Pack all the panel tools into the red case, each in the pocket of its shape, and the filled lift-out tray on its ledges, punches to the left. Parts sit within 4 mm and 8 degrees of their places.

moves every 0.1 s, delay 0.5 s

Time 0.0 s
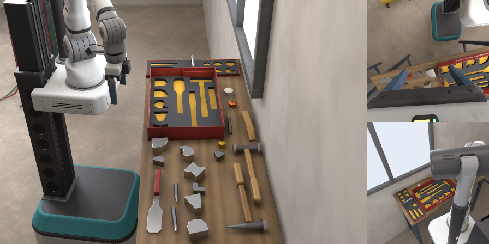C537 R443729593499600500515501599110e404630667

hold
B500500501
B500500505
B500500512
B500500520
B500500529
B500500537
B501500545
R501500501 B501500552
B501500560
B500500568
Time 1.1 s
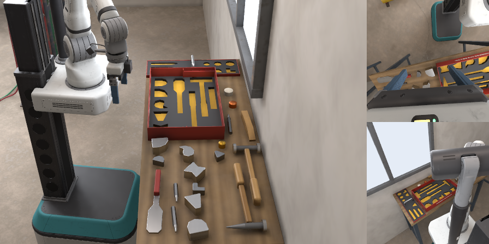C537 R445729594499600500513501599110e404630667

B500501574
B500501580
B501501587
R500500500 B501501594
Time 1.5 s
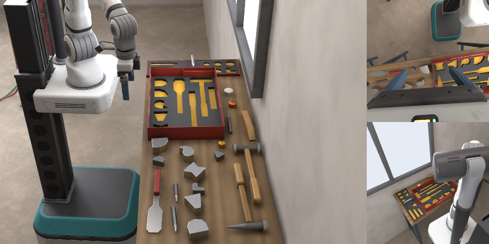C537 R453729600499600499504501600110e406630669

B501501600
R501500501 B500500605
B501501611
R500500501500499500500 B502502615
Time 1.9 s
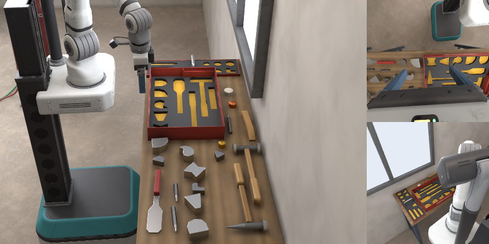C537 R464729611499600499490501599110e407630672

B500500618
B499500621
B501504619
B501503618
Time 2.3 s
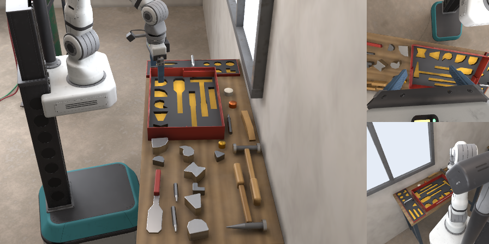C537 R476729627500600499471500596110e409630676

B499499616
B502504616
B502505615
B499500612
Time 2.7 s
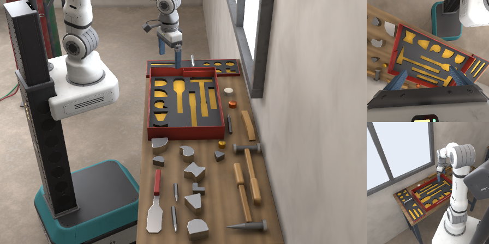C537 R487730652500600500447500585110e410630683

B500503614
B502507609
B499502606
B498502609
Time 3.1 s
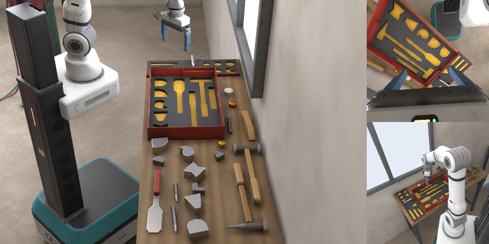C537 R491729683500600499427501568110e408630691

B502508602
B500504598
B498501597
B500506592
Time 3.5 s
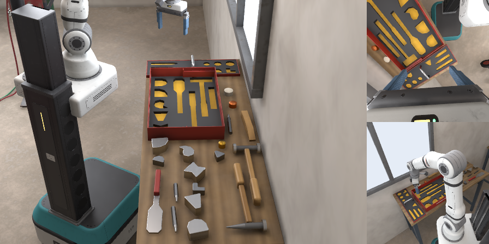C537 R487729713501600498411501546110e406630697

B498506590
B495503588
B497507586
B499509582
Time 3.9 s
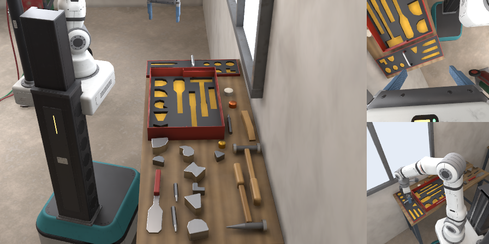C537 R479729736501600499403501522110e402630702

B498505576
B499507574
B501509567
R495499503 B500507561
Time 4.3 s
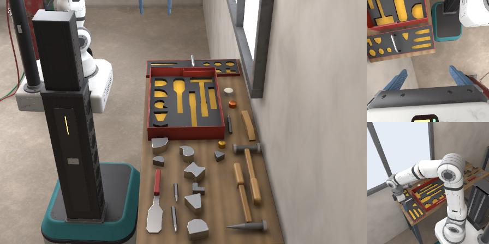C537 R468730753500600500400500502110e399630706

B499507558
B500509550
R496500502 B500509544
R501501500500501500500 B500508539
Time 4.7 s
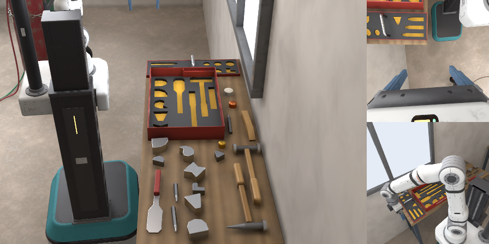C537 R453730767500600499401500485110e394630708

R503501499 B501509531
R499500500 B501509525
hold
R502500499 B500509509
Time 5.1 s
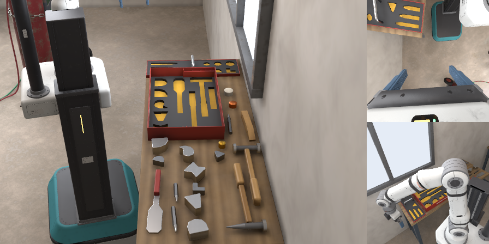C537 R443729774501600499403501474110e391630709

R501500500 B497509498
B493509486
B489509472
B485509460
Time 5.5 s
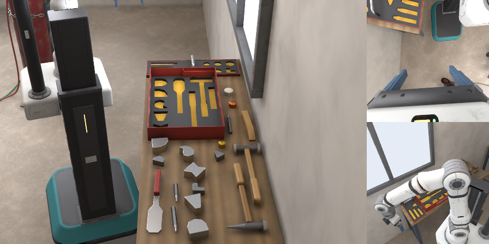C537 R438729777501600499405501469110e390630709

B481509450
R501500499 B477509441
B474509435
B472508429
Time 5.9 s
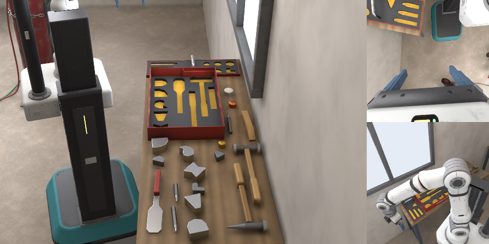C537 R441729774501600499404501471110e390630708

B470508421
B467509415
R499499498 B466508411
B466507406
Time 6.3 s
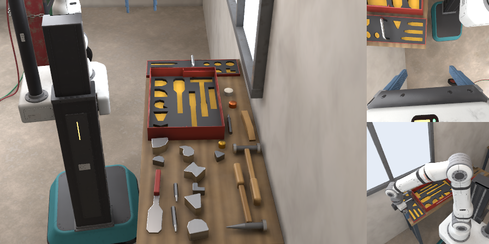C537 R455730756501600499401501485110e395630699

B464509403
B461511403
R496497497 B464506411
B464507411
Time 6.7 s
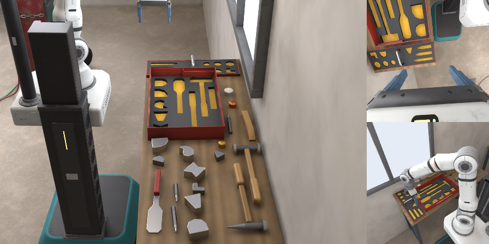C537 R470729726501600499400501505110e400630683

B463511420
B468506430
B472505432
R507504502 B472510444
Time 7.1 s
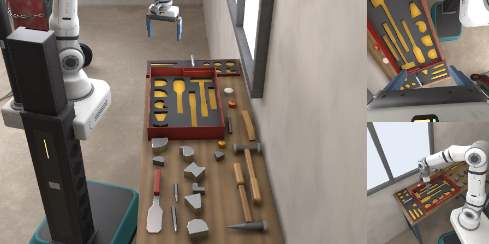C537 R482729688501600499405501531110e403630665

B476509451
R498498501 B481506458
B484508464
B486509473
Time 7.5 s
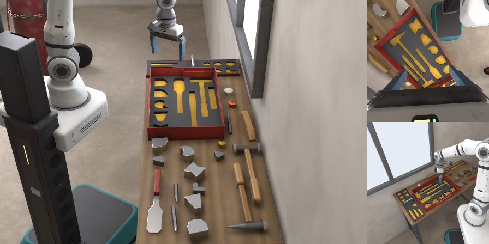C537 R486729651500600499415501552110e403630646

R496498501 B491508482
B495508488
hold
R498499502
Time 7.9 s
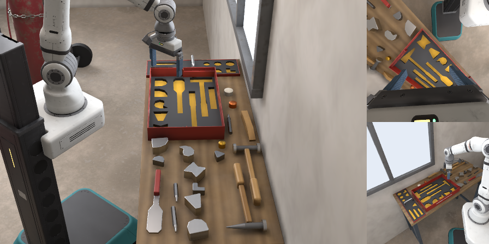C537 R483730628499600499423500564110e399630634

hold
hold
R502502493500501500500 B500500501
R504505484500502500500
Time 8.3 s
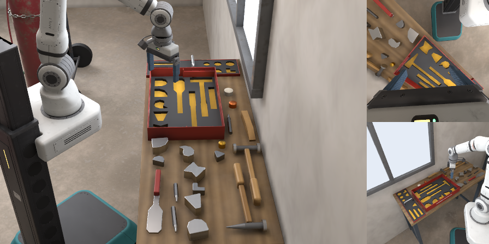C537 R481730622500600499425500566110e397630630

R508511469500504500500
R512515458500506500464
R514519447500508500500
R516520441500509500500
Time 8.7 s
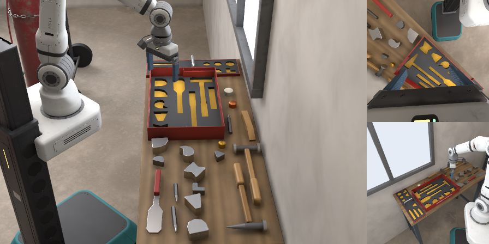C537 R480730622500600499425501567110e397630630

R516521438499509500500
R517522438499509500500
R517522438499509500500
R517522438499509500500
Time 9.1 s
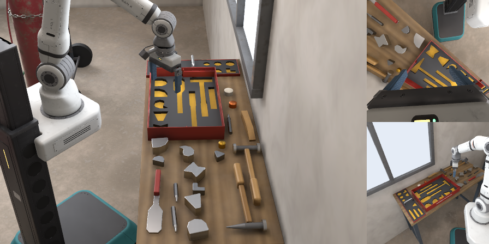C537 R484734609500600500430500571110e403631627

R516521438499509499500
R517522438499509499500
R517522438499509500500
R517522438500509500500
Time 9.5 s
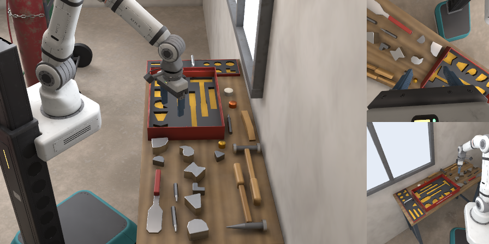C537 R490743584499600500440500580075e416635618

R517522438500509500500
R517524439499509499500
R516527442499509500500
R515529446499508500500
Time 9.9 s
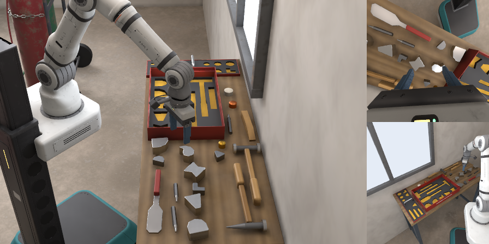C537 R496752559500600500450500587074e428644604

R512530456499506500500
R509529469499504499500
R505523484
R503515494
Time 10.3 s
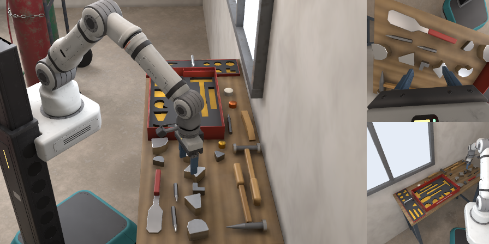C537 R502762534499600500461500592074e438657588

R501508499
R501503500500501500500
R500501500
hold
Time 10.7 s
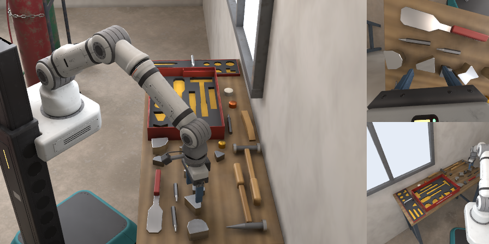C537 R506774517499600500469500595074e445673575

hold
hold
R501505500
R501511500
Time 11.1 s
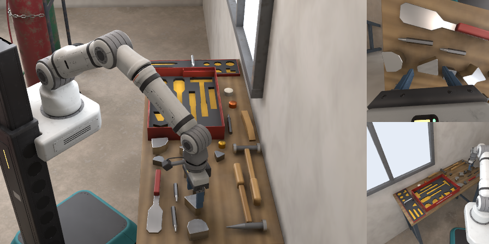C537 R507777517499600500470500595074e446676574

R501517500
R501519500
R500515500
R500510500500500500460
R500504500500500500460
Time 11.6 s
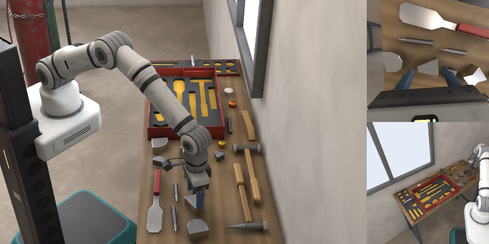C537 R507778517499600500470500595074e446677573

R500502500499500500460
R500500500499500500460
R500500500500500500460
R500500500500500500490
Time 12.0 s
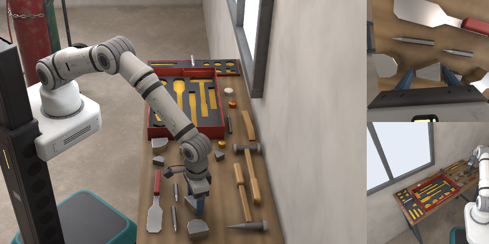C537 R507785516499600500470500595074e448680572

R500500500500500500490
R500500500500500500490
R500499500
R500493500
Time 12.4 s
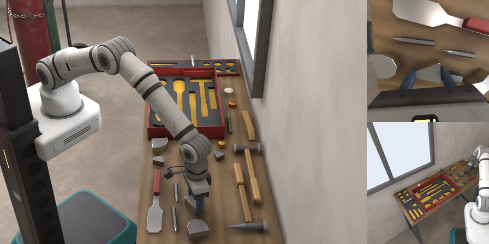C537 R507786516499600499470501595060e448681572

R499485502
R498473509500501500500
R495465520
R491464535500502500500
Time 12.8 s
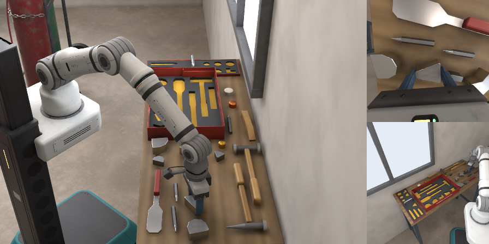C537 R507786516499600499470500595060e448681572

R487470547500503500500
R484479556500504500500
R483486560500504500500
R482491562500504500500
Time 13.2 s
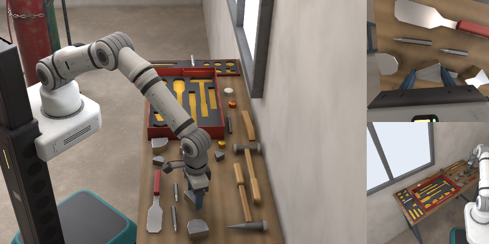C537 R506779519499600499471500596060e447678573

R482493562501504500500
R482495563501505501500
R483496563501505501500
R483496563500504500500
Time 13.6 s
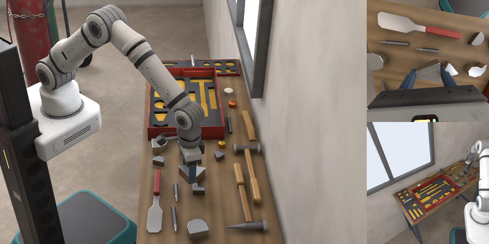C537 R501769538500600499475501597060e441661585

R482497562500504500500
R482496562501504500500
R483496562501504500500
R483496563501504500500
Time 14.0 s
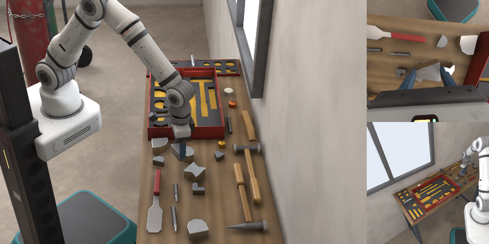C537 R495767564499600499481501598060e435649599

R483497563500504501500
R483499563500504501500
R483502562501504500500
R483508558501504500500
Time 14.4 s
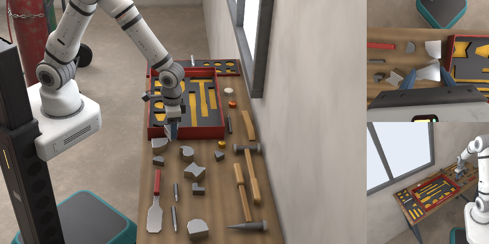C537 R488766589500600499487501599060e428642612

R486514552501504500500
R490521539
R494525525500502501500
R497521512
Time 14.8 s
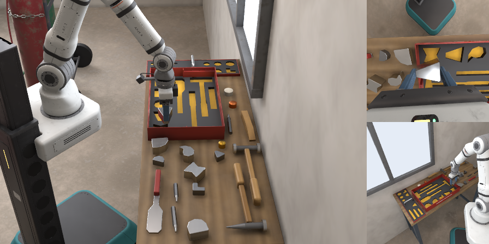C537 R481766615500600498492501600060e422637624

R499514504
R500506501
R500502500
hold
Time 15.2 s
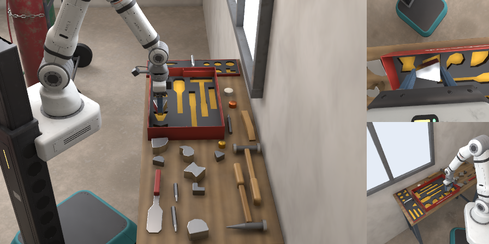C537 R476773634500600499497501600060e423637632

hold
hold
hold
hold
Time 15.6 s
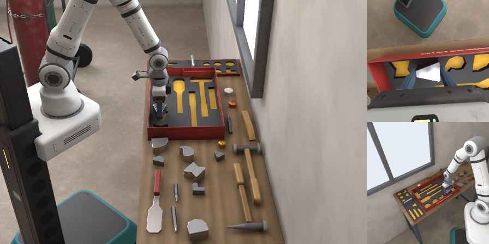C537 R476779636499600499498501600060e429640634

R501498499501499499500
R502499499
R502500500501499499500
R501502500
R500504500
R500505500
R500504500
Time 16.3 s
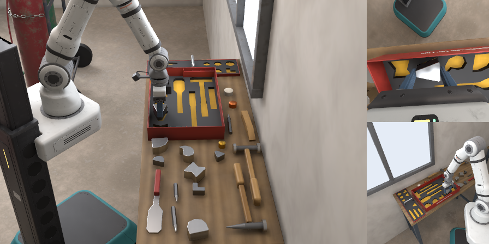C537 R476779635500600500497500600060e429640634

R500503500
R500503500
R500502500
hold
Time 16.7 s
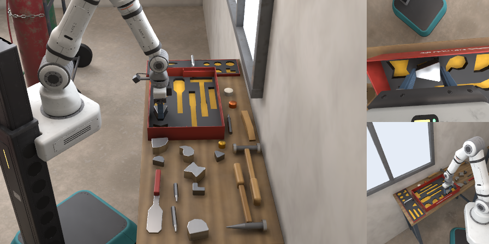C537 R477781635500600500496500600060e431641634

hold
R500498500 B500500500
hold
hold
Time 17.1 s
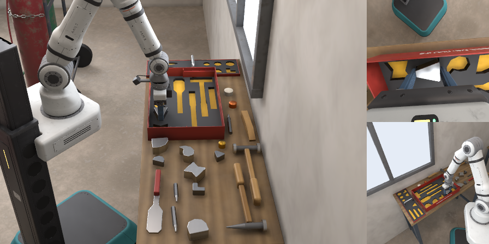C537 R477783635500600500496500600060e433642634

hold
R500500500500500500510
R500501500500500500508
R500502500
hold
R499500500
R499493500
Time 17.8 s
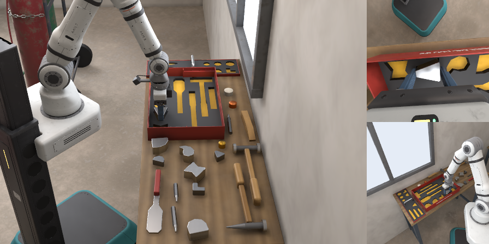C537 R477783636500600500496500600060e433642634

R500486499
R501479496500501500500
R503476491500502500500
R509478476500506500500
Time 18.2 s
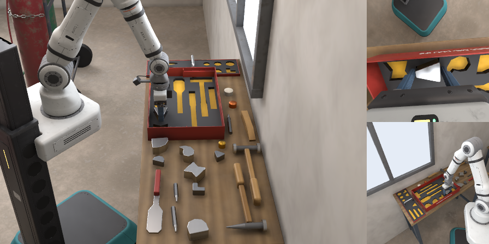C537 R477783636500600500496500600068e433642634

R516483460500509500491
R522489447500512500500
R524493441500514500500
R524497438500515500500
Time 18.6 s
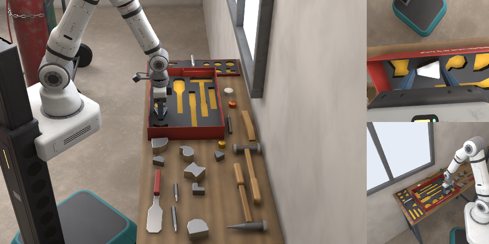C537 R477779635500600500497500600068e429640633

R524500437499515501500
R525501437499515501500
R526501438499515500500
R525501438499515500500
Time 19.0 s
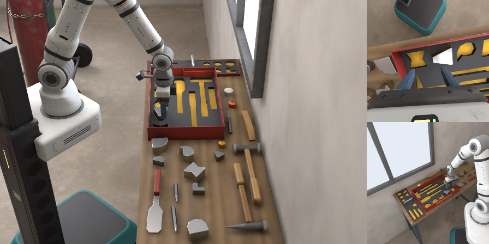C537 R482771621501600500508500600068e426639627

R525502438499514500500
R524504440500514500500
R523506443500514499500
R519509451499512500500
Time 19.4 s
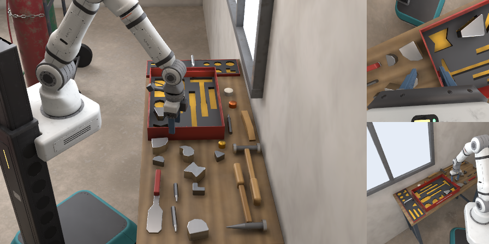C537 R492771595499600500529500596059e432643615

R515511462499509500500
R510512478499505500500
R505511490
R501507498
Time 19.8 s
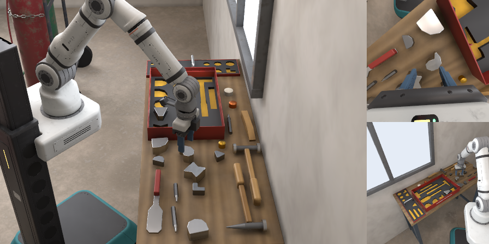C537 R501771570499600501548500588059e440651602

hold
R500500500
hold
R500500500500501500500
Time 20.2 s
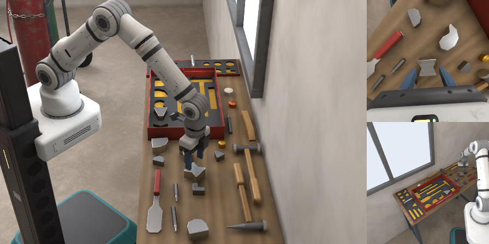C537 R507775554499600500559500581059e445660593

R499504501
R499509501
R500515501
R501519500
R500516500
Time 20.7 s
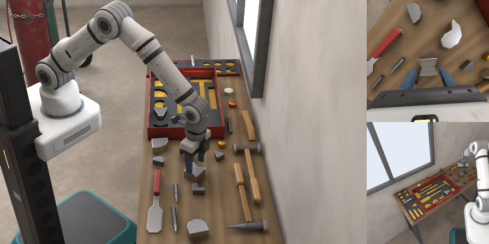C537 R508777553500600500559501581059e446661592

R500510500500500500460
R500504500500500500460
R500502500500500500460
R500500500
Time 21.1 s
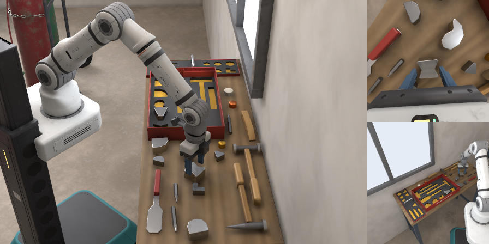C537 R508781553499600500560501580059e447663592

R500500500500500500460
R500499500500500500490
R500499500500500500490
R500499500500500500490
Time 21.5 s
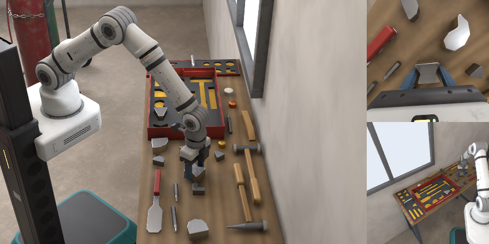C537 R508785554499600500560501580058e449665591

hold
R500494500
R499486501
R496473507500498499500
R492464515500495499500
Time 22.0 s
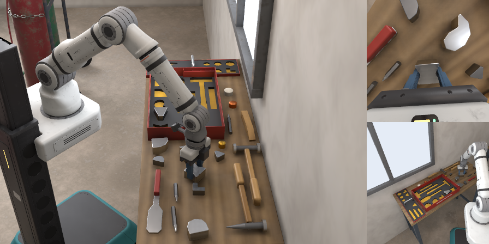C537 R508786554499600500560501580044e449665591

R486459527500491500500
R480461538500488500500
R476467547500486500500
R473473551500484500500
R472479553500483501500
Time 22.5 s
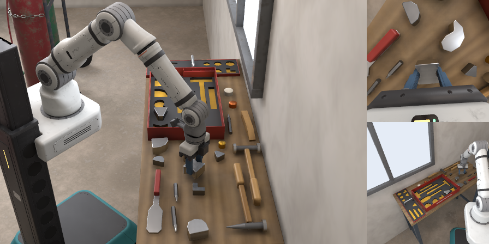C537 R507779555500600500558500581044e447662592

R471482554500483500500
R471486555500483500500
R471491555500483500500
R473500551501484501500
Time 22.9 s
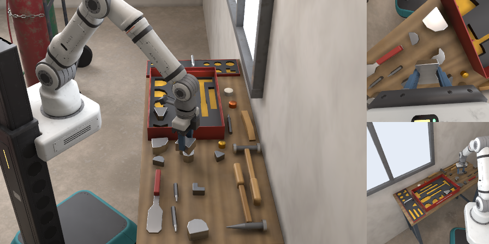C537 R499765571500600500543500590044e437649603

R476509546501485501500
R480520537500488500500
R485528529500491500500
R490533519500494500500
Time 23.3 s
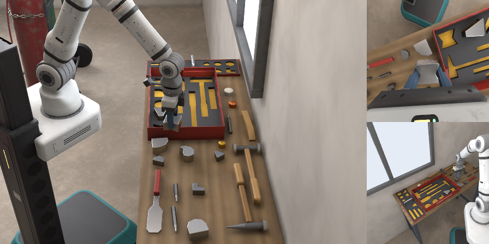C537 R488759593500600499521501598044e424639616

R496532510
R498525504501499500500
R499515501
R499506500
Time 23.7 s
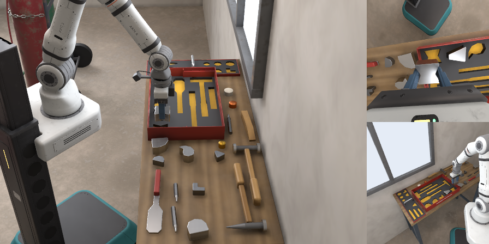C537 R479765611500600499502501600044e419636623

hold
R500499500
hold
hold
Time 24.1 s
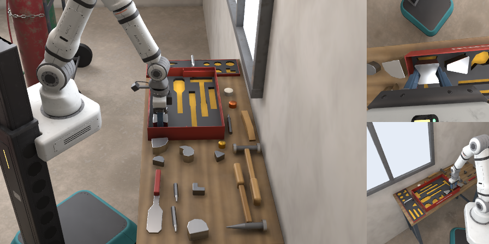C537 R477778615500600500497500600044e428640624

hold
hold
R500499500
R500501500
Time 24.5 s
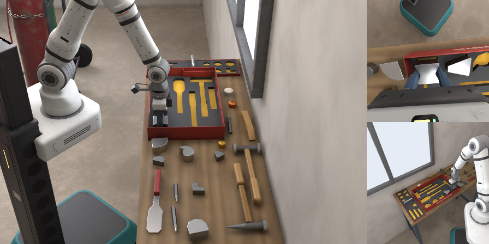C537 R477779615500600500497500600044e429641623

R500503500
R500504500
R500504500
R500503500
R500503500
R500504500
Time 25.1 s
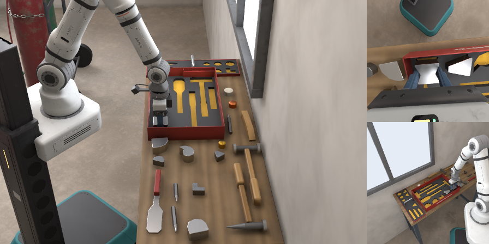C537 R477780615500600500497500600044e430641623

R500504500
R500503500
hold
hold
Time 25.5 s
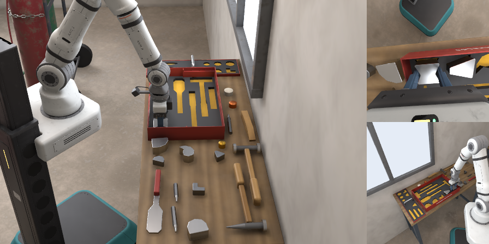C537 R477782615500600500497500600044e432642623

R500498500500500500500
hold
hold
hold
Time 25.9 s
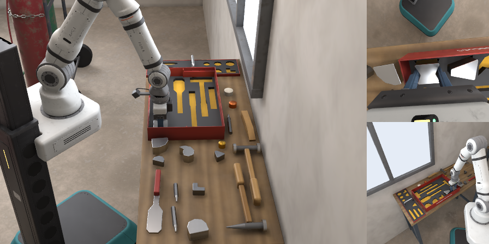C537 R477784615500600500497500600044e434643623

R500500500500500500510
R500501500500500500508
R500502500
R500502500
R499500500
R499493500
R500484500
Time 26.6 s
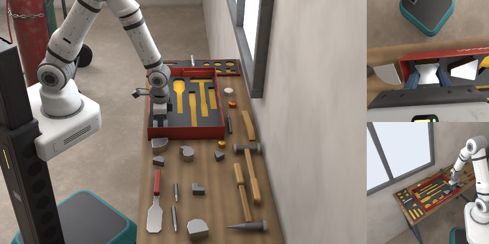C537 R477784615500600500497500600050e434643623

R501469499
R502457497
R506452490500502500500
R510456483500505500513
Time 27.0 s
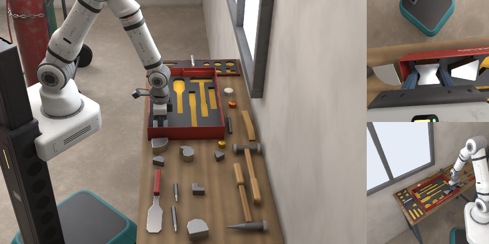C537 R477784615499600500497500600052e435644623

R517470474500508500500
R523485467500510500500
R529502458500512501500
R533514453500513500500
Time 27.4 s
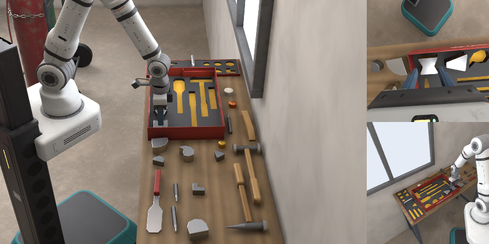C537 R478771614500600500498500600052e425638624

R534523452500514500500
R532527455499513500500
R526528462499511500500
R519526471499508499500
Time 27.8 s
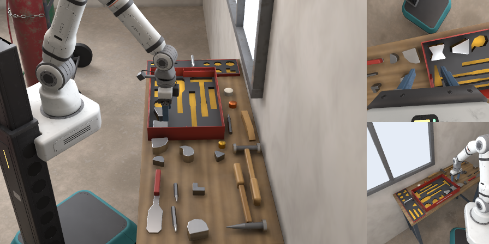C537 R485760603500600500510500600065e420636622

R511520484500505499500
R505514494
R502508499
hold
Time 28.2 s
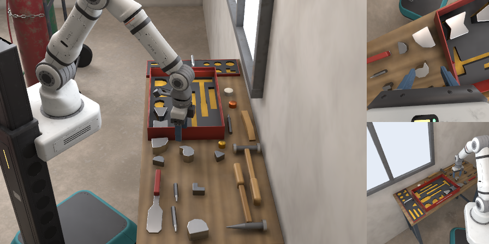C537 R498769584499600500528500596065e434645611

hold
hold
R500504501
R500510500
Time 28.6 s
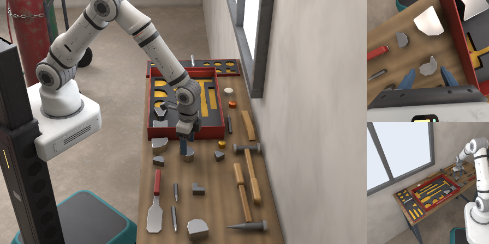C537 R502777578499600500534500594065e442652605

R500516500
R500518500
R500515500
R500510500
R500504500
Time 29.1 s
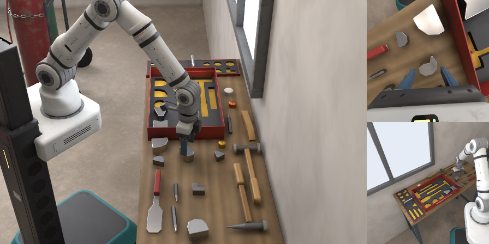C537 R502778577500600500533500594065e443653605

hold
hold
R500500500500500500460
R500500500500500500460
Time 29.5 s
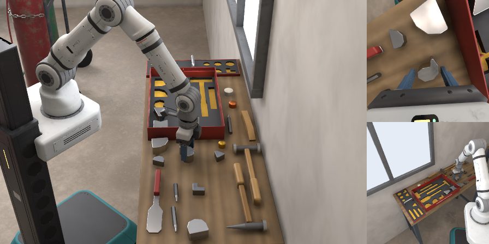C537 R502784578499600500533500594065e446656603

R500500500500500500460
R500500500500500500460
R500500500500500500490
R500500500500500500490
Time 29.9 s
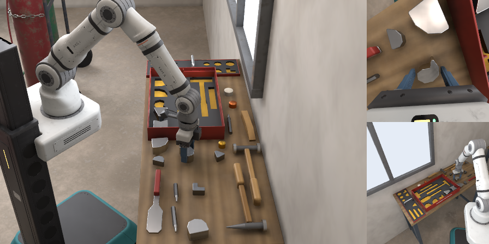C537 R502786578500600500533500594065e447657603

R500500500500500500490
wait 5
R500499500
R500493500
R500485501500499500500
R499471503499496500500
R497459507499492500500
R494458513500486500500
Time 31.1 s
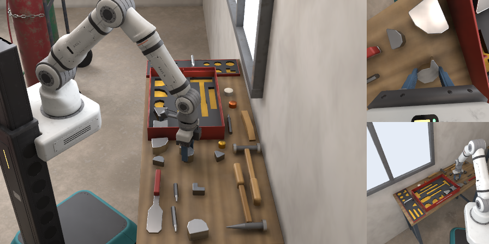C537 R502786578500600500533500594051e447657603

R492465519501480500500
R491477524500474500500
R491484528500470500500
R490491529500468500500
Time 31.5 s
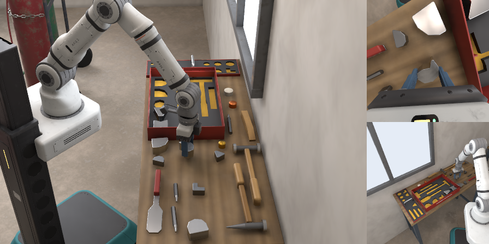C537 R502778578499600499530501595051e444654605

R490496529500467500500
R489499529500467500500
R489500530500468500500
R489500529500468500500
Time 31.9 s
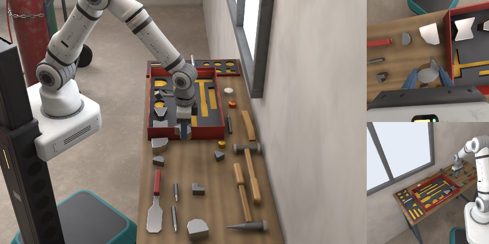C537 R499766587500600499500501600051e435646611

R489500529500468500500
R489499529500468500500
R489500529500468500500
R490500529500468500500
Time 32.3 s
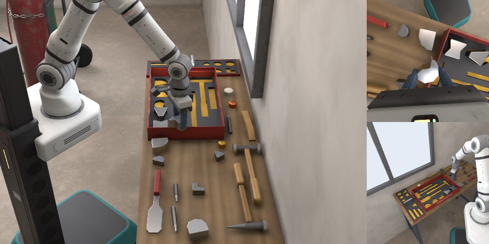C537 R495765599500600499455501589051e431642617

R489500529500467501500
R489500529500467501500
R489500529500468500500
R489499529501468500500
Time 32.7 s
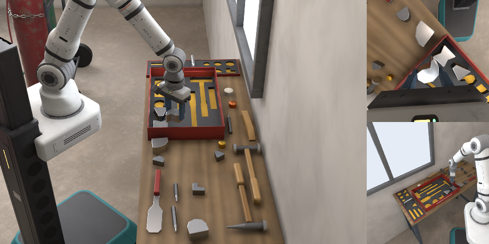C537 R491766611500600499420501560051e428640623

R489499529501468500500
R489500529500468500500
R489500529500468500500
R489500529500468500500
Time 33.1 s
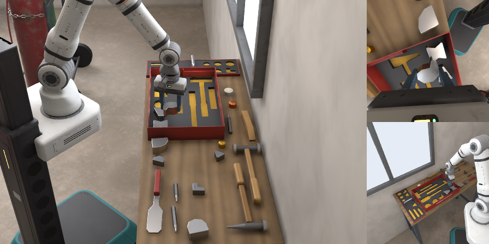C537 R486767623500600498402500518051e425638628

R489500528500468500500
R490502528500467500500
R490504528500468500500
R490507527500470500500
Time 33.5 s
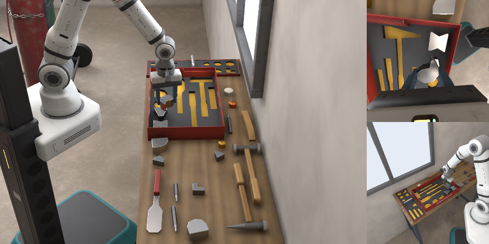C537 R482767635501600499404500473051e423637632

R491510524501473500500
R493515519501479500500
R495519513500485500500
R497517507500492500500
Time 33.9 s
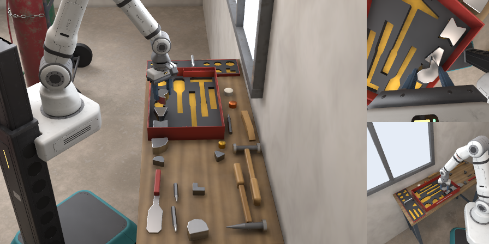C537 R478768646501600499426500433051e421636637

R499512503
R500506500
hold
hold
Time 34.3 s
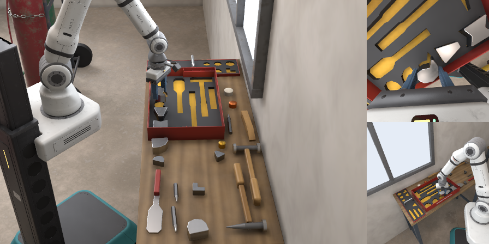C537 R475774656501600500454500411051e423638642

hold
hold
hold
hold
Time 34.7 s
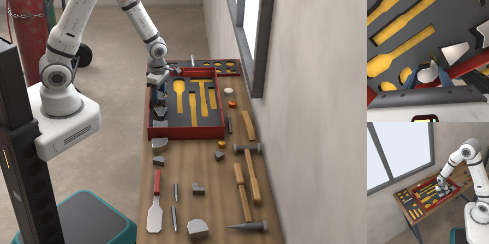C537 R475779657501600500458500409051e428640644

R500500499
R500501499
R501503499
R501504500
R500504500
R500504500
R499504500
R500504500
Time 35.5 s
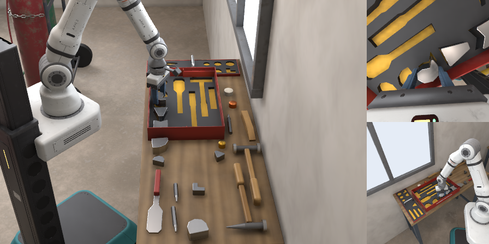C537 R475780657501600500458500409051e429641644

R500504500
R500503500
hold
hold
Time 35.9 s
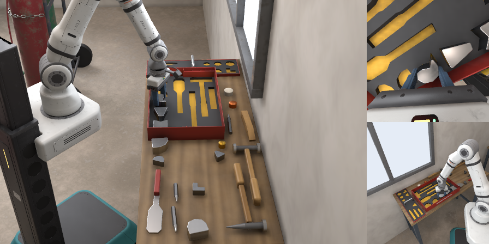C537 R475782657501600500458500409051e431642645

R500498500500500500500
hold
hold
hold
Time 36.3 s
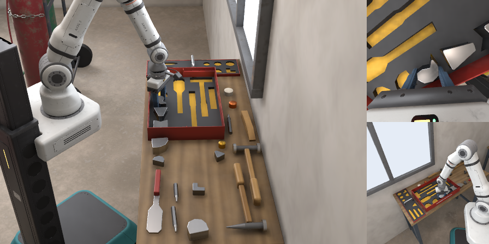C537 R475784657501600500458500409051e433643645

R500500500500500500510
R500501500500500500508
R500502500
hold
R499498500
R499491500
R499484498
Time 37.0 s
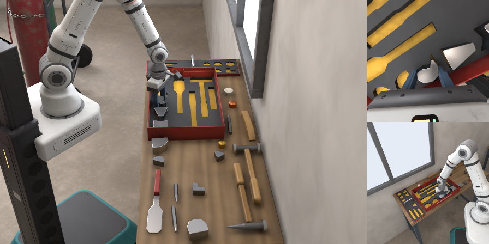C537 R475784657501600500458500409051e433643645

R500475495500501500500
R500471487500503500500
R501472472500507500500
R500478456500512500473
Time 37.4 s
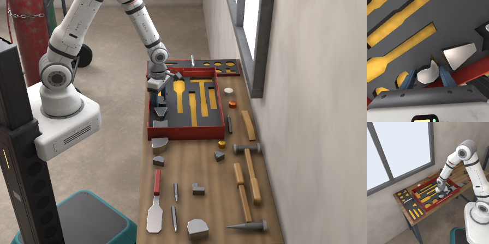C537 R475784657501600500458500409059e433643645

R501485443500515501500
R501492437500517500500
R502497435500517500500
R502500434499517500500
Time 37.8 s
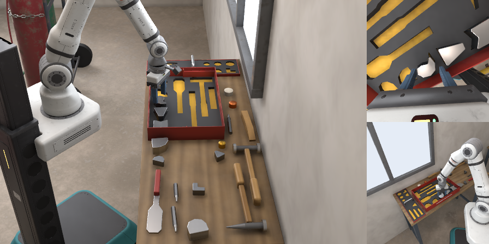C537 R475775654501600499456500410059e425639642

R501502434499518501500
R502503434499518500500
R502503433499517500500
R502503433499517500500
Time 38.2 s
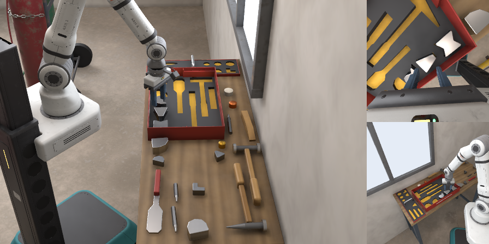C537 R475769633501600500440500420040e419635632

R502502434499518500500
R502502434499518500500
R502502433499517500500
R502503433499517500500
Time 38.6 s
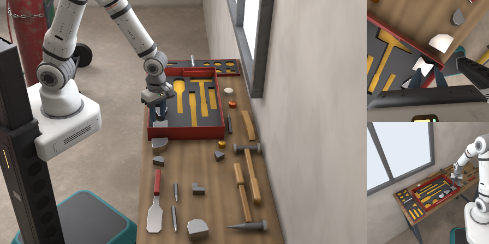C537 R475769607500600500422500438032e420636622

R502504434499517500500
R502505435500517501500
R502506437500517501500
R502508441499516500500
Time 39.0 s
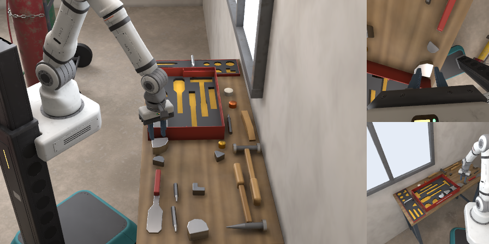C537 R475769580501600500409500459032e423640610

R501510452499513500500
R501511466499509500500
R501512481499505500500
R501510492
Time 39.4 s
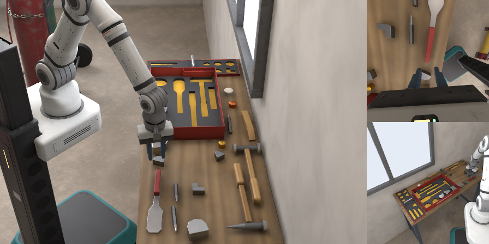C537 R476771554500600500402500481032e426646596

R500506498
hold
hold
hold
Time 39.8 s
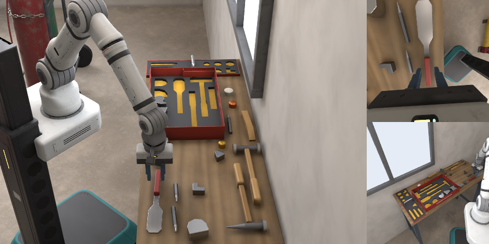C537 R476774534500600500400500500032e429653584

R500505500
R500510500
R500517501
R501518500
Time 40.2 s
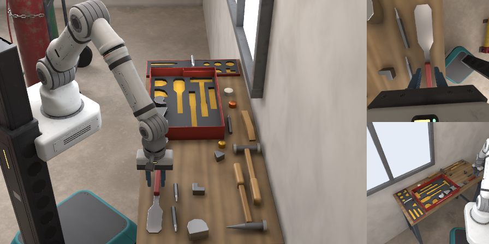C537 R476777532500600499400500502032e430655582

R501516500
R501510500
R500504500
hold
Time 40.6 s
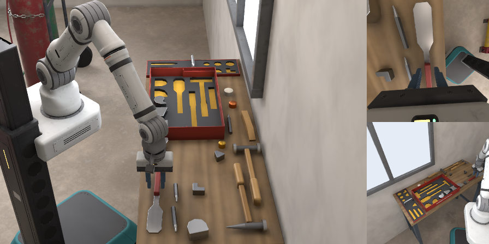C537 R476780532500600499400500502032e430656581

hold
R500500500500501500468
hold
R500500500500500500500
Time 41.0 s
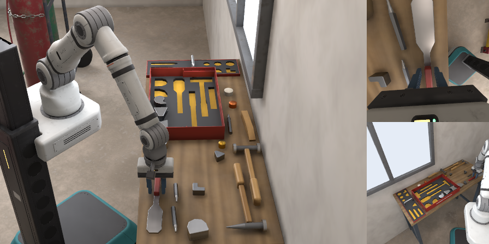C537 R476786532500600499400500502032e433659579

hold
hold
hold
hold
hold
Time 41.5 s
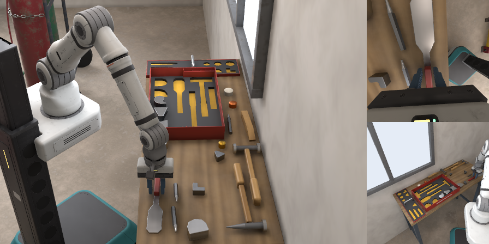C537 R476786532500600499400500502023e433659579

hold
R500499500
R500493501
R500485502500501500500
R501474508500505500500
R502465516500510500500
R503466528500518500500
R505472537500524500500
R506482544500529500500
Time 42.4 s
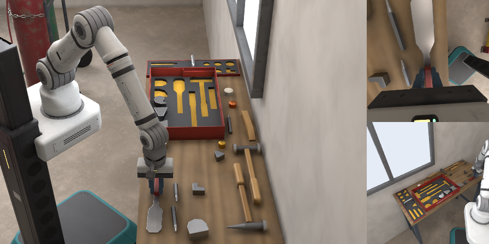C537 R476785532500600499400500502017e432659579

R507487548500531500500
R506492550500532500500
R506494549500532500500
R506497549500533500500
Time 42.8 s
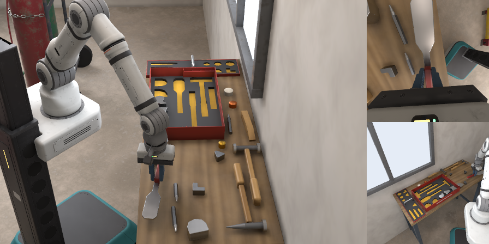C537 R477774538500600499401500516017e429652587

R506497549501533500500
R506496549501532500500
R507496548500532500500
R507496549500533500500
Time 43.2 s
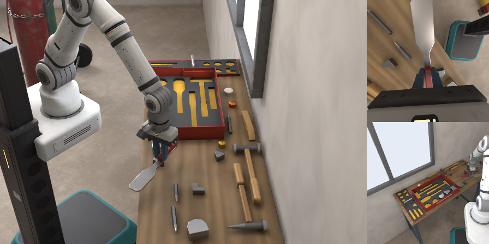C537 R480768557500600499417500556017e427645598

R506497549500533500500
R506496549501532500500
R506497549501532500500
R507496549500533500500
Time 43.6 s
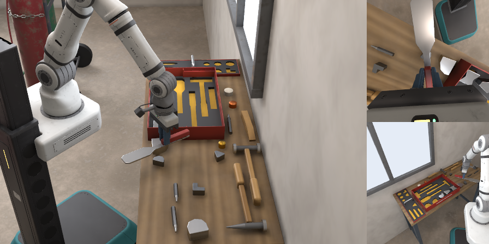C537 R482767577500600499451500587017e426641608

R506497549500533500500
R506496549501532500500
R507496548501532500500
R507496548500533500500
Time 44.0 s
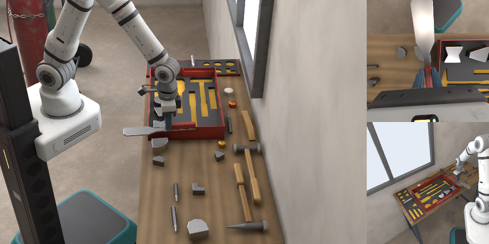C537 R485766597500600499495501600017e425639617

R507497549500533500500
R506497550501532500500
R507497549501532500500
R507499549501533500500
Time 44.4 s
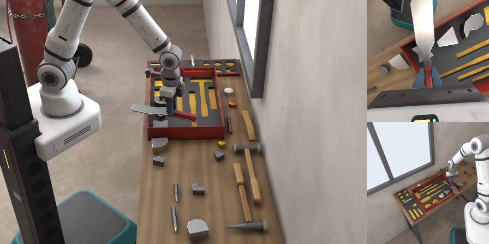C537 R488765617500600499540501591017e425638626

R507503548501532500500
R507509545501530500500
R506514540500527500500
R505521530500520500500
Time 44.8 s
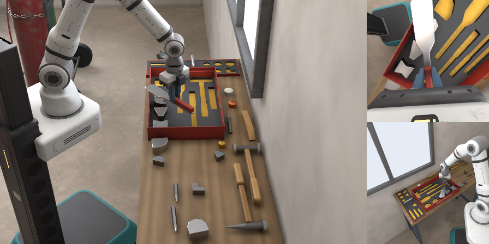C537 R491765636500600499577501564017e426639634

R503525519501512500500
R502521509501506500500
R501514503
R500506500
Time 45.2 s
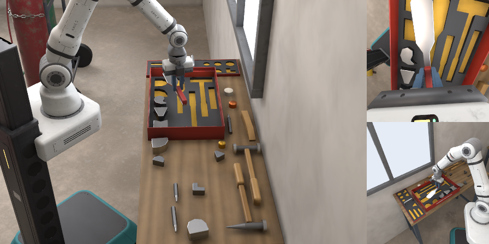C537 R494766656500600500597500524017e430641642

R500502499
hold
R500499500
hold
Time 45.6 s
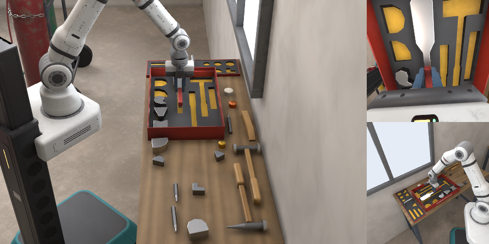C537 R495776665500600500600500503017e437646648

hold
hold
R499500500
R499502500
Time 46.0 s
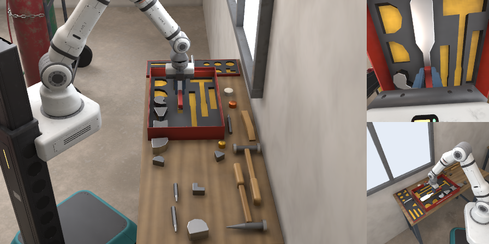C537 R496778665500600500600500503017e439647648

R500504500501500500500
R500504500
R500504500
R500504500
R500505500
R500505500
R499505500
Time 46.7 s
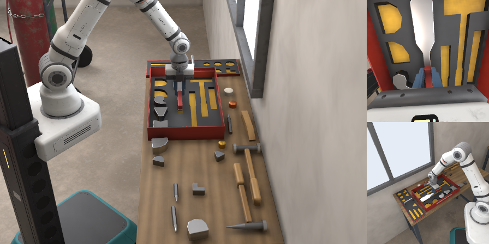C537 R495779665500600500600500503017e439648648

R500504500
R500504500
R500503500
hold
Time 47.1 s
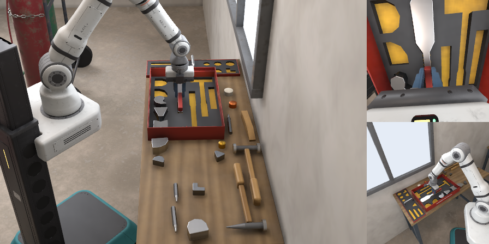C537 R496782665500600500600500503017e441649649

hold
R500502500501500500510
R500502500501500500508
hold
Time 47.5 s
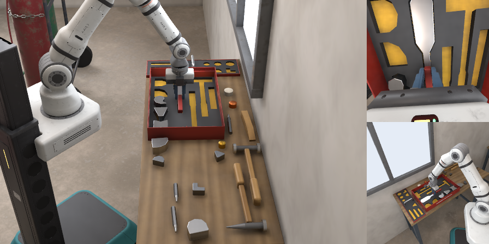C537 R496784665500600500600500503017e442650649

hold
hold
R500495500
R500488499
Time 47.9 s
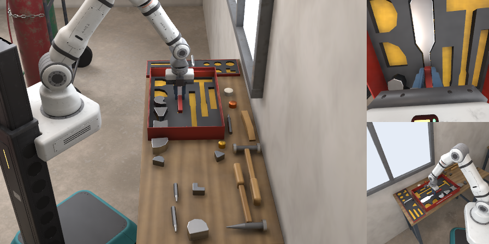C537 R495784665500600501600500503020e443651649

R502479495
R505473489500500499507
R513473476
R521477462
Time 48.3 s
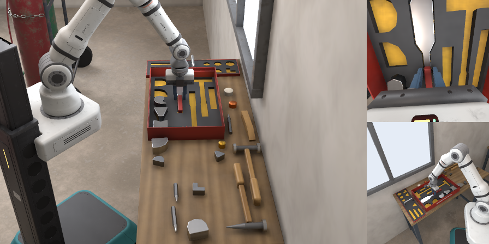C537 R495785665500600501600500503025e443651649

R528485451500500499500
R530491446
R530496444499500499500
R531498443499500498500
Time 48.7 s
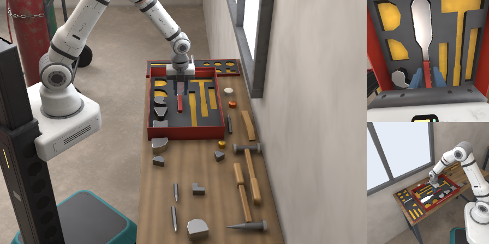C537 R497776662501600501600499503032e439647647

R531501444
R531501444
R531501444500500499500
R532501444500500498500
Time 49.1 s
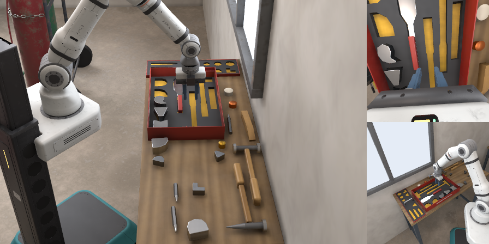C537 R508770642502600501600498503032e439646637

R532501444499500498500
R532501444499501498500
R531501444
R531500444500500498500
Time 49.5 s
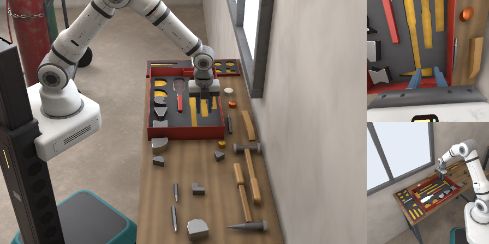C537 R520770619503600501600497503032e446651627

R531501444
R531502444499500498500
R530504446
R529505448499500498500
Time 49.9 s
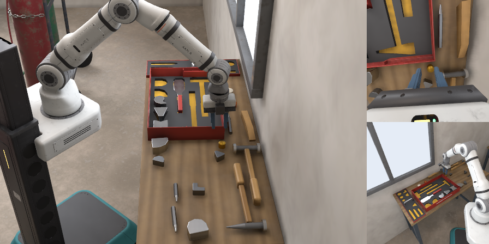C537 R533771596505600501600495502032e453659616

R525508457
R520511466
R513511480500500499500
R507511490
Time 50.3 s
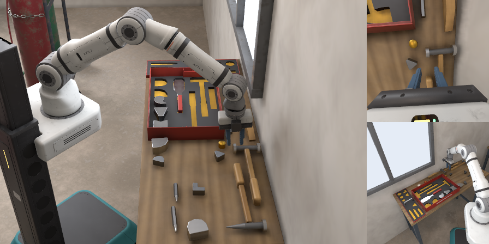C537 R545771573507600501600493502032e461672604

R503507497
hold
R501501500
hold
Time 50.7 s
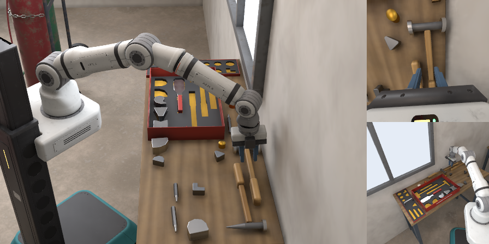C537 R554775556508600500600492502032e467689594

hold
hold
R500505501
R501511501
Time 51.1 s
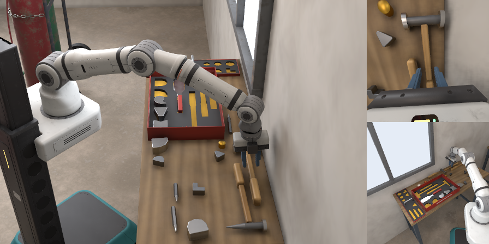C537 R555777555508600500600492503032e469694592

R502518500
R502519500
R501516500
R501510500500500500467
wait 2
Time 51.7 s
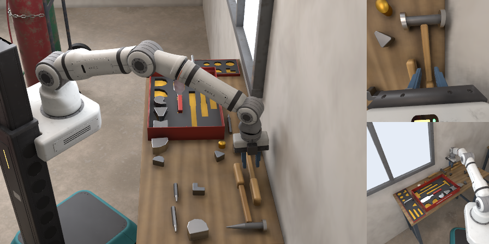C537 R555780555508600500600492503032e469696592

hold
hold
hold
hold
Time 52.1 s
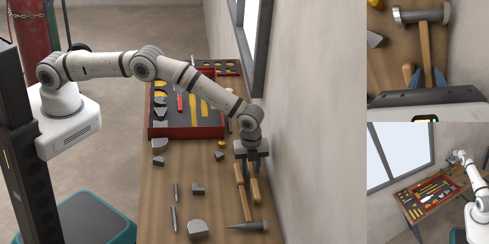C537 R556786555508600500600492503032e471699592

hold
R501501500
R501495500
R500487501
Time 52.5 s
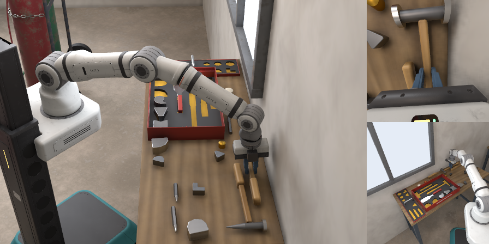C537 R556786555508600501600492502018e471700592

R498472506
R495461513
R493457524499500500500
R489463535
R485471545500500501500
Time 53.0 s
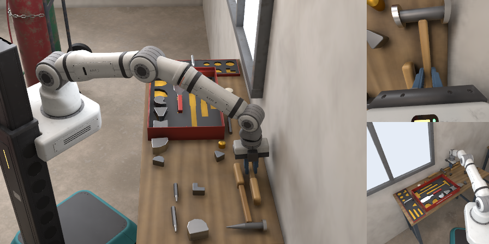C537 R556785555508600501600492503017e471700592

R482478552
R481485556500500502500
R480490559
R480494560500500502500
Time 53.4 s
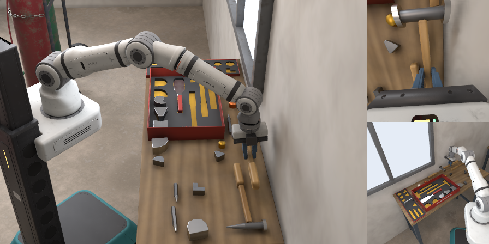C537 R554771562508600500600492502017e468688595

R480495560
R480495560
R480495560500500502500
R480496559
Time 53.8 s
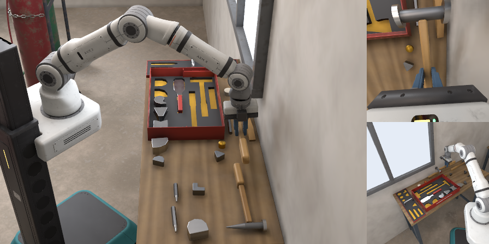C537 R547764583507600500600493502017e461671607

R480496559
R480496560501499501500
R480495560501500502500
R481497560500500502500
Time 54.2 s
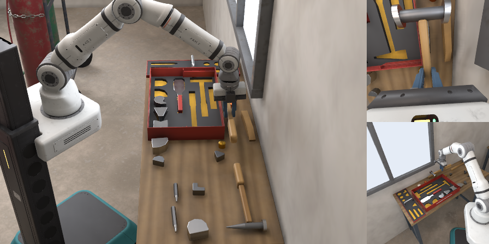C537 R539762608506600500600494502017e456661619

R481499559
R480504558500500501500
R481509556
R484518548501500502500
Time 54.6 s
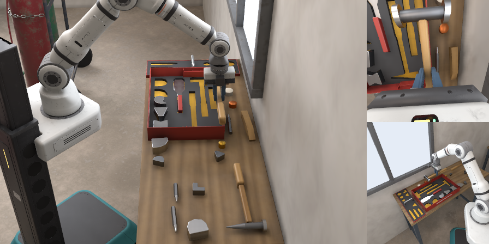C537 R532761632504600500600496503017e450655631

R488524539
R492529525
R495529514
R498523506
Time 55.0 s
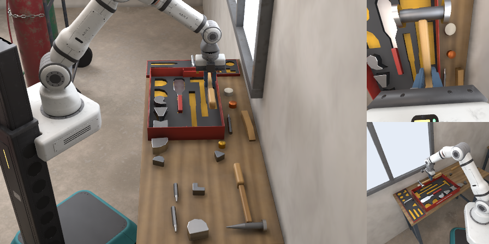C537 R524762656502600499600498502017e447652642

R500514501
R500506499
hold
R500499500
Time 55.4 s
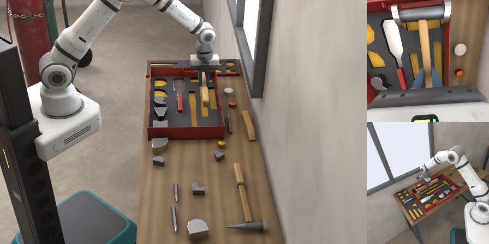C537 R520773671500600500600500502017e449656650

hold
R500499500
hold
hold
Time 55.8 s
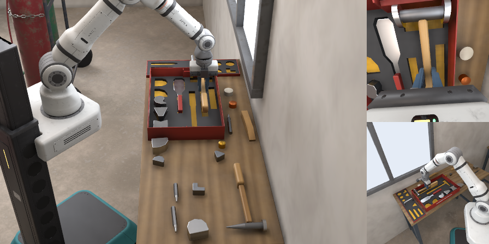C537 R520779672501600500600499502017e452659652

hold
R500499499
R500502499
R500504499499500500500
R499505499
R499504500
R500504500
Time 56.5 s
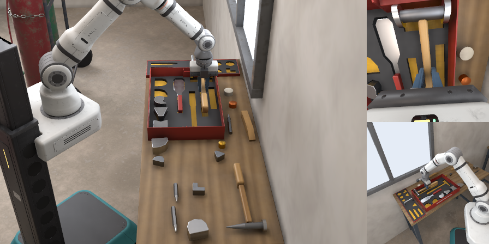C537 R520779672501600500600499502017e452659652

R500504500
R500504500
R499504500
R500504500
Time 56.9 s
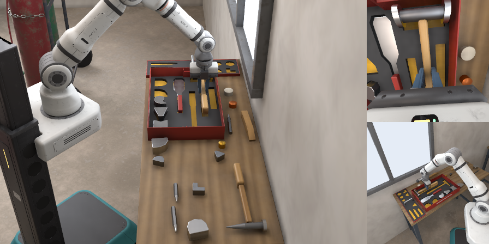C537 R520781671500600500600500502017e453660652

R500505500
R500503499
R500498500
hold
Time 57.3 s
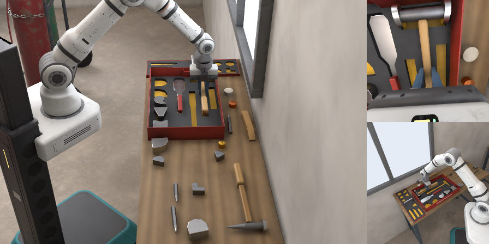C537 R520783671500600500600500502017e454661653

hold
hold
hold
hold
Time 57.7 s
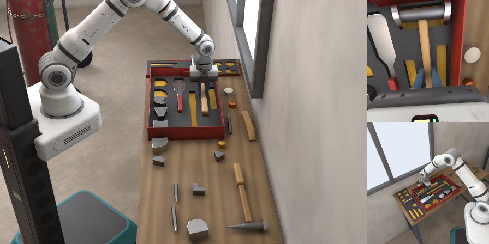C537 R520785672500600500600500502017e455662653

R499500499500500500510
R499500499500500500508
hold
hold
R500499500
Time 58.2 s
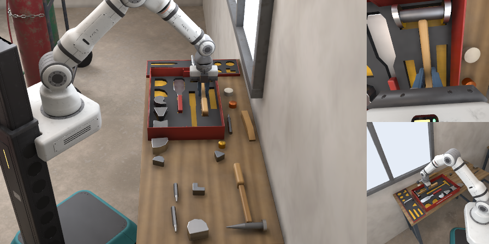C537 R520785672500600500600500502017e454662653

R500494500
R500487500
R500477497
R501469493
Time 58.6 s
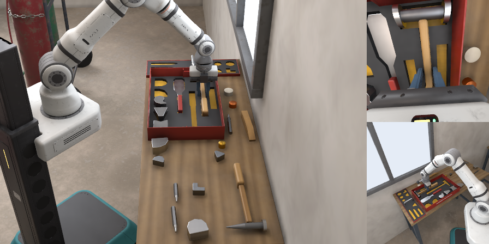C537 R520785671500600500600500502025e454662653

R504468478
R507474462500499500506
R510483447
R512489440
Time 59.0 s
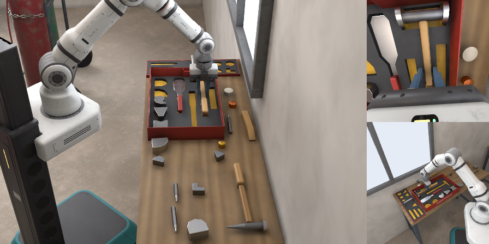C537 R520781671500600500600500502025e453661652

R513495436
R514499435
R513502434500499500500
R513502434
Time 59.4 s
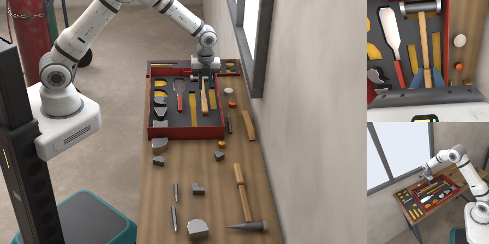C537 R522770660501600500600499503026e449655647

R513502434
R514501435
R513502435
R513502435499499500500
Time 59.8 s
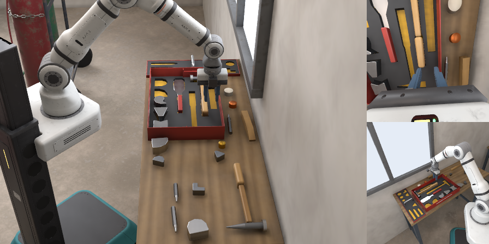C537 R527768634500600500600500503031e450655635

R513503435
R514502435
R514502435
R513502434
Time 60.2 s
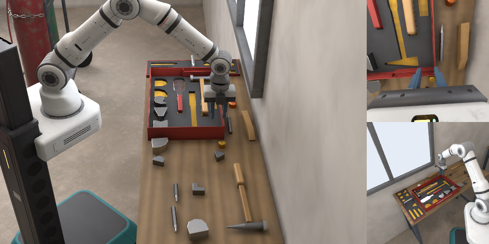C537 R531769608500600500600500504031e454659622

R513503435
R513503435500499500500
R513505437
R513507439
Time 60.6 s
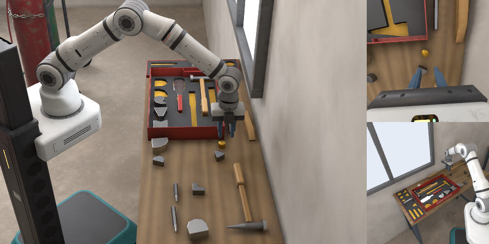C537 R537770581500600500600500505031e458666609

R511509448
R509511459
R506511474
R503511487
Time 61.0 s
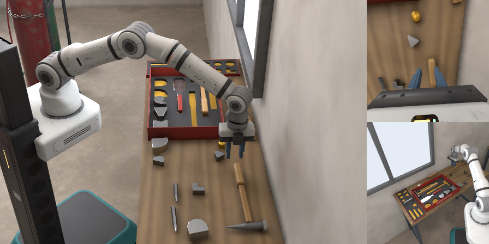C537 R541771554499600500600501505031e462680595

R501507496
hold
hold
hold
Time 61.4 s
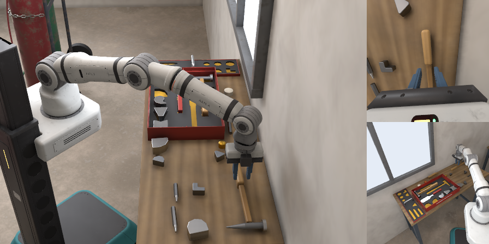C537 R545775534499600500600501505031e466701583

hold
R501504501
R501510501
R500517500
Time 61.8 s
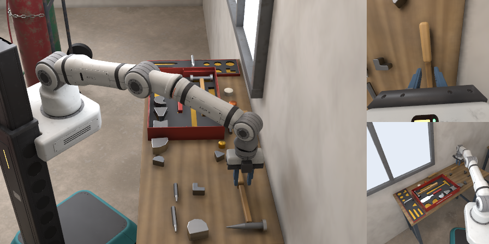C537 R545777532499600500600501505031e467707581

R500519500
R500516500
R500510500500500499468
R500504500
hold
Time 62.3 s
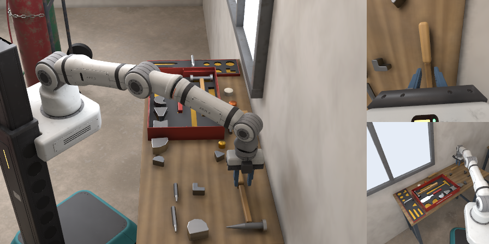C537 R546779533499600500600501505031e467708581

hold
hold
hold
hold
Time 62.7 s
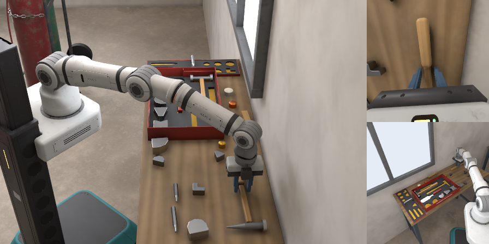C537 R546786533500600500600500505031e468711581

hold
R500499500
R500493500
R499485501
R497471505
R493460511
R487459522499500500500
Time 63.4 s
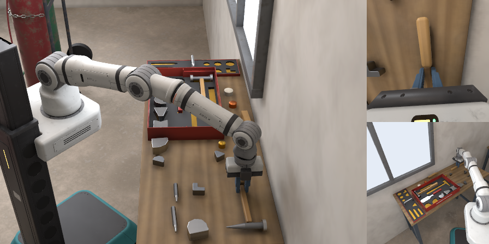C537 R546786532500600500600500505017e468710580

R479467533
R473478544
R470484551
R471489556
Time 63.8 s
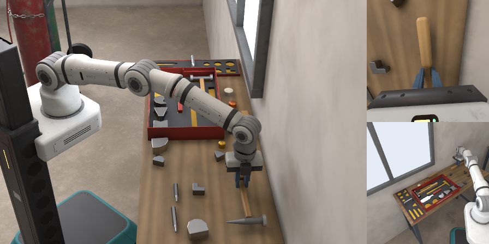C537 R545779534500600500600500505017e467706581

R473490558
R475491559
R477490560500501501500
R478490560
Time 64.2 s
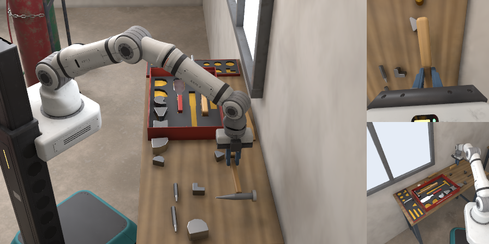C537 R537767548500600499600500506017e460681589

R479490560
R480491560501500500500
R481490560
R482490561501501500500
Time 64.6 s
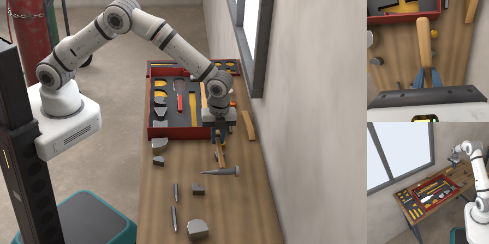C537 R526764572500600499600500506017e451662602

R482490561
R484490561
R486490561500500500500
R489490559
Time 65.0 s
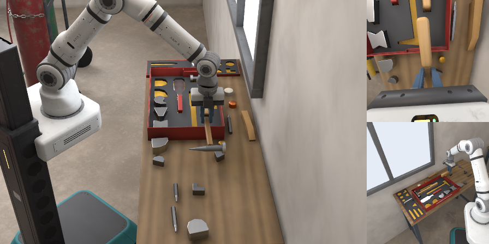C537 R518760597500600499600500505017e444651615

R492493556
R496502547
R498513538
R500529528500501501500
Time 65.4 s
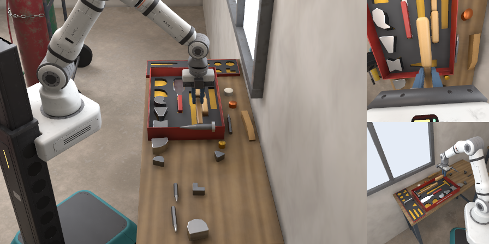C537 R511757621501600500600499504017e436644626

R501541520
R501544511500500500500
R500537505
R499525501
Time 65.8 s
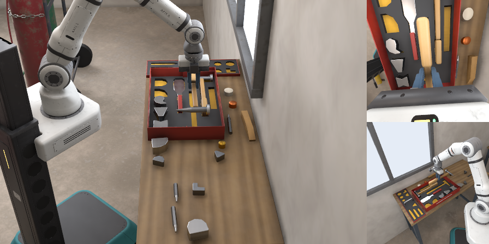C537 R509756643501600499600499504017e433642635

R500515500
R501506500
R500502500
hold
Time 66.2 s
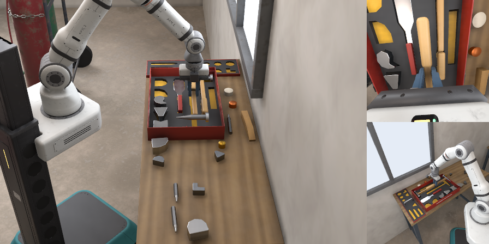C537 R509772650500600500600500503017e441648640

hold
hold
hold
hold
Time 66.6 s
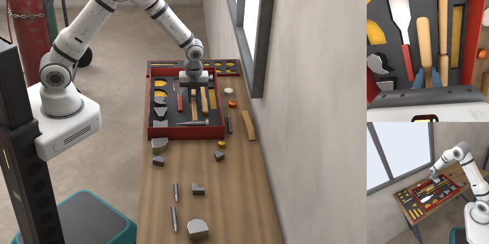C537 R509778650500600500600500503017e446651641

R500500499
R500502499
R500504499
R500505500
R500505500
R499505500
R499505500
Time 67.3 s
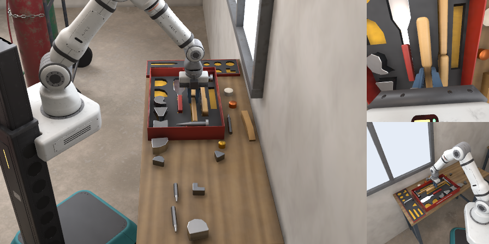C537 R509779650500600500600500503017e446652641

R500505500
R500504500
R500504500
R500503499
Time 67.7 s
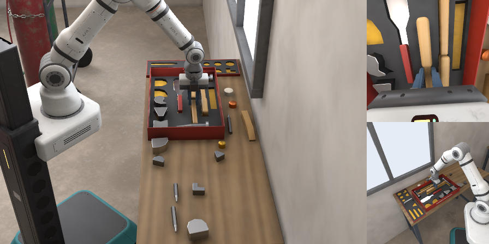C537 R509781650500600500600500503017e447653641

R500502499
hold
hold
R500499500
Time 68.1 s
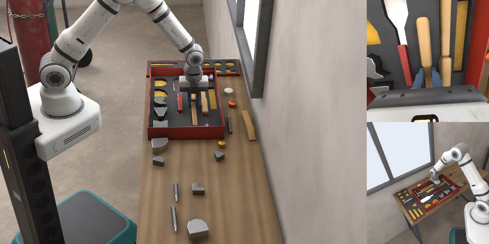C537 R509784650500600500600500503017e449654642

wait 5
R500500500500500500510
R500500500500500500508
hold
hold
hold
hold
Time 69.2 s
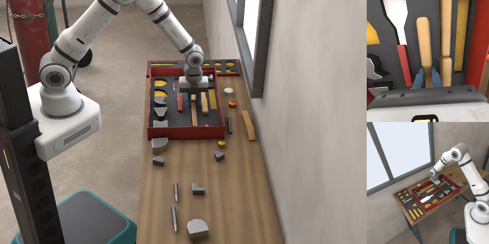C537 R509784650500600500600500503017e449654642

R500497500
R499491500
R499482499
R498473497
R494469489
R487471477500499500500
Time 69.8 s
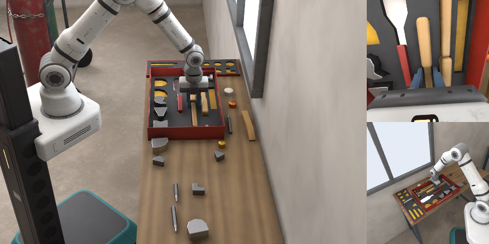C537 R509784650500600500600500503025e449655642

R480477463500498500540
R474484452500498500540
R471491446500498500540
R470496445500498500540
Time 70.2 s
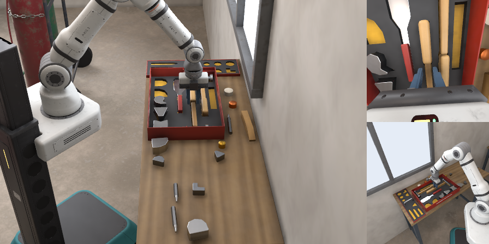C537 R509778650500600500600500503025e445651641

R471500445499497500536
R471502444499497501500
R471505445499497501500
R472509447
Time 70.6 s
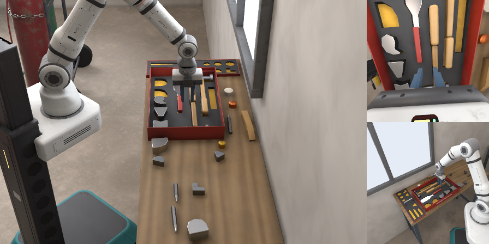C537 R501768637501600500600499505029e435644634

R475514454499498500500
R481518464499498500500
R488519477
R495517489
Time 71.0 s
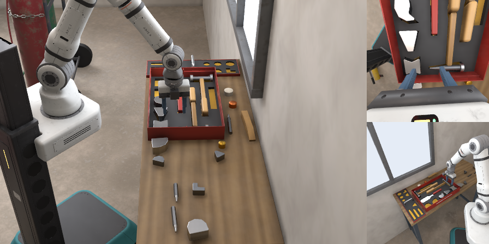C537 R489767614501600500600499509065e427639624

R499511496
R500505499
R500501500500500500500
hold
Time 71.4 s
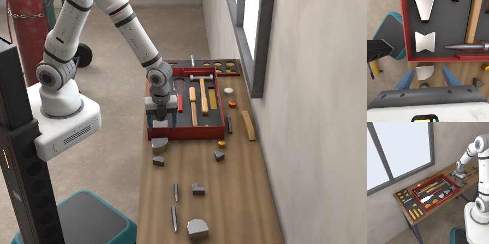C537 R478772596501600500599499512074e426640616

hold
R500505500
R500510500
R500516500
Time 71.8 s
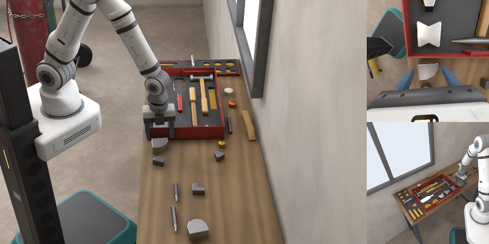C537 R477777593500600500599500512074e429642613

R501518500
R500515500
R500510500500500500460
R500504500500500500460
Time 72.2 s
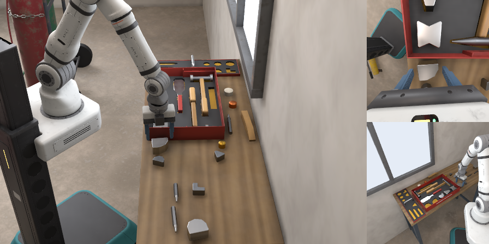C537 R477779593500600500599500512074e429642613

R500501500500500500460
R500500500500500500460
R500500500500500500460
R500500500500500500490
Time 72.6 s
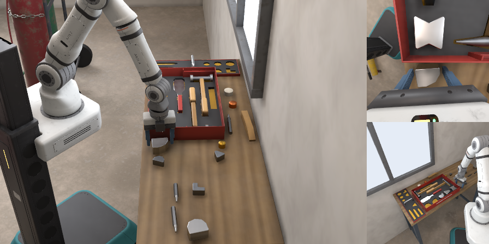C537 R477785593500600500599500512074e434645611

R500500500500500500490
R500500500500500500490
R500498500
R500493500
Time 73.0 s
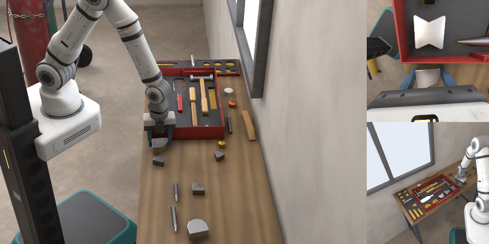C537 R477786593500600500599500512060e435646610

R500484501
R499468503500499500500
R499453507500497500500
R499448515500492500500
R498451523499488500500
R497461533500483500500
R497471541500479500500
R496483551500475500500
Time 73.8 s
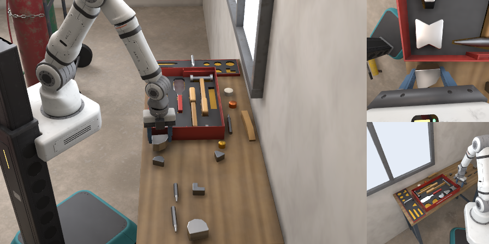C537 R477780593500600500599500513060e431643612

R496492557500471500500
R495501562500469500500
R495507564500467500500
R496510565500467500500
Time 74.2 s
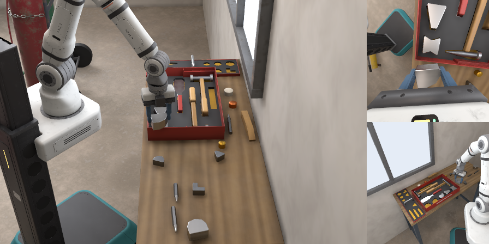C537 R476762602500600500596500528060e416635621

R496512565501467500500
R496513565501467500500
R496515564501468500500
R496517562500469500500
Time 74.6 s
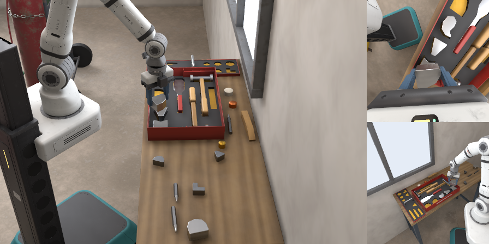C537 R475758624500600499578501562060e410633629

R496521557500471500500
R497524544500477500500
R498524530501485500500
R499519516501492500500
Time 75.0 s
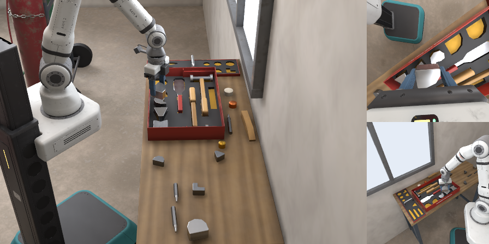C537 R474763650500600499542501591060e414634638

R500514506
R500507501
R500502499
R500499499500500499500
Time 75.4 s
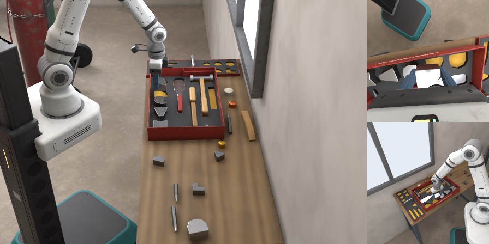C537 R472772673499600499504501600060e422639650

hold
R500498500
hold
hold
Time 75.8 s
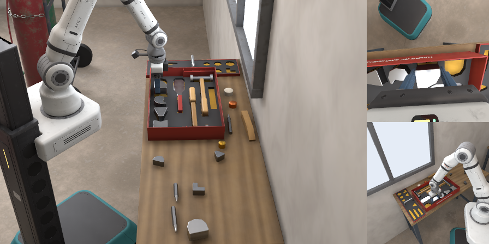C537 R472779677499600500497500600060e427642654

hold
R500498500
R500500500
R500502500
R500503500
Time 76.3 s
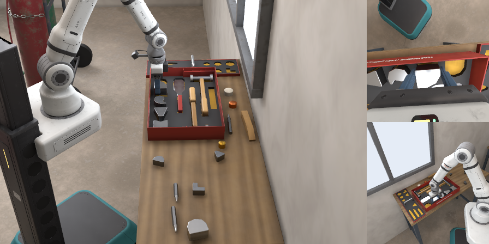C537 R472779677500600500497500600060e428642654

R499503500
R499504500
R500504500
R500504499
R500503499
R500502499
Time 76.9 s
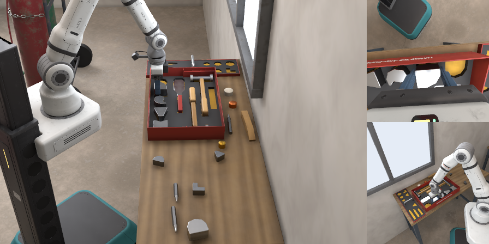C537 R473781677500600500497500600060e429643655

R500500500
hold
hold
R500498500
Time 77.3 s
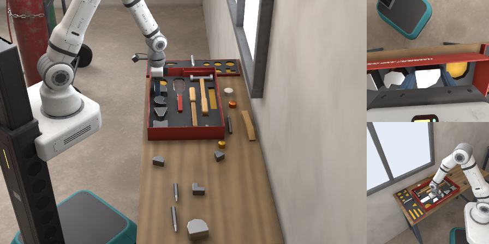C537 R472783677500600500497500600060e431644656

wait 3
R500500500500500500510
R500501500500500500508
hold
R500502500
R500499500
R500493500
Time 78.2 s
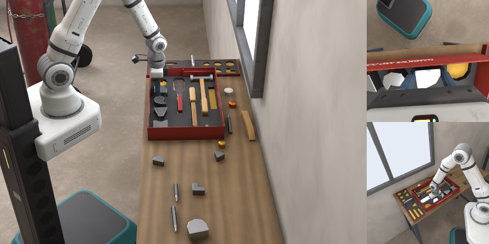C537 R472784677500600500497500600060e431645656

R500486499
R499476496
R499471490500501500500
R501472476500503500500
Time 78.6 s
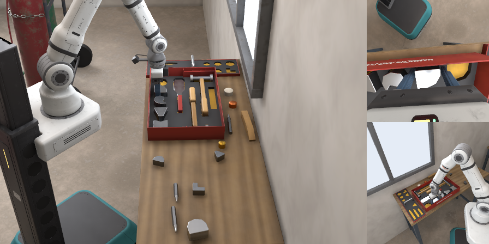C537 R472785677500600500497500600068e432645656

R502477461500504500474
R503484447500505500500
R503491440500506500500
R504496437499506500500
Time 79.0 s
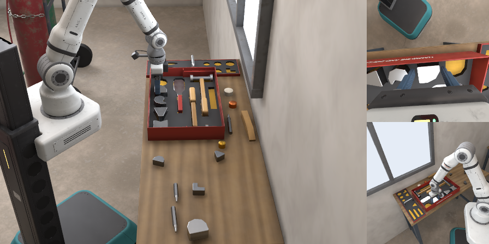C537 R472778676500600500497500600068e428642654

R504500437499506500500
R504501436499506500500
R504502436499507500500
R504502436499507500500
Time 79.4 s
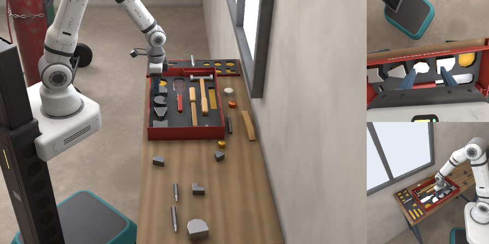C537 R473769659500600500503500600059e420637644

R504503436499506500500
R504503436499506500500
R505503436499506500500
R504503436499507500500
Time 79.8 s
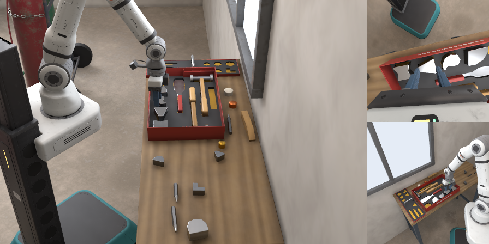C537 R474769634500600500512500599042e419635634

R504504436499506500500
R504506439499506500500
R504508444499505500500
R504510454499505500500
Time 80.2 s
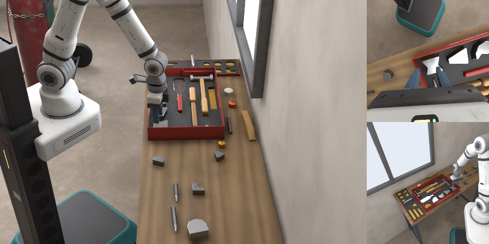C537 R475770608500600500521500598042e421637623

R503512465
R502512480499502500500
R501511492
R500506498
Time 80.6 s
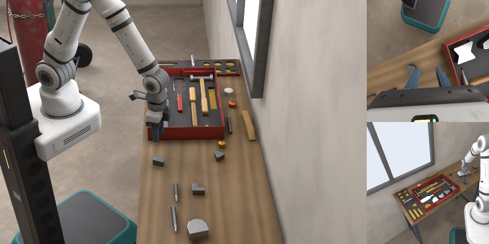C537 R476772583500600500529500596042e424640611

hold
R500500500
hold
R500501501
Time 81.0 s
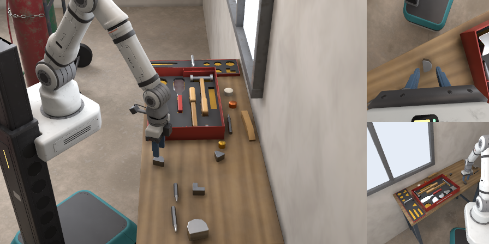C537 R477776571499600500533500594042e428644603

R500506500
R500511500
R500518500
R501520500
R500517500
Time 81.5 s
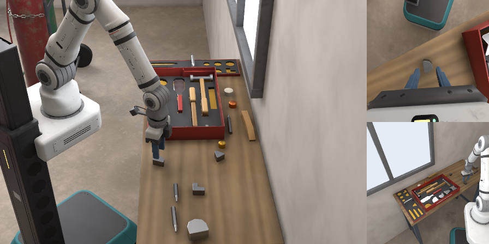C537 R477777571500600499533501594042e429645602

R500511499500500500460
R500505500500500500460
R500501500500500500460
R500499500500500500464
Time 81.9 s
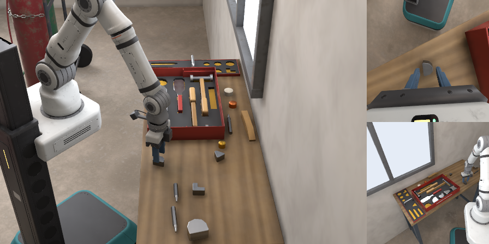C537 R477783571500600499533501594042e432647600

hold
hold
R501498500
R501492501
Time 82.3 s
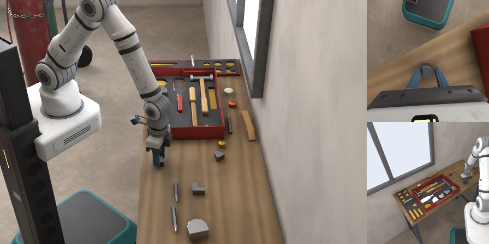C537 R477787571499600499533501594032e435650598

R501484502
R502471507
R504463514500499500500
R509461526500498500500
R513467537501497500500
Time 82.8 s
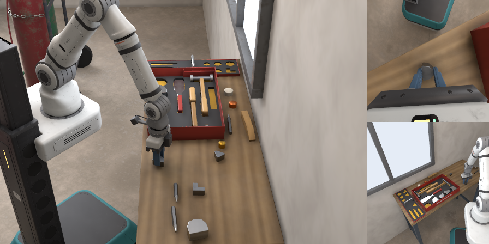C537 R477787570499600500533501594027e435650598

R518475548501497500500
R521483555500496500500
R522490558500496500500
R523494559501496500500
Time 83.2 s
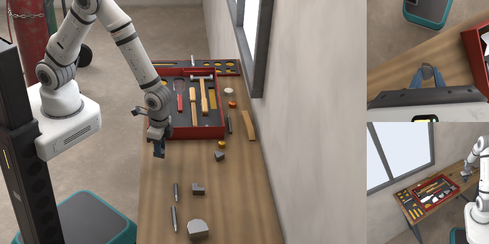C537 R478776573500600499533501594027e429644604

R523497559501496500500
R523498560501496500500
R523499561500496500500
R523499560500496499500
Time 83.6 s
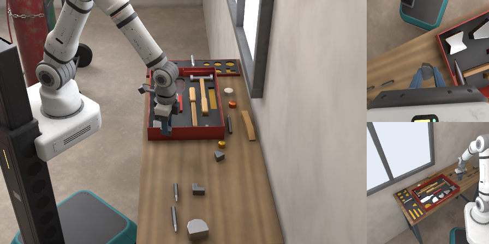C537 R485766591500600499529501596027e425640615

R523499560501496500500
R523499560501496500500
R524499560501496500500
R523499560501496500500
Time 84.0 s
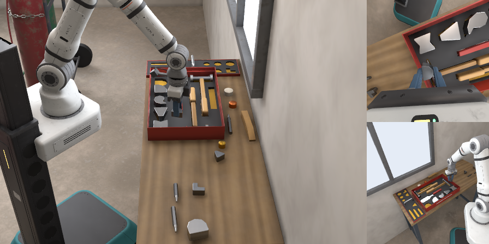C537 R494764615499600499523501597027e429640625

R523499560501496500500
R523499560500495499500
R523499560500495499500
R523499560501496500500
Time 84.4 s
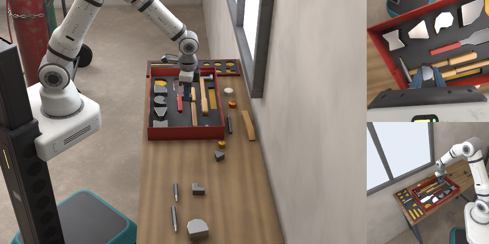C537 R504763639499600499518501598027e435643635

R523499559501496500500
R523499559500496500500
R523499559500496499500
R523501559501496500500
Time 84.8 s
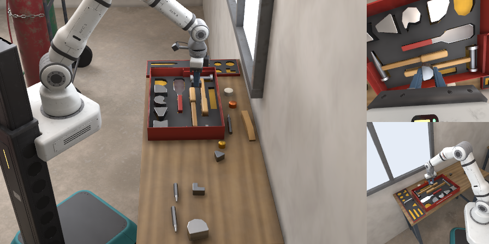C537 R514763663500600499512501599027e441649646

R523506559501496500500
R522512557500496500500
R519521550500497499500
R515527539501497499500
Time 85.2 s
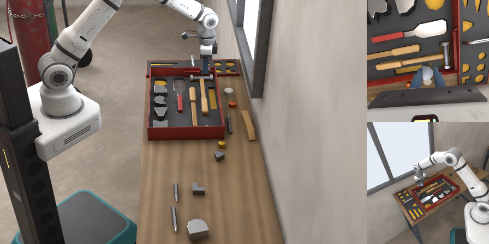C537 R523763688500600499506501600027e449658658

R510531525
R506531514
R503524505
R501515501500500500500
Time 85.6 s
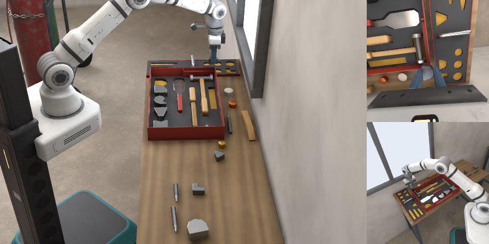C537 R533765712499600499500501600027e457674671

R500506499
hold
R500500499
hold
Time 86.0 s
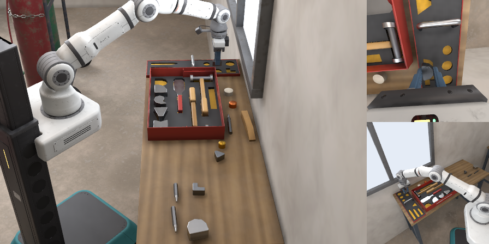C537 R538777724500600499498501600027e462689679

hold
hold
hold
hold
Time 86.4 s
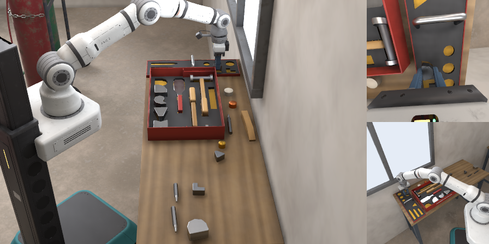C537 R538782724500600499498501600027e463692680

hold
R500500500
R500501500
R500503500
R500505499
R500505499
R500505499
R500505500
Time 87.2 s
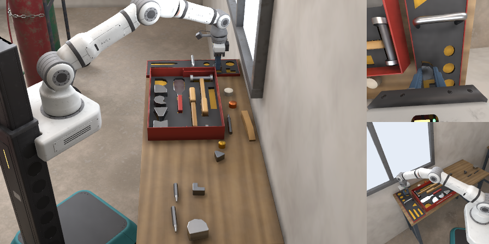C537 R538782724500600499498501600027e463692680

R500504500
hold
R499500500
hold
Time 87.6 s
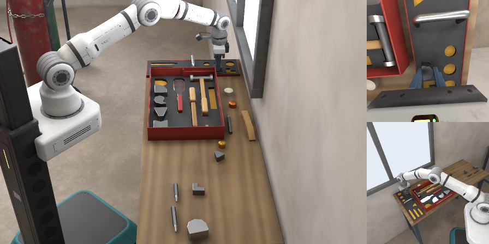C537 R538784724500600499498501600027e463693680

R499501500500500500510
R500501500500500500509
hold
hold
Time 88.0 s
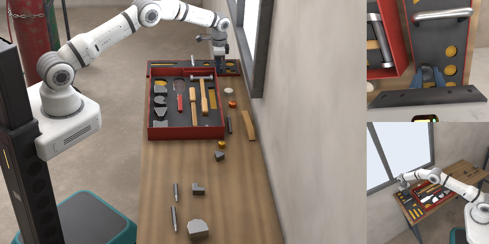C537 R538786724500600499498501600027e463694680

R500499500
R500494500
R500487500
R500474498500500499500
R499461496500500499516
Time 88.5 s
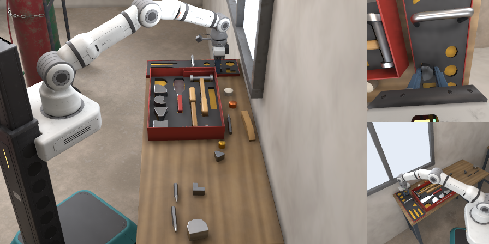C537 R538786724500600499498501600036e463694680

R500454490500500497500
R501455483500500495500
R502466472500500491500
R502478462501500488500
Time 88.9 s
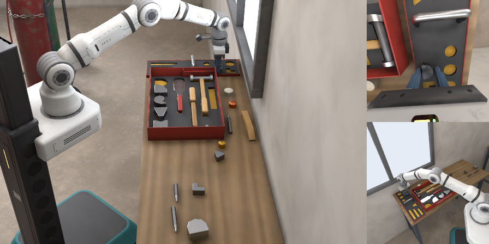C537 R538784724500600499498501600036e463693680

R502494452501500485500
R504506445500500483500
R505516442500500482500
R506521443500500482500
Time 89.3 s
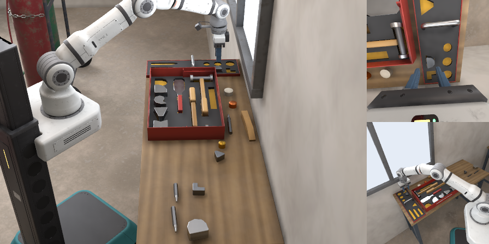C537 R538767720504600499498501600045e459681676

R507523452500500484500
R508523464500500488500
R508519480500500493500
R506514491500500497500
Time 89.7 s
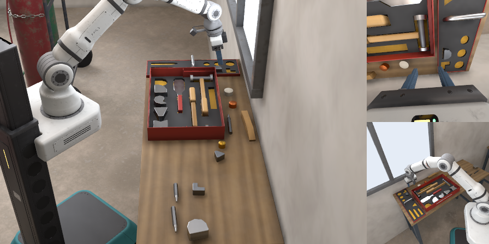C537 R539763702524597500497500600052e451664665

R504508498
hold
hold
hold
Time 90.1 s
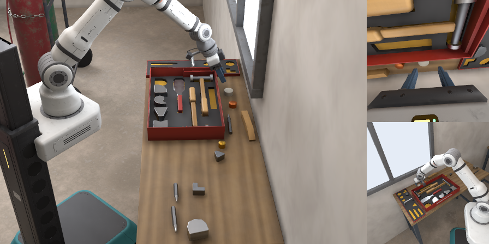C537 R542772683545590501497501600052e450659657

R503505500
R507511500
R510518500
R511520500
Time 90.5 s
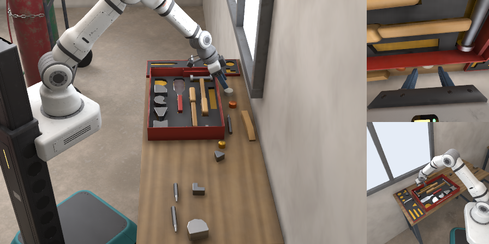C537 R544776680547588501497501600052e452661657

R509517500
R506511500500500499460
R503505500500500499460
R501501500500500500460
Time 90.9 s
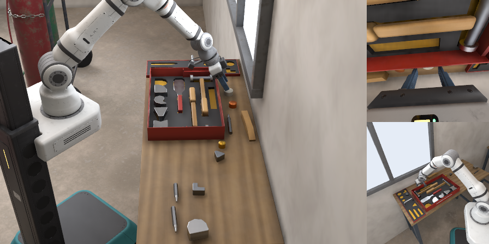C537 R545779680547588501497501600052e453663657

R500499500500500500460
R500499500500500500490
R500499500500500500490
R500499500500500500490
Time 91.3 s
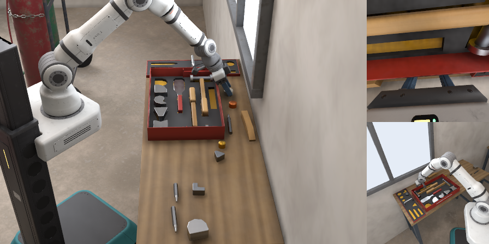C537 R548785680547588501497501600047e458668658

R499494501
R499488504
R500482513500499500500
R501481525500497500500
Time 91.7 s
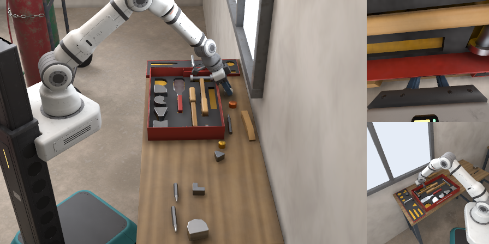C537 R549785680547588501497501600036e458668658

R502483541500494500500
R502487554500493501500
R502491561500492501500
R502494562500492500500
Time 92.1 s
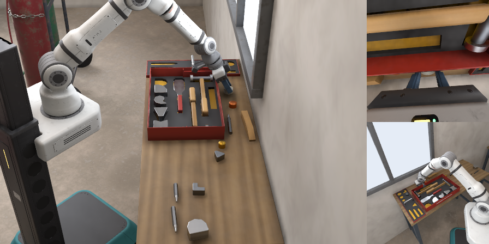C537 R548782681547588501497501600036e457667658

R503496562501492499500
R503498561501492500500
R504501558500493500500
R505503552500494500500
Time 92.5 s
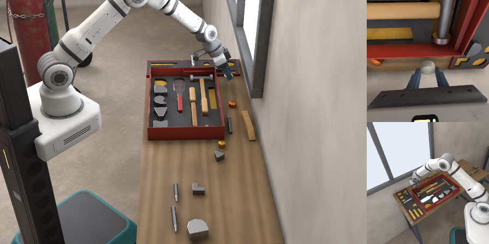C537 R550776699546589504489501599036e455667664

R506507541501495499500
R507510529501496499500
R507511515
R506510506500499500500
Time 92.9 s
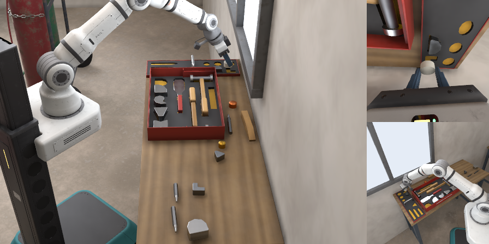C537 R551775724545589509478501598036e455675675

R503506501
R502502500
R500501500
hold
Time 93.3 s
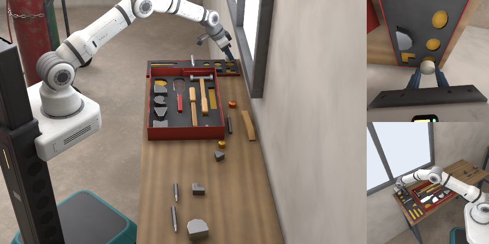C537 R554778739546588512472501596036e457687683

hold
hold
hold
R500501500
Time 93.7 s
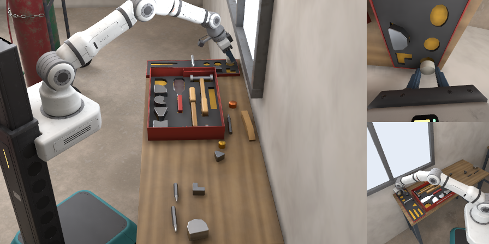C537 R555780740545588513472501596036e459691685

R500503500
R500505500
R500505499
R500505499
R500506500
R500506500
R500504500
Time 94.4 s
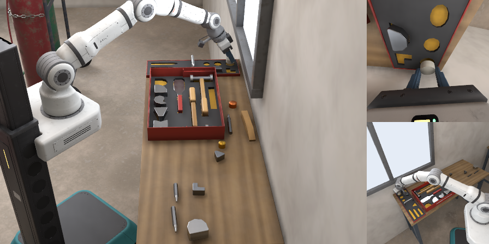C537 R555781740545588513472501596036e459691685

hold
hold
R499502500500500500510
hold
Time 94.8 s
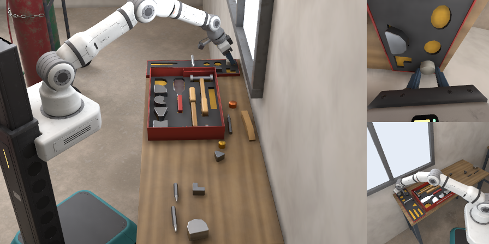C537 R556783740545588513472501596036e459692685

hold
hold
R499497499
R497491499
R493485496500499500500
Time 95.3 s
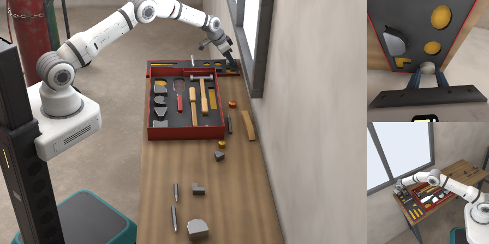C537 R555784740546588513472501596037e459693685

R490479489498497500500
R489478478496494499491
R492480461493489498500
R495485446490483498500
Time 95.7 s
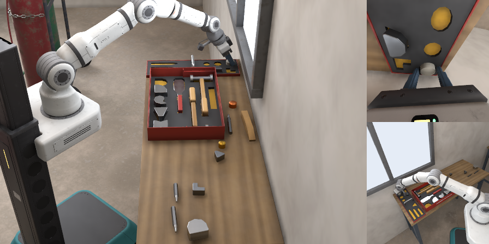C537 R555784740546588513472501596046e459693685

R499489436488479498500
R501493433487478497500
R502497433486478497500
R502498433486478497500
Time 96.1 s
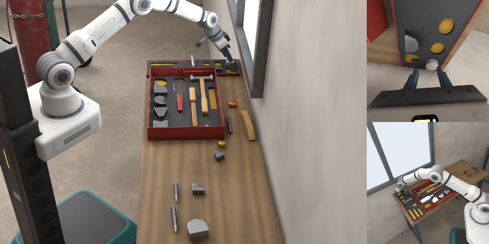C537 R551776734546588512466505594046e456683682

R503499433486477498500
R503499433486477498500
R504499433486477498500
R504499433486477498500
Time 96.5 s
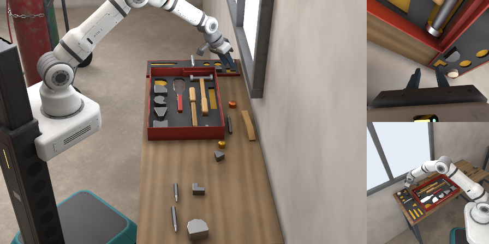C537 R550772709546588511441521578037e454670669

R504499434486478498500
R503501436487478498500
R504502439487479498500
R506504443488480498500
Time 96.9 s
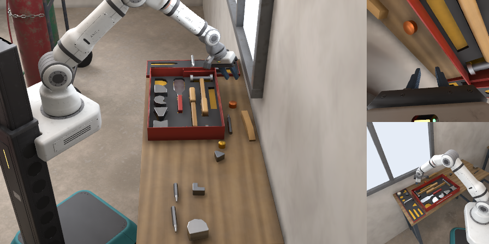C537 R551772681545589508421536550037e454663656

R507507453490484499500
R507510466492488499500
R507511482495493500500
R505510493498497500500
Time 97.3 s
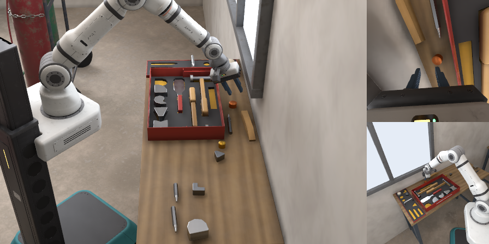C537 R552772655545589506412544516037e455660643

R503506499
hold
hold
hold
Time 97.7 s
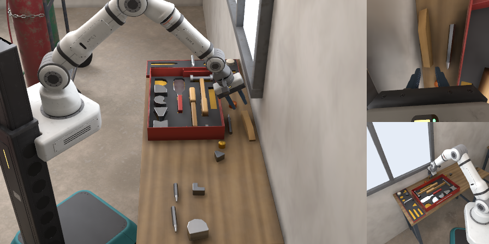C537 R555775638545589504411546492037e457662634

R502505500
R505510501
R508516501
R510518501
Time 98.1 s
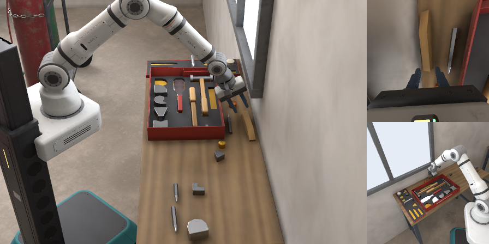C537 R556777637545589504411545491037e459664633

R508515501
R505510501500500500463
R502504500
hold
hold
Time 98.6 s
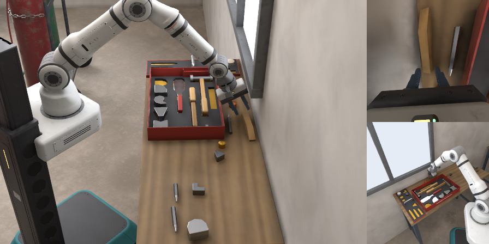C537 R558781637545589504411545491037e462667633

R500504500
R497501500
R491494500
R481482499
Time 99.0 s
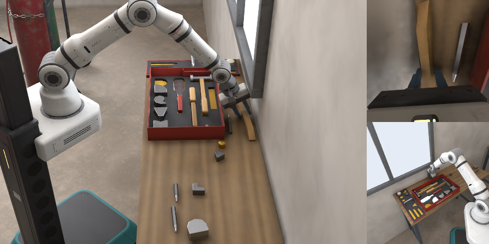C537 R560786637545589504411545491030e465671634

R472469499
R463458500
R458456503500500501500
R458461508500500502500
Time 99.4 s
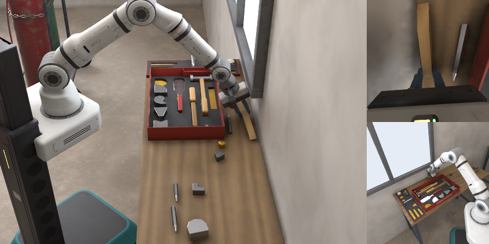C537 R560784637545589504411545491024e464670634

R460470513500501504500
R467483519500501505500
R473496526499501506500
R477507537499502507500
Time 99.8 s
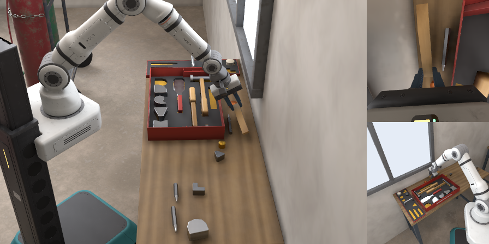C537 R549773637545589504411545491023e454658633

R479513548499502509500
R485516556500502510500
R494517558500502511500
R502517556499502511500
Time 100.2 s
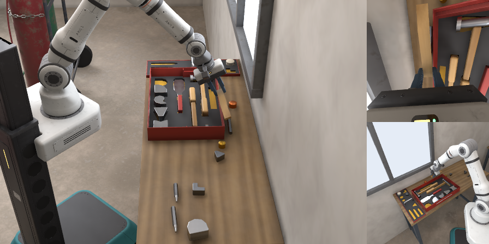C537 R533761642542591504410542492023e439646635

R508517552499502510500
R508519539500502507500
R506521526500501504500
R503519512500501502500
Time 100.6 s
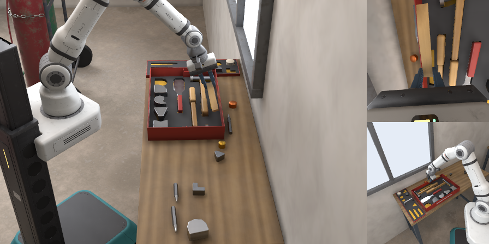C537 R525765660531595501405531494023e440647644

R501514504
R501507500
R500502499
hold
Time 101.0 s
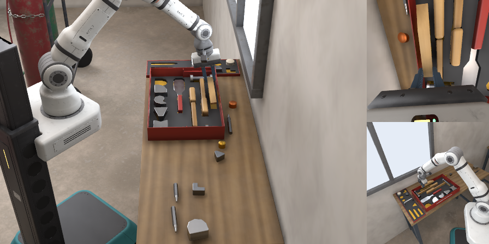C537 R528773681518598499402518497023e448657656

hold
hold
hold
R500500500
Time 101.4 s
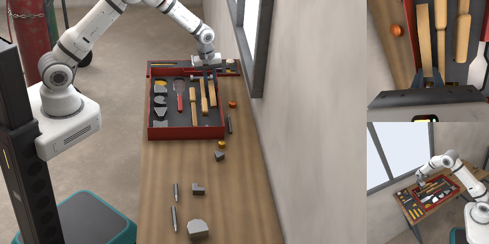C537 R529779684516599499401516498023e452662659

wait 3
R499500500500499500500
R499501500
R499502500500499501500
R499504500
R500506500
R499506500
R499506500
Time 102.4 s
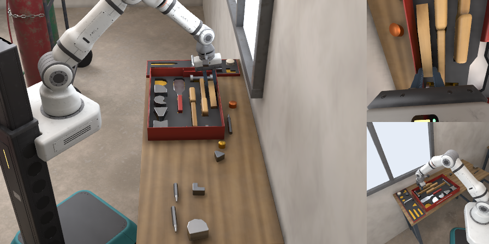C537 R529779684516599500401516497023e452662659

R499506500
R499505500
hold
hold
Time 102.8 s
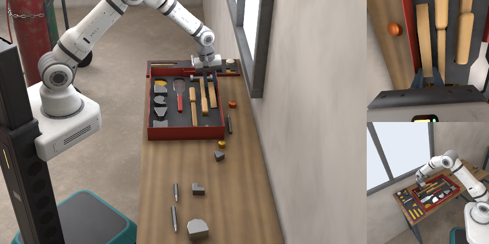C537 R529781684515599500401515496023e453663659

R499501500500500500510
R500501500500500500506
hold
R502500500
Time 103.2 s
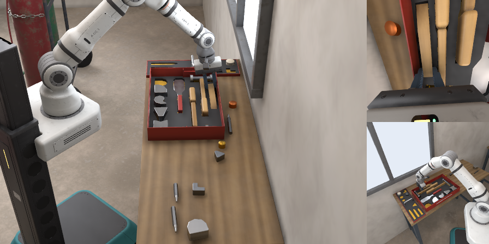C537 R529783684516599500401516496023e454664659

R500494499
R499487498
R497477491500502500500
R494473481500504501500
R493475465501507501500
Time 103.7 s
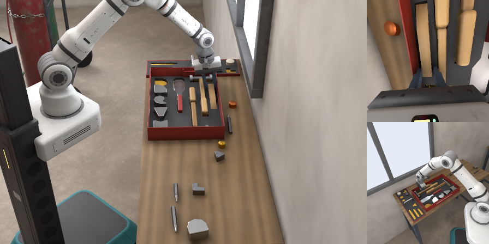C537 R528783684516599500401516497028e454664659

R492481451501509501538
R493487441501511502500
R493493437502513502500
R494497436502513502500
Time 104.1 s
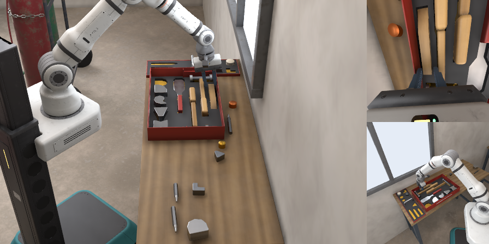C537 R528778683516599500401516497029e452661658

R494499435501513501500
R495500436501513501500
R495501436501513502500
R495501436501513502500
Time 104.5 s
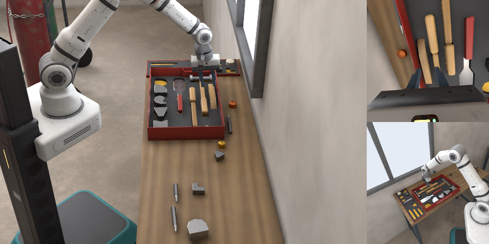C537 R525770665514599499401514509041e446653648

R495501436501513502500
R494501436500513502500
R495501435500513501500
R495500435501513501500
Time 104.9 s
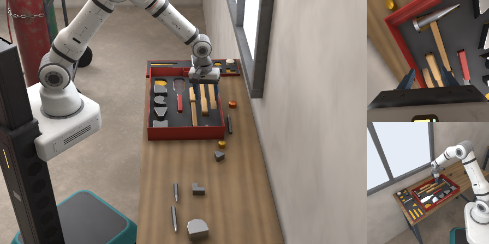C537 R522769639512599500405512528067e445650635

R495500436501513501500
R494501436500513502500
R495501436500513502500
R495501436500513502500
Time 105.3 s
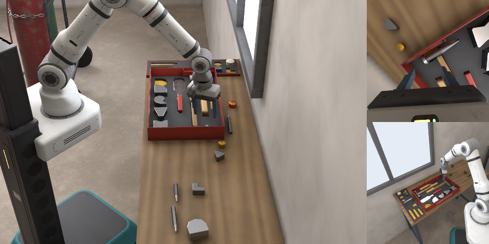C537 R519770613509600500411508545067e444650623

R495501436500513501500
R494501436500513501500
R494500436500513501500
R495501435500513502500
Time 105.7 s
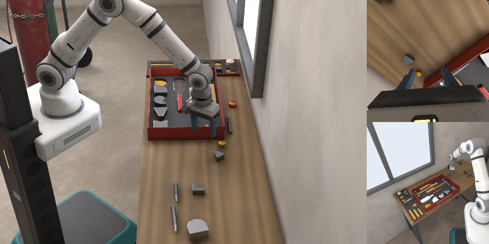C537 R517770586507600500421506561067e444653610

R495501435500513502500
R495501436500513501500
R495501436500512501500
R495501436500513501500
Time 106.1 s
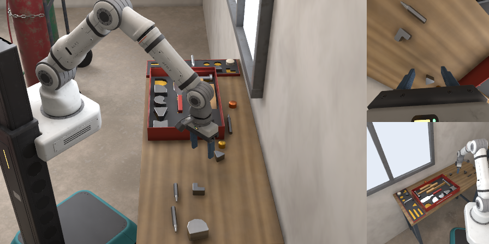C537 R514770560505600499433504574067e445658597

R495503436500513502500
R495504439500512501500
R495506443500511501500
R496508452499510501500
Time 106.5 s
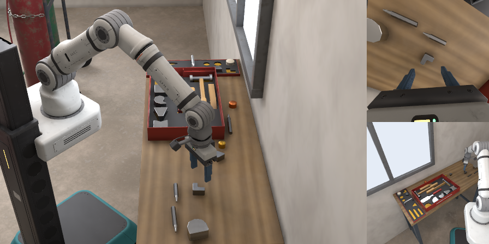C537 R512771534503600499448502586067e446667584

R497511464499508501500
R499511479
R500510491
R501506497
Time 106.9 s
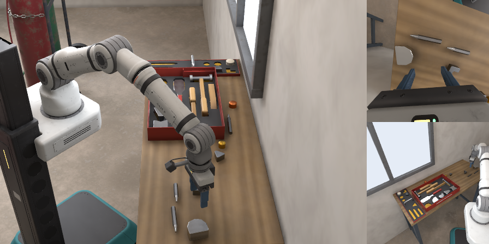C537 R509772508500600500464500593067e446681570

hold
R500500500
R500500501500501500500
hold
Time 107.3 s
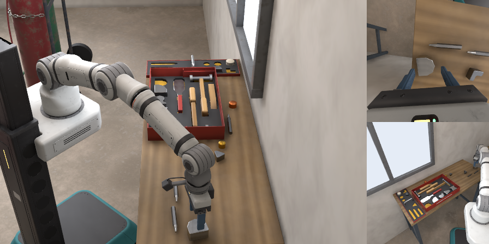C537 R507776493499600500475500597067e447697561

R500500500500500500500
hold
hold
R500504500
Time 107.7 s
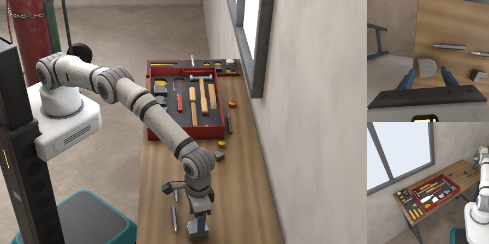C537 R507777492499600499475500597067e447699560

R500510500
R500516500
R500518500
R500515500
R500509500
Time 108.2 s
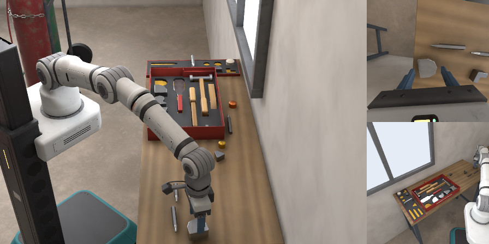C537 R507777492499600499475500597067e447699560

R500504500
hold
hold
R500500501500500500460
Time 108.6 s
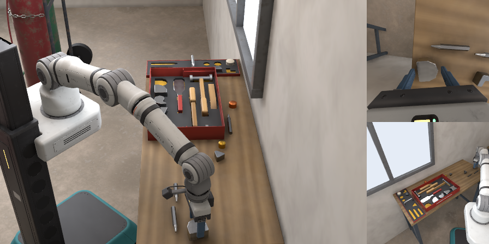C537 R507783492499600499475500597067e448701560

R500500501500500500460
R500500500500500500460
R500500500500500500460
R500500500500500500460
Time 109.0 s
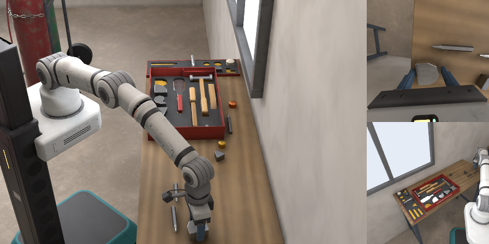C537 R507785492499600499475500597067e448703559

R500500500500500500490
R500500500500500500490
R500500500500500500490
hold
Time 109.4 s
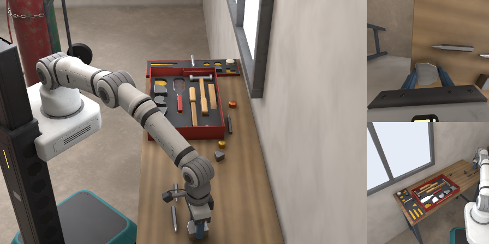C537 R507786492499600499475500597053e448703559

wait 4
R500499500
R500493500
R500484502
R498472510500503500500
R496464522499506500500
R494463537499509500500
R492469550500512500500
R489478560501515500500
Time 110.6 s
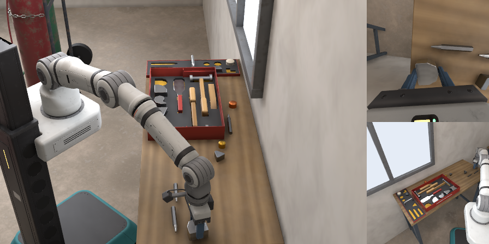C537 R507785492499600500475500597052e448702559

R488486564501516500500
R489491565500516500500
R489494566500516500500
R489496566500516500500
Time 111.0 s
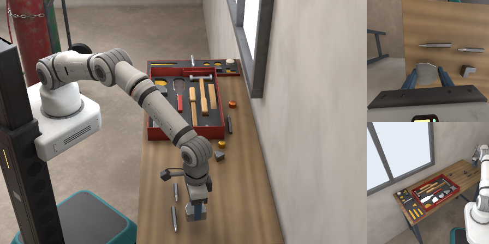C537 R506773503499600499484501599052e446687565

R488496566501516500500
R488496565501517500500
R489496565500517500500
R489496566500516501500
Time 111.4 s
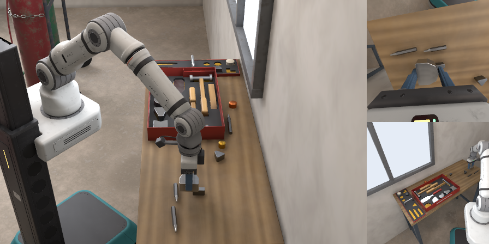C537 R502768528500600499507501600052e441665580

R489496566501516500500
R489496565501516500500
R489496565500517500500
R489496566500516500500
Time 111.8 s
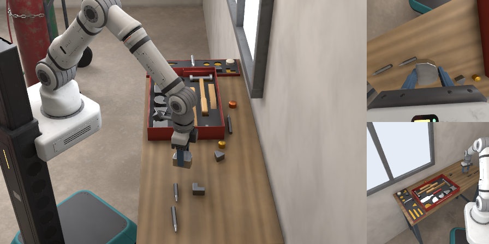C537 R497768555500600499530501595052e437653595

R489497566501516500500
R489496565501516500500
R490496565501517500500
R490496566500517500500
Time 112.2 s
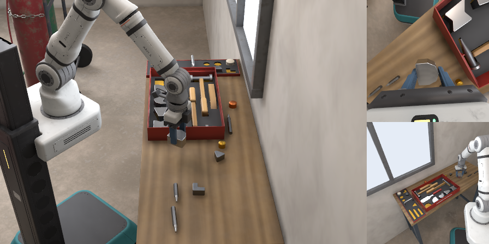C537 R493767582500600499551501586052e432645608

R489497566500516500500
R489496565501516500500
R489496565501516501500
R490496566501517501500
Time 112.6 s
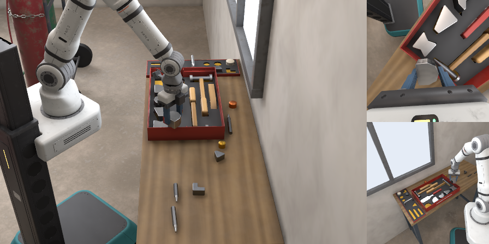C537 R489766609500600499569500572052e427640621

R490497567500516500500
R490497566500516500500
R490497566501516500500
R490499566501517500500
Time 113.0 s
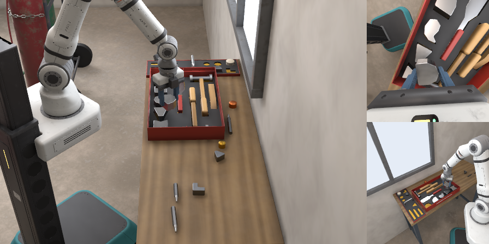C537 R485766635501600499584500554052e423637632

R490502566501516500500
R490508562500515500500
R492514556500514500500
R494521542501511500500
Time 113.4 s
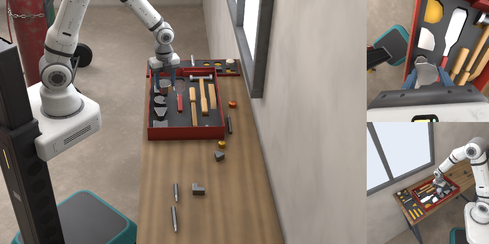C537 R480765662500600499594500533052e421637642

R497524529501507500500
R499521514
R501514506
R501507501
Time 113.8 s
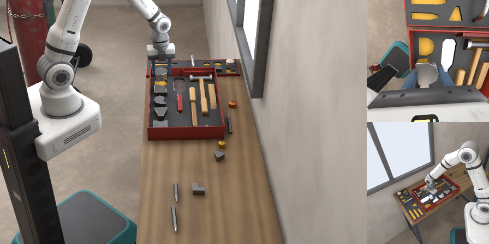C537 R476768687501600499599499512052e422640654

hold
hold
R500498499
hold
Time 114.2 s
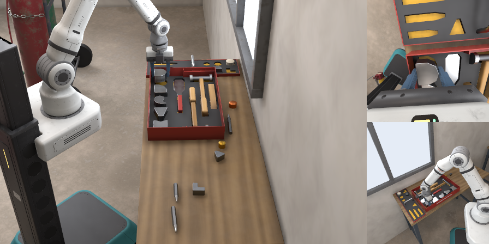C537 R475778698501600500600499503052e427645664

hold
hold
hold
R500499500
R500501499
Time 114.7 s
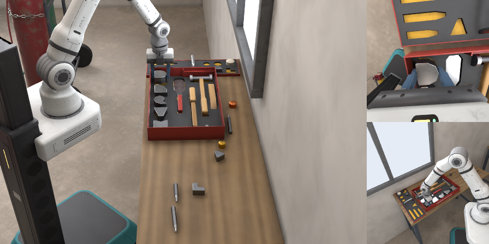C537 R475779698501600500600499503052e429646665

R500503499
R500504499
R500504499
R500504500
R499503500
R499503500
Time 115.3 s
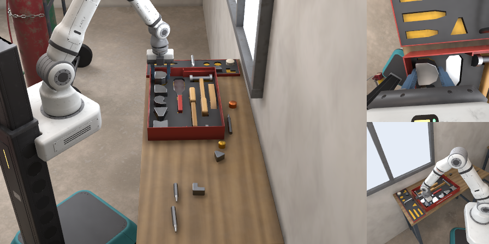C537 R475780698501600500600499503052e429647665

R499503499
R500502499
hold
R500501500500500500500
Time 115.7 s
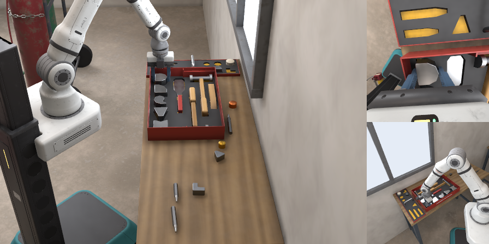C537 R475783698501600500600499503052e431648666

hold
hold
R500498500
hold
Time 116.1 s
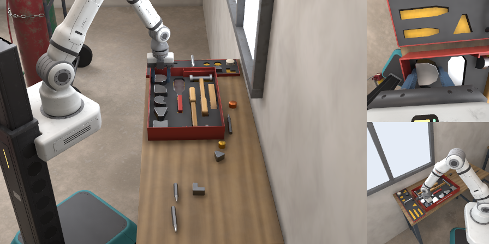C537 R475784698500600500600500503052e432649667

hold
hold
hold
hold
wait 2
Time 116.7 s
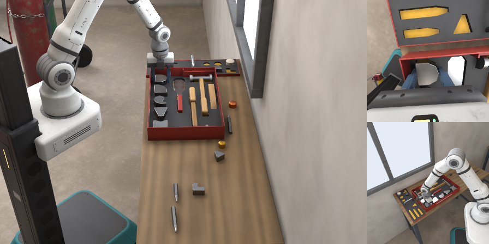C537 R475784698500600500600500503052e432649667

hold
R500500500500500500510
R500502500500500500505
R500503500
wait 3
R499497499
R499491499
R500482498
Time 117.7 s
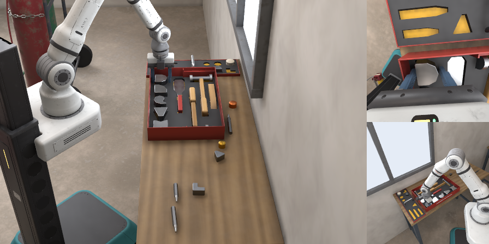C537 R476785698500600500600500503057e432649667

R501473495
R502470484
R503472468
R505479453500500500471
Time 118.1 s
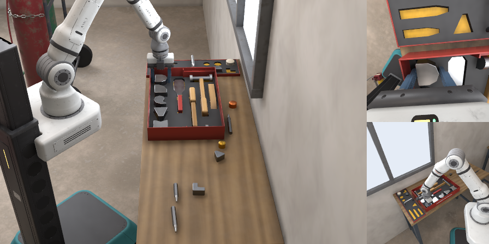C537 R475784697500600500600500503057e432649667

R506486443
R507493438
R508497435
R508500434499499500500
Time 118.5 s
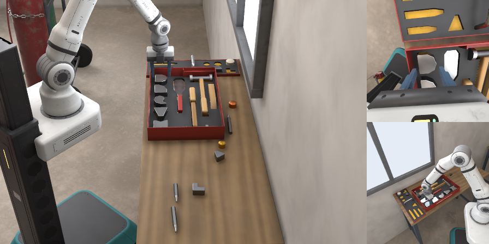C537 R476774693501600500600499503057e427644662

R508501434
R508501435
R508501435
R508501435
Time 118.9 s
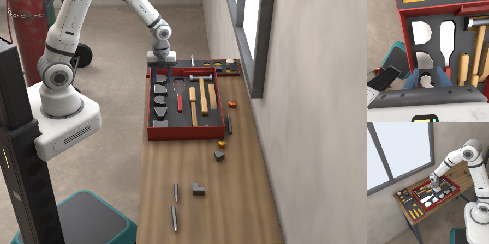C537 R478769670500600500600500503042e423639649

R508502434
R508502434
R508502434
R508502435499499500500
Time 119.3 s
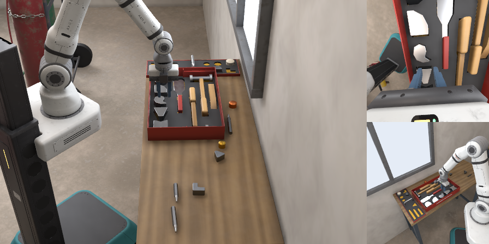C537 R481769644500600500600500504028e423637638

R508501434
R508502434
R508502434
R508502434
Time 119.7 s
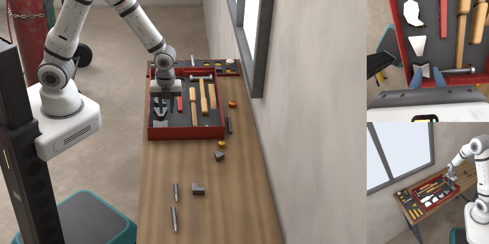C537 R483769617500600500600500504028e425638627

R509501434
R509502434
R508503434
R508504436
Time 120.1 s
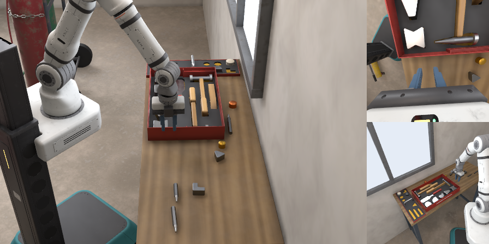C537 R486770591500600500600500505028e428641615

R507505438
R507507445499499500500
R506510455
R504511469
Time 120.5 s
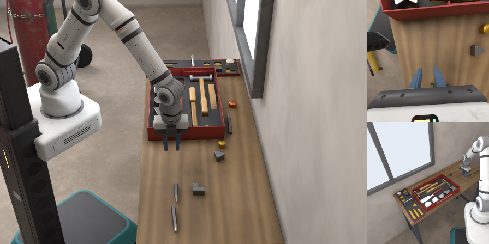C537 R488770564500600500600500505028e432646602

R502512484
R501509494
R501505499500500500500
R501502500
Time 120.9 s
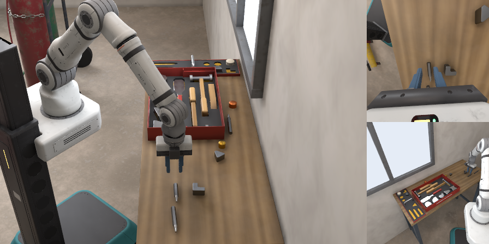C537 R491773540499600500600501505028e435655589

hold
hold
hold
R500506500
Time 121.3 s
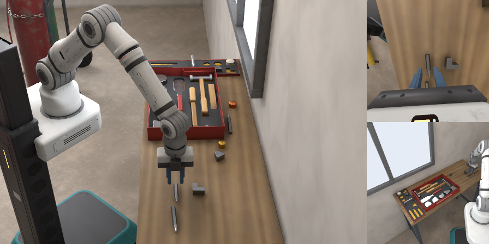C537 R491777534499600500600501505028e438660583

R500513500
R500521500
R500525500
R500521500
R500513500
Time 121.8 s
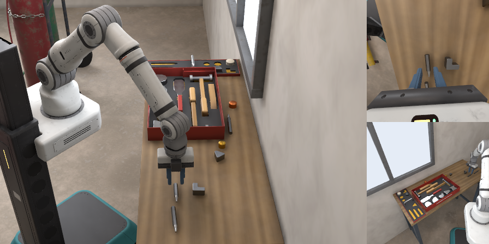C537 R492777534499600500600501505028e438660583

R500505500
hold
hold
R500500500500500500471
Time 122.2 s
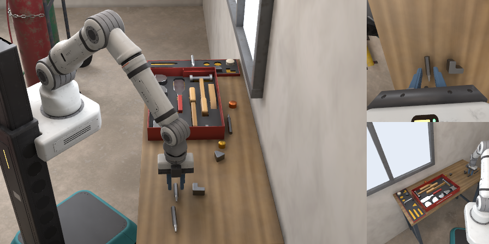C537 R492785534499600500600501505028e440664581

hold
hold
hold
hold
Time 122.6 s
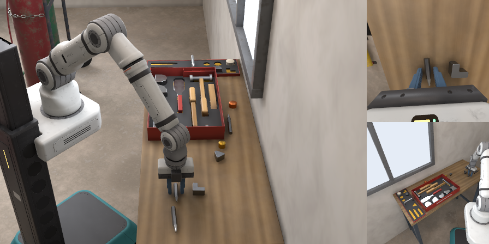C537 R492788534500600500600501505028e442666580

hold
hold
hold
R500493501
R500485503
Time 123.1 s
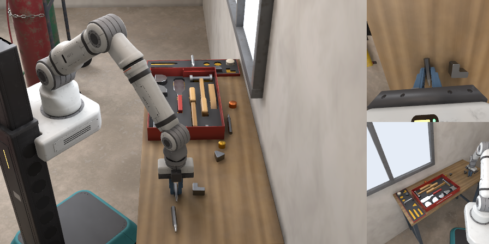C537 R492788534500600500600500505014e442666580

R499474511500498500500
R497467521500495500500
R495468536500491500500
R494474549500488500500
R493482559500486500500
R492487563501485500500
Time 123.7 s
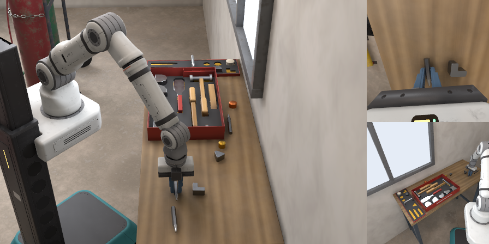C537 R492786534499600500600501505014e441664581

R492492565501485500500
R492496565501485500500
R492497566500485500500
R492497565500484500500
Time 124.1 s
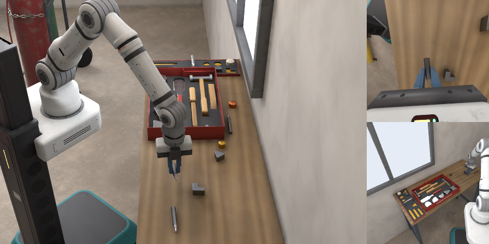C537 R490774548500600499599500517014e435654591

R492497565501484501500
R492497565501485501500
R492497566501485500500
R492497566501484500500
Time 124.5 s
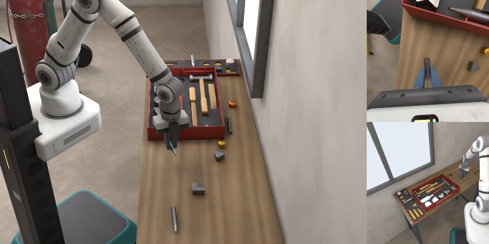C537 R487770574500600499593500537014e431645605

R492497566501484500500
R493497565501485500500
R492497565500485500500
R492497566500485500500
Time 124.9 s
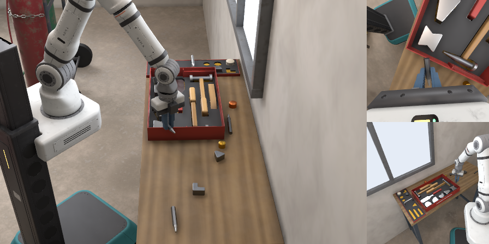C537 R485769600500600499583501556014e427640618

R493497566501484500500
R493497566501484500500
R493497566501484501500
R493497566501485501500
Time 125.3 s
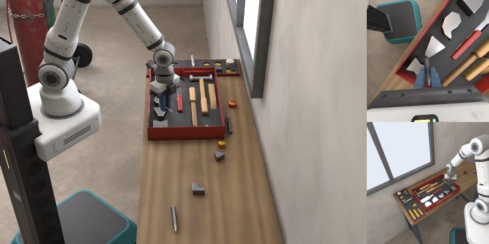C537 R482768627500600499568500573014e423637630

R493498566501485500500
R493497566501485500500
R493498566501484500500
R493500566501484500500
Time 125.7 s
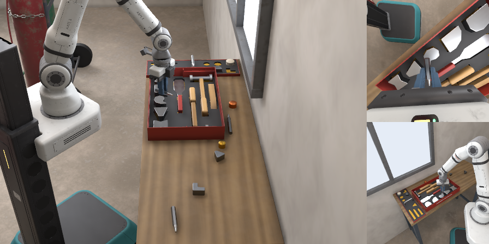C537 R479767653501600499550501586014e420636640

R493504566500485500500
R493509564500485500500
R495518557501487501500
R496525546501489501500
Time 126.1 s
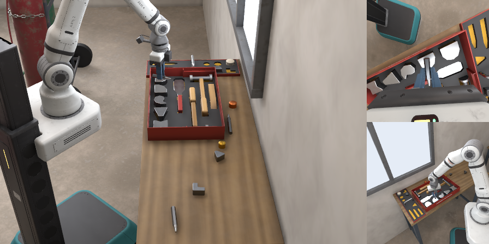C537 R476766680500600499531501595014e420638651

R498531531501493500500
R499532519500496500500
R500526509
R500517503
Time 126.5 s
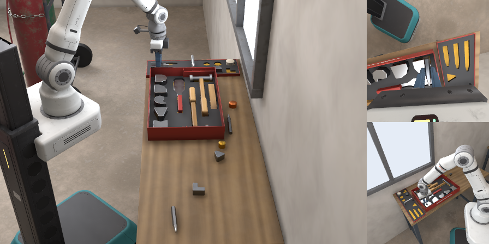C537 R473767706501600499509501600014e422643664

R500508500501500499500
R500503499
hold
R500500500
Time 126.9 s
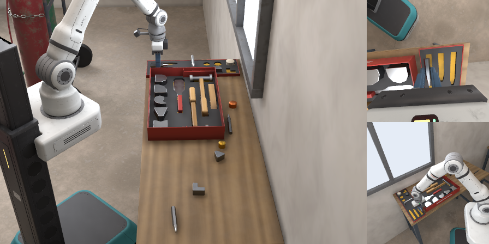C537 R472779720500600499498501600014e427651676

hold
hold
hold
R500500500
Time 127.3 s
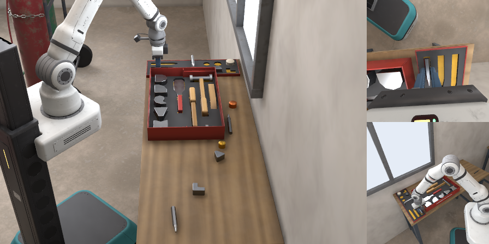C537 R472783721501600500497500600014e429654679

R501502500
R501504500
R500505500
R500506500
hold
R500502500
hold
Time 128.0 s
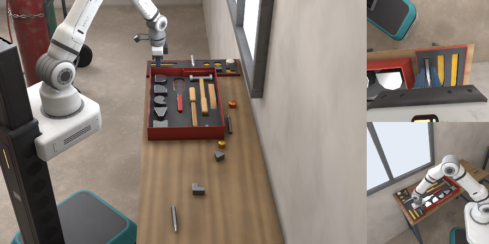C537 R472784721501600500497500600014e429654679

hold
R500500500500500500510
hold
hold
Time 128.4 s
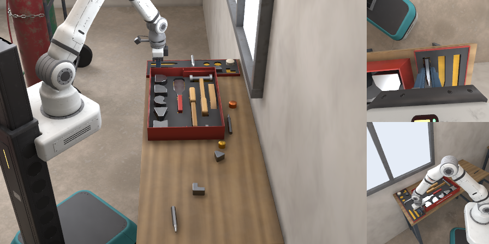C537 R472786721500600500497500600014e430655680

hold
R500498499
R500492499
R500482498
R499469495
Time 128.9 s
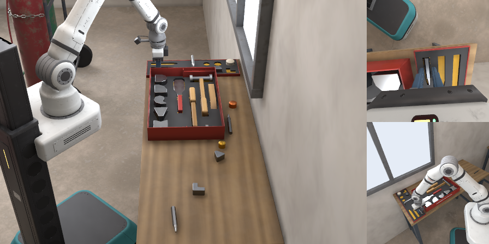C537 R472786721501600500497500600023e430655680

R498461488
R497464476500500499500
R497474463500500498526
R498487450500500497500
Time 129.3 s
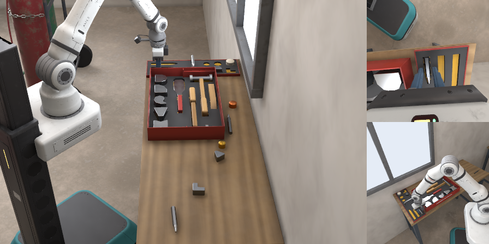C537 R472784721501600500497500600024e430655679

R500496440500500497500
R503500436499500497500
R506500435499501497500
R508501435499501496500
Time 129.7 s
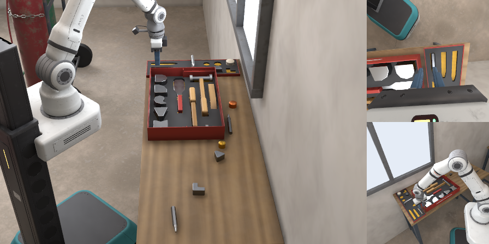C537 R471770714502600500498500600024e424647671

R509501434500501496500
R510501435500500496500
R511501435499500496500
R512501435499500496500
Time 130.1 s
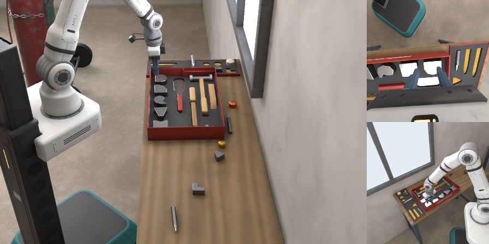C537 R471768690506600500498500600049e419639658

R512501435499501497500
R512501435499501497500
R513500435499501496500
R513500435499500496500
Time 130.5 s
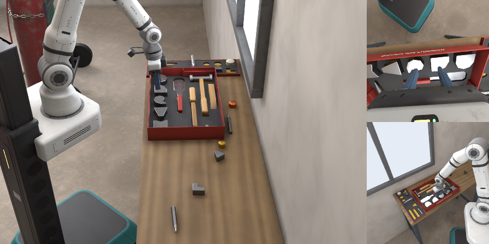C537 R474769664511599501498500600050e417636645

R513501434499500496500
R513501434499501496500
R514501435500501496500
R514501435500500497500
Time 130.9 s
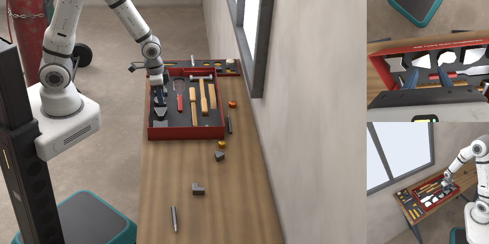C537 R478769638515599500499500600050e417635635

R515501434499500497500
R515501434499501496500
R515501435499501496500
R516501435499501496500
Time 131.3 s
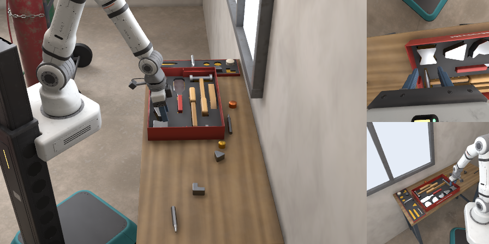C537 R483769611520598500500500600050e418636625

R518501435499500496500
R518501436500500496500
R520501437500500497500
R522502440500501497500
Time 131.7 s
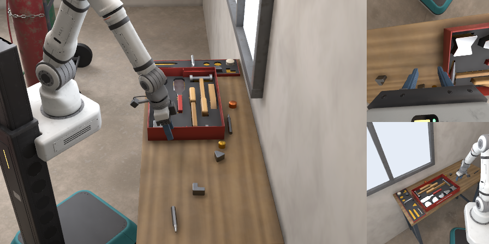C537 R488770585525597500500500600050e422639613

R524504446499501497500
R523509457499501497500
R519512470
R513513484
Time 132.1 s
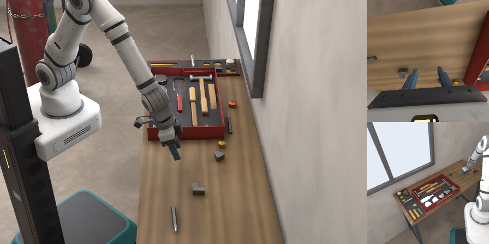C537 R494770559530595500501500600050e427645599

R507511494
hold
R501501501500500499500
hold
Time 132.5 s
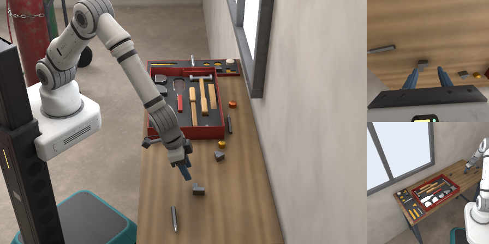C537 R503773538533594499502500600050e432654587

R500500500
hold
R500501500
R502506500
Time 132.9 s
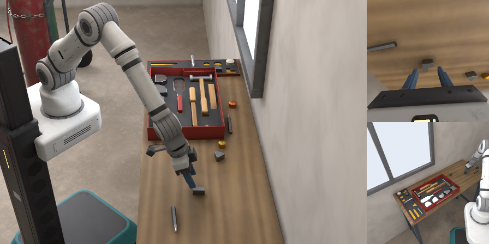C537 R506777536533594499502500600050e436659583

R504512500
R507519500
R508520500
R506516500
R504510500
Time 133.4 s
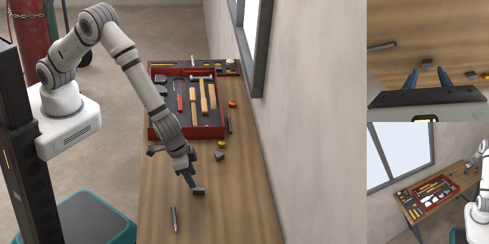C537 R506777536534594499502500600050e436659583

hold
hold
R500499500500500500460
R500500500500500500460
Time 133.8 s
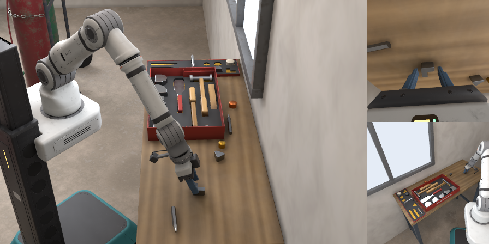C537 R508784536534594499502500600050e439663581

R500500500500500500460
R500500500500500500461
hold
hold
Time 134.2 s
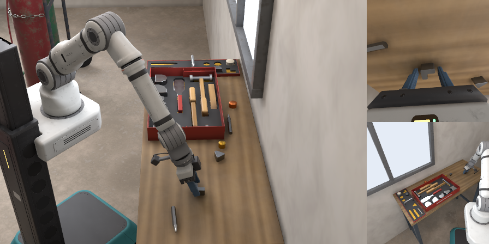C537 R509786536534594499502500600050e441665580

R500493501
R500484501
R501469505
R502459510
R504455519
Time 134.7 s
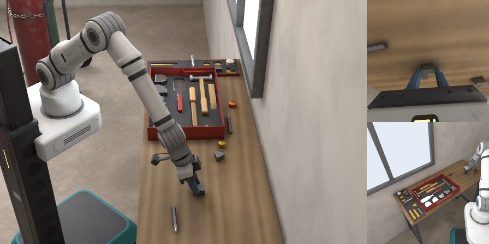C537 R509786536534594499502500600035e441665580

R505460528
R507469539
R509477546
R511486554500499500500
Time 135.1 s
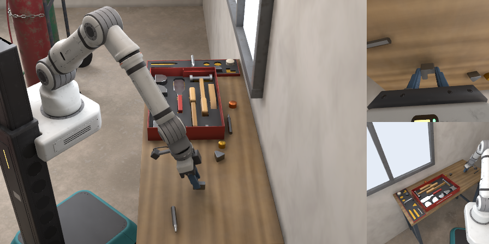C537 R509778537534594499502500600035e439661582

R513492560
R514498563
R514501563
R513503563
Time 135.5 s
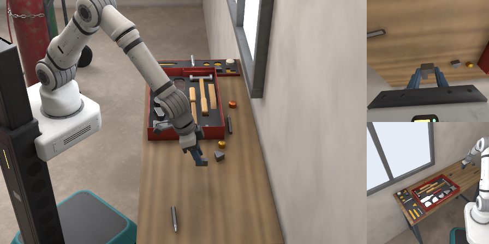C537 R512763549534594499502500600035e434651593

R513503563
R513504563500499500500
R513504563
R513504563
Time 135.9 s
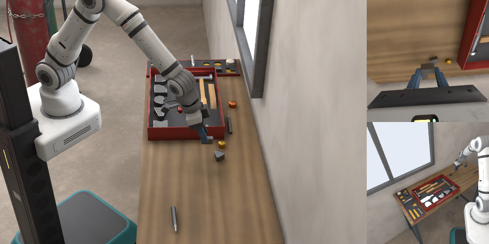C537 R518760574534594499501501600035e433646605

R513503563501499500500
R513503563
R514503563
R514503563
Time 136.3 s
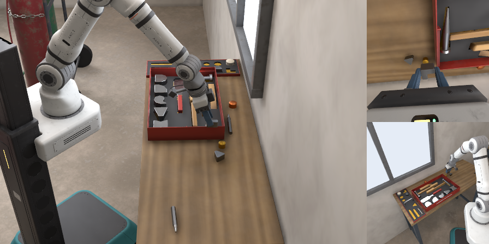C537 R523762599534594499500501600035e436645616

R513503563
R513503562
R513503562500499500500
R513504563
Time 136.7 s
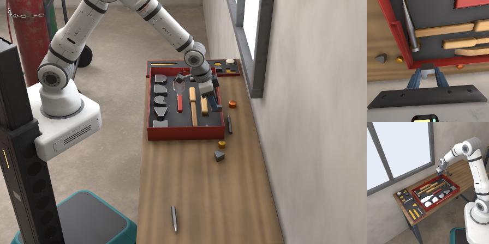C537 R529764625534594499500501600035e439646627

R513504563
R513503563
R514503563
R514503563
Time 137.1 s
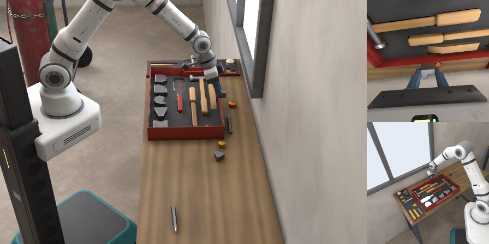C537 R535765650534594499500501600035e444650639

R513504563
R513504563501499499500
R513506562
R512510559
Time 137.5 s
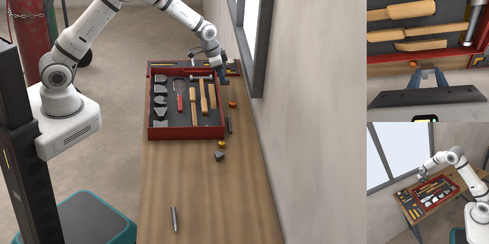C537 R541767676534594499499501600035e449656652

R511514555500499500500
R509518543
R507521529
R503519514
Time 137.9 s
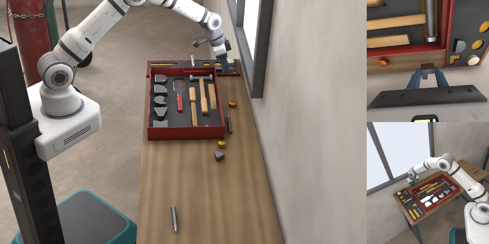C537 R547769702534594500498501600035e454666665

R501513505
R500506500
R500502499
hold
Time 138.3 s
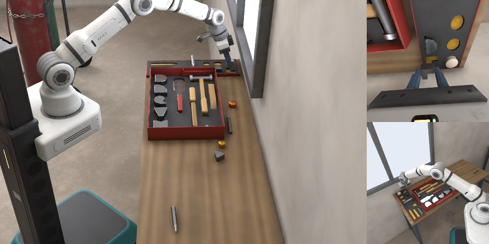C537 R552776722534594500498501600035e458681677

hold
hold
hold
hold
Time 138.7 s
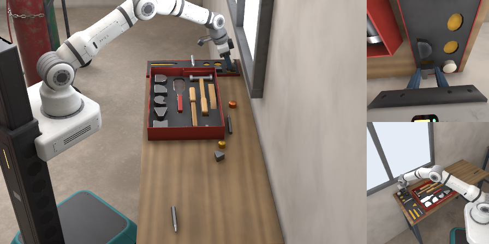C537 R552781724534594500498501600035e460687680

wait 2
R500501500
R500502500
R500504500
R500505499
R499506499
R499505499
R499504500
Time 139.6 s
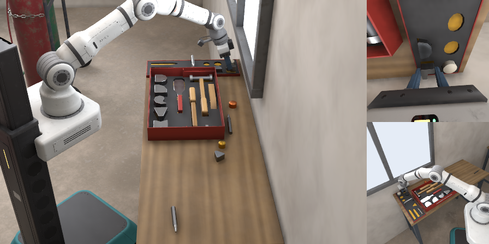C537 R552781724534594500498501600035e460687680

R500502500
hold
hold
R500501500500500500510
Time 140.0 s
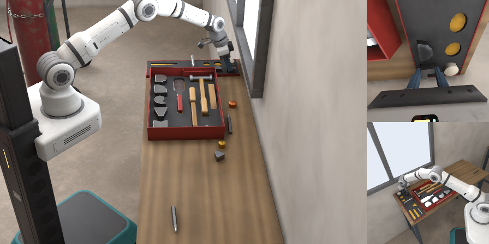C537 R552784724534594500498501600035e461688680

R500501500500500500509
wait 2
R500498500
R498493500
R495487499
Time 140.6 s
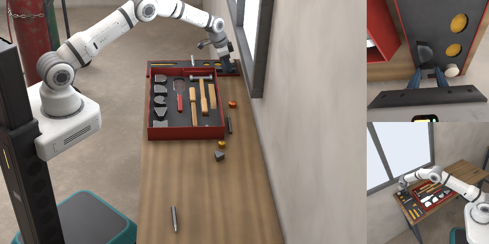C537 R552784724534594500497501600035e461689680

R493481494
R492478486500500501500
R493479471500500502500
R495483457500500504500
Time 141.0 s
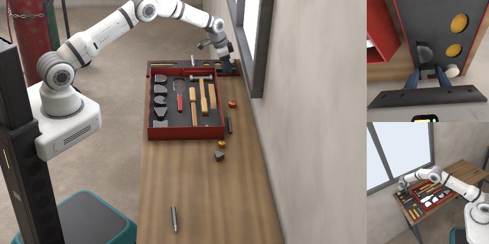C537 R552785724534594500497501600044e461689680

R497488445500500505500
R498492441500500505500
R499495439499500504500
R500497439499500504500
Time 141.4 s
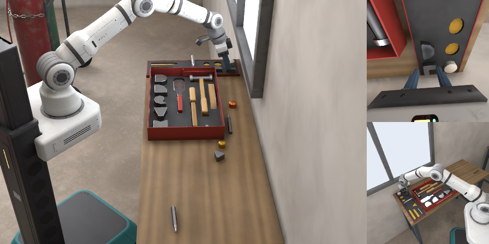C537 R550778722534594500497501600044e458682678

R500499439500500505500
R501500439500500505500
R501501442499500505500
R501504448499500504500
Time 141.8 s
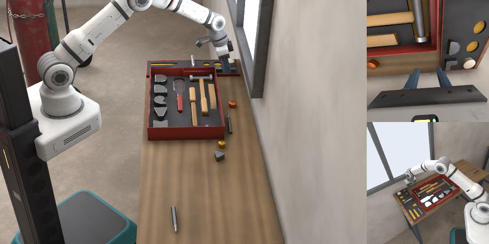C537 R548773702529596501497500600044e457672667

R501508458500500503500
R502509469500500502500
R502510483
R502509493499501501500
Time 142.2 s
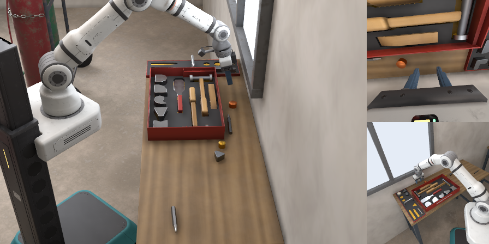C537 R548772677523597500497500600044e458667654

R501505499
R501501500500500500500
hold
hold
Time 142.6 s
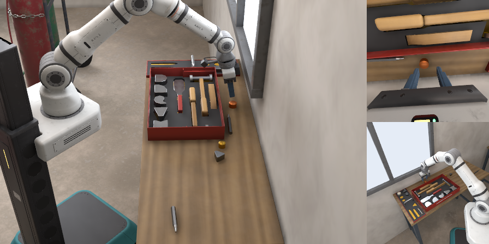C537 R548775659518598500497500600044e460667645

R501505500
R502511500
R503518500
R503521500
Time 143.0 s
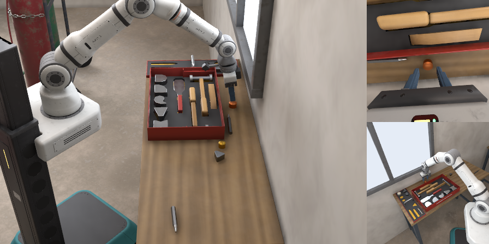C537 R549777657517599500497501600044e462668645

R503517500
R502511500
R501504500
hold
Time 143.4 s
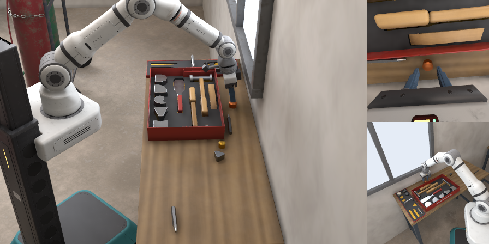C537 R549779657517598500497501600044e463669645

hold
R500500500500500500460
R500500500500500500460
R500500500500500500460
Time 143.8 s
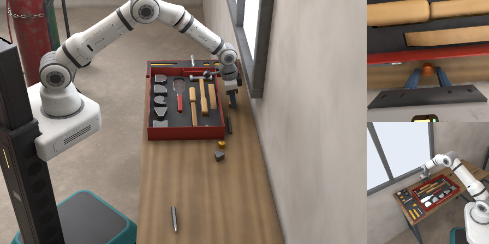C537 R550786657517599500497501600044e465674645

R500499500500500500463
hold
hold
R500497500
R500492501
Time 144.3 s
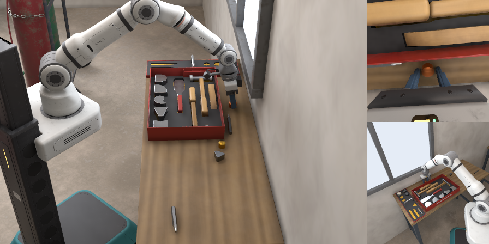C537 R550786657517599500497501600037e466674645

R499488509500498500500
R497486521500496500500
R495486535500494500500
R493486547500492500500
R491488556500490501500
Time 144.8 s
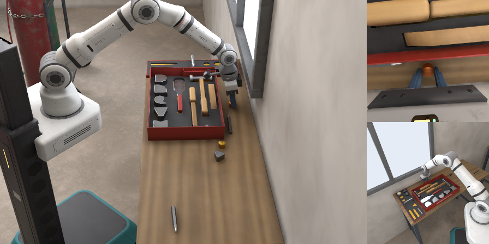C537 R550786657517599500497501600031e466674645

R491490560500489501500
R492491560500489500500
R492491560500489500500
R491491560500489500500
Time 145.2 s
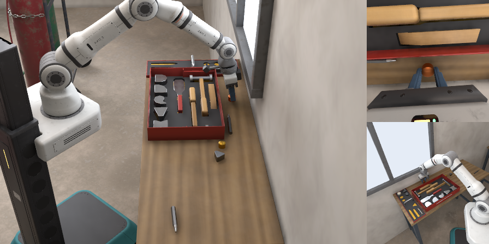C537 R549781665517599501492501600031e464672649

R491493560501489500500
R491494560501489500500
R492495560501489500500
R492498558500489499500
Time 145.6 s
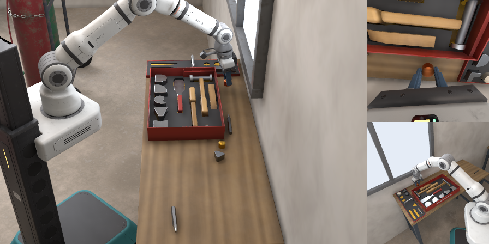C537 R547777688516599502478501598031e461673660

R493502553500490499500
R494507544501492500500
R496514531501494500500
R497516518
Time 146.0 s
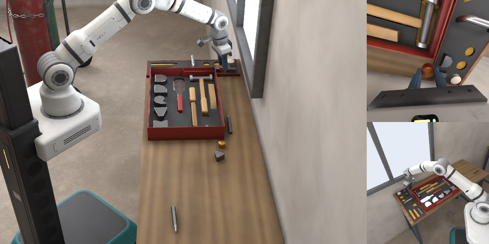C537 R543774713515599505463501593031e459677671

R499514507500498499500
R499508501
R500504499
R500500500
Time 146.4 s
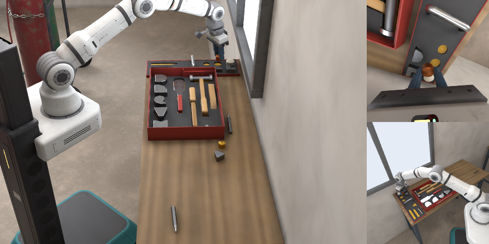C537 R541775735515599507451501587031e459687682

R500500500
hold
hold
hold
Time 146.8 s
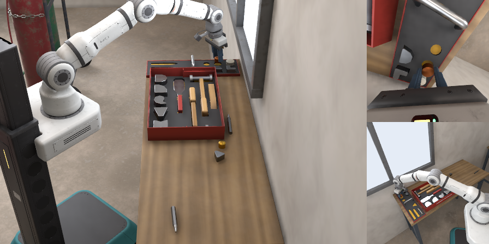C537 R540781740515599508448501585031e459692685

hold
hold
hold
R500500499
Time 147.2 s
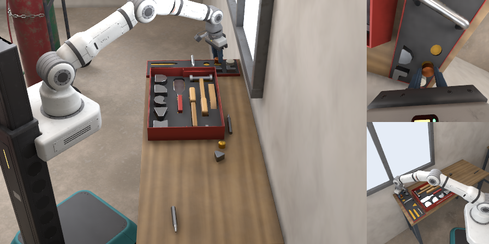C537 R540782740515599508448501585031e459692685

R499502499
R499504499
R500505500
R500506500
R500506500
R499505499
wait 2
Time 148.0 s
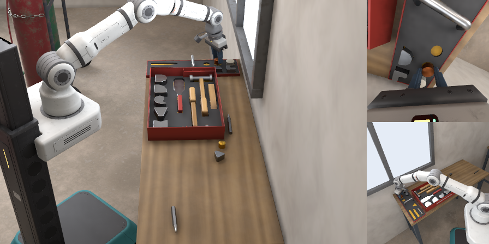C537 R540783739515598508448501585031e459692685

R500501500500500500510
R500501500500500500509
hold
hold
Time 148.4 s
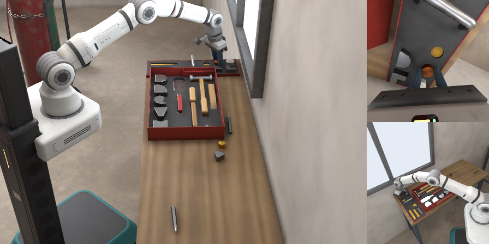C537 R540785740515598508448501585031e460694685

R500498500
R499492499
R498484497
R496475490499498500500
R496470481499496500482
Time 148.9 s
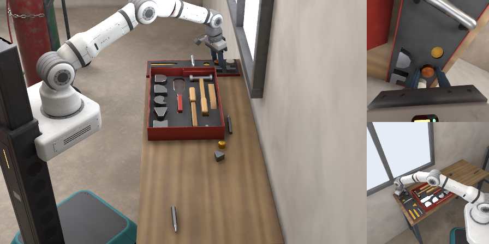C537 R540786740515598508448501585041e460694685

R498472464498492501500
R500477450497488501500
R502485440497485502500
R502490436497484502500
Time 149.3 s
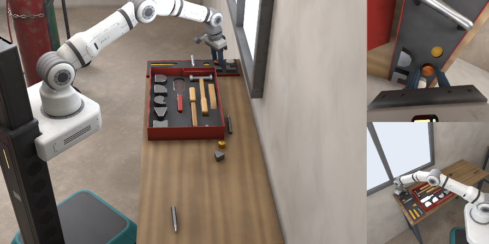C537 R540783739515598508448501585040e459692685

R504495434496484502500
R504496434496484501500
R504498435496483501500
R504498434497483502500
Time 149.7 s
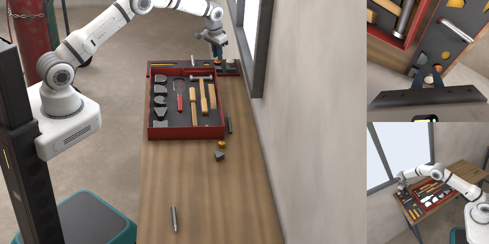C537 R539772726514599507439503579022e457679677

R505499434497483502500
R505498434497484502500
R504499435497484502500
R504498435497483502500
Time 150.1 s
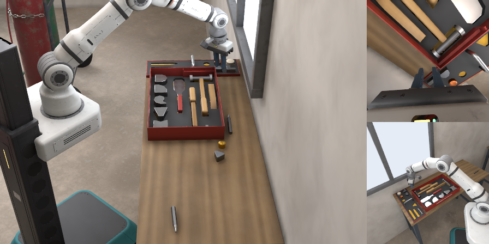C537 R540769700510599505422505563022e457670664

R504500434497483502500
R504501435497483502500
R504505437498484502500
R504509442498485502500
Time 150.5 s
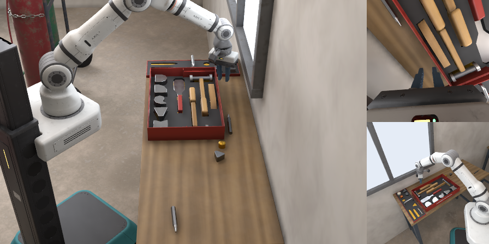C537 R541769673506600503410504543022e458666651

R504514453498488502500
R503518467498491501500
R502517482
R500513493
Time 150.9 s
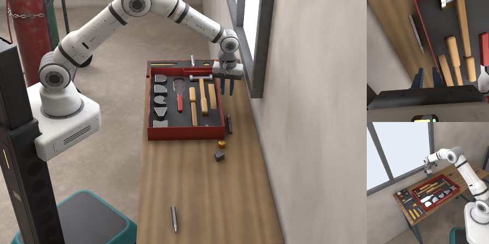C537 R542769646503600501402502520022e460665639

R499507499500500500500
hold
hold
hold
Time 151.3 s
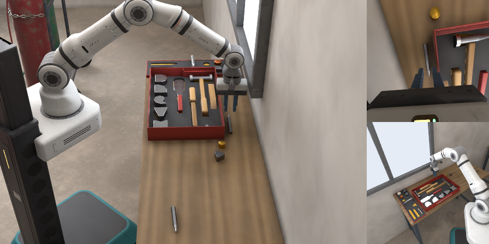C537 R544774626500600499400500502022e463669630

hold
R500506500
R500513500
R500521500
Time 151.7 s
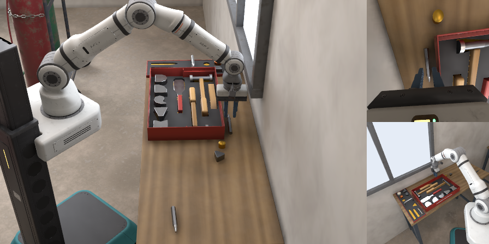C537 R543777625500600499400500501022e464670629

R501524500
R500521500
R500513500500500500478
R500505500
hold
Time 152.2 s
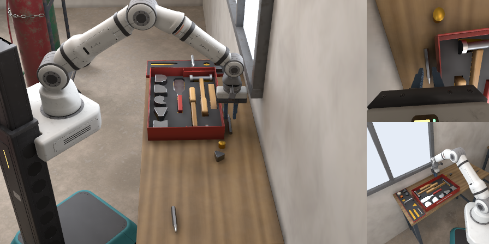C537 R544781625500600499400500501022e465671629

R500500499
R500499499
R500493500
R499484501
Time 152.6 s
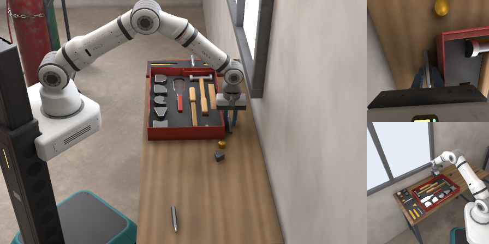C537 R544788625500600499400500501020e468675629

R497469505500501500500
R494458509500504500500
R489455518500507500500
R483461526500510500500
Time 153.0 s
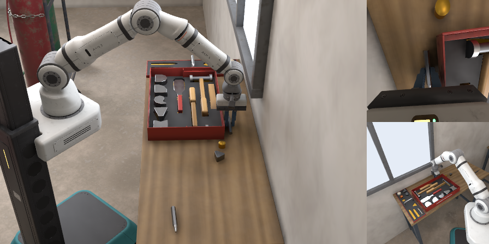C537 R544788625500600499400500501014e468676628

R477470536500513500500
R473479544500517500500
R469489551500520500500
R467496555500521501500
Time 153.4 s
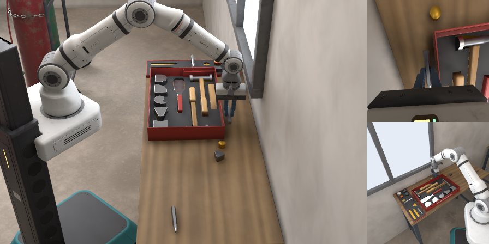C537 R542775627500600499400500505014e464670630

R466502556501521501500
R465504557501522500500
R465505557500522500500
R465505557500522500500
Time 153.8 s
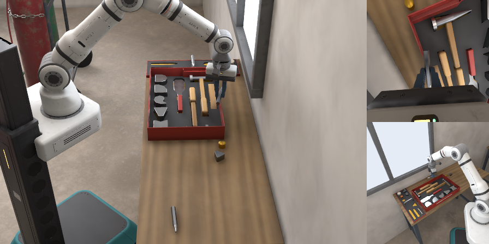C537 R533764643501600498403501525014e454659636

R466506557501522501500
R466506556501522500500
R466505557501522500500
R465505557500522500500
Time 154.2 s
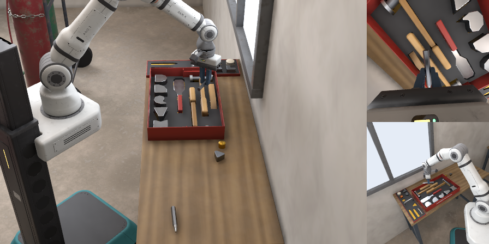C537 R519765666501600499415501553014e446653646

R465506557500522501500
R465507556501522501500
R466507556501522500500
R466508556501522500500
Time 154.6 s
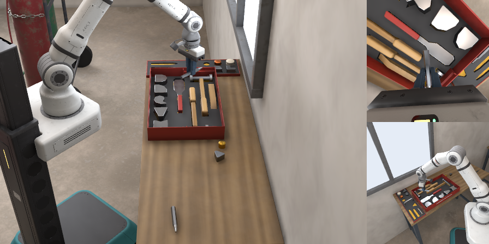C537 R506767689501600499435501576014e440651657

R468511555500522500500
R470516551500520500500
R476520540501516500500
R483522527501511500500
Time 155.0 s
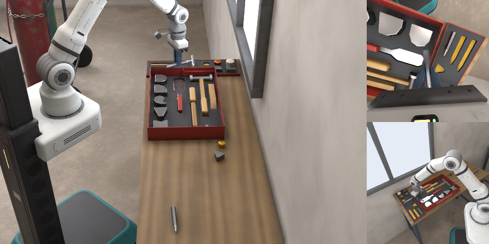C537 R492770713500600499461501592014e435652669

R492519513
R498515505
R500508501
hold
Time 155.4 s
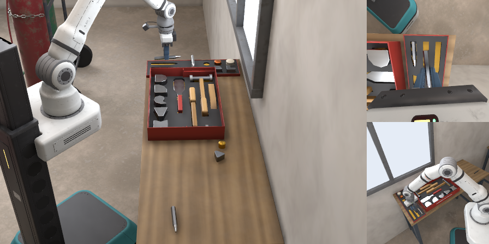C537 R479776735500600499489501599014e431657681

R500500499500501500500
hold
hold
hold
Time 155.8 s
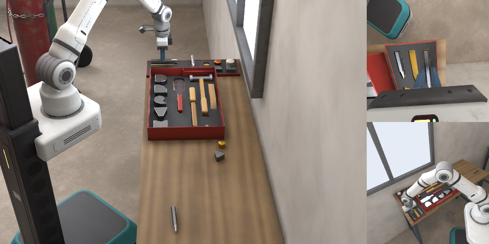C537 R476783740500600499496501600014e431662688

hold
R500500500
R501502500501500500500
R501503500
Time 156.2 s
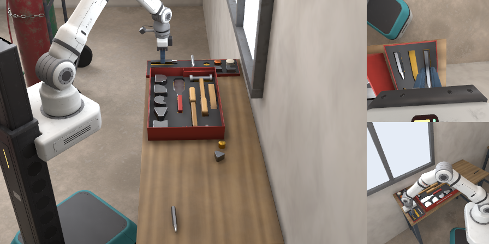C537 R476783740500600499497501600014e431662688

R501504499
R500505500
R500505500
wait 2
R500500499500500500510
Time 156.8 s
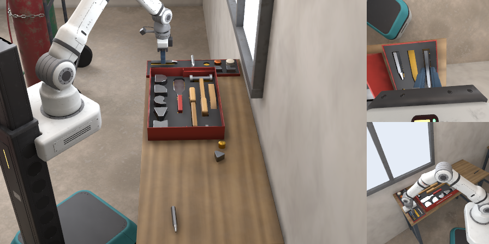C537 R477785740500600500497500600014e432662688

R500500500500500500509
hold
hold
hold
R499494500
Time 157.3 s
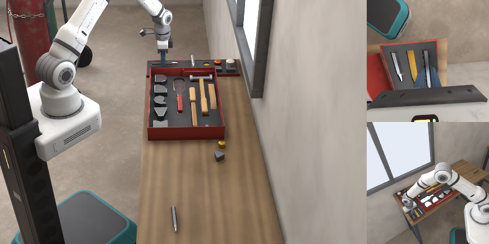C537 R477786740500600500497500600014e432663689

R500487499
R502475493500499500500
R504467485500498500525
R509466471500497500500
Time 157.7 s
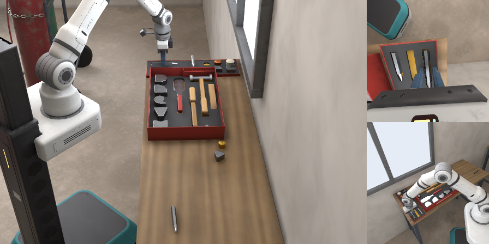C537 R477786740500600500497500600023e432663689

R514471457500496500500
R519480445500494500500
R521487440500493500500
R521494438499493500500
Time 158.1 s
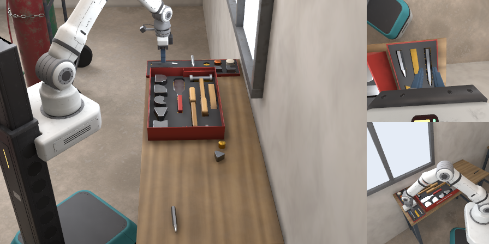C537 R477779738500600500496500600023e431661687

R521497437499494500500
R521499436499494500500
R522499436500493500500
R522500437500493500500
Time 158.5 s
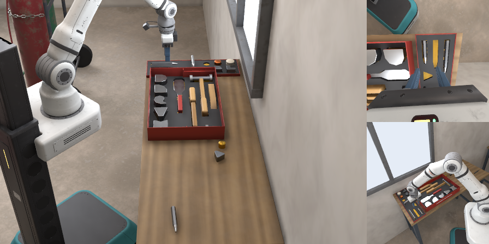C537 R483769720500600501490499599045e429651674

R522500437499493500500
R521500437499493500500
R522500437499493500500
R522500437499493499500
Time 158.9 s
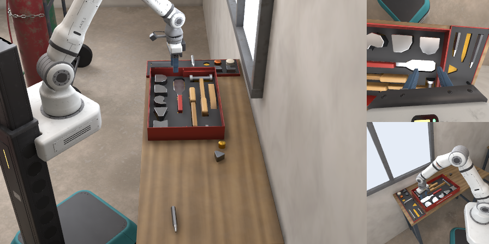C537 R491768694500600500481500598048e431646661

R522500437499493499500
R522500437499494500500
R522500437499494500500
R522500437499493500500
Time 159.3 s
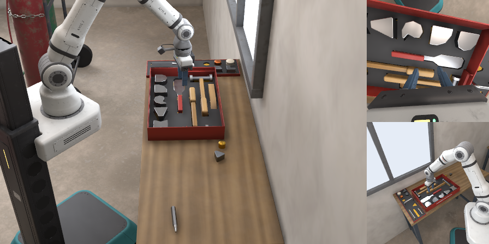C537 R499768668499600501471499596048e435645649

R521499437500493500500
R522499437500493500500
R522500437499493499500
R522501437499493499500
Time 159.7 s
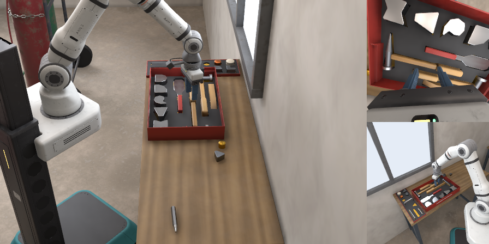C537 R508768642499600500462500592048e439646638

R521502437499494500500
R521505438499494500500
R521508441499494500500
R517513451500494500500
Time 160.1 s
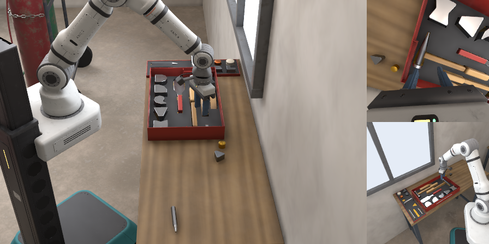C537 R516767617499600500453499588048e444650626

R513518462500496499500
R508519478499498499500
R504515490
R501508498
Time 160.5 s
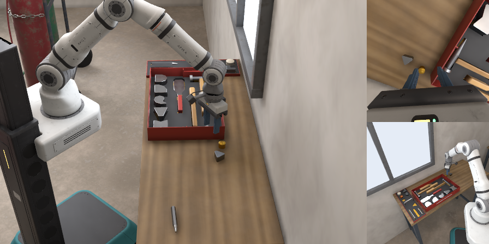C537 R525769591499600499445500583048e450657614

R500503500500500500500
hold
hold
R500506500
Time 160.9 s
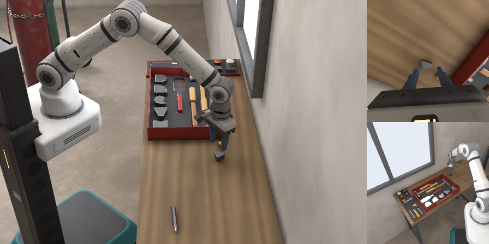C537 R529776577499600499441500580048e456666605

R500511500
R500518500
R500520500
R500518500
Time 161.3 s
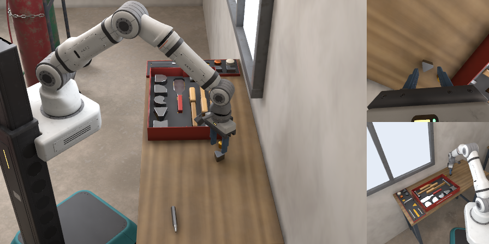C537 R529777577499600499441500580048e457667605

R500511500500500500460
R500504500500500500460
R500501500500500500460
R500500500500500500460
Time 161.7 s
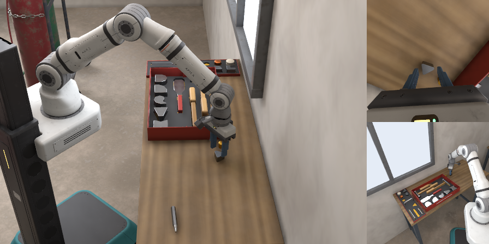C537 R529782577499600499441500580048e458669604

R500500500500500500466
hold
R500499500
R500494500
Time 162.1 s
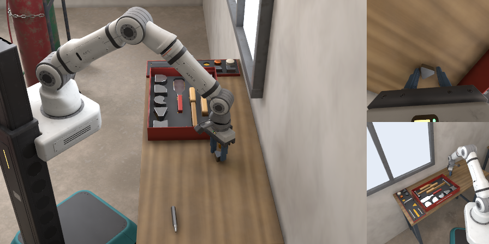C537 R529786577499600499441500580039e460671603

R499486502
R498473507
R496463514500501500500
R494461525500503500500
R491466536500505500500
R489474547500506500500
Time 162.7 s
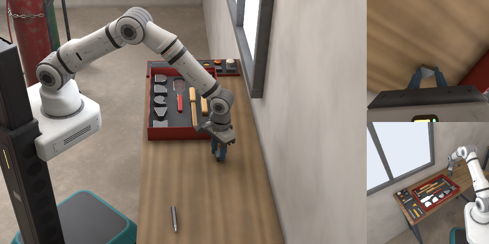C537 R529786577499600499441500580033e460671603

R487481555500506500500
R486488559500507500500
R485493561500507500500
R485496562501507501500
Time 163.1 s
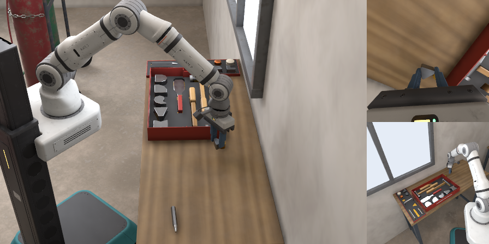C537 R528773582499600499442500582033e455663608

R485498562501507501500
R485498561501508500500
R485498561500508500500
R485498561500507500500
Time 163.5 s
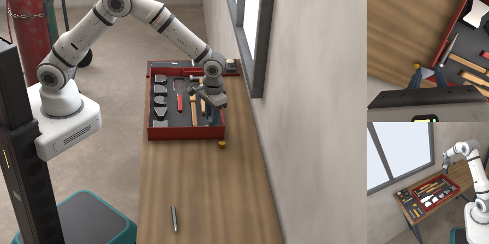C537 R523765604500600498450501586033e448654619

R486499562501507500500
R486499561501507500500
R485498561501507500500
R485498561500507500500
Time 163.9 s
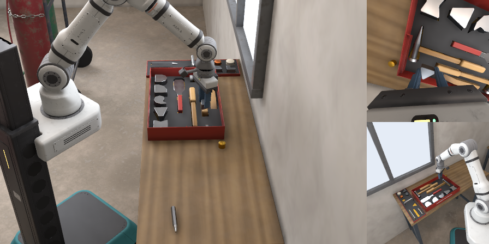C537 R518764629500600499459501591033e444649631

R486498562500508500500
R486498561501508500500
R485498561501507500500
R485499561501507500500
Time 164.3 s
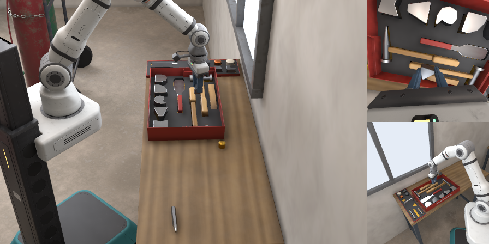C537 R512764654500600499469501595033e440647642

R486501562500507500500
R486507560500507501500
R486512558501507500500
R488520551501506500500
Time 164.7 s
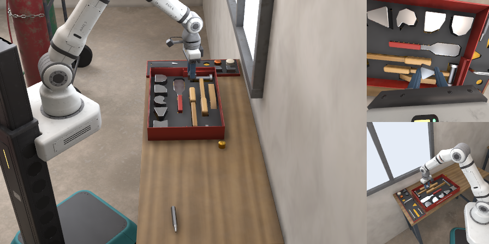C537 R507763679500600499479501598033e438648653

R490525542501505500500
R494530528500503500500
R497531515500502500500
R499524506
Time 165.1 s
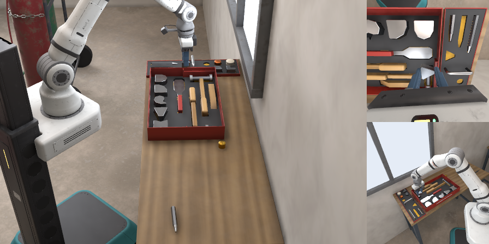C537 R501764704500600499489501599033e437651665

R500516501
R500507500
hold
hold
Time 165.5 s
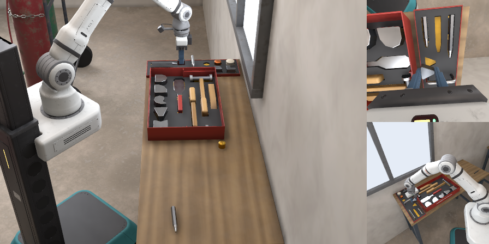C537 R497774722500600499496501600033e439659676

R499500499
hold
hold
R500499500
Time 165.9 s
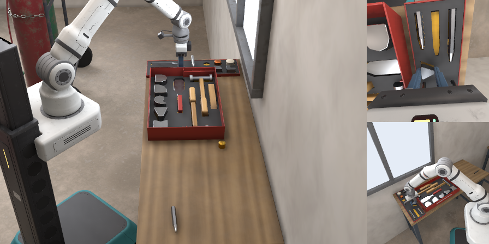C537 R497782724500600499497501600033e441663679

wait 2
R500500500
R501502500
R501503500
R501505499
R500505499
R500506500
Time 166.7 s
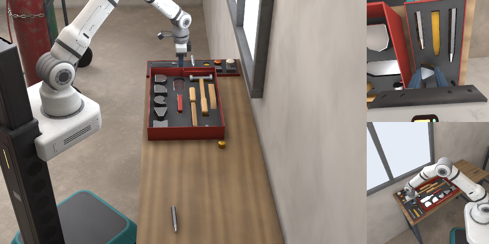C537 R497782724500600499497501600033e441663679

R500505500
R500504500
hold
R500500500
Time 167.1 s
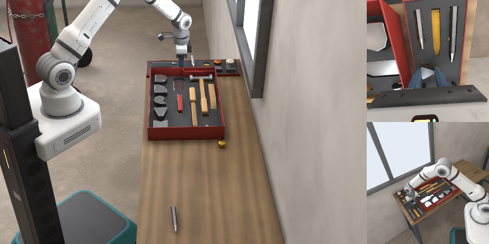C537 R497784724500600499497501600033e442664680

hold
hold
hold
hold
hold
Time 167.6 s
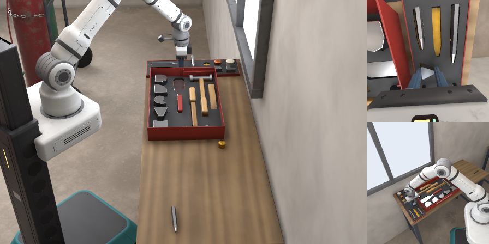C537 R497785724500600499497501600033e443665680

R500500500500500500510
R500500500500500500509
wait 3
R500495500
R500489500
R499478496500499500500
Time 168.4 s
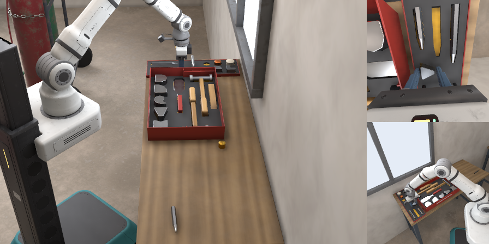C537 R497785724500600499497501600043e443665680

R499468490500498500487
R499465478500496500500
R499469464500492500500
R499477450500489500500
R499484441500487500500
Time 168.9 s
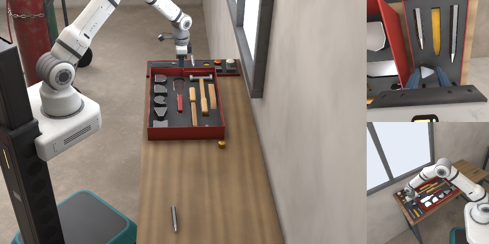C537 R497783724500600499497501600042e442664680

R499491436500487500500
R499496435500486500500
R499499434499486500500
R499500434499486500500
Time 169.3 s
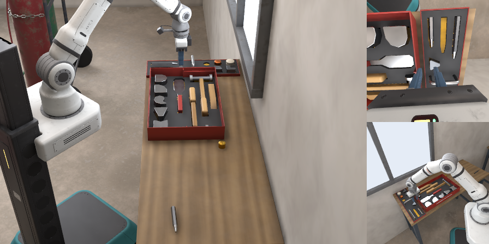C537 R497771715500600499491501600029e437655672

R499500434499486500500
R499500435500486500500
R499500435499486500500
R499500435499486500500
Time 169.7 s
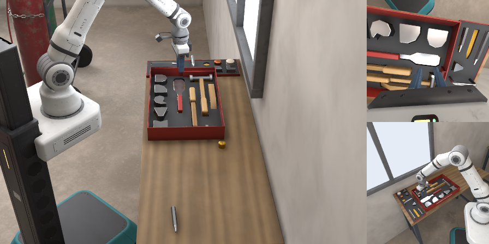C537 R496766690500600500472500596029e433647658

R499500434499486500500
R499500434499486500500
R500500434499486500500
R500501435499486500500
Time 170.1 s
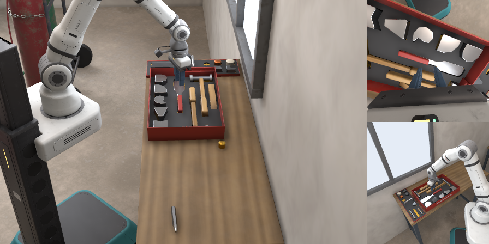C537 R495766664500600500454500589029e431642645

R500501434499486500500
R500501434499486500500
R500501434500486500500
R500501434500485500500
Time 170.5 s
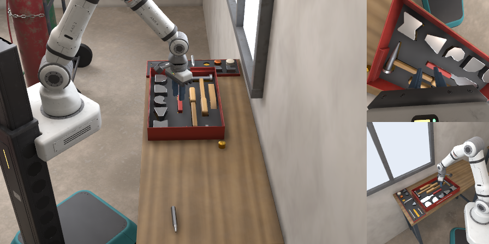C537 R494766637500600500437500578029e430640634

R500500434499485500500
R499500434499486500500
R500500434499486500500
R500501434499486500500
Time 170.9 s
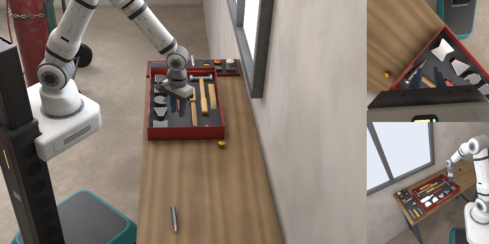C537 R493766611500600500423500564029e430641623

R500501434499486500500
R499501434499486500500
R499500434499486500500
R500500434499486500500
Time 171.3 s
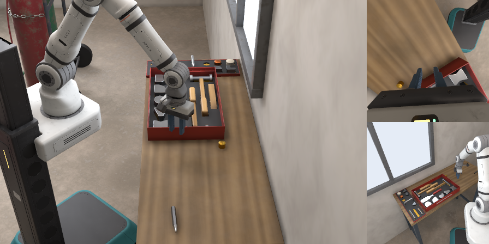C537 R492767584500600500412500547029e431644611

R500501434499486500500
R500503435500486500500
R499505436500486500500
R499508438499487499500
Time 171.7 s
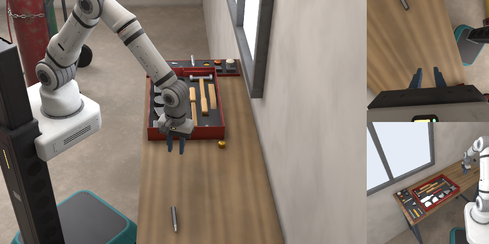C537 R492767557499600500404500529029e433649598

R499513447499488499500
R500518459499491500500
R501519475499495500500
R501516489499498500500
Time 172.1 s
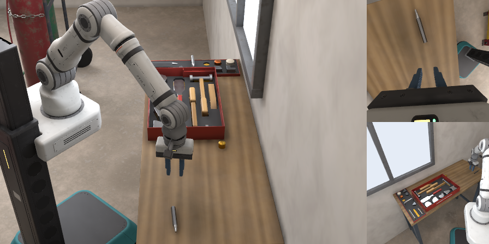C537 R491767530499600500400499509029e435657584

R500510497
hold
R500502500500500500500
hold
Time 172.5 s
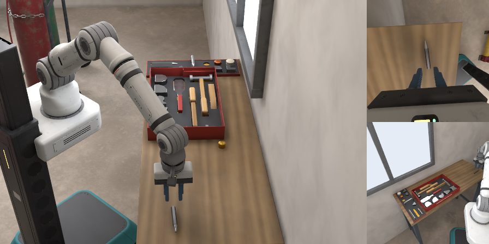C537 R490772508499600500400499493029e437670571

hold
R500501501
R500506501
R500513500
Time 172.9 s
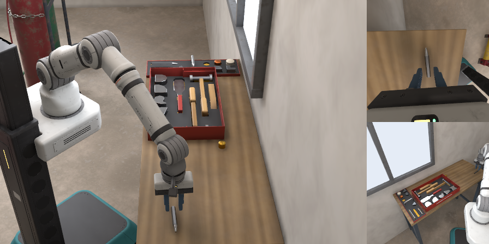C537 R490777505499600499400499491029e438674568

R501521500
R501524500
R500520500
R500513500
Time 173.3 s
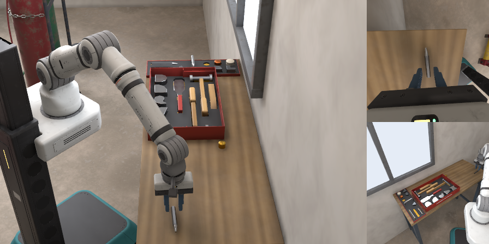C537 R490778505499600499400499491029e438674568

R500505500
hold
R500500500
R500500500500500500471
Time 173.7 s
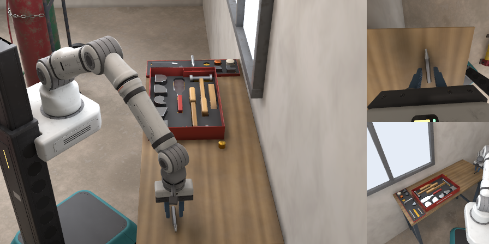C537 R490786505499600499400499491029e439677566

hold
hold
hold
hold
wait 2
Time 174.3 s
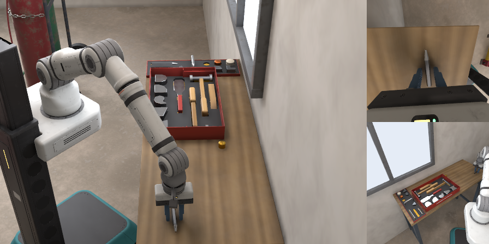C537 R490788505499600499400499491029e440679566

hold
R500493500
R499485502
R499472507500498500500
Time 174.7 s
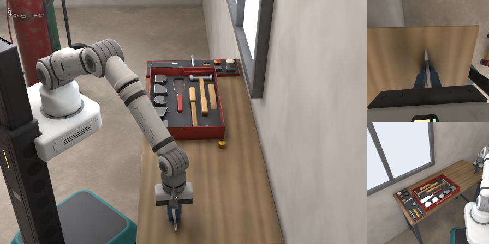C537 R490788505499600499400499491014e440679566

R498463515500497500500
R498461527500495500500
R496467540500493500500
R495476551500490500500
R495484559501488500500
R494491563501488500500
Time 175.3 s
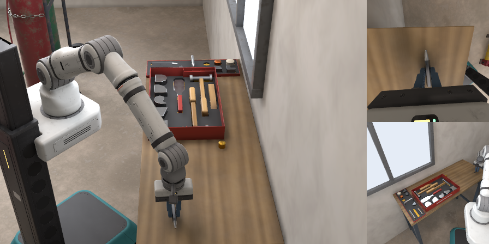C537 R490783506499600499401499490014e439675567

R494496565501488500500
R494499565500488501500
R494500565500487501500
R495500565501487500500
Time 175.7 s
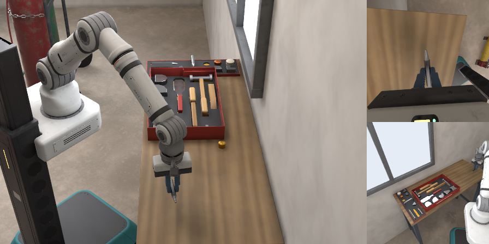C537 R489770521500600498402500480014e435661579

R494500565501488500500
R494500564501488500500
R494500564500488500500
R495500564500488500500
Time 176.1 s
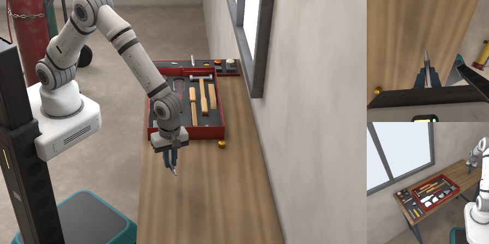C537 R487767547500600499407499463014e431650593

R495500565501488500500
R495500565501487500500
R495500564501487500500
R495500564500488500500
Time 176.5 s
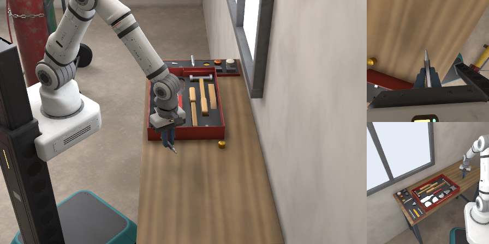C537 R485768574500600499415499447014e428643607

R495500565501488500500
R495500565501488500500
R495500565501487500500
R495500565501487500500
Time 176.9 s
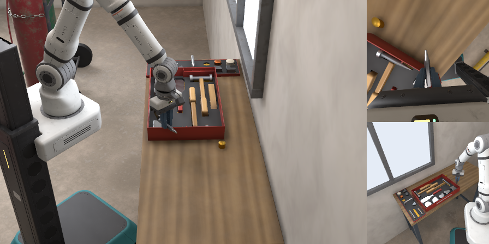C537 R483768600500600499425499433014e425639619

R495501565501488500500
R495501565501488500500
R496500565500488500500
R496500565500487500500
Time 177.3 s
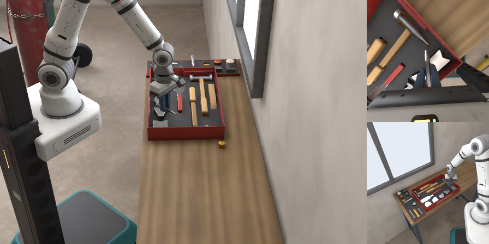C537 R481768626500600499438499421014e422637630

R496500565501487500500
R496500566501488501500
R495500566501488501500
R495501566501488500500
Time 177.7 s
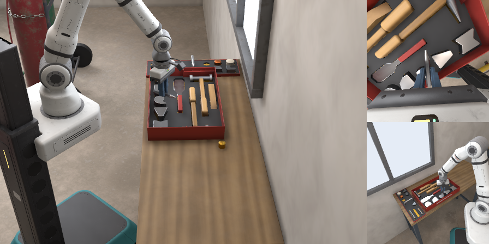C537 R479768652501600499453499412014e422637640

R496501565501488500500
R496503565501488500500
R496507565500488500500
R496512562500488500500
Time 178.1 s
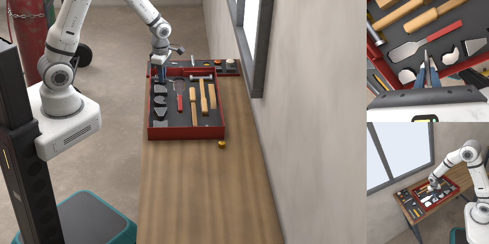C537 R477768679501600499469499405014e423639652

R496518556501489500500
R497524541501492500500
R499527526501495500500
R501523513
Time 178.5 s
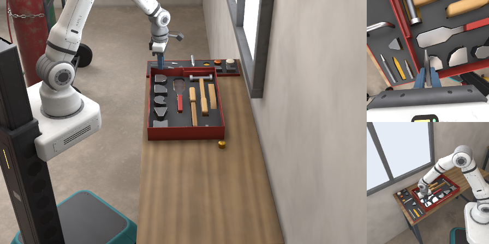C537 R476769705501600499486499401014e424644665

R501515505
R500507501
R500503499
hold
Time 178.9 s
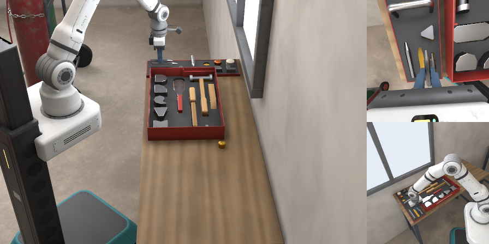C537 R474776727501600499501499400014e427653679

hold
hold
hold
hold
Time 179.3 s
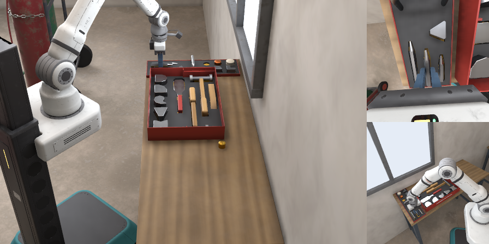C537 R474783730501600500503500400014e430657683

R500501500498500500500
R500502500495499500500
R500503500494499500500
R500504500
R500505499
R500504499
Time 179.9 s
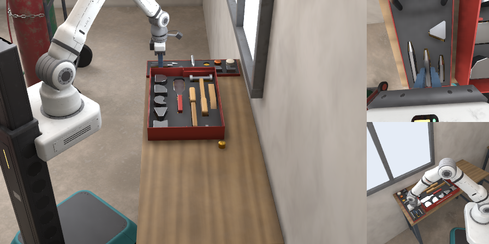C537 R474784730501600500503500400014e430657683

hold
hold
R500500500500500500510
R500500500500500500509
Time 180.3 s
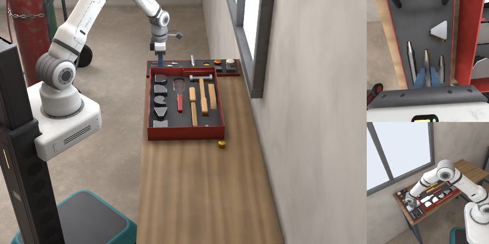C537 R474785730501600494504494400014e430659686

hold
hold
hold
hold
R500498501
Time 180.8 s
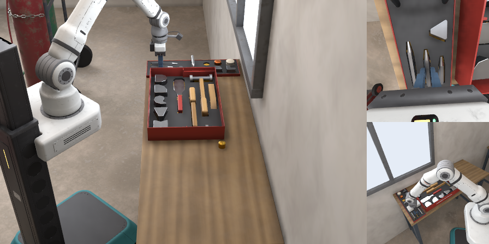C537 R474786730501600494504494400014e431660686

R500491501
R501482499
R503471493500502500500
R508466483500503499517
R514467468500505499500
R520474455501507500500
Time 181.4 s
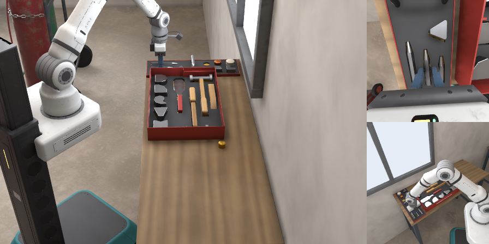C537 R474786730501600494504494400023e431660686

R524482446501509500500
R526489443500510500500
R527494441500510500500
R527497440500510499500
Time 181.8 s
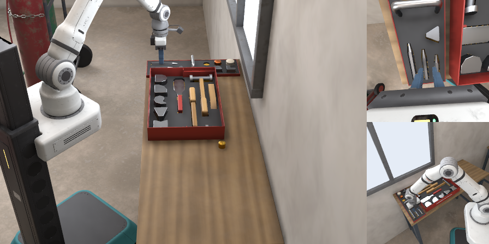C537 R476776727501600494501494400023e428654681

R527498440500510499500
R526497441500510499500
R527498441500510500500
R527499440500510500500
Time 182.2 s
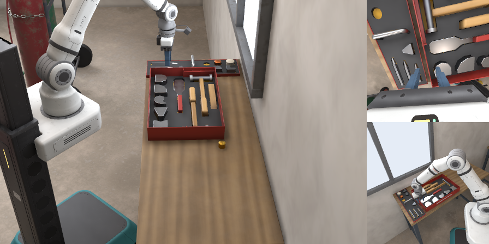C537 R484767707501600495490495401040e429647667

R527499440500509500500
R527498440500509499500
R527498441500510499500
R527498441500510499500
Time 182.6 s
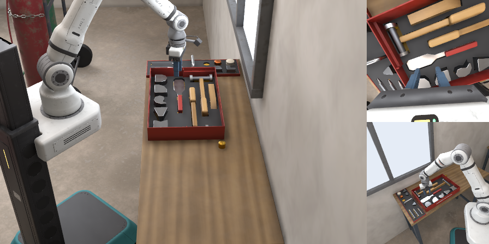C537 R495766683501600496476496403040e432645655

R527498441501510500500
R527498440501510500500
R527499440500510500500
R527499441500510499500
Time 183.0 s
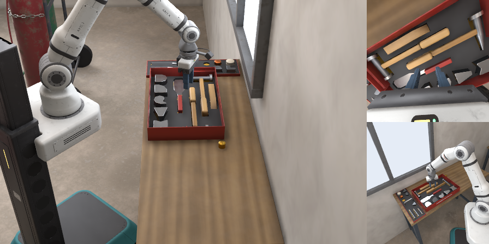C537 R506766658500600496463497407040e437646644

R527501441500510499500
R526505442500509500500
R525511444500509500500
R522517452500508500500
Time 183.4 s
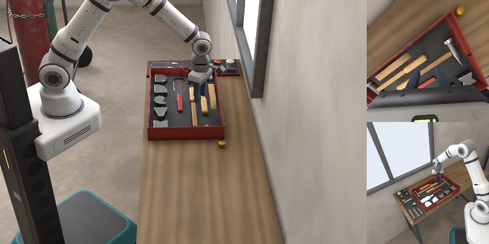C537 R516765634500600498450498414040e443649633

R516523464500506499500
R510524478500504499500
R505520490
R502513497
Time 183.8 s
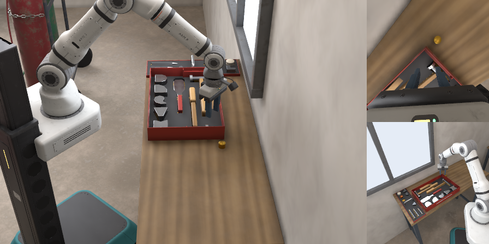C537 R527765609500600499438499421040e450655622

hold
hold
hold
R500505501
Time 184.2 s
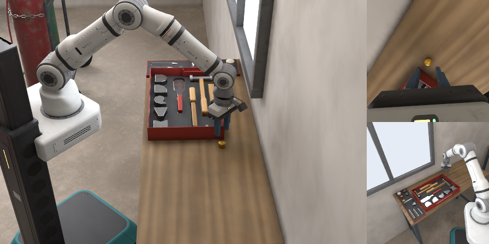C537 R533774593500600499431500427040e458664613

R500512500
R500519500
R501520500
R500516500
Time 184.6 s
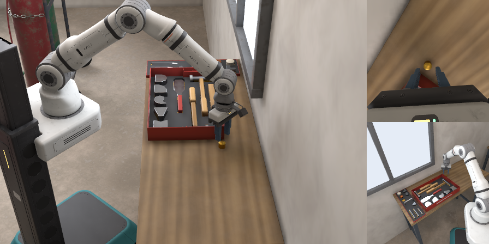C537 R534777593500600499431500427040e459666612

R500511500500500500460
R500505500
hold
R500500500
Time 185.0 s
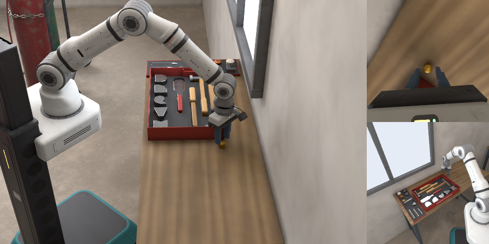C537 R534783593500600499431500427040e461668612

hold
hold
R500499500
R500492500
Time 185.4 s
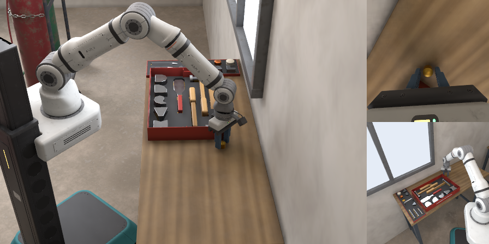C537 R534787593500600499431500427033e462671612

R500483501
R499467504
R499455508
R498448518500501500500
R497449529
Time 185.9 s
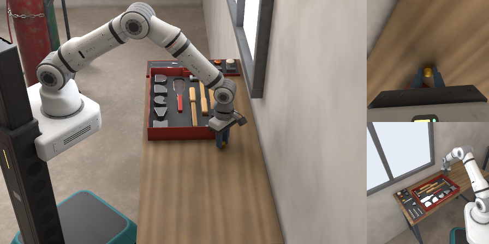C537 R534786593500600499431500427025e462671612

R497459542500502501500
R496471551500503501500
R496486559500503500500
R496495563500503500500
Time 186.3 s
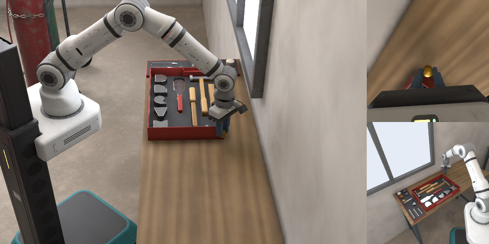C537 R534772595501600499431500428025e458665613

R496502565500503500500
R496506566501503500500
R496508567501503500500
R495508567500504500500
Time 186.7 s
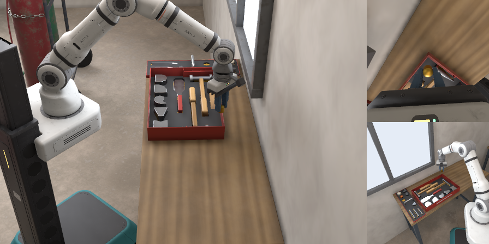C537 R533757613500600499429499430025e451656622

R496508566500504500500
R496508566501503500500
R496508566501503500500
R495508566500503500500
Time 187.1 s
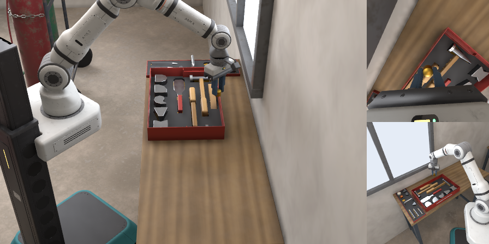C537 R532758639501600499426499433025e450654634

R496508566500503500500
R496508566501503500500
R496508566501504500500
R495508567500504500500
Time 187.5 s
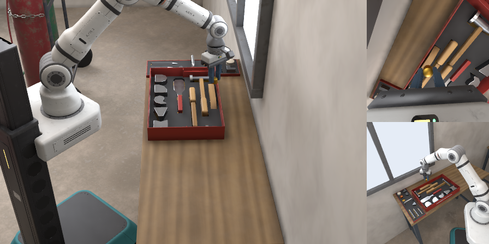C537 R530762667500600499422499437025e451657647

R495509567500503500500
R496511566501503500500
R496514563501503500500
R496517558501503500500
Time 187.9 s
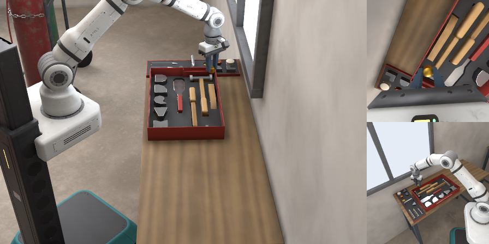C537 R529765694500600499420500441025e453663660

R497522547500502500500
R498524533500502500500
R499521517
R500514506
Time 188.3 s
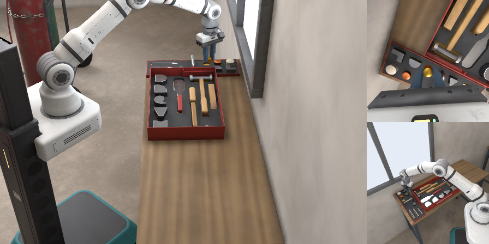C537 R528770721500600498417499445025e454673675

R500507500
hold
hold
R500500500
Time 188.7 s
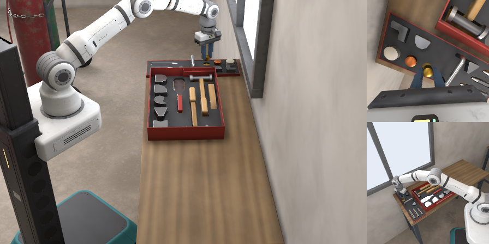C537 R527779738500600498415499448025e456688686

hold
hold
hold
hold
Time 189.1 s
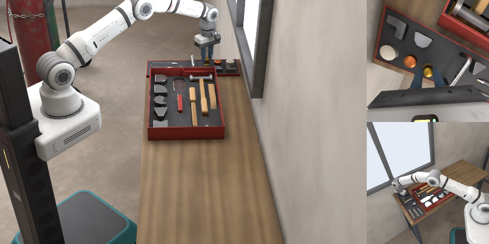C537 R527782739500600499415499448025e457691688

hold
R500500500
R500502500
R500504500
R500505500
R500505500
R500505500
R500505500
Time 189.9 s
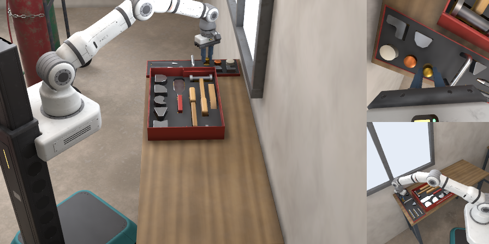C537 R527782739500600498415499447025e457691688

R500504500
hold
hold
R500502500500500500510
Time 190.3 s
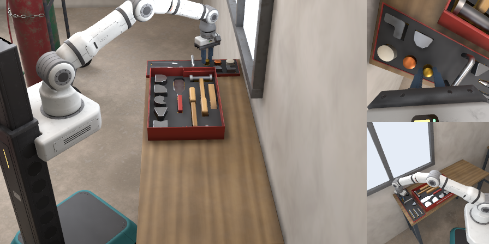C537 R527784739500600498415499447025e457692688

R500502500500500500509
hold
hold
hold
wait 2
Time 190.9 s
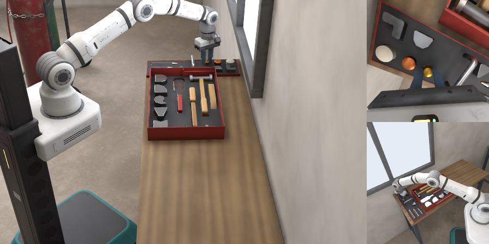C537 R527785739501600499415500447025e457693688

hold
R500498499
R500492500
R499484499499501500500
R496476497496503500500
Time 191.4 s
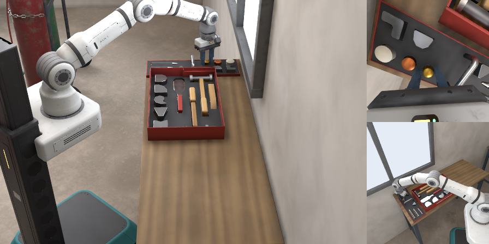C537 R527786739500600499415500447034e457693688

R493473492491506499496
R488476487485511498500
R484481482479515497500
R481485479475518495500
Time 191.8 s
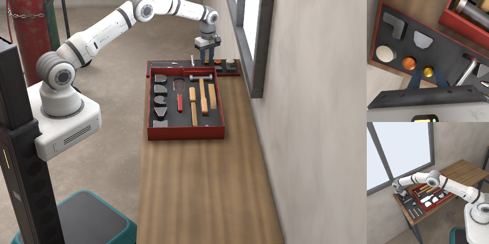C537 R527784739500600499415499448034e457693688

R480489478473518493500
R479491478473517491500
R480493479475516491500
R484495483479513491500
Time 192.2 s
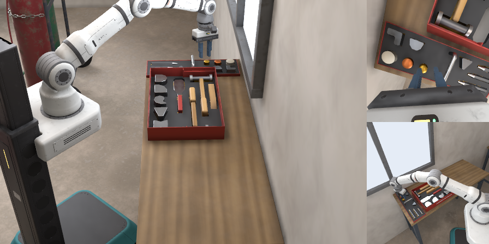C537 R524774735501599484409494458030e454689689

R488498487484510493500
R492502492490506495500
R496505495495503498500
R498504498
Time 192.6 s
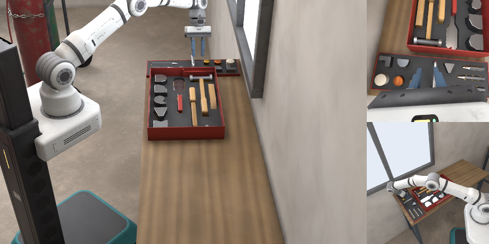C537 R515769727503586449401494484030e450690695

R499502500499500500500
hold
R500500500
R501501500
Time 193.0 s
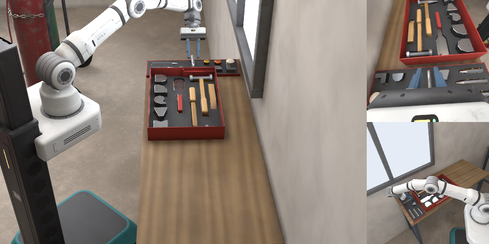C537 R511769723502574433400501497030e448694699

R500504500
R500510500
R500519500
R500525499
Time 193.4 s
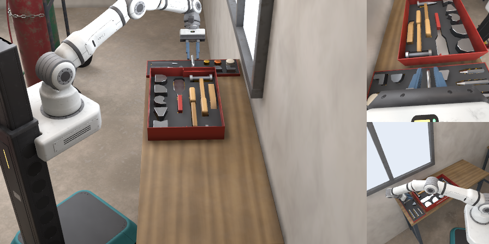C537 R511770722502573432400501498030e448695700

R500525499
R500520500
R500514500
R500509500
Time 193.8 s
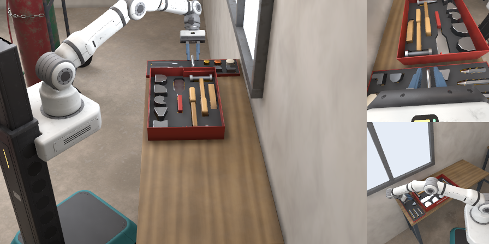C537 R511773722502573432400501498030e449696700

hold
R500501500
R500499500500500500470
hold
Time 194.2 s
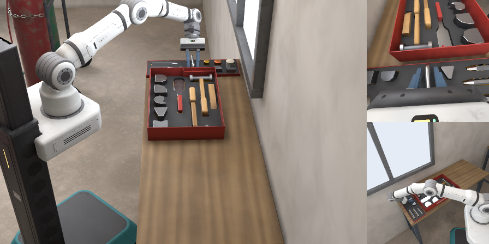C537 R511782722502573432400501497030e450702701

hold
hold
hold
hold
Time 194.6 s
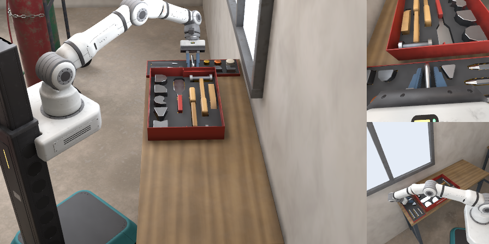C537 R511784722502573432400501497030e450703701

hold
hold
hold
R500498500
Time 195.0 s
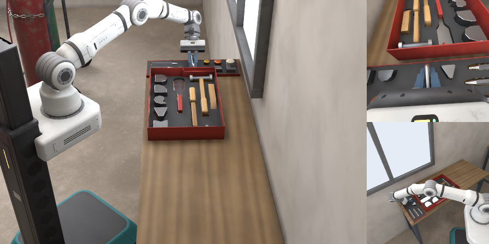C537 R511784722502573432400501497012e450703701

R500496500
R500491500
R500484500500500499500
R500478500501500498500
R500474501501500497500
R500474502501500497500
R500480502501500497500
R500487501
hold
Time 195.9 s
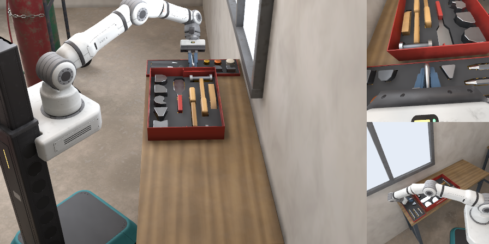C537 R511782722502573432400500497011e450702701

hold
hold
hold
hold
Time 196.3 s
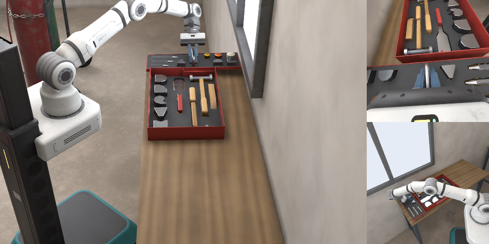C537 R511775722504573432400503497011e449697700

R499495501
hold
R499494500
hold
hold
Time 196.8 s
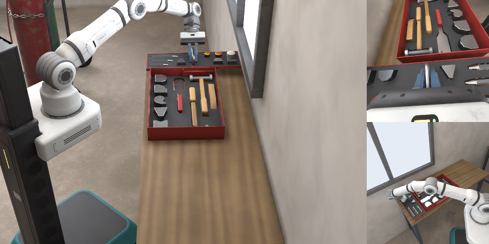C537 R511774722504573432400503497011e448697700

hold
R499492501
R499488500
R498482499501501499500
R496477497502502498500
R493475494503504498500
R489476490504506498500
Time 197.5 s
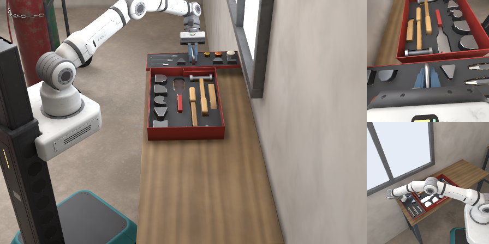C537 R511774722504573432400503497011e448696700

R485480486505509498500
R482484482506511497500
R478489478507514496500
R476492475507516497500
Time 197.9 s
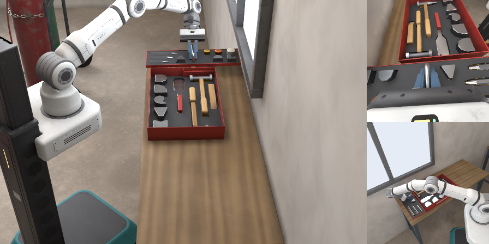C537 R511769722503574432400503499011e448693699

R479494473507517497500
R483494472507517498500
R487494473507518498500
R490494473506519498500
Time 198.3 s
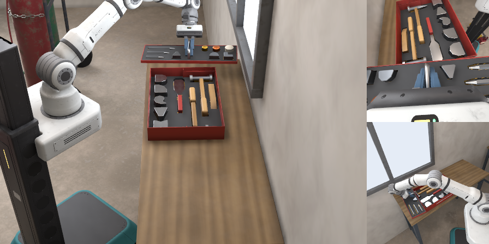C537 R505763716497577437401505511011e445681693

R494494473504519499500
R496494473503518500500
R498494473503518500500
R499494473503518500500
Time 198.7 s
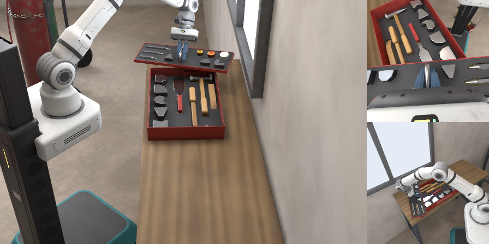C537 R497762705486583446406506535011e443668684

R500494473502519500500
R502493473500518501500
R504493473499518502500
R506494473499518503500
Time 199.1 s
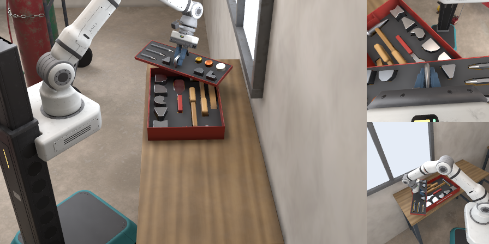C537 R493762694472586458420503560011e444662674

R509494473499518503500
R512494473498518504500
R516493473498518504500
R520494473497517505500
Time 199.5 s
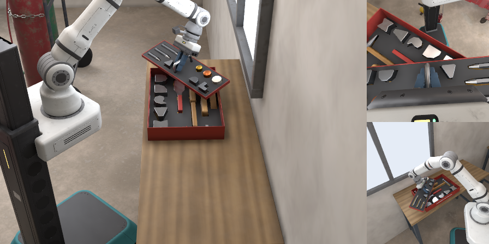C537 R493761683460586470439499579011e447659665

R522495475497515505500
R523497477496514505500
R520499481496512504500
R517502484497509504500
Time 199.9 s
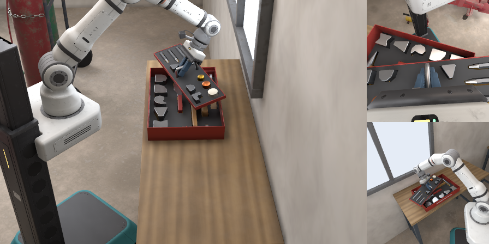C537 R496760672447583482463497593011e452661656

R511505490498506503500
R507507494498504501500
R503505497
R501502498
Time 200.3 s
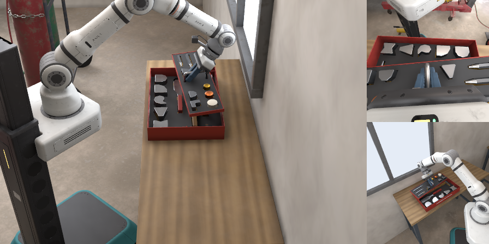C537 R504760662437578493486498599011e461669649

R500500499
R500498500499500500500
R500496500
hold
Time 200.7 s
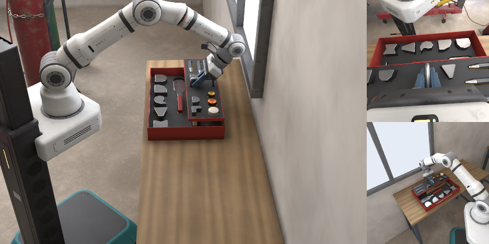C537 R509763657433574498497500600011e467676645

R500496499
hold
R500496499498500500500
hold
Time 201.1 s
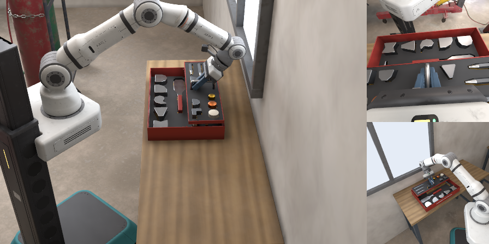C537 R509765657433574498497501600011e468677645

R501496500
hold
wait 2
R500498499
R500500499499501499500
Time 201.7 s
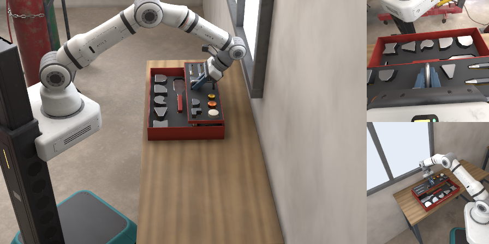C537 R509765656432573497497502600011e468678646

R500502499
R500502499
R500502500
R500501500
R501501500499500499500
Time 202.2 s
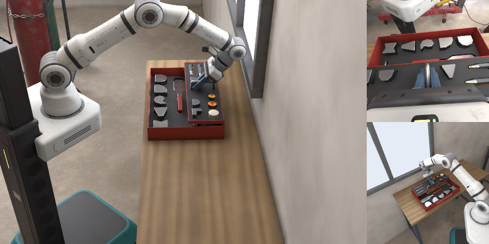C537 R509766657432574497497502600011e468678646

R500502499
R500502499
R500502499499500499500
R501502500
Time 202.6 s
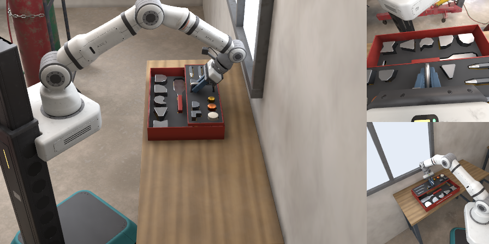C537 R509769657432574497498502600011e469679645

R501502500
R501501500
hold
R500499499
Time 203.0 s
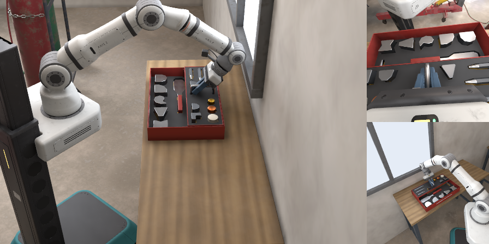C537 R509771656433574497498502600011e469680646

hold
hold
R501496500499500499500
hold
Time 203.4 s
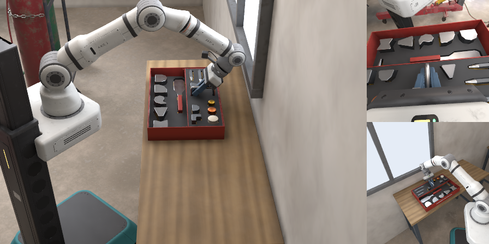C537 R509773657433574497498502600011e470681646

hold
hold
hold
hold
hold
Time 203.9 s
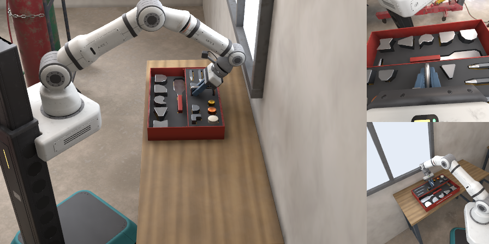C537 R509773656433574497498502600011e470681646

hold
R499499500500500500519
R499500499
R499502499
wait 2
R499501500
hold
R499496500
R499489500
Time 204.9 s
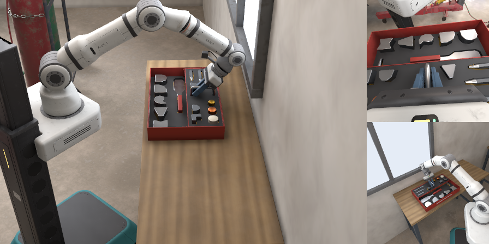C537 R509773656433574497498502600021e470681646

R499476500
R500465500
R498462499501500496500
R494466498501500490540
R488474497501500481540
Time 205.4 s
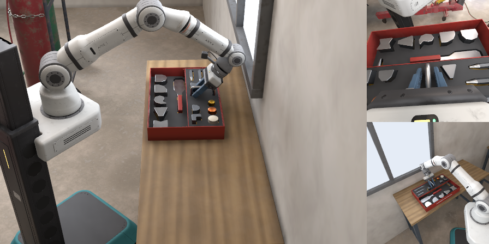C537 R509773656433574497498502600030e470681646

R485480496501500474540
R484485495501500470540
R484488495501500469540
R486490496501500472540
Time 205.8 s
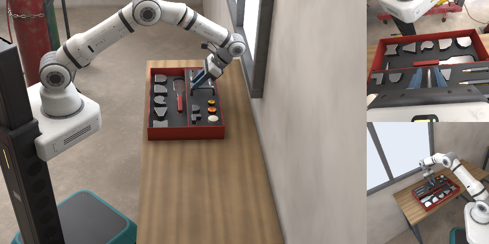C537 R509761656434575497498502600030e466674645

R488490497501500477540
R493491498501500483535
R496492498500500489500
R498494499500500495500
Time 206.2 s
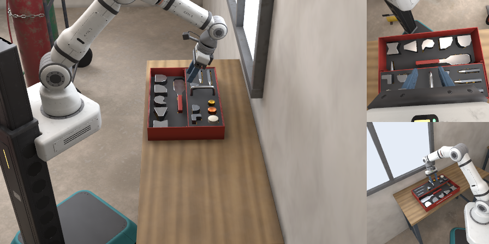C537 R504752655462593498498501600057e446652642

hold
hold
hold
hold
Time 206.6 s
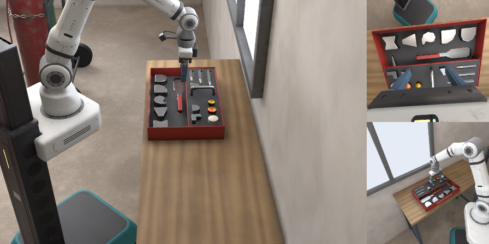C537 R499748654495600499498500600093e425638640

hold
hold
R501501500
hold
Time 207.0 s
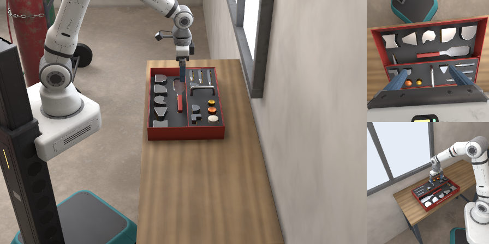C537 R498747653500600499498501600110e422637639

hold
hold
hold
hold
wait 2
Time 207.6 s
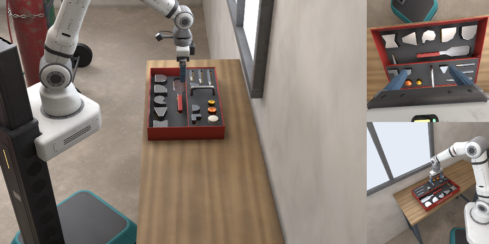C537 R498747653499600499498501600110e422637639

hold
hold
hold
hold
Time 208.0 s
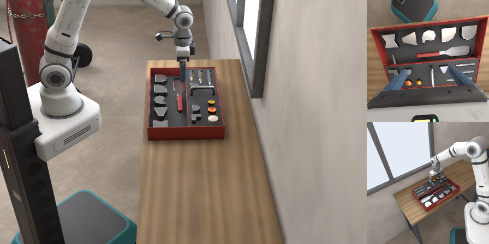C537 R498747653500600499498501600110e422637639

hold
hold
hold
hold
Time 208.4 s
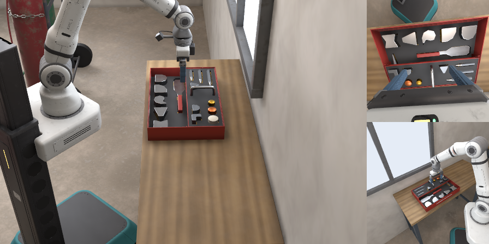C537 R498747653500600499498501600110e422637639

done
